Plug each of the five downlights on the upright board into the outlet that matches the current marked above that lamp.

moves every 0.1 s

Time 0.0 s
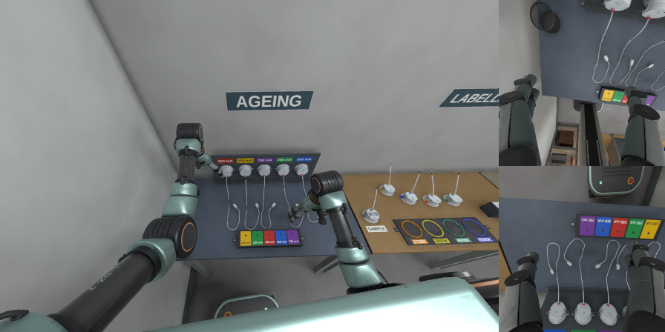C549 R558664324500600500401500486126t500425646i512574647m488574647e573631250 L451646361500600500599500514126t500575645i512426647m488426647e452606283

R500499499 L500499499
hold
hold
L499499498
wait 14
R500499500t500501500i500499500m500499500 L499499499501501500500t500499500i500501500m500501500
R503500507501499500500t500509500i500491500m500491500 L493502498504504500500t500491500i500509500m500509500
R506501515501497500500t500512500i500488500m500488500 L486505496507507500500t500488500i500512500m500512500
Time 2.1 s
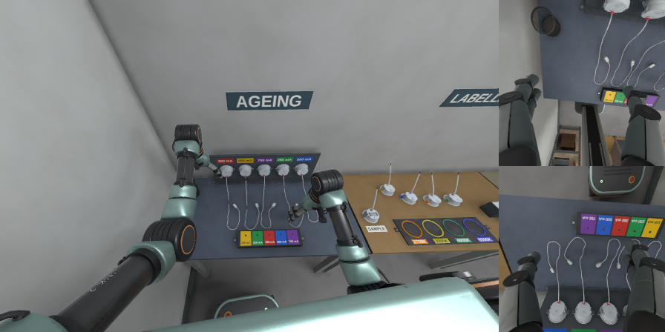C549 R559665327500600500401500485121t500430646i512568647m488568647e574631251 L449647361500600504600500510122t500570646i512431647m488431647e452608282

R509502522501495500500t500511500i500489500m500489500 L480507494510511500500t500489500i500511500m500511500
R513502529501495500500t500508499i500490499m500490499 L475506493513514501500t500491500i500511500m500511500
R517502536502495500500t500507500i500489500m500489500 L471504488515518504500t500493500i500511500m500511500
R520501541503494500500t500506500i500489500m500489500 L469500483517521507500t500494500i500511500m500511500
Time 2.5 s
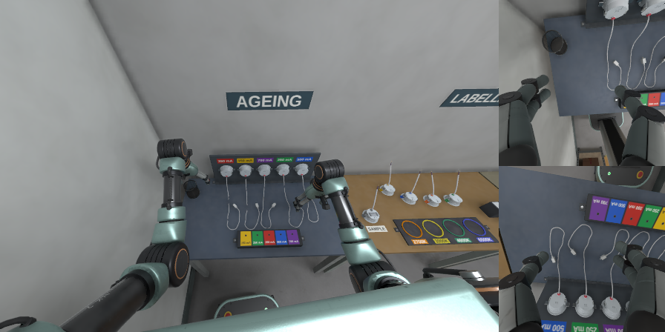C549 R565666341499600502403500477096t500441646i512555647m488555647e578628262 L438649357499597524599504486096t500558646i512445647m488445647e447618271

R524500545504493500500t500506500i500488500m500488500 L470494479518522510500t500494500i500511500m500511500
R528499549504493501500t500507500i500489497m500489497 L471488474519524514500t500494500i500511497m500511497
R529498548504495501500t500508499i500489492m500489492 L477481472518524516500t500493500i500511493m500511493
R530497547505495501500t500508500i500488486m500488486 L482476470517523517500t500492499i500512487m500512487
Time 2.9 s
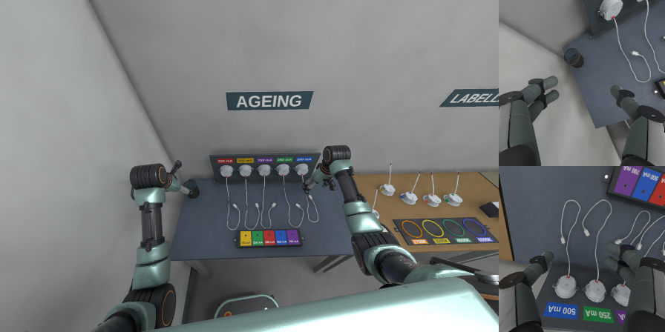C549 R577666363497600507405500468073t500450645i512540642m488540642e581620278 L426643347493586551584532457074t500551646i512460643m488460643e441629250

R527496541505496501500t500509498i500488487m500488487 L488475473514520516500t500491497i500512486m500512486
R524495535504497501500t500509494i500489491m500489491 L493476475512518515500t500491494i500511490m500511490
R521495529504498501500t500509490i500489496m500489496 L496478478509514513500t500491491i500511495m500511495
R517495523t500510487i500491499m500491499 L499482482507511511500t500489488i500510499m500510499
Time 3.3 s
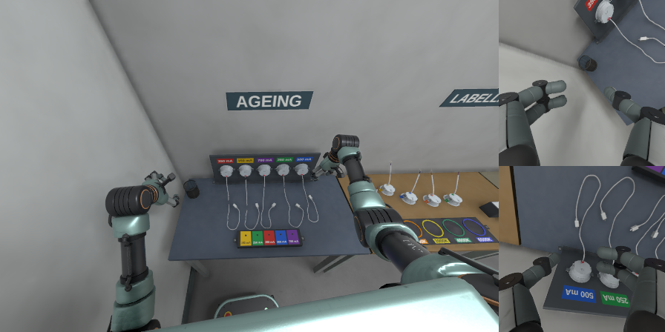C549 R588665378495599512407499464048t500461638i512526631m488526631e583610291 L423632337491574567562557446049t500539639i512473631m488473631e437633233

R509497511502500500500t500511489 L500489490504506506500t500489489i500505500m500505500
R503498503t500509493 Lt500491493i500504500m500504500
Rt500507498 L499500499500500500500t500493497
Rt500506500 L499500499t500494499
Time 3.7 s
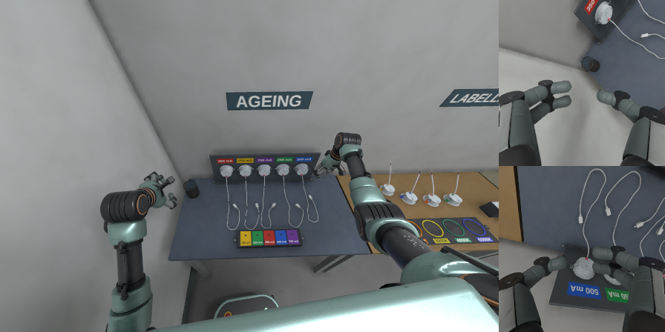C549 R589665380495599513407500464033t500472630i512522631m488522631e583608294 L423631336491572569558560445032t500528630i512478631m488478631e436633230

Rt500505500 Lt500495500
Rt500505499i500499499m500499499 Lt500495500
R499498498t500506498i500497498m500497498 L499499498t500494499i500502499m500502499
R499497497t500501500i500499500m500499500 Lt500500499i500501500m500501500
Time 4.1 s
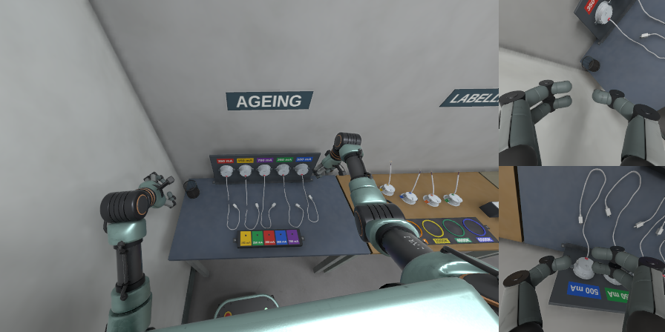C549 R589664380495599513407500464025t500478629i512520630m488520630e583608293 L423631336491572569558560445025t500522629i512479630m488479630e436633230

Rt500502499i500497499m500497499 L499499498t500499500i500500501m500500501
Rt500499501i500501501m500501501 Lt500501501i500499501m500499501
Li500499500m500499500
hold
B498498501
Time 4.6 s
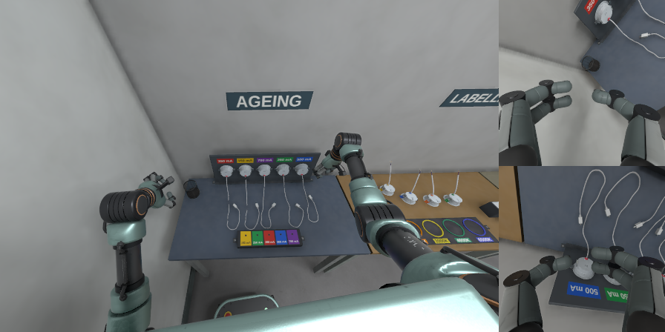C549 R589664380495599513407500464026t500478629i512520630m488520630e584608293 L423631335491572569558560445026t500522630i512479631m488479631e436633230

B494492505
B492488508
B494491506
hold
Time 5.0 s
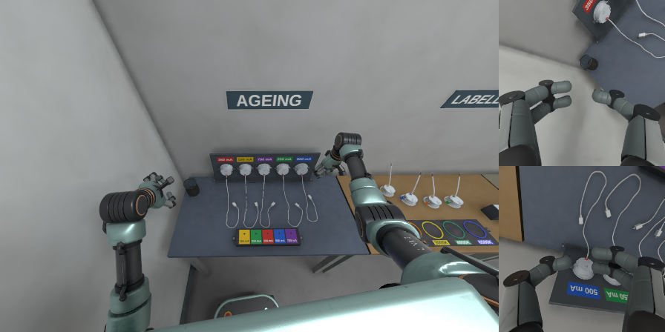C549 R589664380495599513407500464026t500478629i512521631m488521631e583608293 L423630335491572569558560445026t500522630i512479631m488479631e435633230

hold
hold
hold
hold
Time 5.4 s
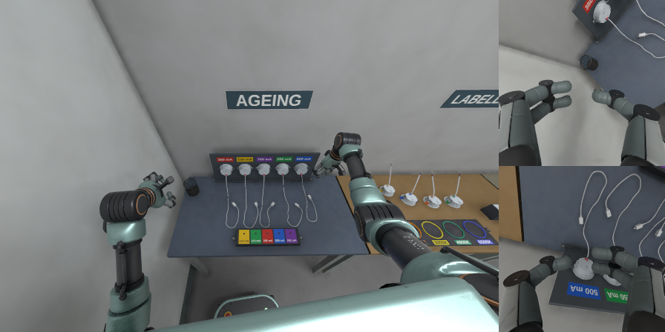C549 R589664380495599513407500464026t500478629i512521631m488521631e584608293 L423631336491572569558560445026t500522630i512479631m488479631e436633229

hold
L502498497
hold
hold
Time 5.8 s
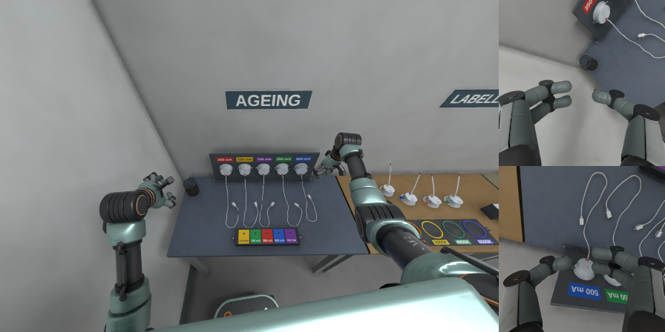C549 R589664380495599513407500464026t500478629i512521631m488521631e583608293 L423630336491572569558560445026t500522630i512479631m488479631e435633230

hold
R499501499 L499501499
R500505498e499506501 L500505498e500506501
R500511498e500513501 L500511498e500513501
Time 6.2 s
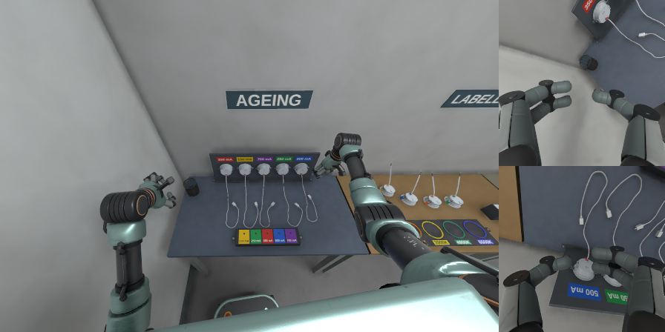C549 R589665380495599513407500464026t500478629i512521631m488521631e584608293 L423631335491572569558560445027t500522630i512479631m488479631e436633229

R500516498e500517501 L500516498e500518502
R500520499e499519501 L499521499e500520500
R500524499e498520502 L499525499e501520498
R499522499e498520502 L499523499e500521499
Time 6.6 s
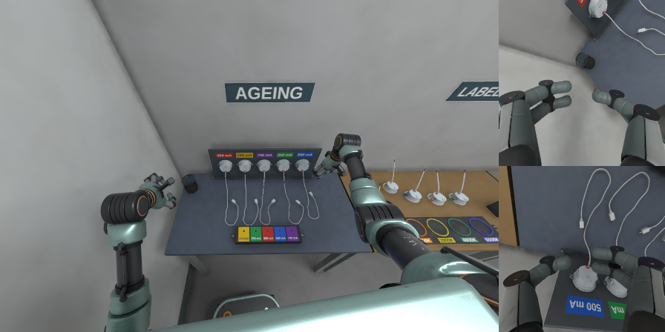C549 R589666380495599513407500464026t500478629i512521631m488521631e583608293 L423632335491572569558560445027t500522630i512479631m488479631e436633228

R499520499e499520501 L500520499e500520501
R500519499e499519501 L500519499e500520501
R500518499e499519501 L500518499e500520502
R500517499e499519501 L499519499e500520502
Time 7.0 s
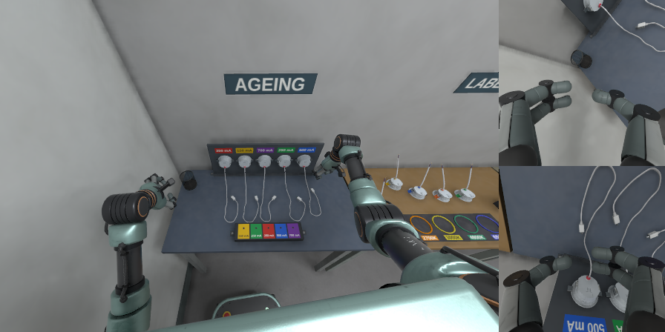C549 R589666380495599513407500464026t500478629i512521631m488521631e583608293 L423632335491572569558560445027t500522630i512479631m488479631e436633228

R499518499e499519501 L499520499e500520501
R499518499e499519501 L500518499e500520502
R499519498e499520501 L500518499e500520502
R500519499e499519501 L500519499e500520501
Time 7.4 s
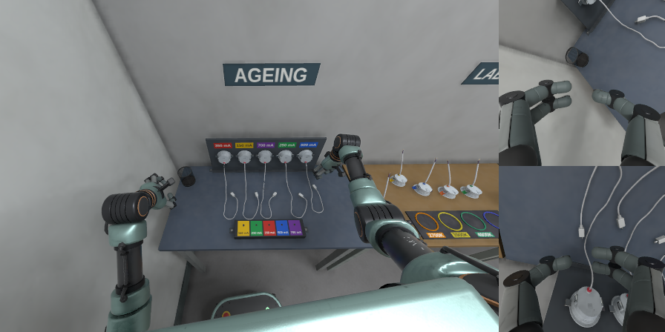C549 R589666380495599513407500464026t500478629i512521631m488521631e583608293 L423632335491572569558560445027t500522630i512479631m488479631e436633229

R500518499e499518502 L499519499e500519501
R500518499e499519501 L499519499e500520501
R499517499e499519501 L499518499e500520502
R500518499e499519501 L500519499e500520501
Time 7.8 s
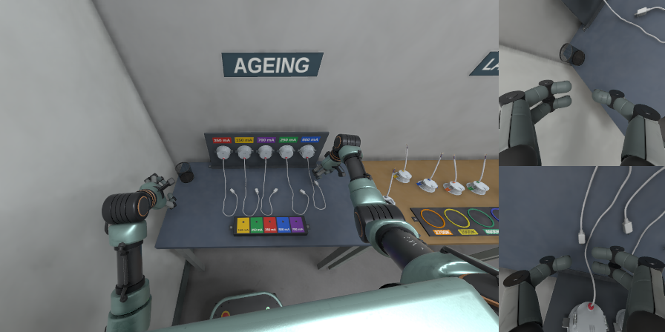C549 R589666380495599513407500464026t500478629i512521631m488521631e583608293 L423632336491572569558560445027t500522630i512479631m488479631e436633229

R500517499e499519501 L500518499e500520501
R500517499e500519501 L500518498e500520502
R499514499e500520501 L500515499e499520504
R499509499e500515501 L499509499e499516505
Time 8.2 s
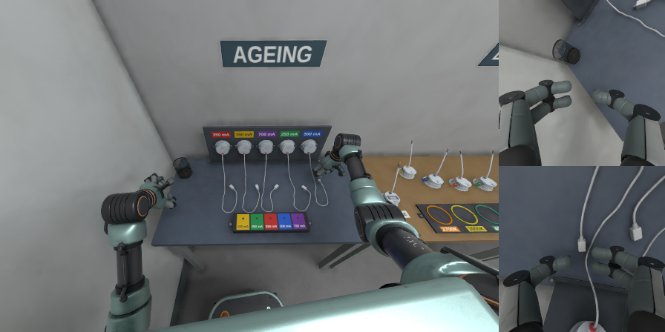C549 R589665380495599513407500464026t500478629i512521631m488521631e583608293 L423631335491572569558560445027t500522630i512479631m488479631e436633229

R500504499 L499504499
hold
hold
R499500498
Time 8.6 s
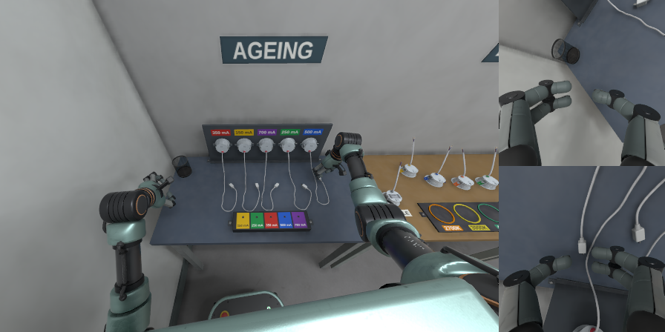C549 R589664380495599513407500464026t500478629i512521631m488521631e584608293 L423630336491572569558560445027t500522630i512479631m488479631e435633230

hold
Rt500501500i500499500m500499500
R500507499500501500500
R501517499
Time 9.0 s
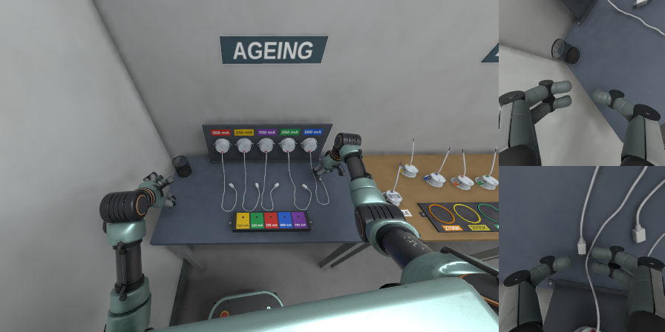C549 R589666380495599513406500465025t500478629i512520631m488520631e583608293 L423631336491572569558560445027t500522630i512479631m488479631e435633230

R501523499500501500500
R500524499500502500500
R499519499
R499513499
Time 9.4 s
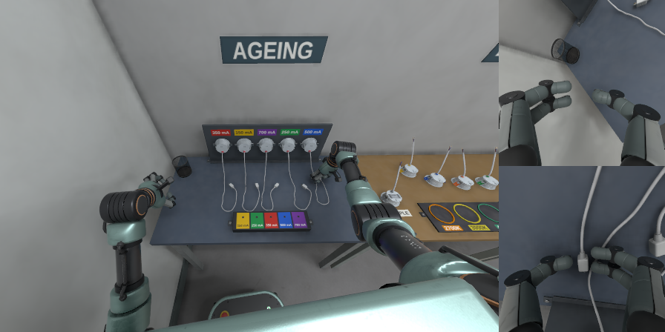C549 R590676380495599513406499467024t500479629i512520630m488520630e581608294 L423631335491572569558560445027t500522630i512479631m488479631e435633230

R500507499
hold
R501504499500500499500
Ri500501502
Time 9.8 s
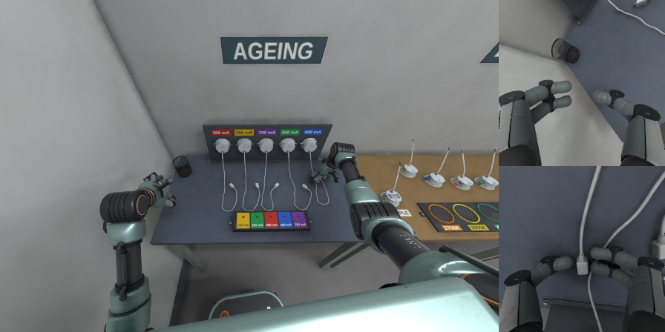C549 R590677381495599513406500467024t500479629i512519629m488519630e581608295 L423631336491572569558560445027t500522630i512479631m488479631e436633230

hold
R501503499i500501503
R501502499t500502500i500499502m500499501
Rt500505500i500497502m500496501
Ri500496501
R501502499t500504500i500496501m500495500
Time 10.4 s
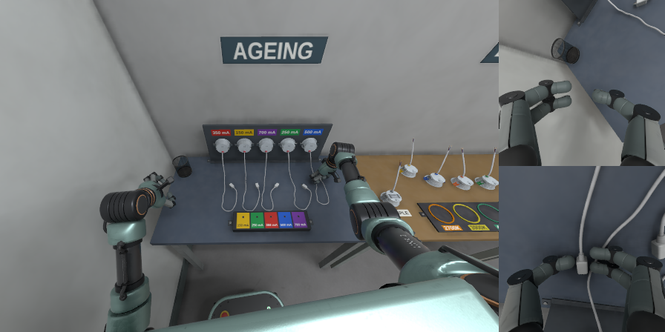C549 R590676381495599513406500467018t500483629i512518630m488518631e581608295 L423631336491572569558560445027t500522630i512479631m488479631e436633230

Rt500503500i500496501m500495500
Rt500503500i500496501m500495500
Rt500503500i500496501m500495500
Rt500501500i500496501m500498500
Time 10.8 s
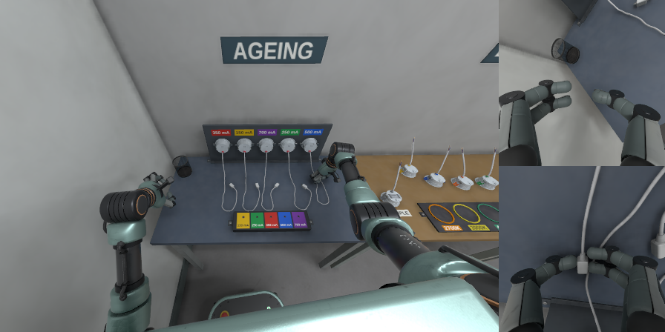C549 R589676381495599513406500467012t500486630i512515630m488515631e581608295 L423631336491572569558560445027t500522630i512479631m488479631e436633230

Rt500498500i500495501m500500499
hold
Ri500495500
hold
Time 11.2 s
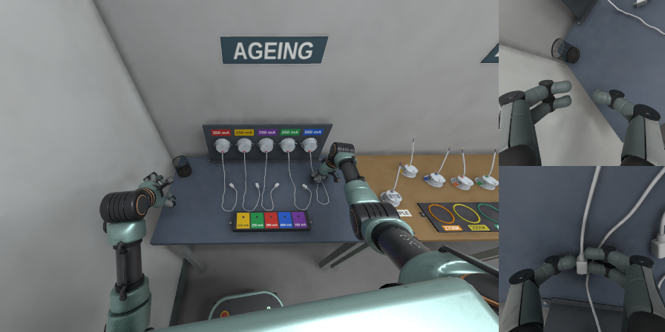C549 R589676381495599513406500467012t500484630i512511630m488515630e581608295 L423631336491572569558560445027t500522630i512479631m488479631e436633230

Ri500496501m500500501
Ri500496501
Ri500496501
Rt500503499i500499500m500499500
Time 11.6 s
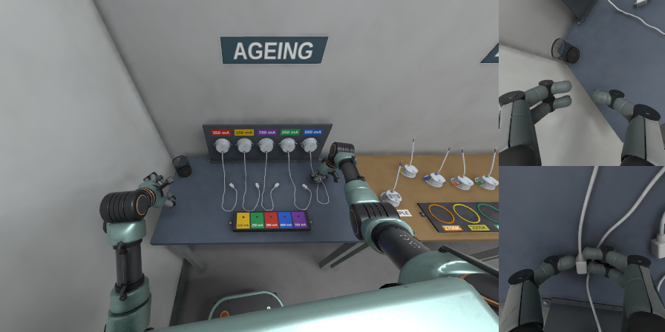C549 R589676381495599513406500467012t500483630i512509630m488515631e581608295 L423631336491572569558560445027t500522630i512479631m488479631e436633230

Rt500510495i500494497m500493497
Rt500516490i500489493m500488493
Rt500518488i500486492m500485492
hold
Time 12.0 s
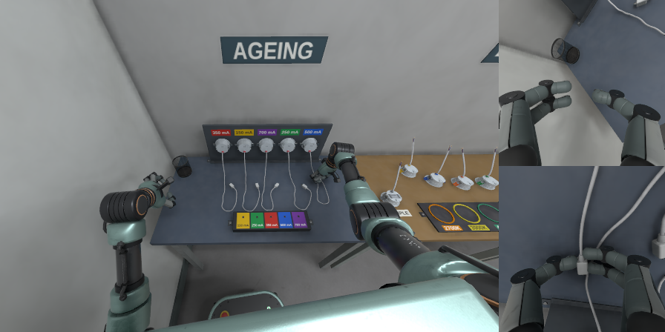C549 R589677381495599513406500467007t500487629i512509629m488513629e581608295 L423631336491572569558560445027t500522630i512479631m488479631e436633230

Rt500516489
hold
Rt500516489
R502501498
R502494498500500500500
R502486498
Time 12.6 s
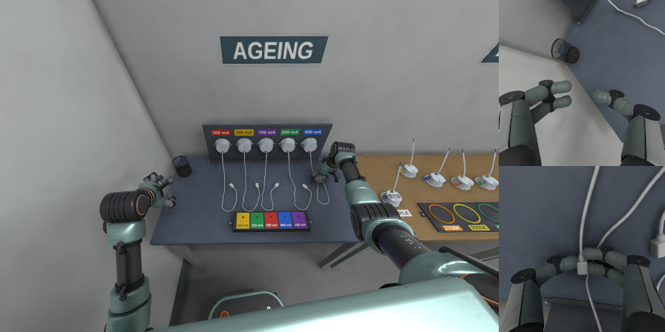C549 R590675380495599513406500467007t500487629i512509630m488513630e581608294 L423631336491572569558560445027t500522630i512479631m488479631e435633230

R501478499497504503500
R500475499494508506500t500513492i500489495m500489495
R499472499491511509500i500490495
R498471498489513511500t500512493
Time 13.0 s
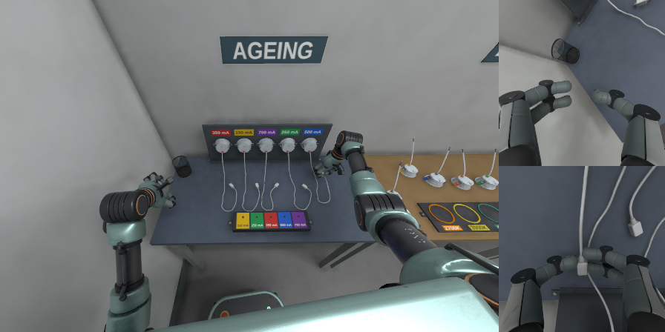C549 R589664380486599504403487480007t500487629i512508630m488513630e583603298 L423631336491572569558560445027t500522630i512479631m488479631e435633230

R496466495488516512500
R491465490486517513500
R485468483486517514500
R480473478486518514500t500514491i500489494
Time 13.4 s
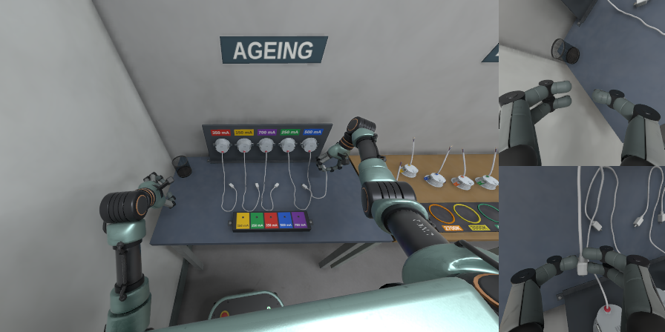C549 R584650375466593490406467510007t500487629i512508630m488513630e586595303 L423631335491572569558560445027t500522630i512479631m488479631e435633229

R476483474486517514500t500515490i500488493m500487493
R473490472485518514500t500517489i500486492m500486492
R472496471486518514500t500517488m500485492
R471499470486518515500
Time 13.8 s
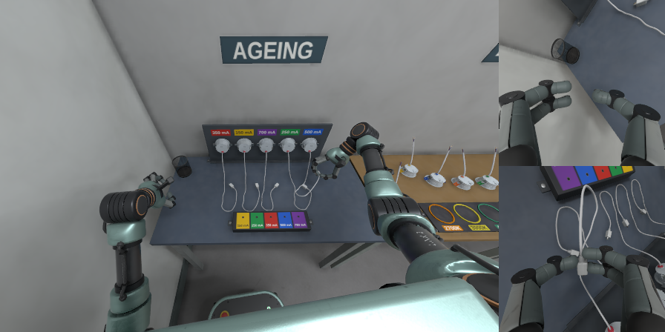C549 R572647363444581484422454542007t500487629i512508630m488513630e590602295 L423631335491572569558560445027t500522630i512479631m488479631e435633229

R473501471486518515500i500486492
R473501471485518515500
R473501471485518515500
R474500473486518514500
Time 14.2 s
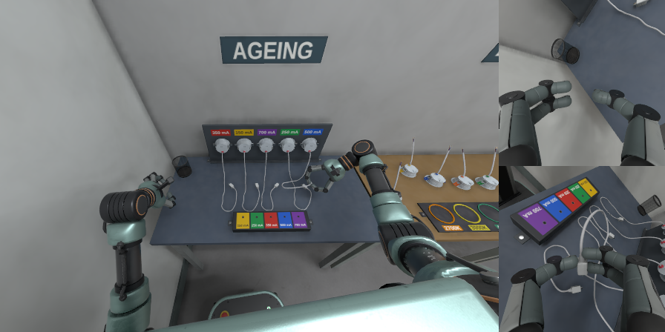C549 R560647350424563486448453571007t500487629i512508630m488513630e596611281 L423631336491572569558560445027t500522630i512479631m488479631e435633230

R475500473486518515500
R476500474486518515500
R477501475486517514500
R478501476486517514500t500516490i500487493m500486493
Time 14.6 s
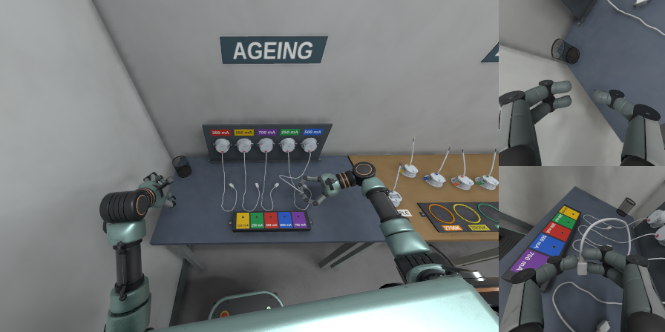C549 R549647340410544497479463590007t500487629i512508630m488513630e602616264 L423631336491572569558560445027t500522630i512479631m488479631e435633230

R480502477486518515500t500518488i500486492m500485492
R482504477486518515500t500516490i500488493m500487493
R484505478486517514500t500515490
R486506479487517513500t500513492i500489495m500489495
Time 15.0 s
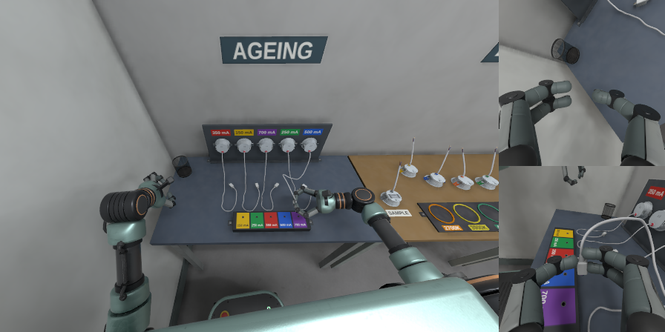C549 R541649331404525515511482598007t500487629i512508630m488513630e605618247 L423631336491572569558560445027t500522630i512479631m488479631e435633230

R490508481488516512500
R493510484489514511500m500489494
R492513491492510509500i500489494
R490517496495507506500
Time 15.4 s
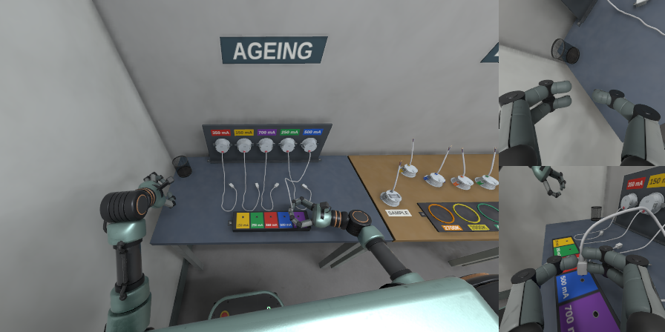C549 R538654326406514530531500595007t500487630i512508631m488513631e603619235 L423631336491572569558560445027t500522630i512479631m488479631e435633230

R489515500497504503500
R490512501
R493506501
R497502500
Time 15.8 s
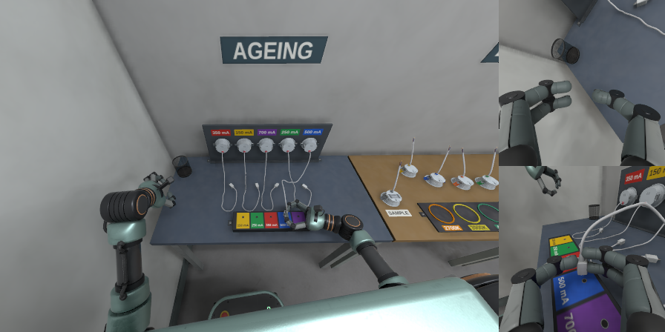C549 R534659327406513532533502594007t500487630i512508631m488513631e596623234 L423631336491572569558560445027t500522630i512479631m488479631e435633230

hold
hold
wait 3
R501499500
hold
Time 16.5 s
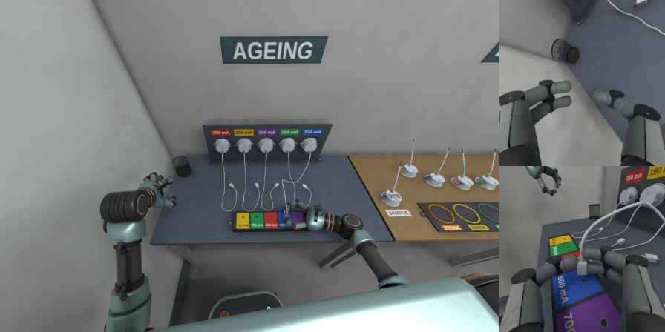C549 R535659327406513532533502594007t500487630i512508631m488513631e596623234 L423631336491572569558560445027t500522630i512479631m488479631e435633230

R500499499
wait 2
R500504499501500502500
R500509499502500504500
R499508500502500503500
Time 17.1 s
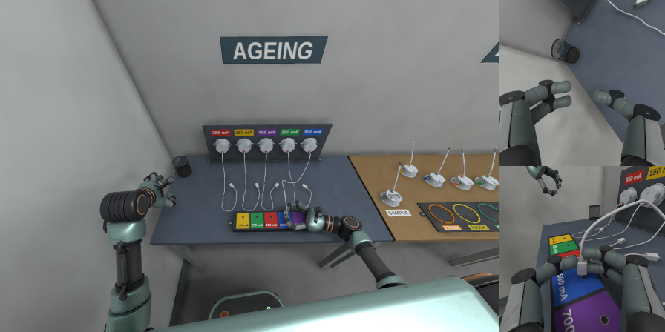C549 R535661327406510532533502594007t500487630i512508631m488513631e594624235 L423631336491572569558560445027t500522630i512479631m488479631e435633230

R499505500
R500505499
R500506499t500514491i500488493m500488494
Rt500516489i500487492m500487493
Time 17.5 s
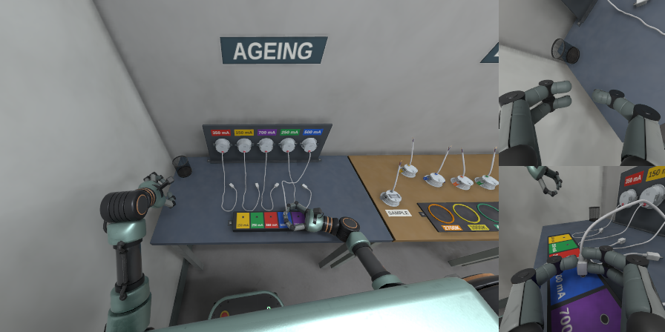C549 R535662328406508532533501595007t500487630i512508631m488513630e593625236 L423631336491572569558560445027t500522630i512479631m488479631e435633231

Rt500518488i500486491m500485492
Rt500518487i500485490
hold
Ri500485491
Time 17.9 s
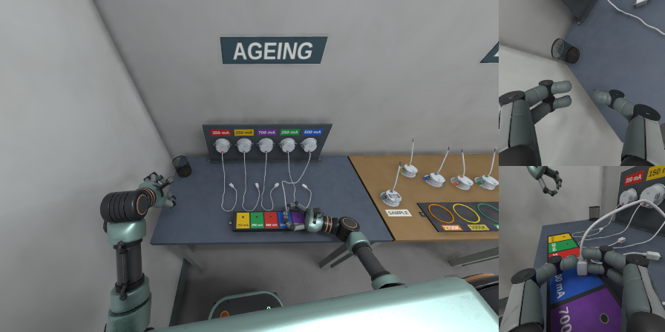C549 R534662328406508532532501595007t500487630i512508630m488513630e593625237 L423631336491572569558560445027t500522630i512479631m488479631e435633231

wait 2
R500506499
R500508498
R501509498
R501510499
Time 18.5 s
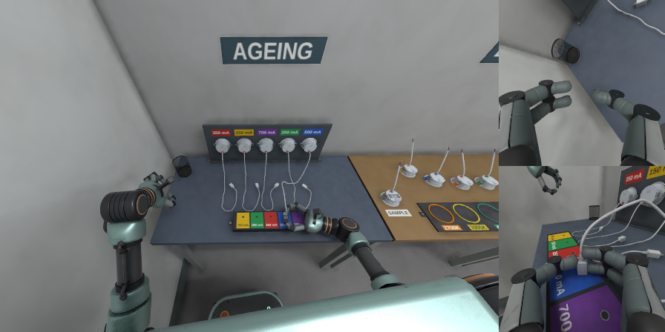C549 R535664328406508532532501595007t500487630i512508630m488513631e592625237 L423631336491572569558560445027t500522630i512479631m488479631e435633231

R500509499
R500511499
hold
hold
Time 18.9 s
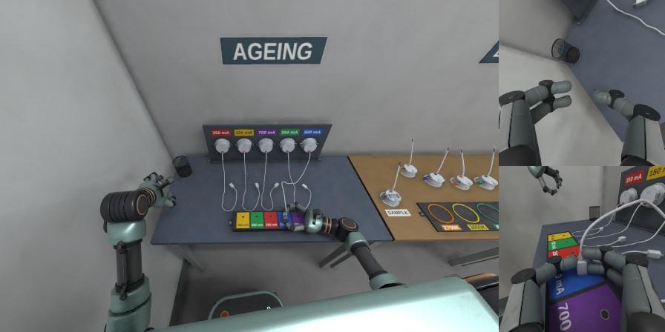C549 R535664328406508532532501595007t500487630i512508630m488513631e592626238 L423631336491572569558560445027t500522630i512479631m488479631e435633231

hold
R501504499
R501499498
R501498498
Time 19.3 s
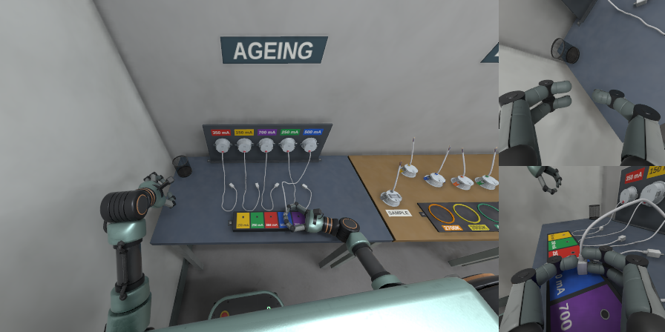C549 R535663327406509532533501595007t500487630i512508630m488513631e593625236 L423631336491572569558560445027t500522630i512479631m488479631e436633230

hold
hold
hold
R500502499
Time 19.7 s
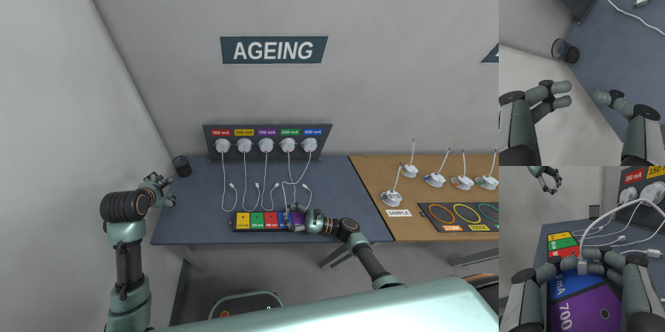C549 R535663327406509532533501595006t500487630i512508630m488513631e593625236 L423631336491572569558560445027t500522630i512479631m488479631e435633230

R500504499
R501502499
R501501499m500485491
Rt500512491i500492494m500490494
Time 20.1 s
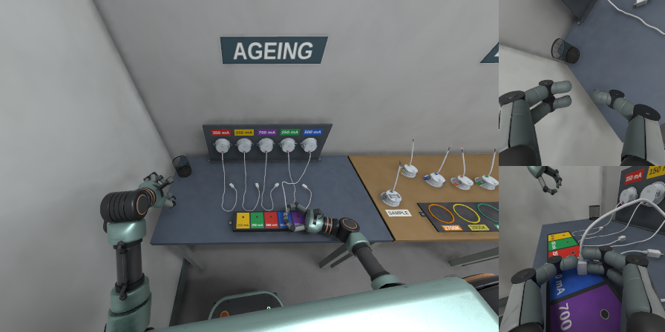C549 R535664327406508532533501595007t500487630i512508630m488513631e593625236 L423631336491572569558560445027t500522630i512479631m488479631e436633230

Rt500500498i500504499m500500498
Rt500492500i500513500m500508500
R501500498t500491500i500514500m500509500
Rt500491501i500512501m500509500
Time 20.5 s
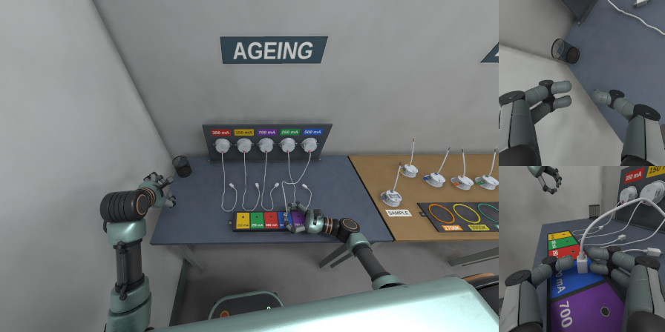C549 R535664327406509532533501594023t500480629i512519630m488520631e593625236 L423631336491572569558560445027t500522630i512479631m488479631e435633230

Rt500496500i500505501m500504500
Rt500499500m500501500
R501499499m500499500
R508498496
R515495493
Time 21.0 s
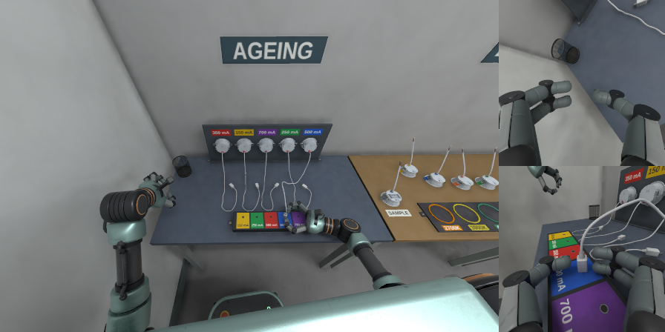C549 R537664326406509532533501595028t500477629i512522631m488522630e594624236 L423631336491572569558560445027t500522630i512479631m488479631e436633230

R514487489502498496500
R508478486505496492500
R503472487507494488500
R501468492509491483500
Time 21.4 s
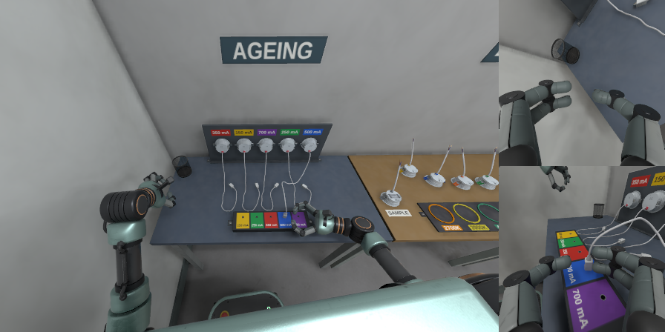C549 R541656321406518528527492596027t500477630i512522631m488521630e606616232 L423631336491572569558560445027t500522630i512479631m488479631e435633230

R499463499510490480500
R498458504511490478500
R496459514510490478500
R494462524510490478500
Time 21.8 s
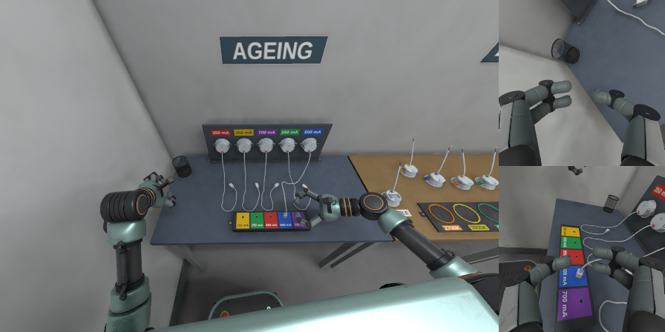C549 R540639323412544518506472596027t500477630i512522631m488521630e621602240 L423631336491572569558560445027t500522630i512479631m488479631e435633230

R493471533510491478500
R492482538508492479500
R492490543507493478500
R491495546506493476500
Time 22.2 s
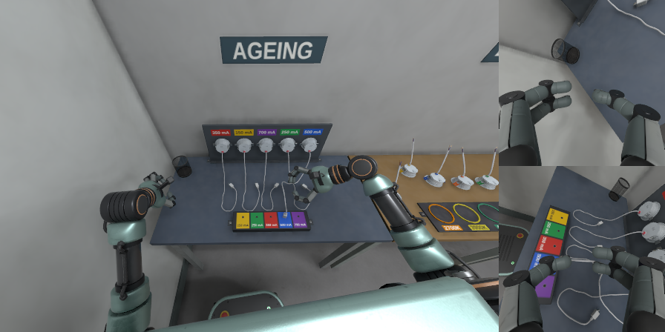C549 R538631340429569515482462591027t500477630i512522631m488521630e604616260 L423631336491572569558560445027t500522630i512479631m488479631e435633230

R490500548505492475500
R489506547504491474500
R489515542504491474500
R490525534503490474500
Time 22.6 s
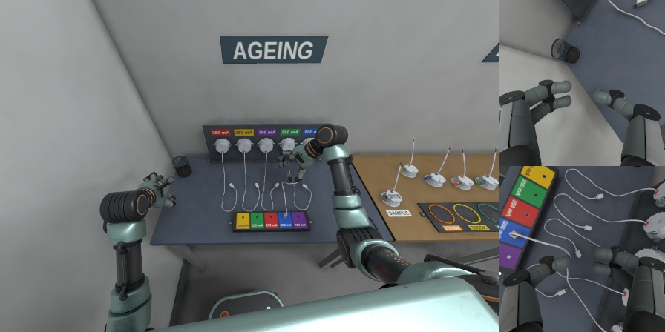C549 R534635361457589513457467584027t500477630i512522631m488521630e570620284 L423631336491572569558560445027t500522630i512479631m488479631e436633230

R493533524502490474500
R495538514501490474500
R497538506501489475500
R498534500501489478500
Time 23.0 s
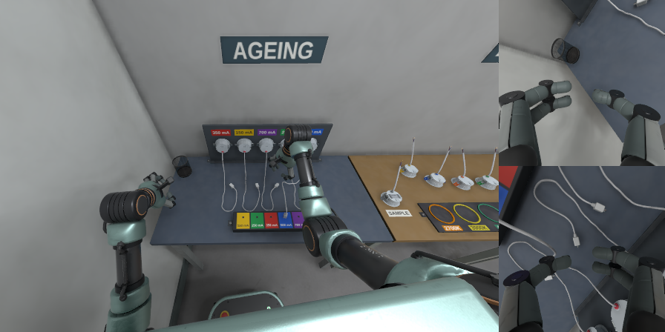C549 R532650369491599510436487576027t500477630i512522631m488521630e548617288 L423631335491572569558560445027t500522630i512479631m488479631e436633230

R499532498500492483500
R500530499500494488500
R501526499501496493500
R501521498
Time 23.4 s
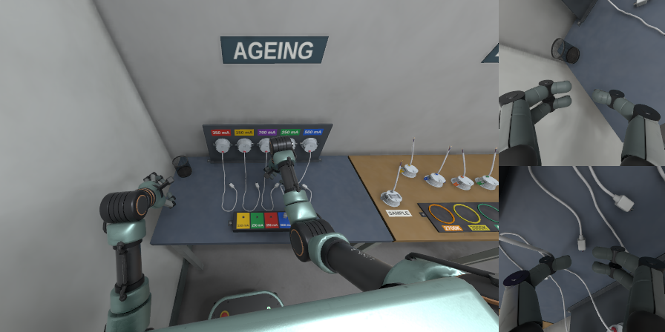C549 R532663369509599510427500569027t500477630i512522631m488521630e541618286 L423631335491572569558560445027t500522630i512479631m488479631e436633230

R501513498
R501504500
hold
R500499499
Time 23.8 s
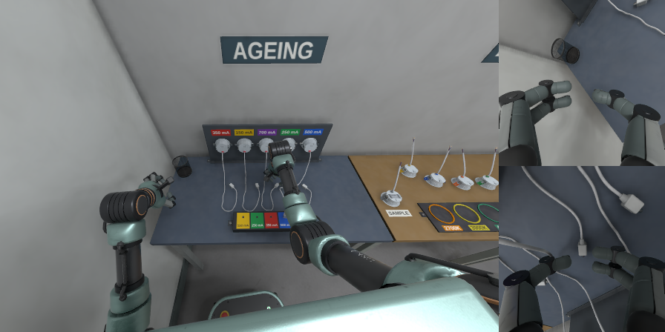C549 R532666369510599510427500569027t500477630i512522631m488521630e541618285 L423631336491572569558560445027t500522630i512479631m488479631e436633230

Rt500501500i500499500
R499504499t500501499i500498499m500499500
R498513498t500504498i500496498m500497499
R499518498t500502499i500498499m500499499
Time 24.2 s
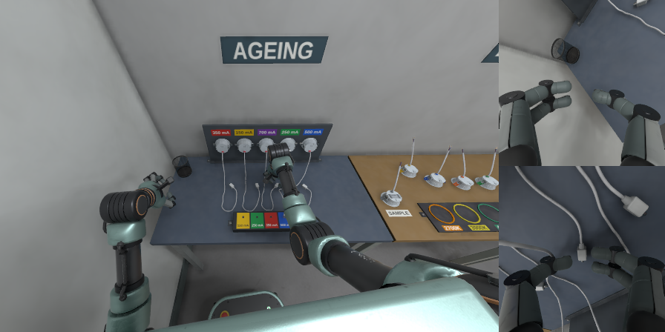C549 R532670368509599510427500569023t500479628i512519630m488520630e541618285 L423631336491572569558560445027t500522630i512479631m488479631e436633230

R500519499t500504499i500496499m500496499
R500517499t500498501i500501501m500500501
R500512499500500500500t500501500i500499500m500498500
R500507499t500498501i500502501m500501501
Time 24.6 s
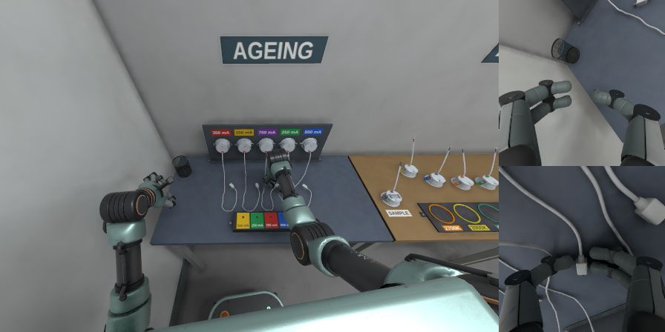C549 R531677368510599510427500569021t500480629i512518629m488519630e542619284 L423631336491572569558560445027t500522630i512479631m488479631e436633230

hold
hold
Rt500505500i500498502m500495500
Rt500505501i500497502m500495500
hold
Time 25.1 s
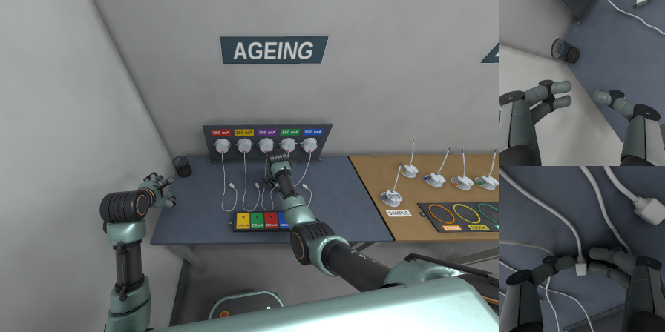C549 R531677369509599510427500569017t500483629i512517629m488516630e542618285 L423631336491572569558560445027t500522630i512479631m488479631e436633230

Rt500504500i500497501m500495500
Ri500497501m500495500
Rt500498500i500497501m500500501
Ri500497502m500501500
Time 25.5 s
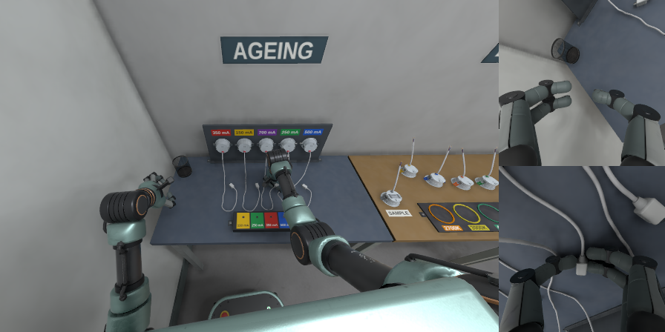C549 R531677369509599510427500569011t500485629i512513629m488513631e542618285 L423631336491572569558560445027t500522630i512479631m488479631e436633230

Ri500497501
Ri500496501
hold
Ri500496501
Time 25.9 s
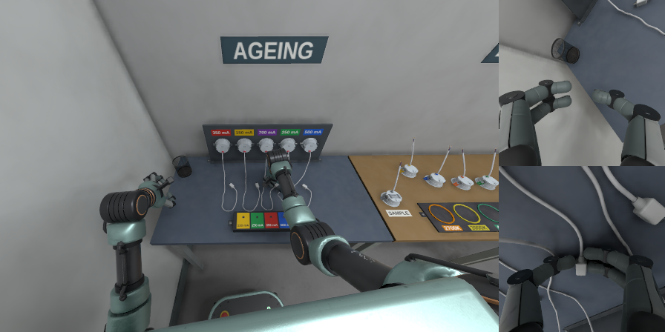C549 R531677369509599510427500569012t500483629i512510629m488514631e542618285 L423631336491572569558560445027t500522630i512479631m488479631e436633230

hold
Ri500496501
hold
Rt500505499i500499500m500497499
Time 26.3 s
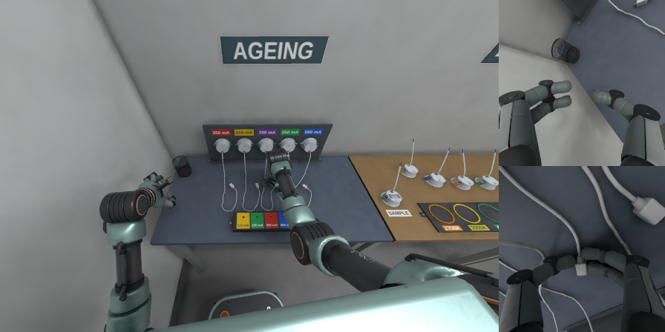C549 R531677369509599510427500569011t500482629i512507630m488514631e542618285 L423631336491572569558560445027t500522630i512479631m488479631e436633230

Rt500512494i500494496m500491495
Rt500518489i500489493m500486492
Rt500518489i500487493m500485492
hold
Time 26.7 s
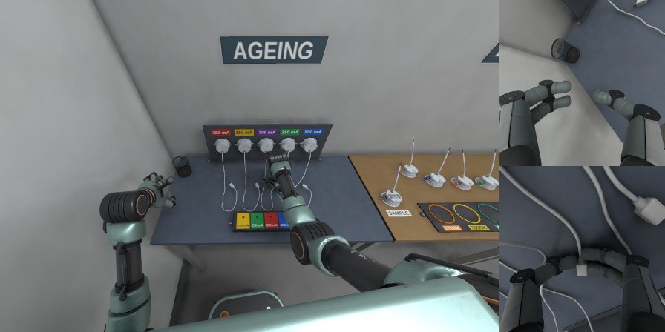C549 R531677369509599510427500569007t500486628i512507628m488513630e542618285 L423631336491572569558560445027t500522630i512479631m488479631e436633230

Rm500485492
hold
Ri500487493
hold
R501499498
R501492498
R501483499499501502500t500515490i500488494m500486492
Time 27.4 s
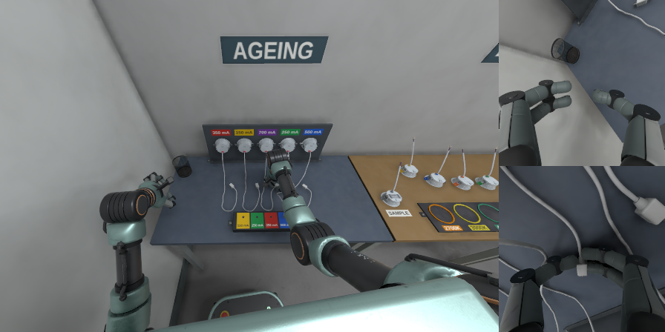C549 R532676368510599510427500569006t500486629i512507629m488513630e542619284 L423631336491572569558560445027t500522630i512479631m488479631e436633230

R501478499498504507500t500512493i500490496m500488495
R502477499497507511500m500488494
R503475500497508515500
R502472500496510518500t500513492
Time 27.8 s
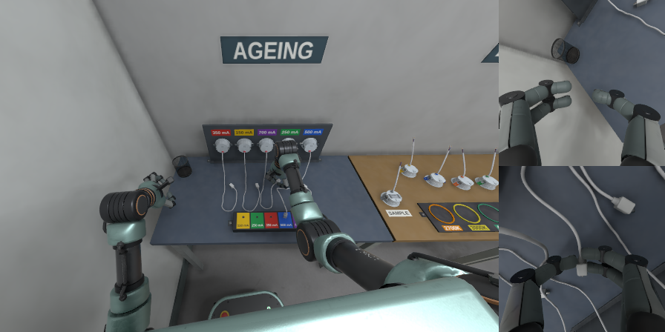C549 R532666368495600506434492575007t500486629i512507630m488512631e547618287 L423631336491572569558560445027t500522630i512479631m488479631e436633230

R502467500495511520500t500514491i500489494m500487493
R503463499495512521500t500516490i500488493m500486492
R504458497494513522500t500517488i500486492m500485491
R505456494494513523500t500518488m500484491
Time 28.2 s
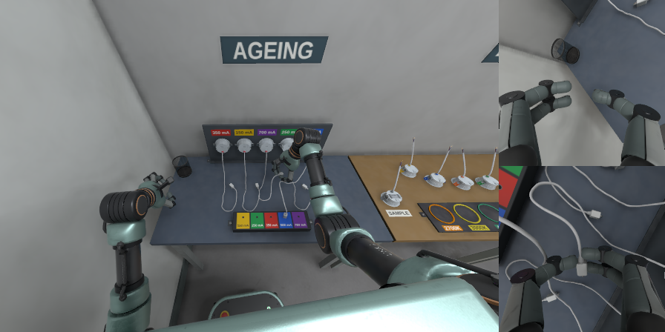C549 R532650368465594502454481587006t500486629i512507630m488512631e560616290 L423631335491572569558560445027t500522630i512479631m488479631e436633230

R509456486495512523500
R514461475495512523500
R519471462494512523500
R523482453494512523500
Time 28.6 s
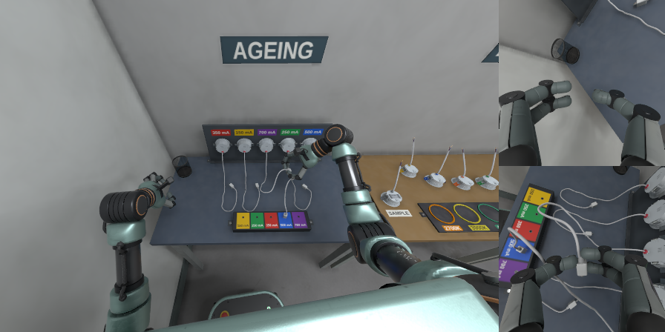C549 R538633358436577505479477595006t500486630i512506630m488512631e584617281 L423631335491572569558560445027t500522630i512479631m488479631e436633229

R522492452495511521500
R521498453496510520500
R518501459496509518500
R515503465496507515500
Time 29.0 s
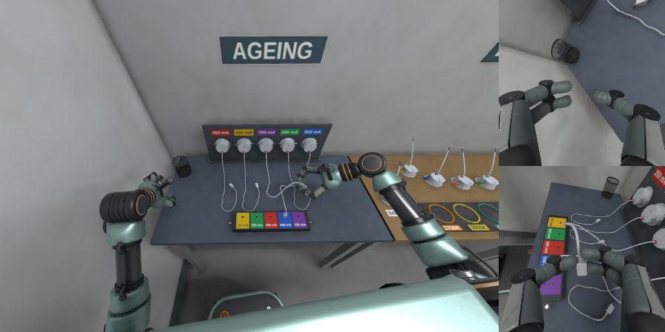C549 R546631339418557512501480598006t500486630i512506630m488512631e615606256 L423631336491572569558560445027t500522630i512479631m488479631e435633230

R513505469497506513500
R513507469497506513500
R512518469496509515500t500515490i500488493m500486492
R512534470495511519500t500514491i500489494m500487493
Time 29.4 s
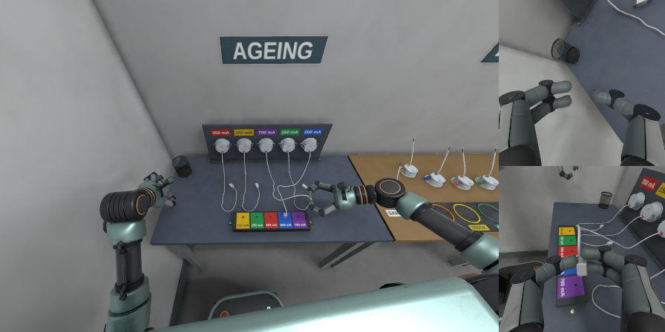C549 R552636326410540519515487598006t500486630i512506630m488512631e630587244 L423631336491572569558560445027t500522630i512479631m488479631e435633230

R509539483496511519500i500490495m500488494
R503535500497509517500
R495530510497506513500i500489494m500487493
R489524512498504507500
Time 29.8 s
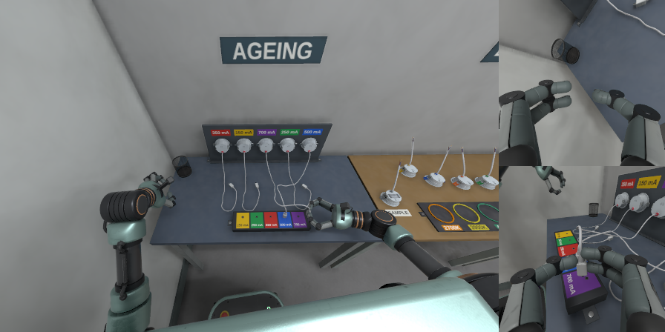C549 R554651324406518530531498595006t500486630i512506630m488512631e615608235 L423631336491572569558560445027t500522630i512479631m488479631e435633230

R487519510498503503500t500516490i500488493m500486492
R488514506499501501500t500514491i500489494m500487493
R492507501i500490494
R497502499
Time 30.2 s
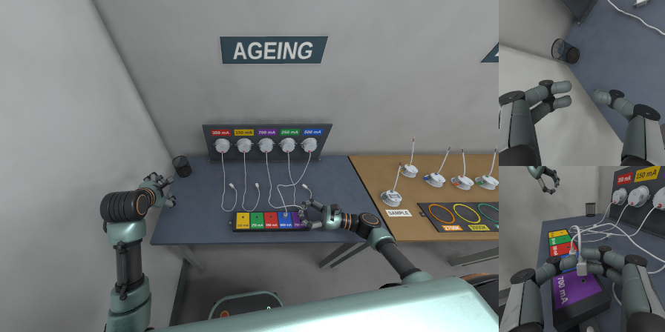C549 R549658327407515532533501594006t500486630i512506630m488512631e606616236 L423631336491572569558560445027t500522630i512479631m488479631e435633230

hold
R500499500
hold
R500502499500500501500
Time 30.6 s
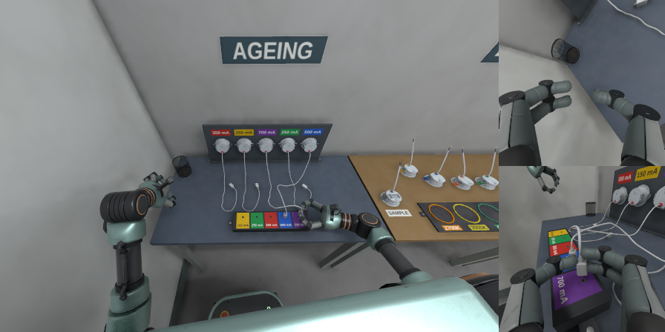C549 R549658327407515532533501595006t500486630i512506630m488512631e606617236 L423631336491572569558560445027t500522630i512479631m488479631e435633230

R500507499501500504500
R500509499501500504500
R500507499
R500505500
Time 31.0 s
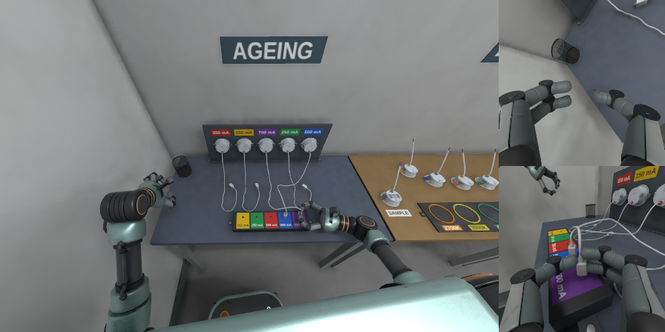C549 R549662327406511532533501595006t500486630i512506630m488512631e603619237 L423631336491572569558560445027t500522630i512479631m488479631e435633230

R500505499
R500507499t500515490i500488493
R501508499t500517488i500487492m500485491
R501509498t500519487i500486491m500484490
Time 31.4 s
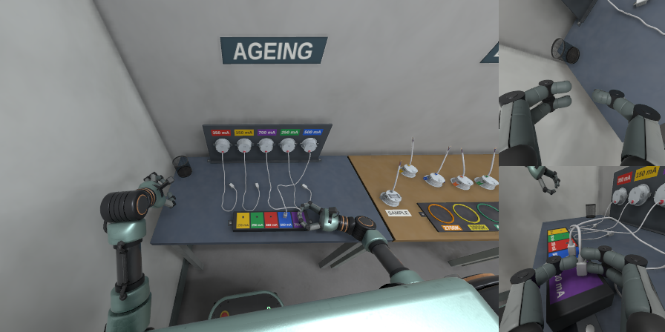C549 R549663328406511532532501595006t500486630i512507630m488512631e602620239 L423631336491572569558560445027t500522630i512479631m488479631e436633231

R502511498
R501509499
hold
hold
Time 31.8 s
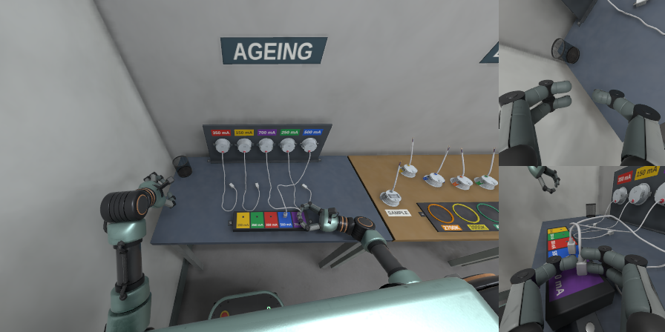C549 R549664328406510532532501595006t500486630i512507630m488512631e601621240 L423631336491572569558560445027t500522630i512479631m488479631e436633231

hold
R502503498
R502499498
R501498498
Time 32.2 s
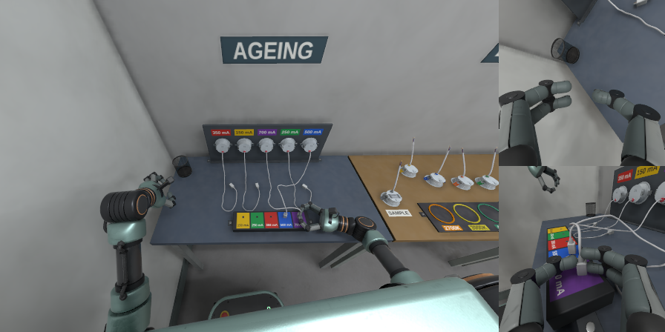C549 R549663327406511532533501595006t500486630i512506630m488512631e602620238 L423631336491572569558560445027t500522630i512479631m488479631e436633230

hold
hold
hold
R501501499
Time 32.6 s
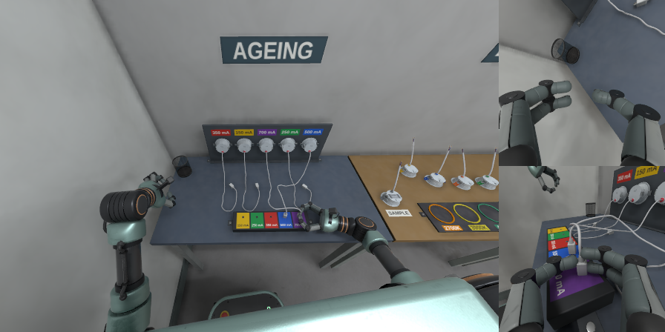C549 R549663327406511532533501595006t500486630i512506630m488512631e602620238 L423631336491572569558560445027t500522630i512479631m488479631e435633230

R501503499
R501502498
R501501498i500486492
R501500499t500512492i500492495m500489494
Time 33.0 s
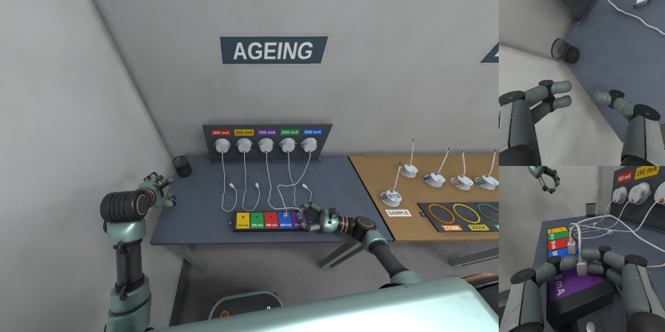C549 R549663327406511532533501595006t500486630i512506630m488512631e602620238 L423631336491572569558560445027t500522630i512479631m488479631e435633230

Rt500501498i500505499m500500497
Rt500493500i500513501m500508500
Rt500491500i500515501m500509499
Rt500491500i500513501m500509500
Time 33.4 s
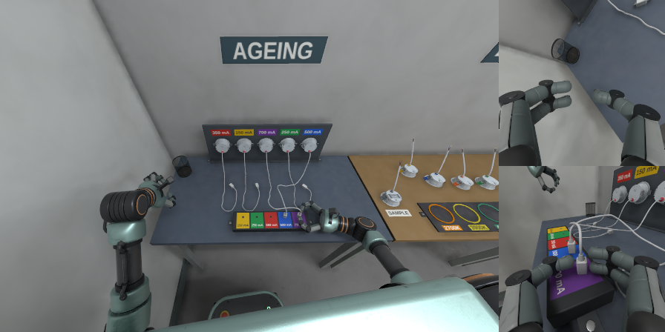C549 R549664327406511532533501594022t500480630i512518631m488519630e602620238 L423631336491572569558560445027t500522630i512479631m488479631e435633230

Rt500496500i500506500m500504500
Ri500501500
R501499498
R507498496t500501500
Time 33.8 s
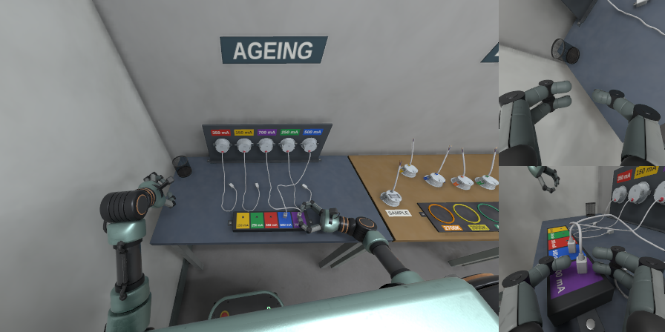C549 R550664327406511532533501595028t500477630i512521630m488522631e602620238 L423631336491572569558560445027t500522630i512479631m488479631e435633230

R513496493
R513488489502500501500
R509479485505500501500
R504468486510501501500
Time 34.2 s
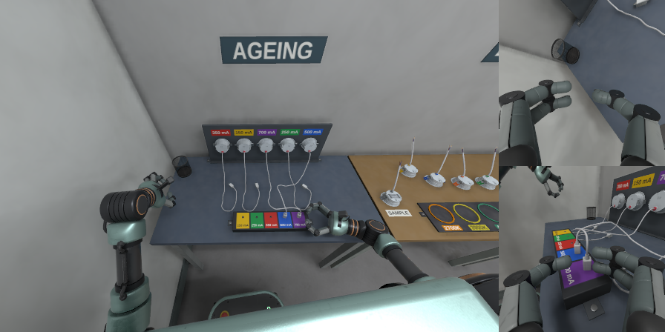C549 R555657322406509533533497594027t500478629i512521631m488522631e608615234 L423631336491572569558560445027t500522630i512479631m488479631e435633230

R501458490514501502500
R499451499514501503500
R497447508513501503500
R494446516511501502500
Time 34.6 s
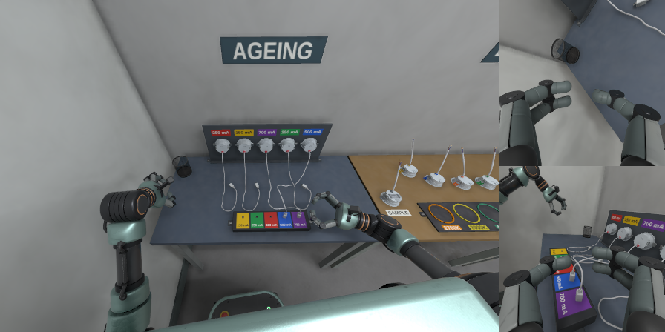C549 R554635324406499535535479591027t500478629i512521631m488522631e620602232 L423631336491572569558560445027t500522630i512479631m488479631e435633230

R492447521508500502500
R489451526
R487453530500501501500
R487454532496502500500
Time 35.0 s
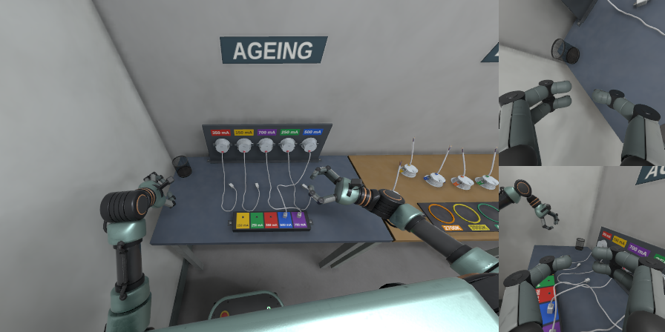C549 R550614336407497536535477591027t500478629i512521631m488522631e626594241 L423631336491572569558560445027t500522630i512479631m488479631e435633230

R487457532493502499500
R487460530489501499500
R488463527487501499500
R490471521486501499500
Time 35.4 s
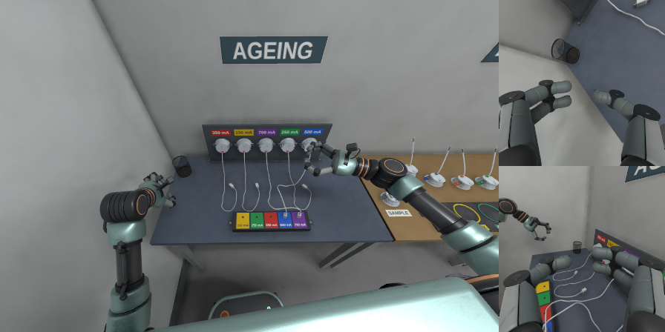C549 R545598349407505537536491593027t500478629i512521631m488522631e626594252 L423631336491572569558560445027t500522630i512479631m488479631e435633230

R493478516487501499500
R496487509492501499500
hold
R500499498
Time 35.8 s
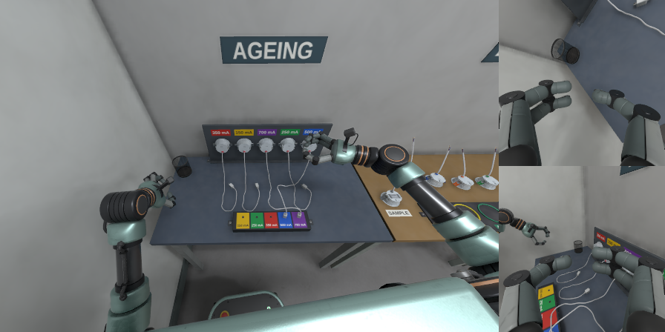C549 R543594353407510537537500593027t500478629i512521631m488522631e624596257 L423631336491572569558560445027t500522630i512479631m488479631e435633230

hold
hold
B499494497
B498484493
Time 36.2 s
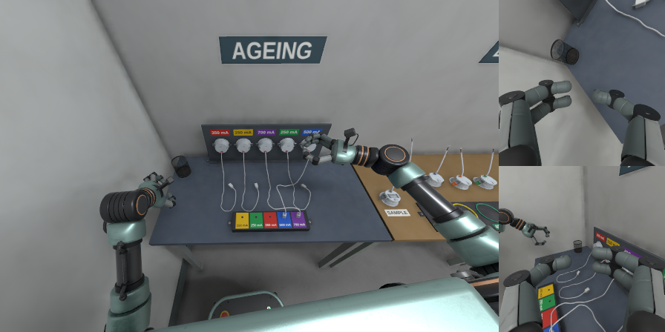C549 R544594353408510537537500593027t500478629i512521631m488522631e624595257 L424631336491572569558560445027t500522630i512479631m488479631e436633230

B496473489
B494462485
B492454481
B491446477
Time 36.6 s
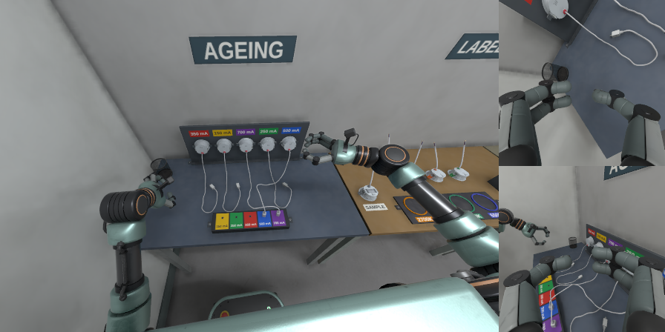C549 R544594353408510537537500593027t500478629i512521631m488522631e621595257 L423631336491572569558560445027t500522630i512479631m488479631e433633229

B490442475
B489438474
B489436472
B489436472
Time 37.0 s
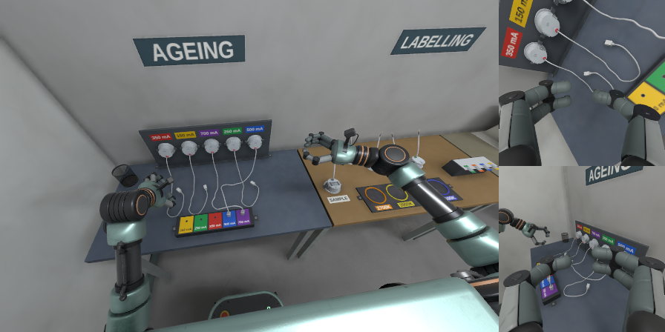C549 R544594353408510537537500593027t500478629i512521631m488522631e620595258 L423631336491572569558560445027t500522630i512479631m488479631e432633229

B490438474
B490443476
B491448477
B493456481
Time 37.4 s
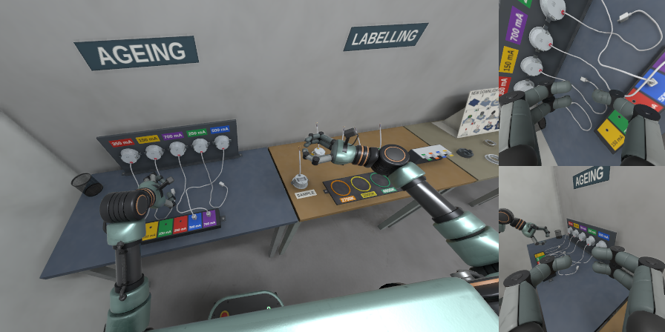C549 R543594353407510537537500593027t500478629i512521631m488522631e620595257 L423630336490572569558560445027t500522630i512479631m488479631e431633229

B494465485
B496474489
B498486494
hold
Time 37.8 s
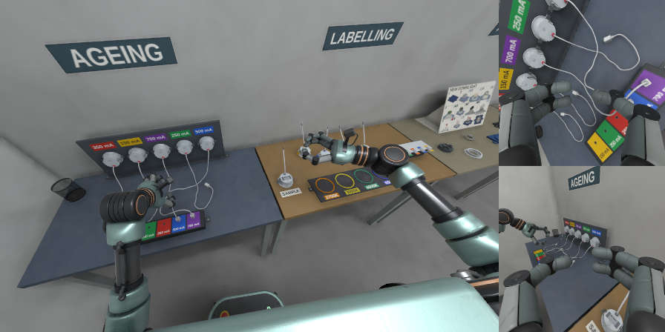C549 R543594353407510537537500593027t500478629i512521631m488522631e622596257 L422630336490572569558560445027t500522630i512479631m488479631e433633230

hold
hold
hold
hold
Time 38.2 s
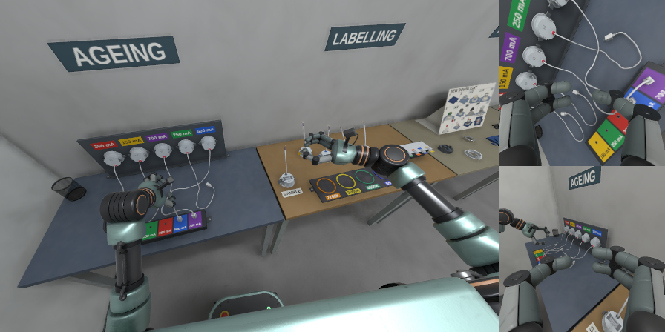C549 R544594353408510537537500593027t500478629i512521631m488522631e624595257 L423631336491572569558560445027t500522630i512479631m488479631e436633230

hold
hold
hold
L494499500498503501500
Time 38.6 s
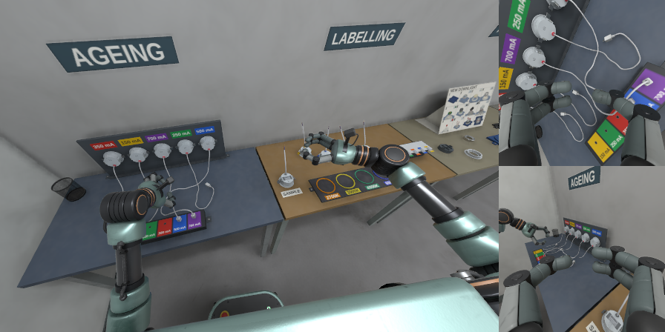C549 R543594353407510537537500593027t500478629i512521631m488522631e624595256 L423631336491572569558560444027t500522630i512479631m488479631e435633230

L490499501496506503500
L485499503495508504500
L481499504494510504500
L474499505492513506500
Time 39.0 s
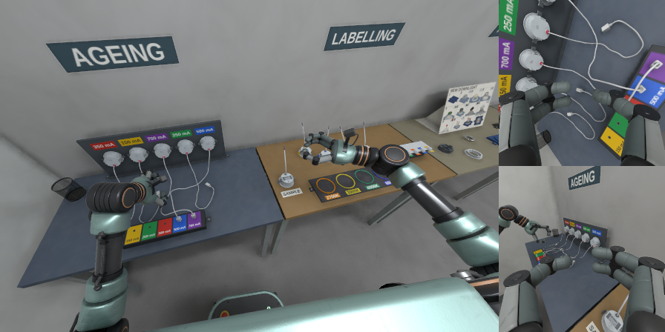C549 R543594353407510537537500593027t500478629i512521631m488522631e624595256 L416631337495578563545558432027t500522630i512479631m488479631e419630234

L468499506490515507500
L459498508489517508500
L451498510488518508500
L448498511488519508500
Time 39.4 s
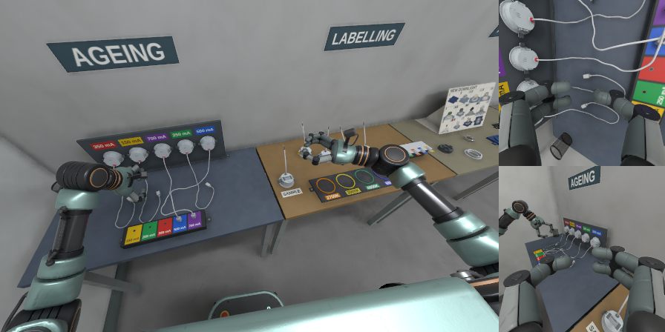C549 R544594353408510537537500593027t500478629i512521631m488522631e624595256 L398631341500587549519548414027t500522630i512479631m488479631e397619241

L445498512488519509500
L443500512488519509500
L445504512488519509500
L449515511488519510500
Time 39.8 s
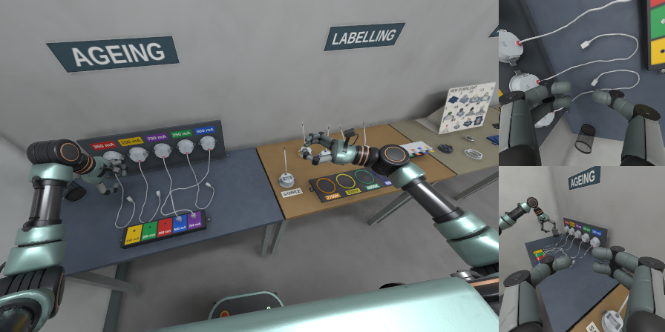C549 R544594353408510537537500593027t500478629i512521631m488522631e624595256 L373632347500595532487532406027t500522630i512479631m488479631e389608254

L457528510488519510500
L470539507487519510500
L484544504488518510500
L494542502490516509500
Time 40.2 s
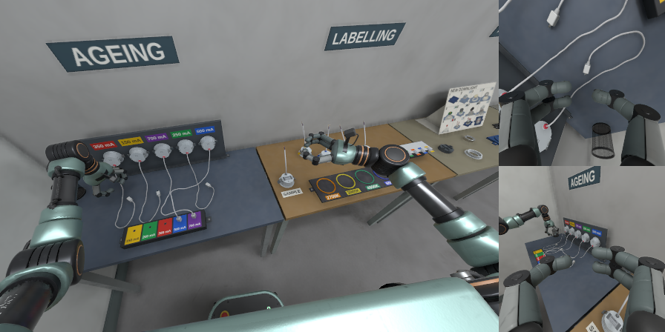C549 R544594352408510537537500593027t500478629i512521631m488522631e624595256 L361650349494599514457511410027t500522630i512479631m488479631e394604267

L500536500491514508500
L502531499494510506500
L501528499497506503500
L500521499
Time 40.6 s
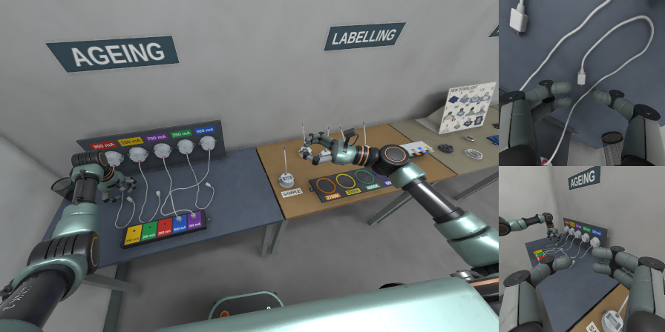C549 R543594352408510537537500593027t500478629i512521631m488522631e624595256 L361663349489599508446500416027t500522630i512479631m488479631e399604271

L500515499500500501500
L501508499500500501500
hold
L500499499
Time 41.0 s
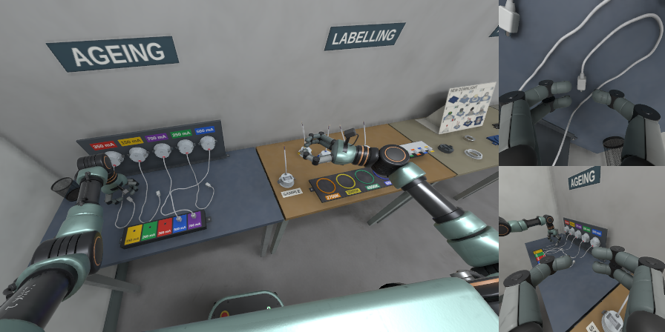C549 R543594352407510537537500593027t500478629i512521631m488522631e624595256 L361666349488599507446500416027t500522630i512479631m488479631e401605272

hold
L500500499t500499500
L500507499t500497498i500502499m500502499
L500516499t500499500i500501500m500501500
L501519498500501500500t500497498i500502499m500502499
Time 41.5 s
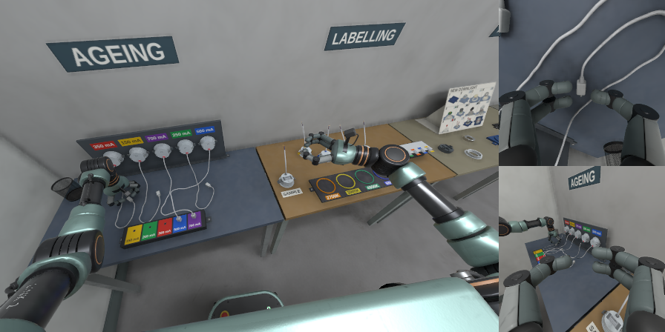C549 R543594352407510537537500593027t500478629i512521631m488522631e624595256 L361671349488599507445500416024t500521629i512480630m488480630e401604273

L501518498t500496498i500504499m500504499
L500514499t500494497i500505498m500505498
L500509499t500502502i500500501m500500501
L500505499
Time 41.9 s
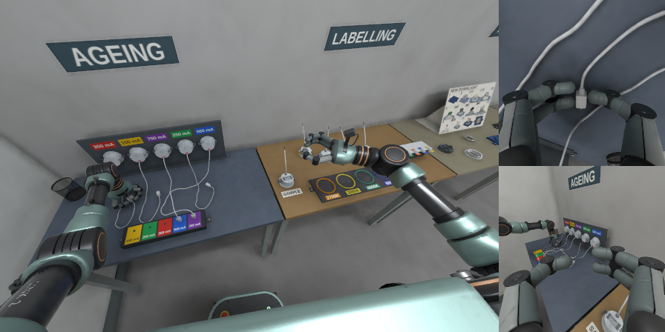C549 R543594352407510537537500593027t500478629i512521631m488522631e624595256 L361677349488599508445500417018t500518628i512483628m488483630e402604274

Lt500504502i500497502
L500501498t500502501i500496503
Li500495503m500499500
Lt500502501
Lt500496501i500501503m500504500
Lt500495501i500502502m500505500
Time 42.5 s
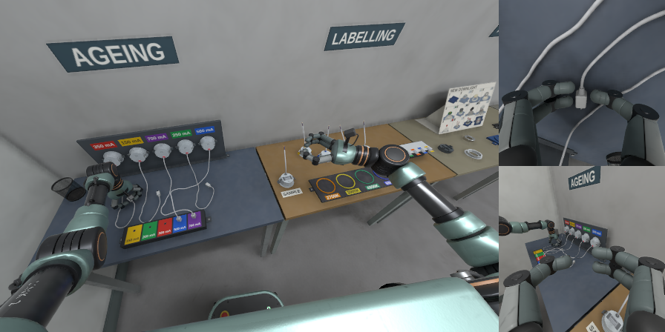C549 R543594353407510537537500593027t500478629i512521631m488522631e624595256 L361677349488599508445500417020t500520629i512483629m488481631e402604274

Li500503502
Lt500496500i500504501m500505500
Lt500497500i500504501m500505500
Lt500502500i500504501m500501500
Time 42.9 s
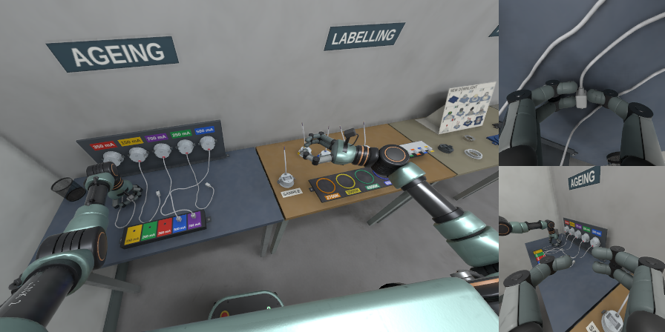C549 R543594353407510537537500593027t500478629i512521631m488522631e624595256 L361676349488599508445500417011t500515630i512487629m488486631e402604274

Li500504501m500499500
Li500504501
Li500504501
Li500504501
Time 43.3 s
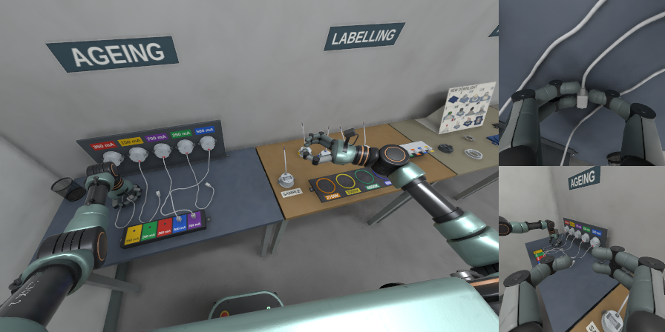C549 R543594353407510537537500593027t500478629i512521631m488522631e624595256 L361676349488599508445500417012t500517630i512490630m488485631e402604274

Lt500499500i500499501m500501500
Lt500492496i500503498m500506497
Lt500485492i500508495m500512494
Lt500482488i500513492m500515491
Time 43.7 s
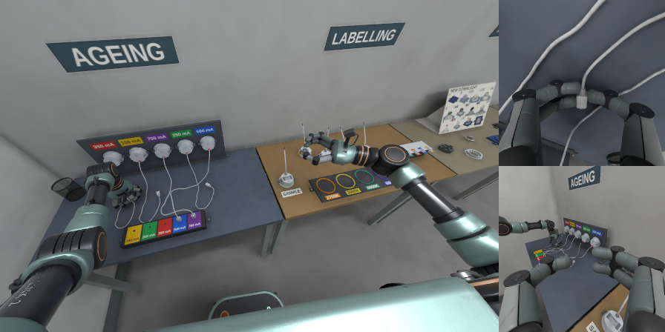C549 R543594353407510537537500593027t500478629i512521631m488522631e624595256 L361677349488599508445500417008t500514628i512491629m488487630e402604274

hold
Lt500484489i500513494
hold
Lm500515492
Lt500483489
L499500498
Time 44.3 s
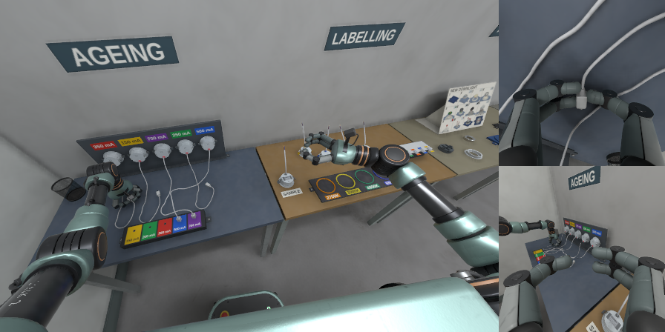C549 R543594352407510537537500593027t500478629i512521631m488522631e624595256 L361677349488599508445500417007t500513629i512492629m488487630e402604274

L499492498500500499500
L499483498500499498500
L499475498501496494500t500486491i500511494m500513493
L499471498501493489500t500488493i500510496m500511495
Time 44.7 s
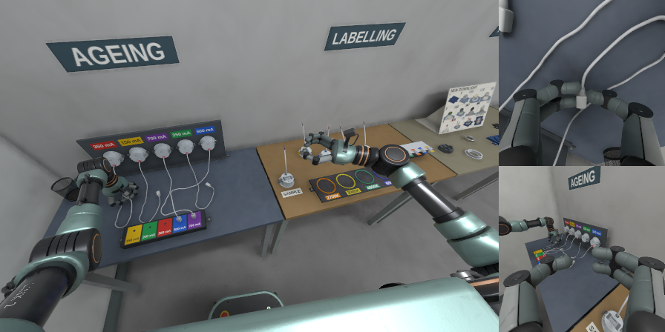C549 R543594352407510537537500593027t500478629i512521631m488522631e624595256 L361669349495600508448504414007t500513629i512491629m488487630e400603273

L499466499501490484500
L498461499502488481500i500510495m500511494
L498456498502487479500
L500449496502486478500
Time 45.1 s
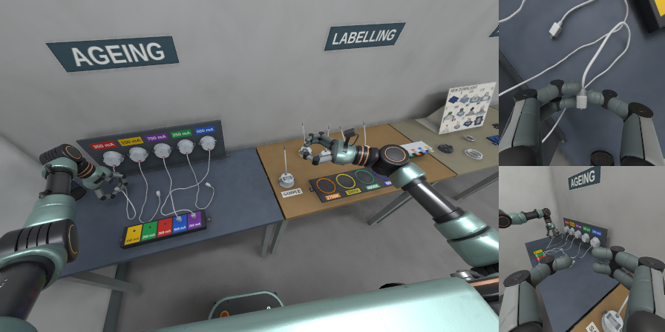C549 R544594352407510537537500593027t500478629i512521631m488522631e624595256 L361651349522597512469519407007t500514629i512492630m488487631e392594274

L508447491502485477500t500487492m500512494
L518451484503486477500t500485491i500512494m500513493
L528465477503487478500t500484489i500513493m500514492
L537477471502487479500t500482488i500514492m500516491
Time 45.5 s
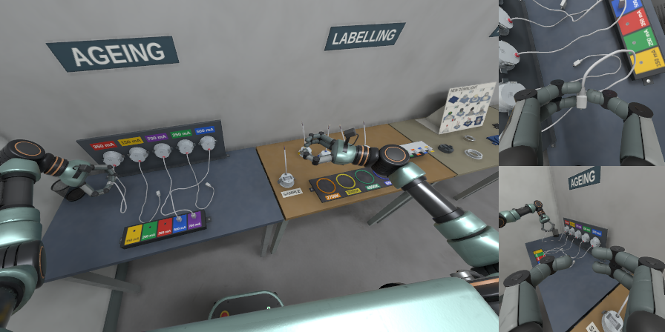C549 R544594352407510537537500593027t500478629i512521631m488522631e624595256 L371633342548585523497528404007t500514629i512492630m488487631e383595263

L541488469502488479500
L543496468502488479500
L541501470502489480500
L540502471502489481500
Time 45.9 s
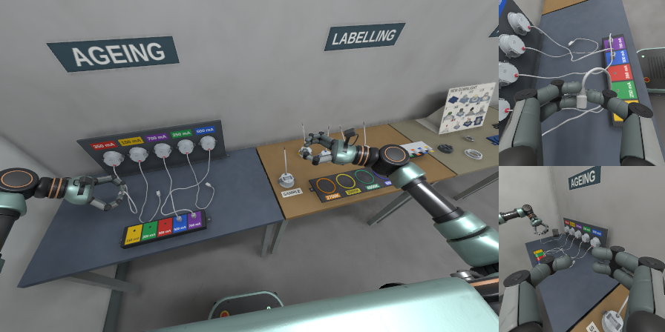C549 R544594353407510537537500593027t500478629i512521631m488522631e624595257 L389631330565568535522528407007t500513629i512492630m488487631e375599236

L537501473502490483500
L537504472502489482500
L536509472502489481500
L534513473503489482500
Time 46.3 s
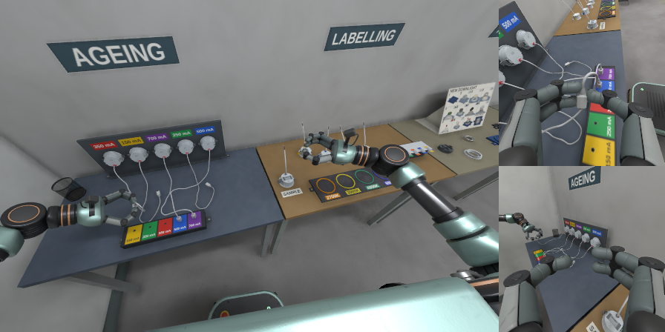C549 R544594353407510537537500593027t500478629i512521631m488522631e624595257 L405633318573548548543522413007t500513629i512492630m488487631e368587215

L528525476502488480500
L517537482502487479500
L508539492502487480500t500483488m500515491
L502536503502489482500t500486491i500511494m500512493
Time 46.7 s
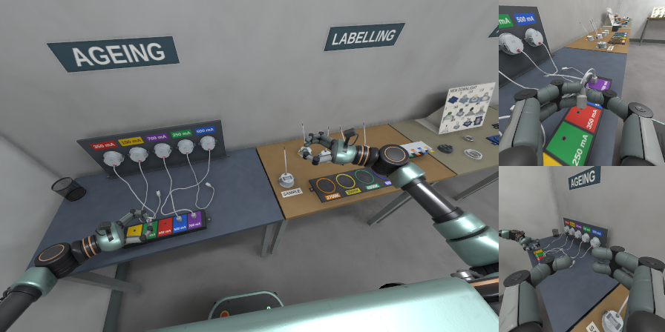C549 R544594353407510537537500593027t500478629i512521631m488522631e624595257 L412648314573524564564508424007t500513629i512492630m488487631e378599204

L502528511502492486500t500487492i500510495m500512494
L506525514501494490500
L508518512500497496500
L507513508
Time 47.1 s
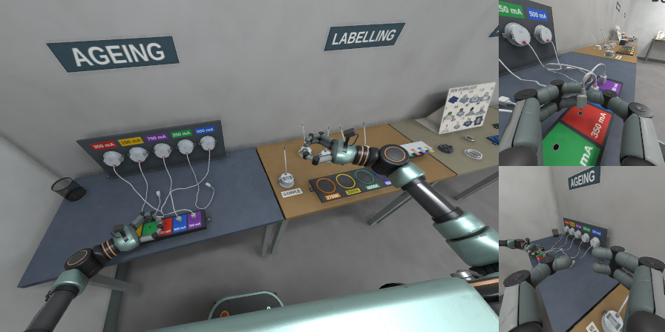C549 R543594353408510537537500593027t500478629i512521631m488522631e624595256 L414658319571513569570501429007t500514629i512492630m488487631e392616209

L504507504
hold
hold
hold
L500504499501500498500
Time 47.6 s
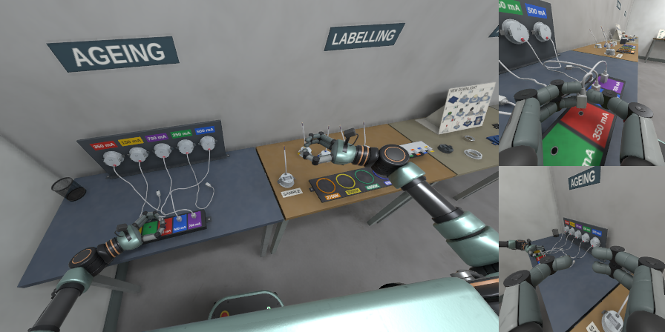C549 R544594353407510537537500593027t500478629i512521631m488522631e624595257 L415659320571514569570501429007t500514629i512492630m488487631e394617210

L500509499503500496500
L500509499503500497500
L500506499
L500504499
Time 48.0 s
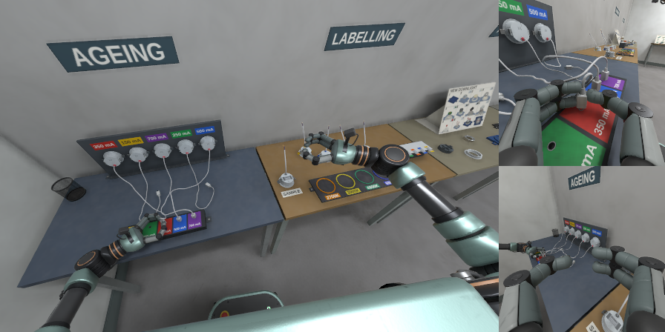C549 R544594353408510537537500593027t500478629i512521631m488522631e624595257 L415662320571509570570501429007t500514629i512492630m488487631e397620213

L500505499t500486491i500511494
Lt500484490i500512493m500514493
Lt500483488i500514492m500515491
Lt500482488m500516491
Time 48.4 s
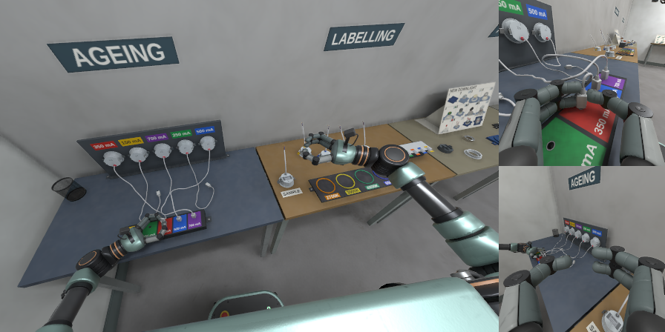C549 R543594353407510537537500593027t500478629i512521631m488522631e624596257 L415663320571509570570501428007t500513629i512492630m488487631e397620214

hold
hold
L499506498
L499508498
L499510498
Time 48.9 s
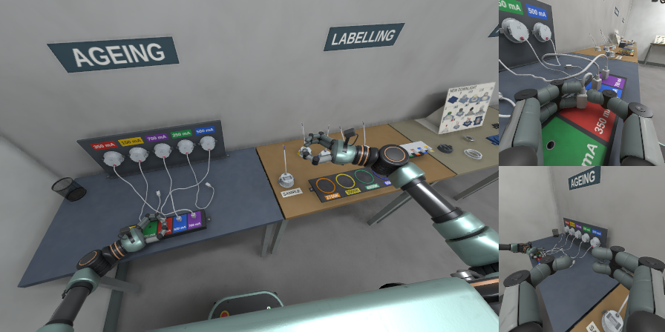C549 R543594353407510537537500593027t500478629i512521631m488522631e624596257 L414663321571508570570501428007t500513629i512492630m488487631e397621215

L499512498
hold
hold
hold
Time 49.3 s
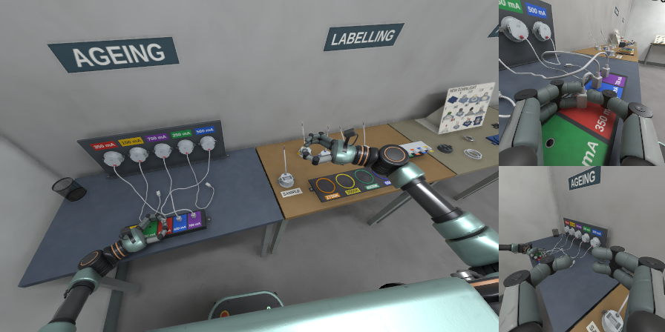C549 R543594353407510537537500593027t500478629i512521631m488522631e623596257 L414664321571508570570501428007t500513629i512492630m488487631e398621216

L498503498
L498499498
L498498498
hold
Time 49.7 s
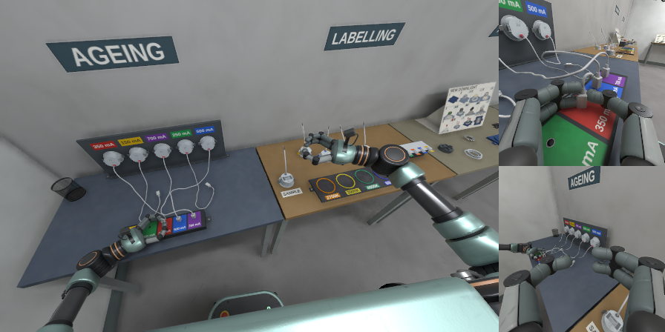C549 R543594353407510537537500593027t500478629i512521631m488522631e624596256 L414664320571509570570500428006t500514630i512492630m488488631e398620214

hold
hold
L499502498
L499504498
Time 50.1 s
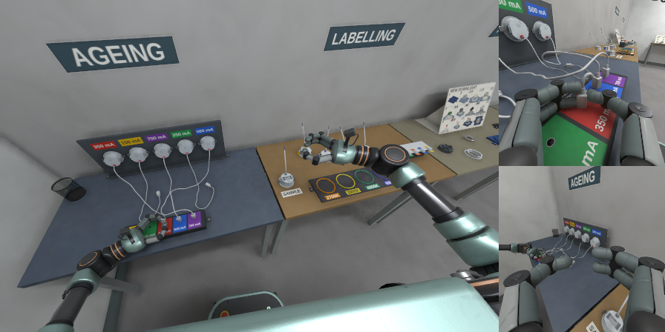C549 R543594353407510537537500593027t500478629i512521631m488522631e624595257 L414664320571509570570501429006t500513630i512492630m488488631e398621214

L499502498
L499501498
L499500498t500488491i500508494m500510493
Lt500500498i500496499m500500498
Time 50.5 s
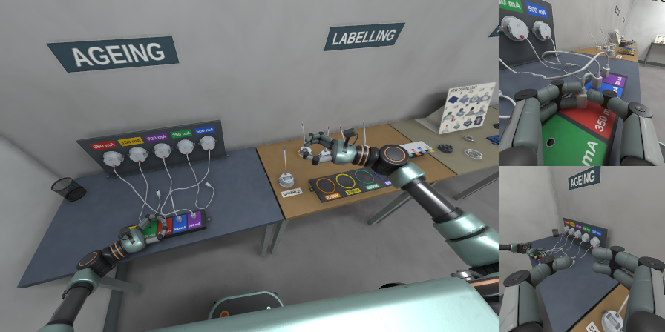C549 R543594353407510537537500593027t500478629i512521631m488522631e624595257 L415664320571509570570501429007t500514630i512491630m488487631e398621214

Lt500508499i500488500m500492499
Lt500509501i500487501m500491500
Lt500509501i500489501m500491500
Lt500504501i500495501m500496501
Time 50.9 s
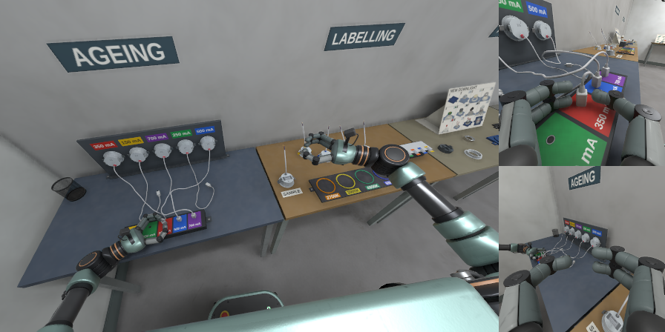C549 R544594353407510537537500593027t500478629i512521631m488522631e624595257 L414664320571509570570501429027t500523630i512479631m488478631e398621214

Lt500501500i500499500m500499500
L499499499
L494498494
L489495488
L490486484500501503500
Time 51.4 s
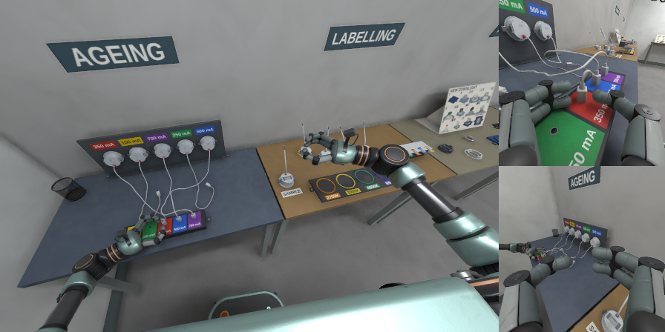C549 R543594353407510537537500593027t500478629i512521631m488522631e624595256 L412664317571509570570500429027t500523630i512479631m488478631e396619212

L495476483500504506500
L499465488499507511500
L501457495498509516500
L505449505498511519500
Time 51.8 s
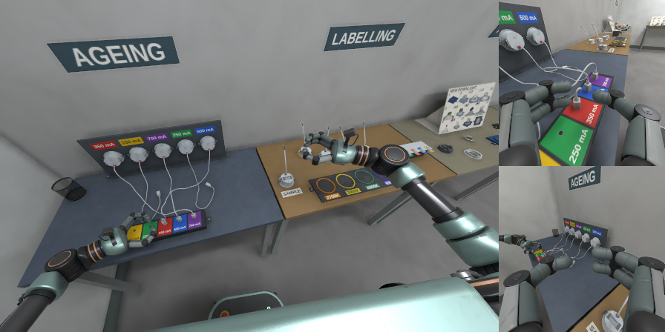C549 R544594353407510537537500593027t500478629i512521631m488522631e624596257 L411650313575523562562510422027t500523630i512479631m488478631e381604205

L508449515498512519500
L514460523498512518500
L518475528499510516500
L520484531499508514500
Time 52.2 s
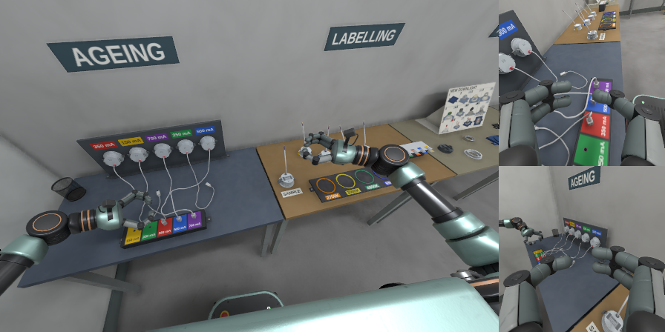C549 R544594353408510537537500593027t500478629i512521631m488522631e624596257 L416633321575545549543522413027t500523630i512479631m488478631e373597214

L522489534498509516500
L524495537498509517500
L526498539498509518500
L528498541498510519500
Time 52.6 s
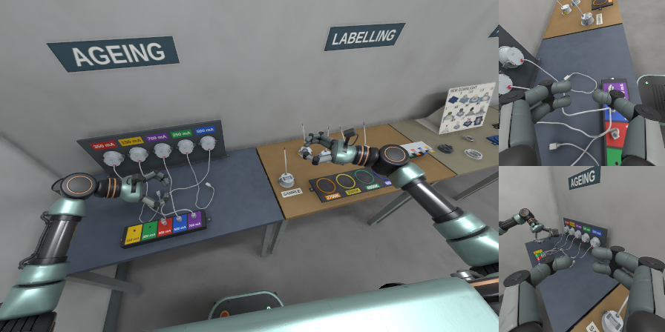C549 R544594353408510537537500593027t500478629i512521631m488522631e624595256 L427631338567564537524528407027t500523630i512479631m488478631e393617240

L530498543498512521500
L531499543497512522500
L532502543497513523500
L529510539498513523500
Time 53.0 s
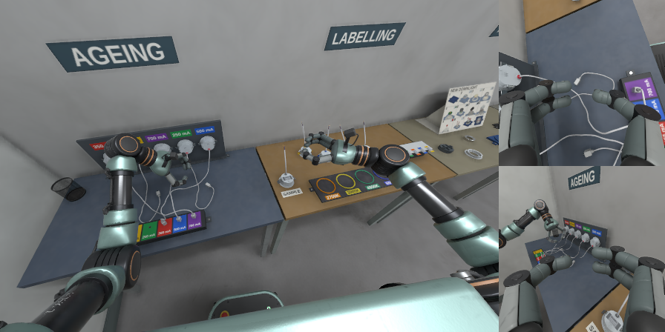C549 R543594352408510537537500593027t500478629i512521631m488522631e624595256 L440632356550584523497528404027t500523630i512479631m488478631e422616271

L525518533498513523500
L519527525498513524500
L512534517498513524500
L507536509498512523500
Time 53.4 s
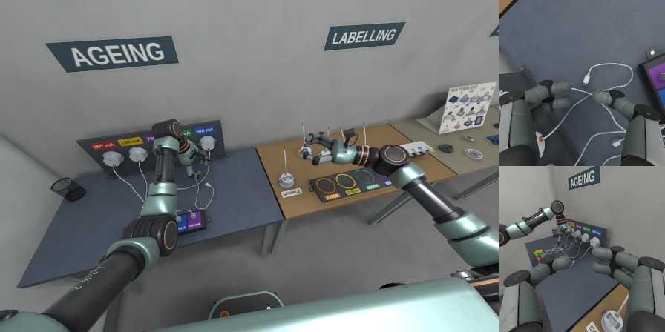C549 R543594352408510537537500593027t500478629i512521631m488522631e624595256 L448643368522597511469518406027t500523630i512479631m488478631e441606285

L503533503499511521500
L501529500499511519500
L500526499499510516500
L499525499500506512500
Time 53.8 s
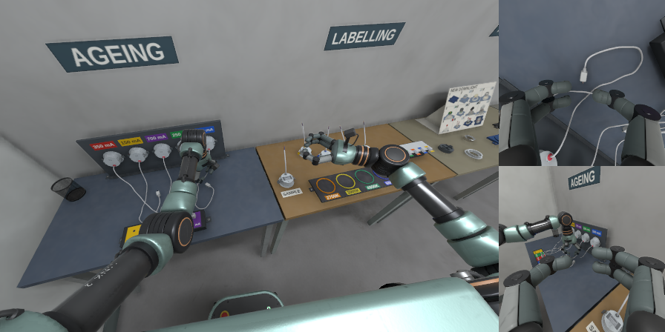C549 R543594352408510537537500593027t500478629i512521631m488522631e624595256 L449656370495600507451504413027t500523630i512479631m488478631e450604286

L499525499500504508500
L499521499
L498514499
L498507498
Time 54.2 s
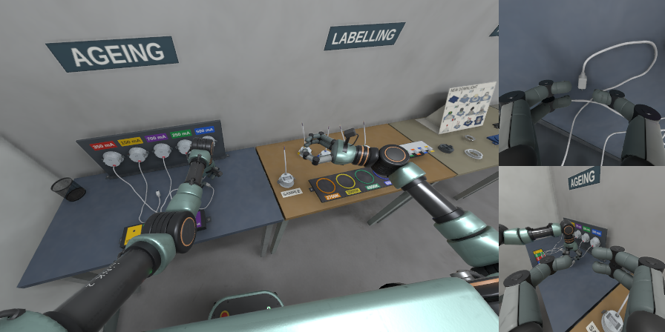C549 R543594352407510537537500593027t500478629i512521631m488522631e624595256 L449666370488599507448500415027t500523630i512479631m488478631e452604286

hold
L500499499
hold
hold
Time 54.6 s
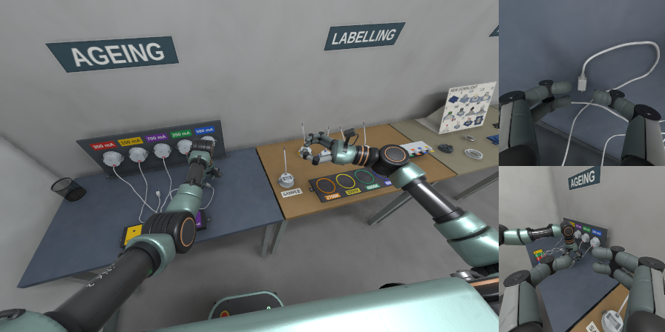C549 R543594352407510537537500593027t500478629i512521631m488522631e624595256 L449666370488599507448500415027t500523630i512479631m488478631e451604286

L499507499500501500500t500498500
L498516499t500496498i500502499m500502499
L498519498500501500500t500498500i500502500m500502500
L499518498t500498499i500502499m500502499
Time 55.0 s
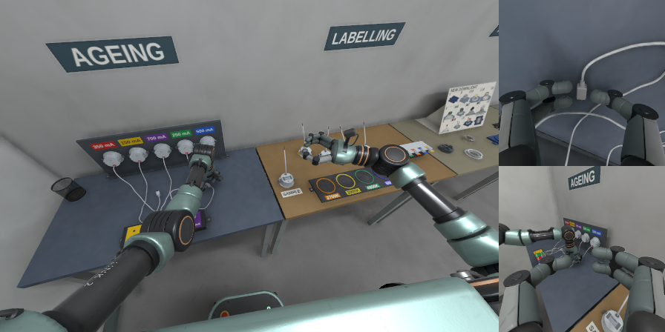C549 R543594352407510537537500593027t500478629i512521631m488522631e624595256 L449673369488599507446500416023t500520629i512480630m488480630e451603286

L499514499t500496499i500503499m500503499
L499509499t500501500i500500501m500501500
Lm500500501
L499502497
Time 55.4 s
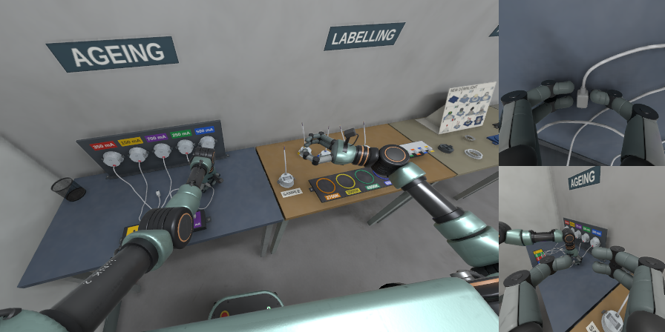C549 R543594352407510537537500593027t500478629i512521631m488522631e624595256 L449677370488599508447500415022t500520629i512482629m488481630e450602288

Lt500497501i500502502m500503501
Lt500495500i500503501m500505500
Lm500505500
Lt500496500i500504501m500505500
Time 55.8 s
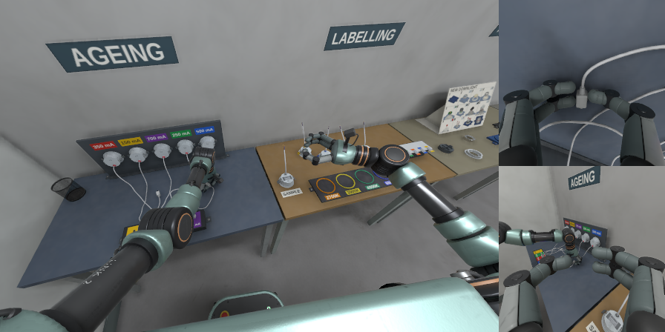C549 R543594352407510537537500593027t500478629i512521631m488522631e624595256 L449677370489599508447500415014t500516629i512484629m488485631e450602288

Lm500505500
Lt500497501i500503502m500502500
Lt500503500i500503501m500500499
Lt500503500i500504501
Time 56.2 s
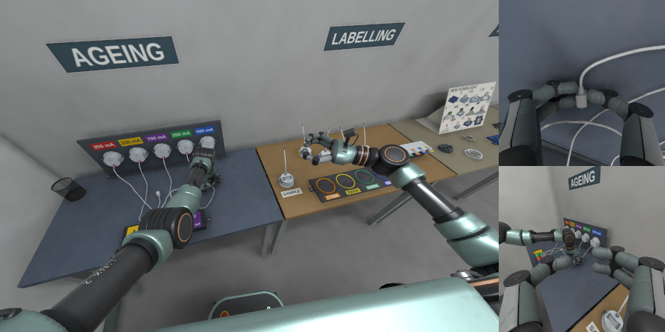C549 R543594352407510537537500593027t500478629i512521631m488522631e624595256 L449677370489599508447500415012t500515629i512487629m488486631e450602288

Li500504501m500500499
hold
Li500503501
Li500504501
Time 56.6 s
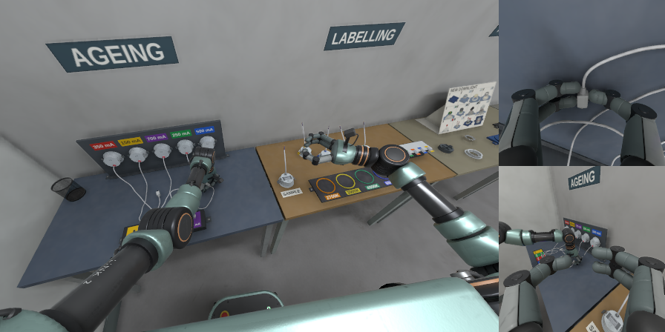C549 R543594352407510537537500593027t500478629i512521631m488522631e624595256 L449677370489599508447501415012t500517629i512491629m488486630e450602288

hold
Lt500499500i500499501
Lt500492496i500503498m500505497
Lt500485492i500508495m500511494
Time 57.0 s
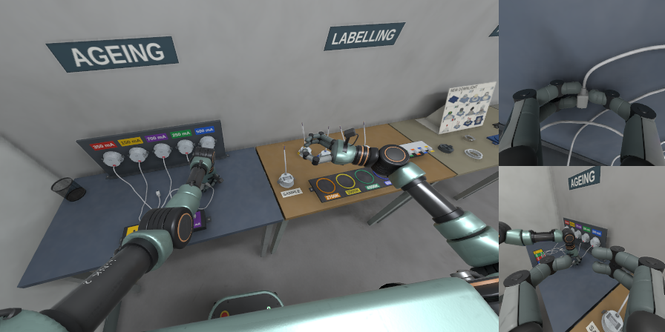C549 R543594352407510537537500593027t500478629i512521631m488522631e624595256 L449677370489599508447500415009t500515628i512492629m488487630e450602288

Lt500482489i500512493m500514492
Li500513494m500514493
Lt500484490
hold
Lt500483489
L498500497i500513493m500515492
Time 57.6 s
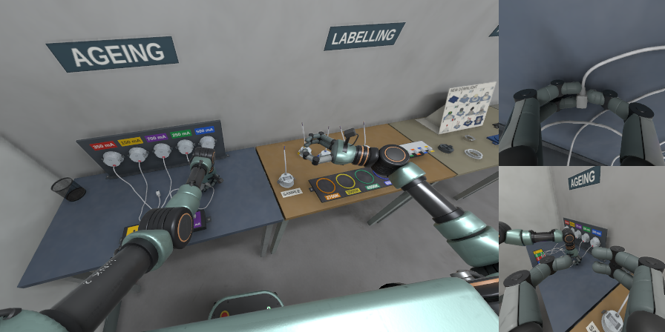C549 R543594352407510537537500593027t500478629i512521631m488522631e624595256 L449677370489599508447500415007t500514629i512492629m488487630e450602288

L498493497
L499484498500500499500
L500475499500497494500t500486491i500512494m500513493
L499469498500494489500t500488493i500510496m500511495
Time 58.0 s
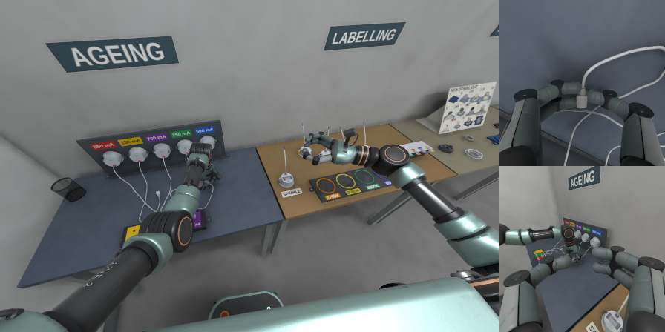C549 R543594352407510537537500593027t500478629i512521631m488522631e624595256 L449669370494600507449503414007t500514629i512492629m488488630e450604286

L497463498500492485500
L496458498500490482500t500487492i500511495m500512494
L495450498500489480500t500485490i500512493m500513493
L494445495500488478500t500483489i500514492m500515492
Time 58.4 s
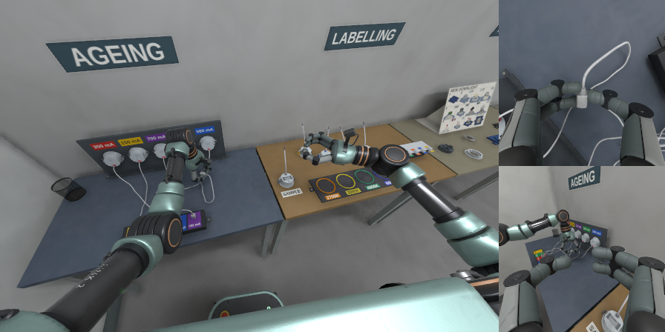C549 R543594352407510537537500593027t500478629i512521631m488522631e624595256 L448649369520597509466516407007t500514629i512492630m488488630e443606285

L486446486500488478500t500482488
L477453475500489479500
L468468465500489480500i500514492
L461482457500489480500
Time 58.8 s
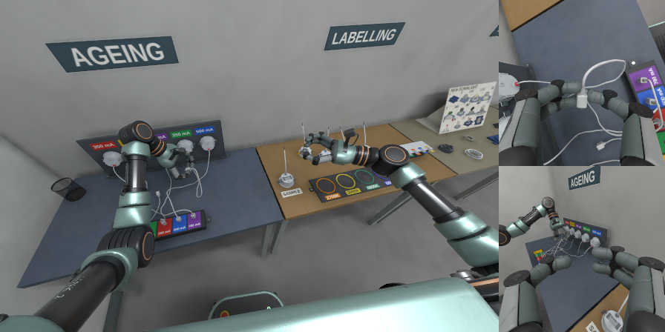C549 R543594352407510537537500593027t500478629i512521631m488522631e624595256 L438632357547587516489524404007t500514629i512492630m488488631e425611278

L459494454500490480500
L459499453500490480500
L459502452500490480500
L459502451500489480500
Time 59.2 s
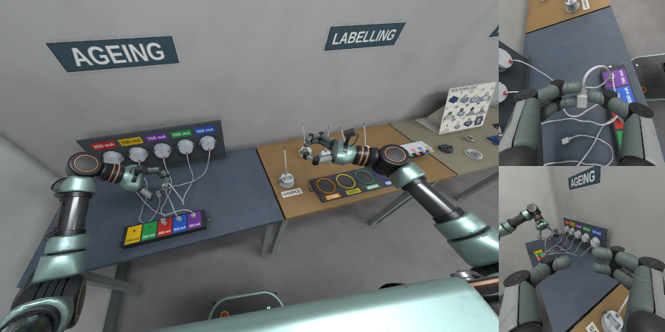C549 R544594352407510537537500593027t500478629i512521631m488522631e624595256 L421631337567570525511524404007t500514629i512492630m488488631e396615251

L461501454500490480500
L463500456500491481500
L465504457500490481500
L467509458500490481500
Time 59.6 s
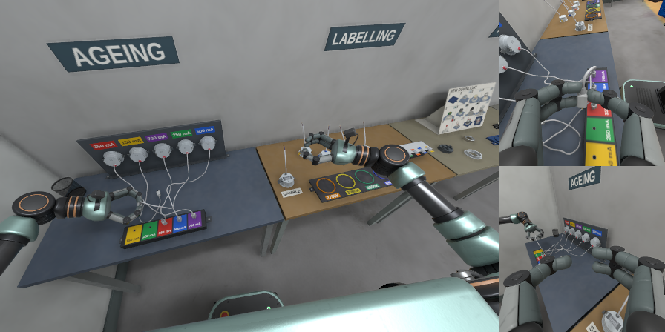C549 R544594353407510537537500593027t500478629i512521631m488522631e624595257 L405633318579549536532518407007t500514629i512492630m488488631e373598222

L472519464500489480500
L481534473501489479500t500483489
L488542485501489479500t500485490i500512493m500513493
L494538500500490482500t500487492i500511494m500511494
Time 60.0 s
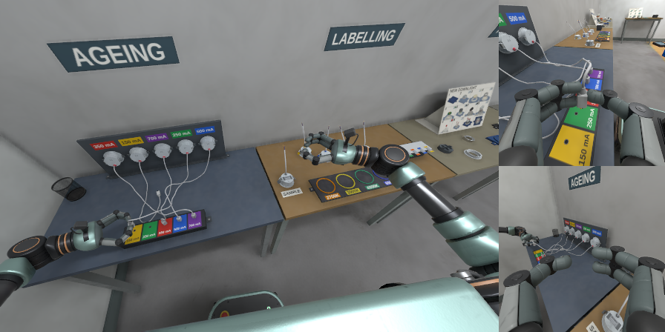C549 R544594353407510537537500593027t500478629i512521631m488522631e624596257 L397647310583524551551506414007t500514629i512492630m488488631e375599212

L501530511500492486500t500485490i500512493m500513493
L507525514500495491500t500486491i500511494m500512494
L509520513500497495500t500487492m500511494
L509513508
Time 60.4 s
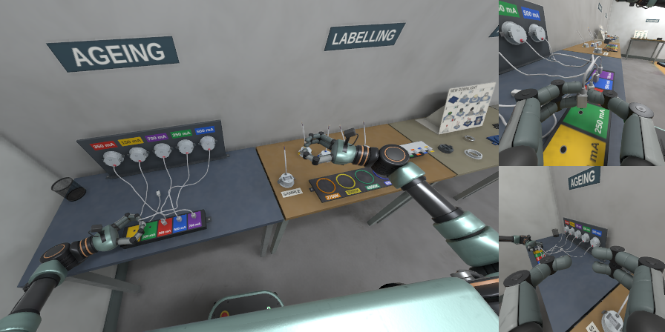C549 R544594353408510537537500593027t500478629i512521631m488522631e624595256 L399657315581513556557500418007t500514629i512492630m488488631e387613220

L507508503
L503503501
hold
hold
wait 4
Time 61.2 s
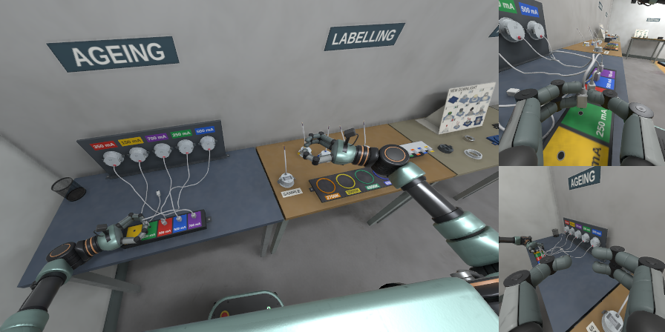C549 R544594353407510537537500593027t500478629i512521631m488522631e624595257 L401659316581514556557500418007t500514629i512492630m488488631e389615222

hold
L500504499501500499500
L501508499501500498500
L501508500501500498500
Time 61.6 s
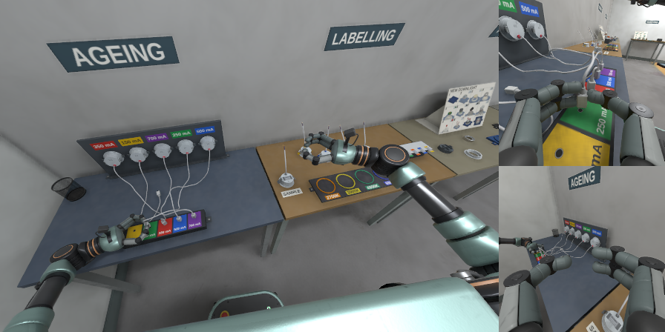C549 R544594353408510537537500593027t500478629i512521631m488522631e624595257 L401661316582512557557499418007t500514629i512492630m488488631e390616223

L500506500
L500505499
L500505499
L500507499t500485490i500512493m500513493
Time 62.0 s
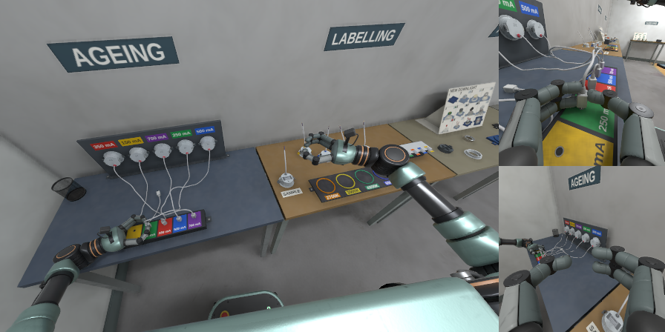C549 R543594353407510537537500593027t500478629i512521631m488522631e624595257 L401663317582511557557500418007t500514629i512492630m488488630e391617226

L500509498t500483489i500513492m500514492
L499510498t500482487i500515491m500515491
L499511498
Lt500482488
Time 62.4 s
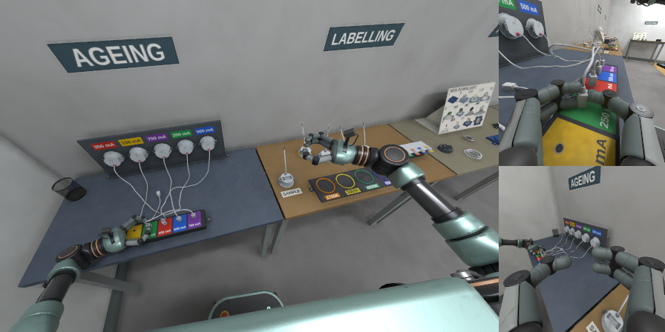C549 R543594353407510537537500593027t500478629i512521631m488522631e623596257 L400665317582511556557500418007t500514629i512492630m488488630e391617229

hold
hold
L499503498
L499498498
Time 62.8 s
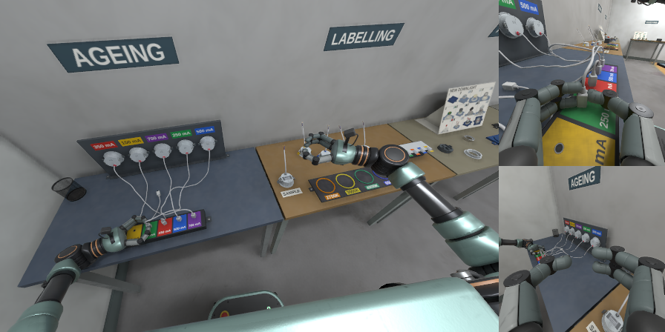C549 R543594353407510537537500593027t500478629i512521631m488522631e623596257 L400664317582512556557500418007t500514629i512492630m488488630e391617228

L499497498
hold
Lt500483488i500513492m500514492
Li500514492m500515492
L500499498t500482487m500516491
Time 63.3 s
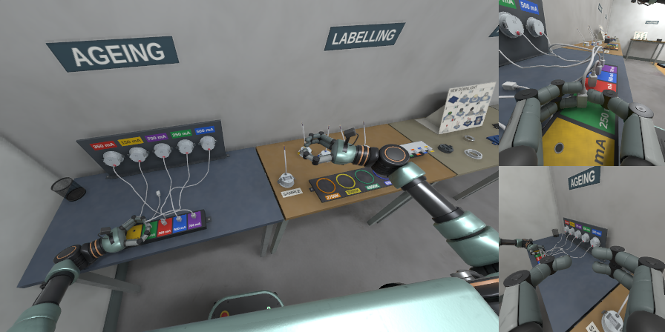C549 R544594353408510537537500593027t500478629i512521631m488522631e624595256 L401664316582512557557499418007t500514629i512492630m488488631e391617226

L500501498
L500503498
L500502498
L500500498t500482488
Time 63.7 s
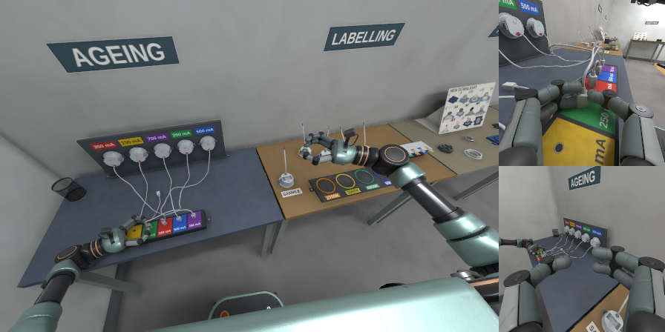C549 R543594353407510537537500593027t500478629i512521631m488522631e624595257 L401664316582511557557500418007t500514629i512492630m488488631e391617227

Lt500488492i500508495m500510494
Lt500499498i500496499m500499498
Lt500507500i500488501m500492500
Lt500509500i500487500m500491500
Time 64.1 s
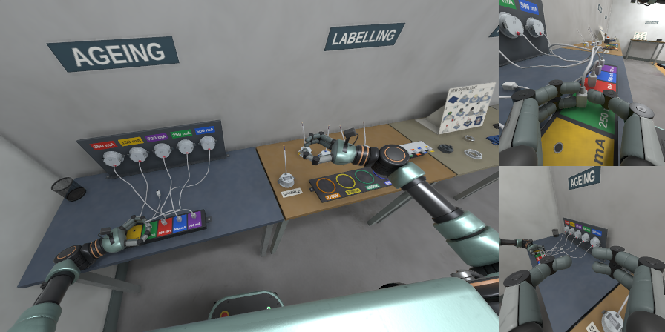C549 R543594353407510537537500593027t500478629i512521631m488522631e624595257 L401664316582511556557500418011t500515629i512488630m488485630e391617226

Lt500509501i500488501m500491501
Lt500504500i500495500m500493500
hold
hold
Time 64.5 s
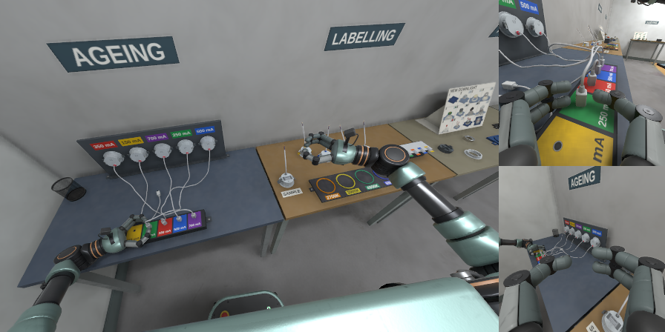C549 R544594353407510537537500593027t500478629i512521631m488522631e624595257 L401665316582511557557499418028t500523629i512478631m488477630e391617227

hold
L498499499
L493498495m500500501
L488495490m500501500
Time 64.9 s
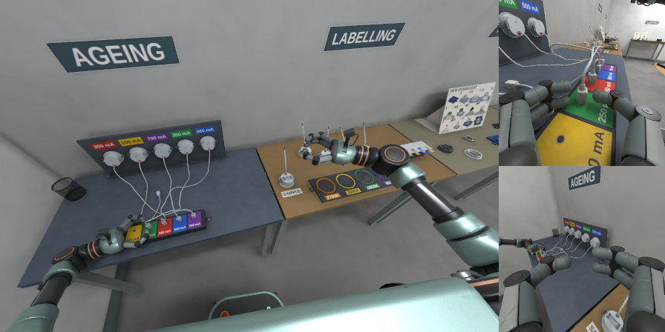C549 R544594353407510537537500593027t500478629i512521631m488522631e624595256 L399664315582511557557499418029t500523629i512478631m488476631e391617226

L490487485501502503500m500502500
L494479484502505506500m500503500
L498472486503508510500
L501467491504511514500
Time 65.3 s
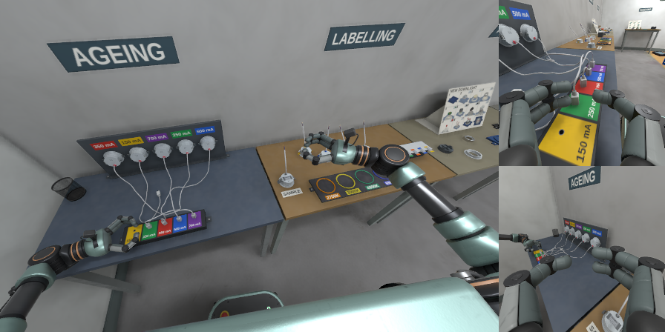C549 R544594353407510537537500593027t500478629i512521631m488522631e624595257 L397655309585520550549508413027t500523629i512478631m488478631e384610219

L502461498504513517500
L501457504504515519500
L499458513505515520500
L497461523505515520500
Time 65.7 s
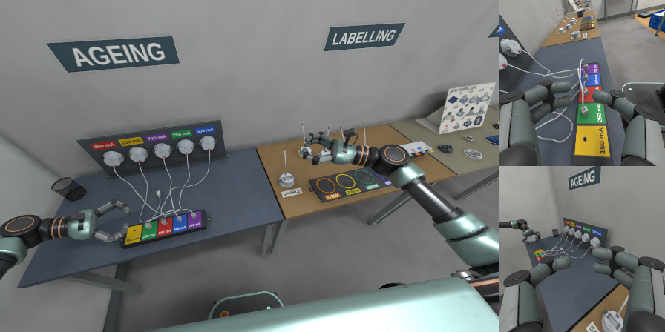C549 R544594353407510537537500593027t500478629i512521631m488522631e624596257 L396638312584542533524525406027t500523629i512478631m488479631e373597218

L496472532505514519500
L496481537505514518500
L496489541505515519500
L497495541505514520500
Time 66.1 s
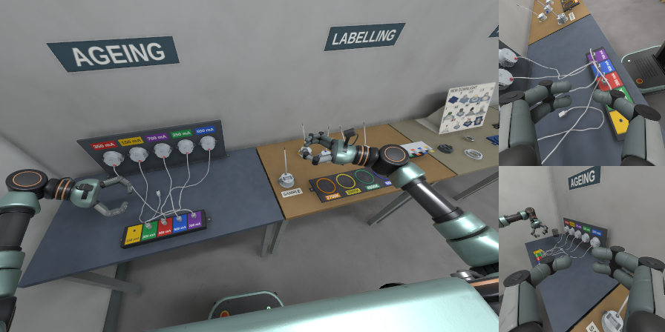C549 R544594353408510537537500593027t500478629i512521631m488522631e624595256 L394631329575564519494535407027t500523629i512478631m488479631e379602241

L497497542505514521500
L497500540505515521500
L498505537505515520500
L498511534505514521500
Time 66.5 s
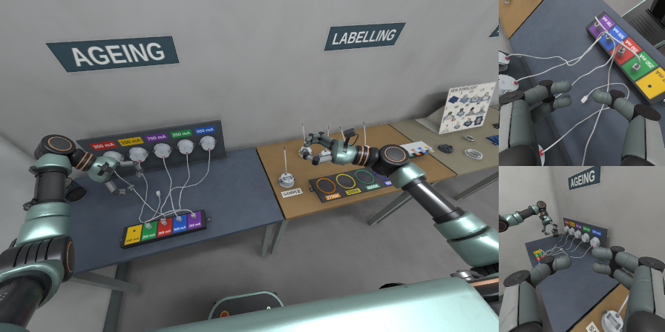C549 R543594352408510537537500593027t500478629i512521631m488522631e624595256 L392633346556582509463535414027t500523629i512478631m488479631e391600267

L498518528505514521500
L499524523505515521500
L500527515505515521500
L500528509506515521500
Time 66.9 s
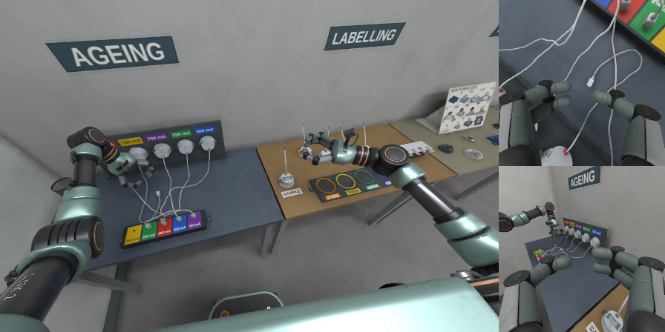C549 R543594352408510537537500593027t500478629i512521631m488522631e624595256 L392644355530595505435525428027t500523629i512478631m488479631e401599278

L501528504506515521500
L501527500505514520500
L501522499504513518500
L501519499504511516500
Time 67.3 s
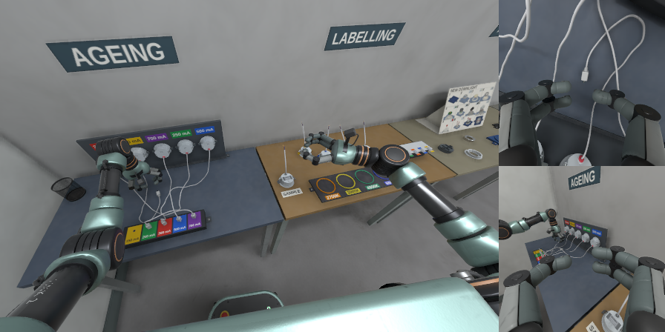C549 R543594352407510537537500593027t500478629i512521631m488522631e624595256 L391655356503600509416507446027t500523629i512478631m488479631e410607276

L501520499503508512500
L501522498502506508500
L500521498
L499517499501501501500
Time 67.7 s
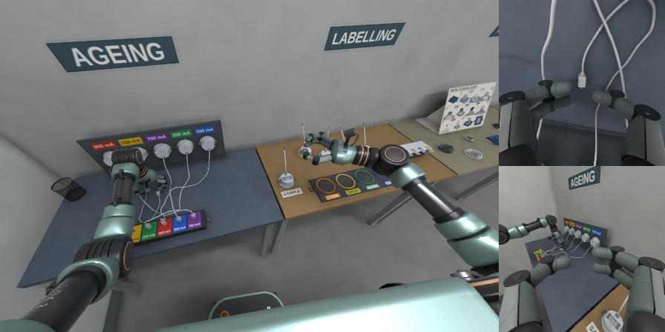C549 R543594352407510537537500593027t500478629i512521631m488522631e624595256 L391664356494599512412500452027t500523629i512478631m488479631e415613272

L500509499
L500503499
hold
hold
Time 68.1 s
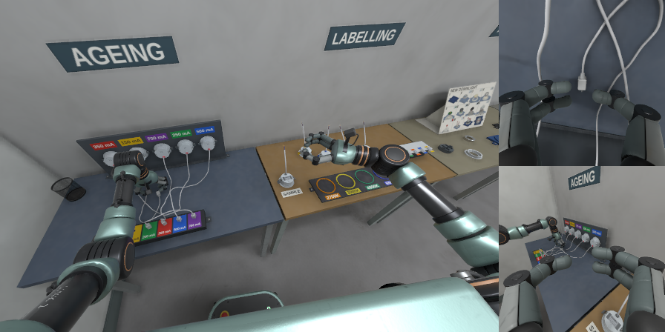C549 R543594352407510537537500593027t500478629i512521631m488522631e624595256 L391666356494599512412500452027t500523629i512478631m488479631e415613272

L500507498500499500500t500498500i500502500m500501500
L499516498t500498499i500502499m500502499
L499520499t500498500i500502500m500501500
L499518499t500497499i500503499m500503499
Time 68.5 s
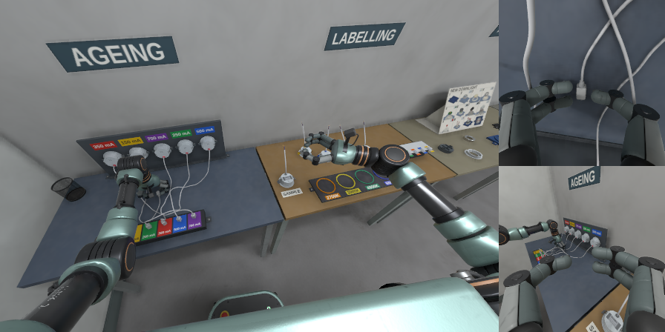C549 R543594352407510537537500593027t500478629i512521631m488522631e624595256 L391673356494599512413500451024t500521629i512480630m488480630e416613272

L500514499t500501500i500500501m500500501
L500510499t500500501
L500505499t500501501
Li500499501
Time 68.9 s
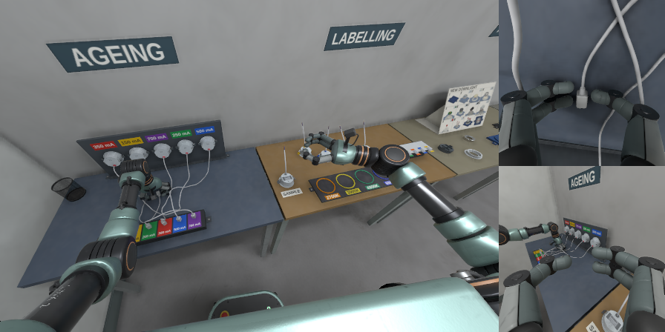C549 R543594353407510537537500593027t500478629i512521631m488522631e624595256 L391677357494599512413500452023t500521629i512482629m488480631e416613273

hold
Lt500496500i500503502m500505500
Lt500495500
Lm500506499
Lt500496500i500504501m500506499
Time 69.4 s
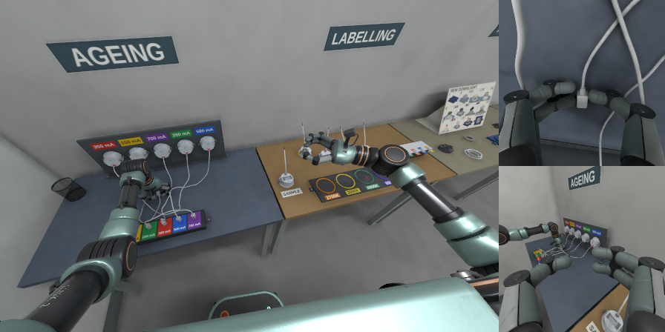C549 R543594353407510537537500593027t500478629i512521631m488522631e624595256 L391676357494599512413500451015t500517629i512484630m488485631e416613273

Lt500497500i500504501m500505500
Lt500502500i500504501m500501500
Li500504501m500499500
Li500504501
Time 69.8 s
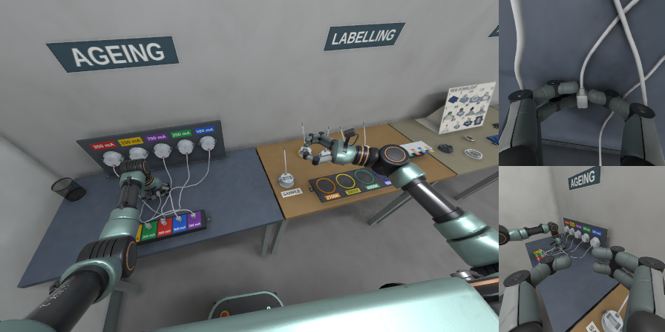C549 R543594353407510537537500593027t500478629i512521631m488522631e624595256 L391676357494599512413500451012t500517629i512488629m488487631e416613273

Li500504501
Li500504501
Li500504501
Li500504501
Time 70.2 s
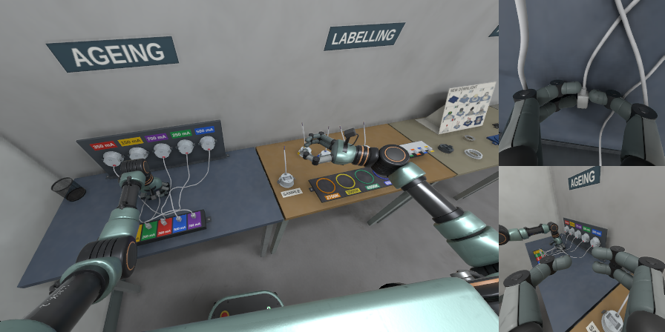C549 R543594353407510537537500593027t500478629i512521631m488522631e624595256 L391676357494599512413500451012t500518629i512492630m488486631e416613273

Lt500498500i500499501m500501500
Lt500491496i500503498m500506497
Lt500485492i500508495m500512494
Lt500482488i500513492m500515491
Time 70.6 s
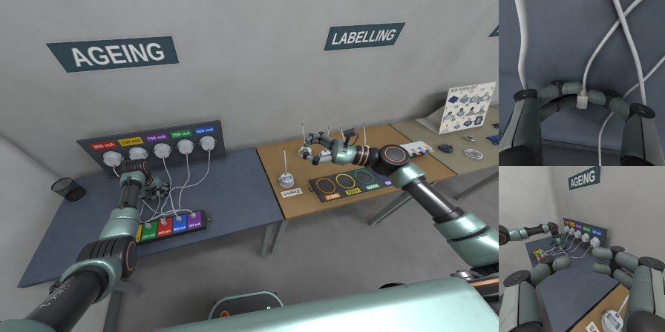C549 R543594353407510537537500593027t500478629i512521631m488522631e624595256 L391677357494599512413500451008t500515629i512492629m488488630e416613273

Lt500483489i500513493
hold
Li500513493m500515492
Lt500483489
hold
L499499497
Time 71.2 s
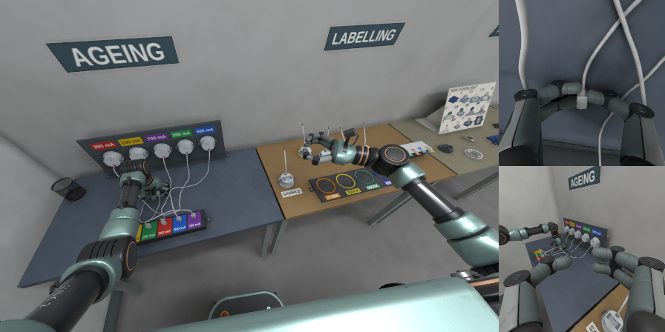C549 R543594353407510537537500593027t500478629i512521631m488522631e624595256 L391677356494599512413500451007t500514629i512492629m488488630e416613273

L499492498
L498483499500498499500t500484490i500513494m500514492
L498477499499495494500t500487492i500510495m500511494
L499474499497492489500
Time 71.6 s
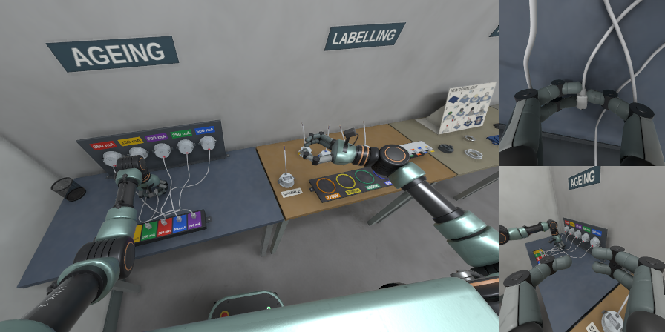C549 R543594352407510537537500593027t500478629i512521631m488522631e624595256 L391671356497599511414503448007t500514629i512492630m488488630e414612273

L498472500497490486500
L498470500496488483500
L498464499495486481500
L498459498495485480500
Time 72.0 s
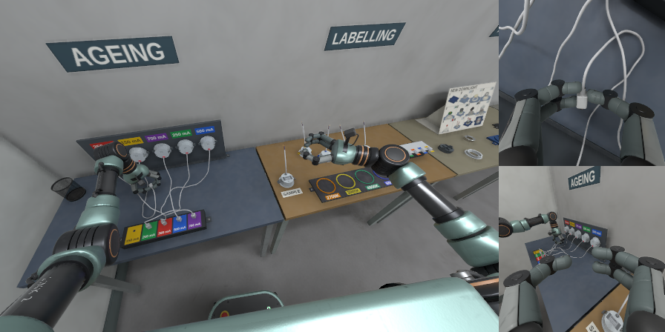C549 R543594352407510537537500593027t500478629i512521631m488522631e624595256 L391657356520598506428519433007t500514629i512492630m488488630e407604277

L497457495496484479500
L496455490496484478500t500486492i500511495m500512494
L495459480495485478500t500485491i500513494m500514493
L494465470495485479500t500483489i500514492m500515492
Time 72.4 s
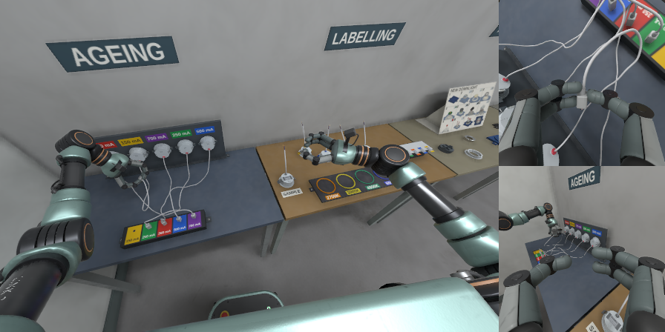C549 R543594352407510537537500593027t500478629i512521631m488522631e624595256 L390638352548587508455533417007t500514629i512493630m488488631e396597275

L492476459495484479500t500482488i500515491m500516491
L491486451496484478500
L492494448496485478500
L492499448496485478500
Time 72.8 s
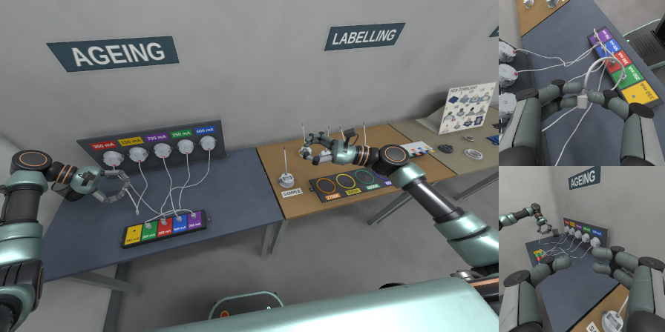C549 R544594352407510537537500593027t500478629i512521631m488522631e625595256 L387631333570569517487536408006t500514629i512493630m488488631e381601252

L493503450495485478500
L494505455496486480500
L496512458496486480500
L496520461496486479500
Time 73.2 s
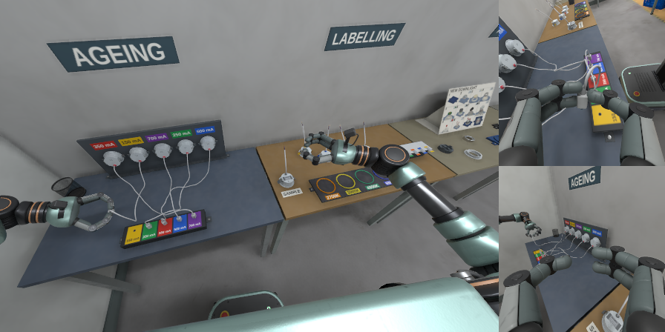C549 R544594353407510537537500593027t500478629i512521631m488522631e624595257 L385634313583547531519528406006t500514629i512493630m488488631e371593224

L497528472496485479500
L499536484495484479500t500485491i500512494m500513493
L500535497496486480500t500486492i500511495m500512494
L499528507497488482500i500511494
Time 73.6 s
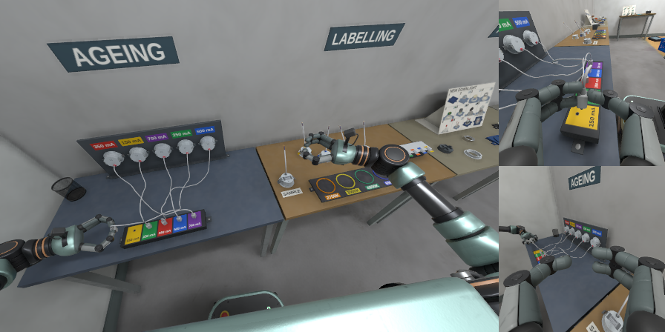C549 R544594353407510537537500593027t500478629i512521631m488522631e624595257 L383647306585523548546512412007t500514630i512493630m488488631e376601219

L502523512497491487500t500486491
L507520513497494492500t500486492
L509516510499497496500
L509512507500499499500
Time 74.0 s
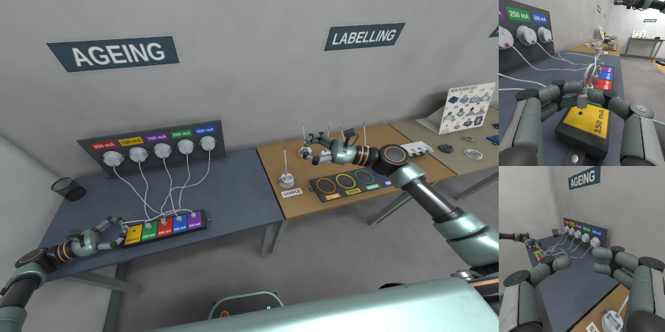C549 R544594353408510537537500593027t500478629i512521631m488522631e624595256 L385657311582512556556501417007t500514630i512493630m488488631e384610227

L506507504
hold
L500500499
hold
hold
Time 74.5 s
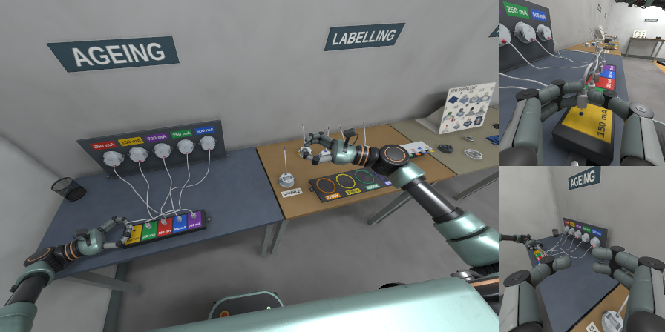C549 R544594353407510537537500593027t500478629i512521631m488522631e624595257 L387659313582513556556501417007t500514630i512493630m488488631e385612229

L500504499502499498500
L500509499503500496500
L501509500502500497500
L501505500501500499500
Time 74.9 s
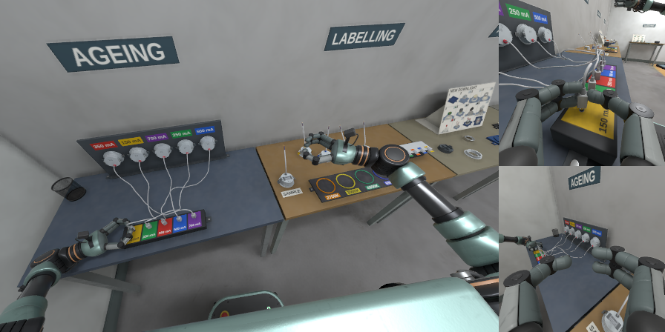C549 R544594353408510537537500593027t500478629i512521631m488522631e624595256 L387662313582508557557501418007t500514630i512493630m488488631e387613234

L501505499
L500506498t500485491i500512493m500513493
L500508498t500484489i500513492m500514492
L500510499t500482488i500514491m500515491
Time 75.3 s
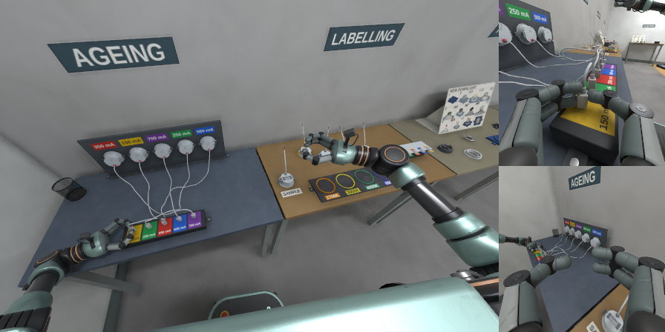C549 R543594353407510537537500593027t500478629i512521631m488522631e624596257 L386663313582507557557502418007t500514630i512493630m488488631e388613239

L500512499t500481487i500515490m500516490
L500510499i500515491
hold
hold
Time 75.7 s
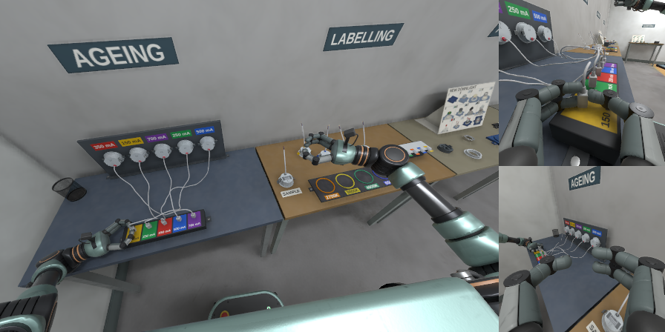C549 R543594353407510537537500593027t500478629i512521631m488522631e623596258 L386664314582507557556502418006t500515630i512493630m488489631e387612244

hold
L499504497
L500499497
L500498497
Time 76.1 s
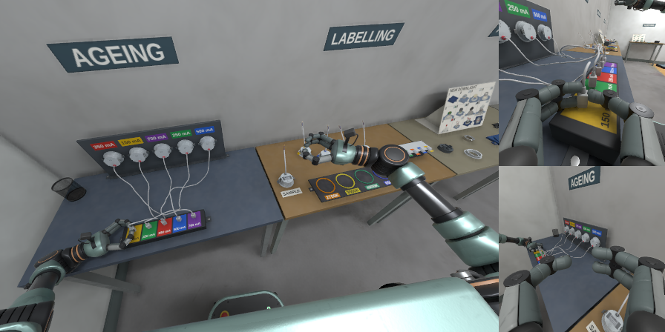C549 R543594353407510537537500593027t500478629i512521631m488522631e624596257 L386664313582508557557502418006t500514630i512493630m488489631e388613239

hold
hold
hold
L500498498
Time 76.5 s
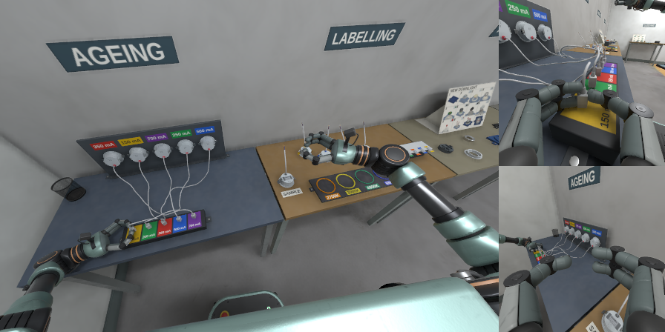C549 R543594353408510537537500593027t500478629i512521631m488522631e624595256 L387664312582508557557501418006t500514630i512493630m488489631e388613237

hold
hold
hold
L500500498
L500502498
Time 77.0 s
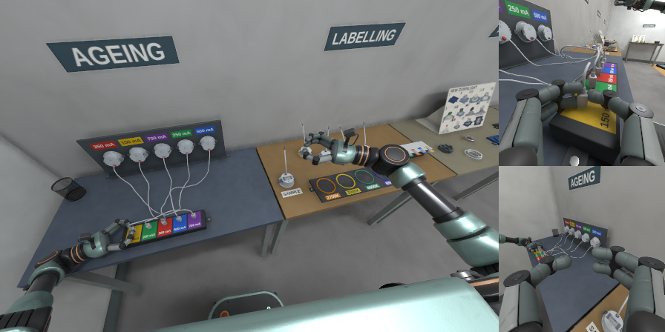C549 R543594353407510537537500593027t500478629i512521631m488522631e624595256 L387664313582507557557502418006t500514630i512493630m488489631e388613238

L500501498
L500500498m500516491
L500499498t500487491i500508494m500510493
Lt500498497i500496499m500499498
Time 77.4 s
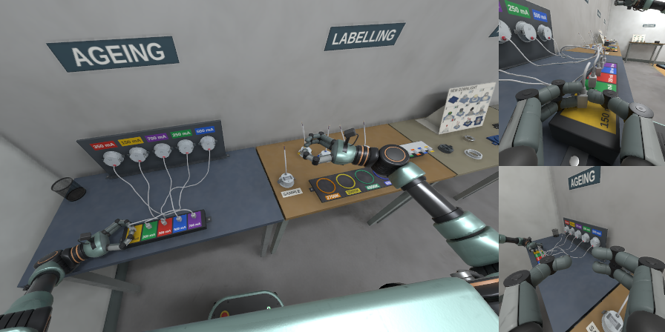C549 R544594353407510537537500593027t500478629i512521631m488522631e624595256 L387664312582508557557502418007t500514630i512492630m488488631e388613238

Lt500507500i500487500m500491499
Lt500509501i500486500m500490500
Lt500510502i500488501m500491500
Lt500504500i500495500m500496500
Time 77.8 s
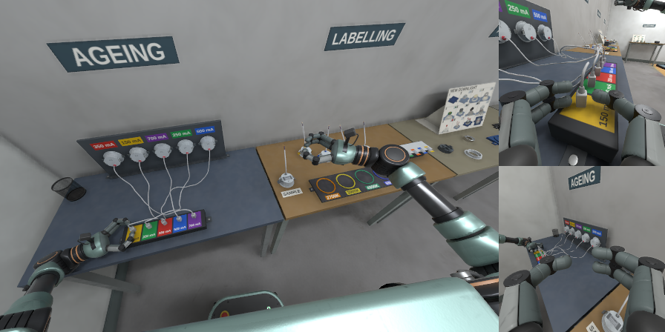C549 R544594353407510537537500593027t500478629i512521631m488522631e624595257 L387664312582508557557502418027t500523631i512479630m488478630e388613238

Li500499500m500499500
L500499498t500499499m500501500
L494498494
L488496489
L489488485
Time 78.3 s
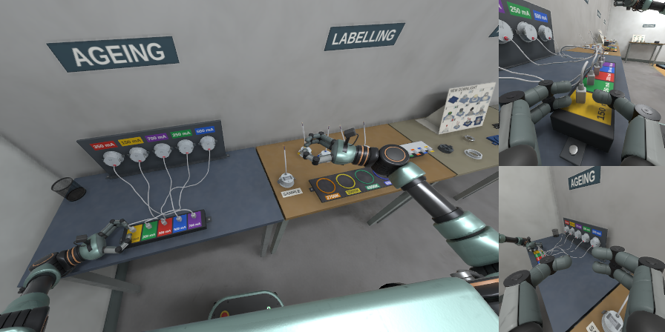C549 R544594353407510537537500593027t500478629i512521631m488522631e624595256 L384663310582508557557502418027t500523629i512479630m488479630e387612238

L495479483
L500471480
L504466480t500503500i500497500m500497500
L505467482t500511501i500489501m500489501
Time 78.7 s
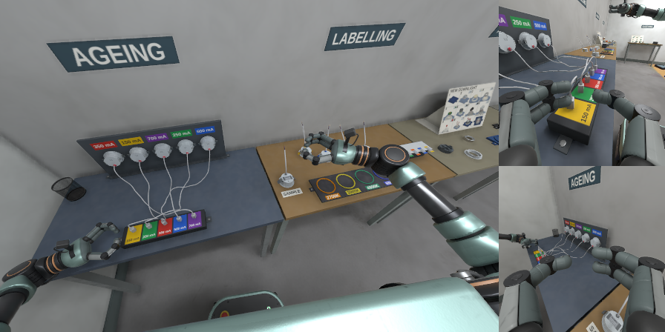C549 R544594353407510537537500593027t500478629i512521631m488522631e624595257 L383652302582508557557502418027t500523629i512478630m488478630e380606218

L505472487i500489502m500489502
L503477491t500508501
L502483493m500496501
L502491495m500498500
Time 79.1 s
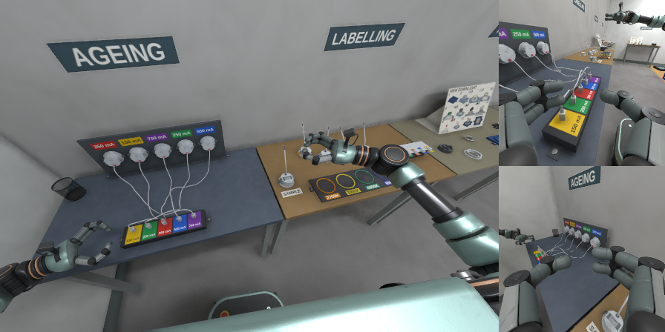C549 R544594353407510537537500593027t500478629i512521631m488522631e624596257 L385642298582508557557501418048t500533631i512468632m488468632e374596208

hold
L500499499
hold
hold
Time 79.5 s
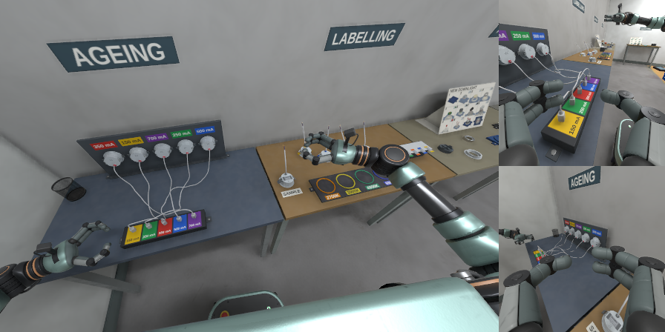C549 R544594353407510537537500593027t500478629i512521631m488522631e624595257 L385642298582508557557502418049t500534631i512468632m488467632e374595208

hold
hold
hold
hold
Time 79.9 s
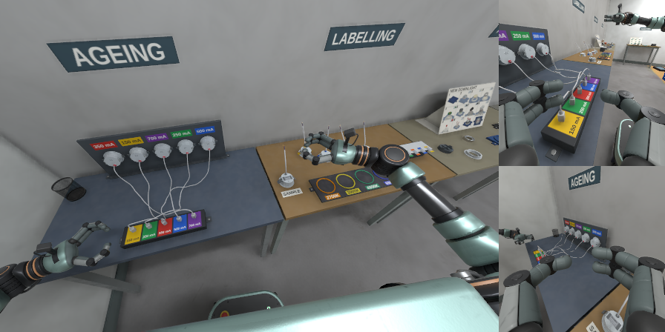C549 R544594353407510537537500593027t500478629i512521631m488522631e624595257 L385642298582508557557502418049t500534631i512468632m488467632e374595208

done
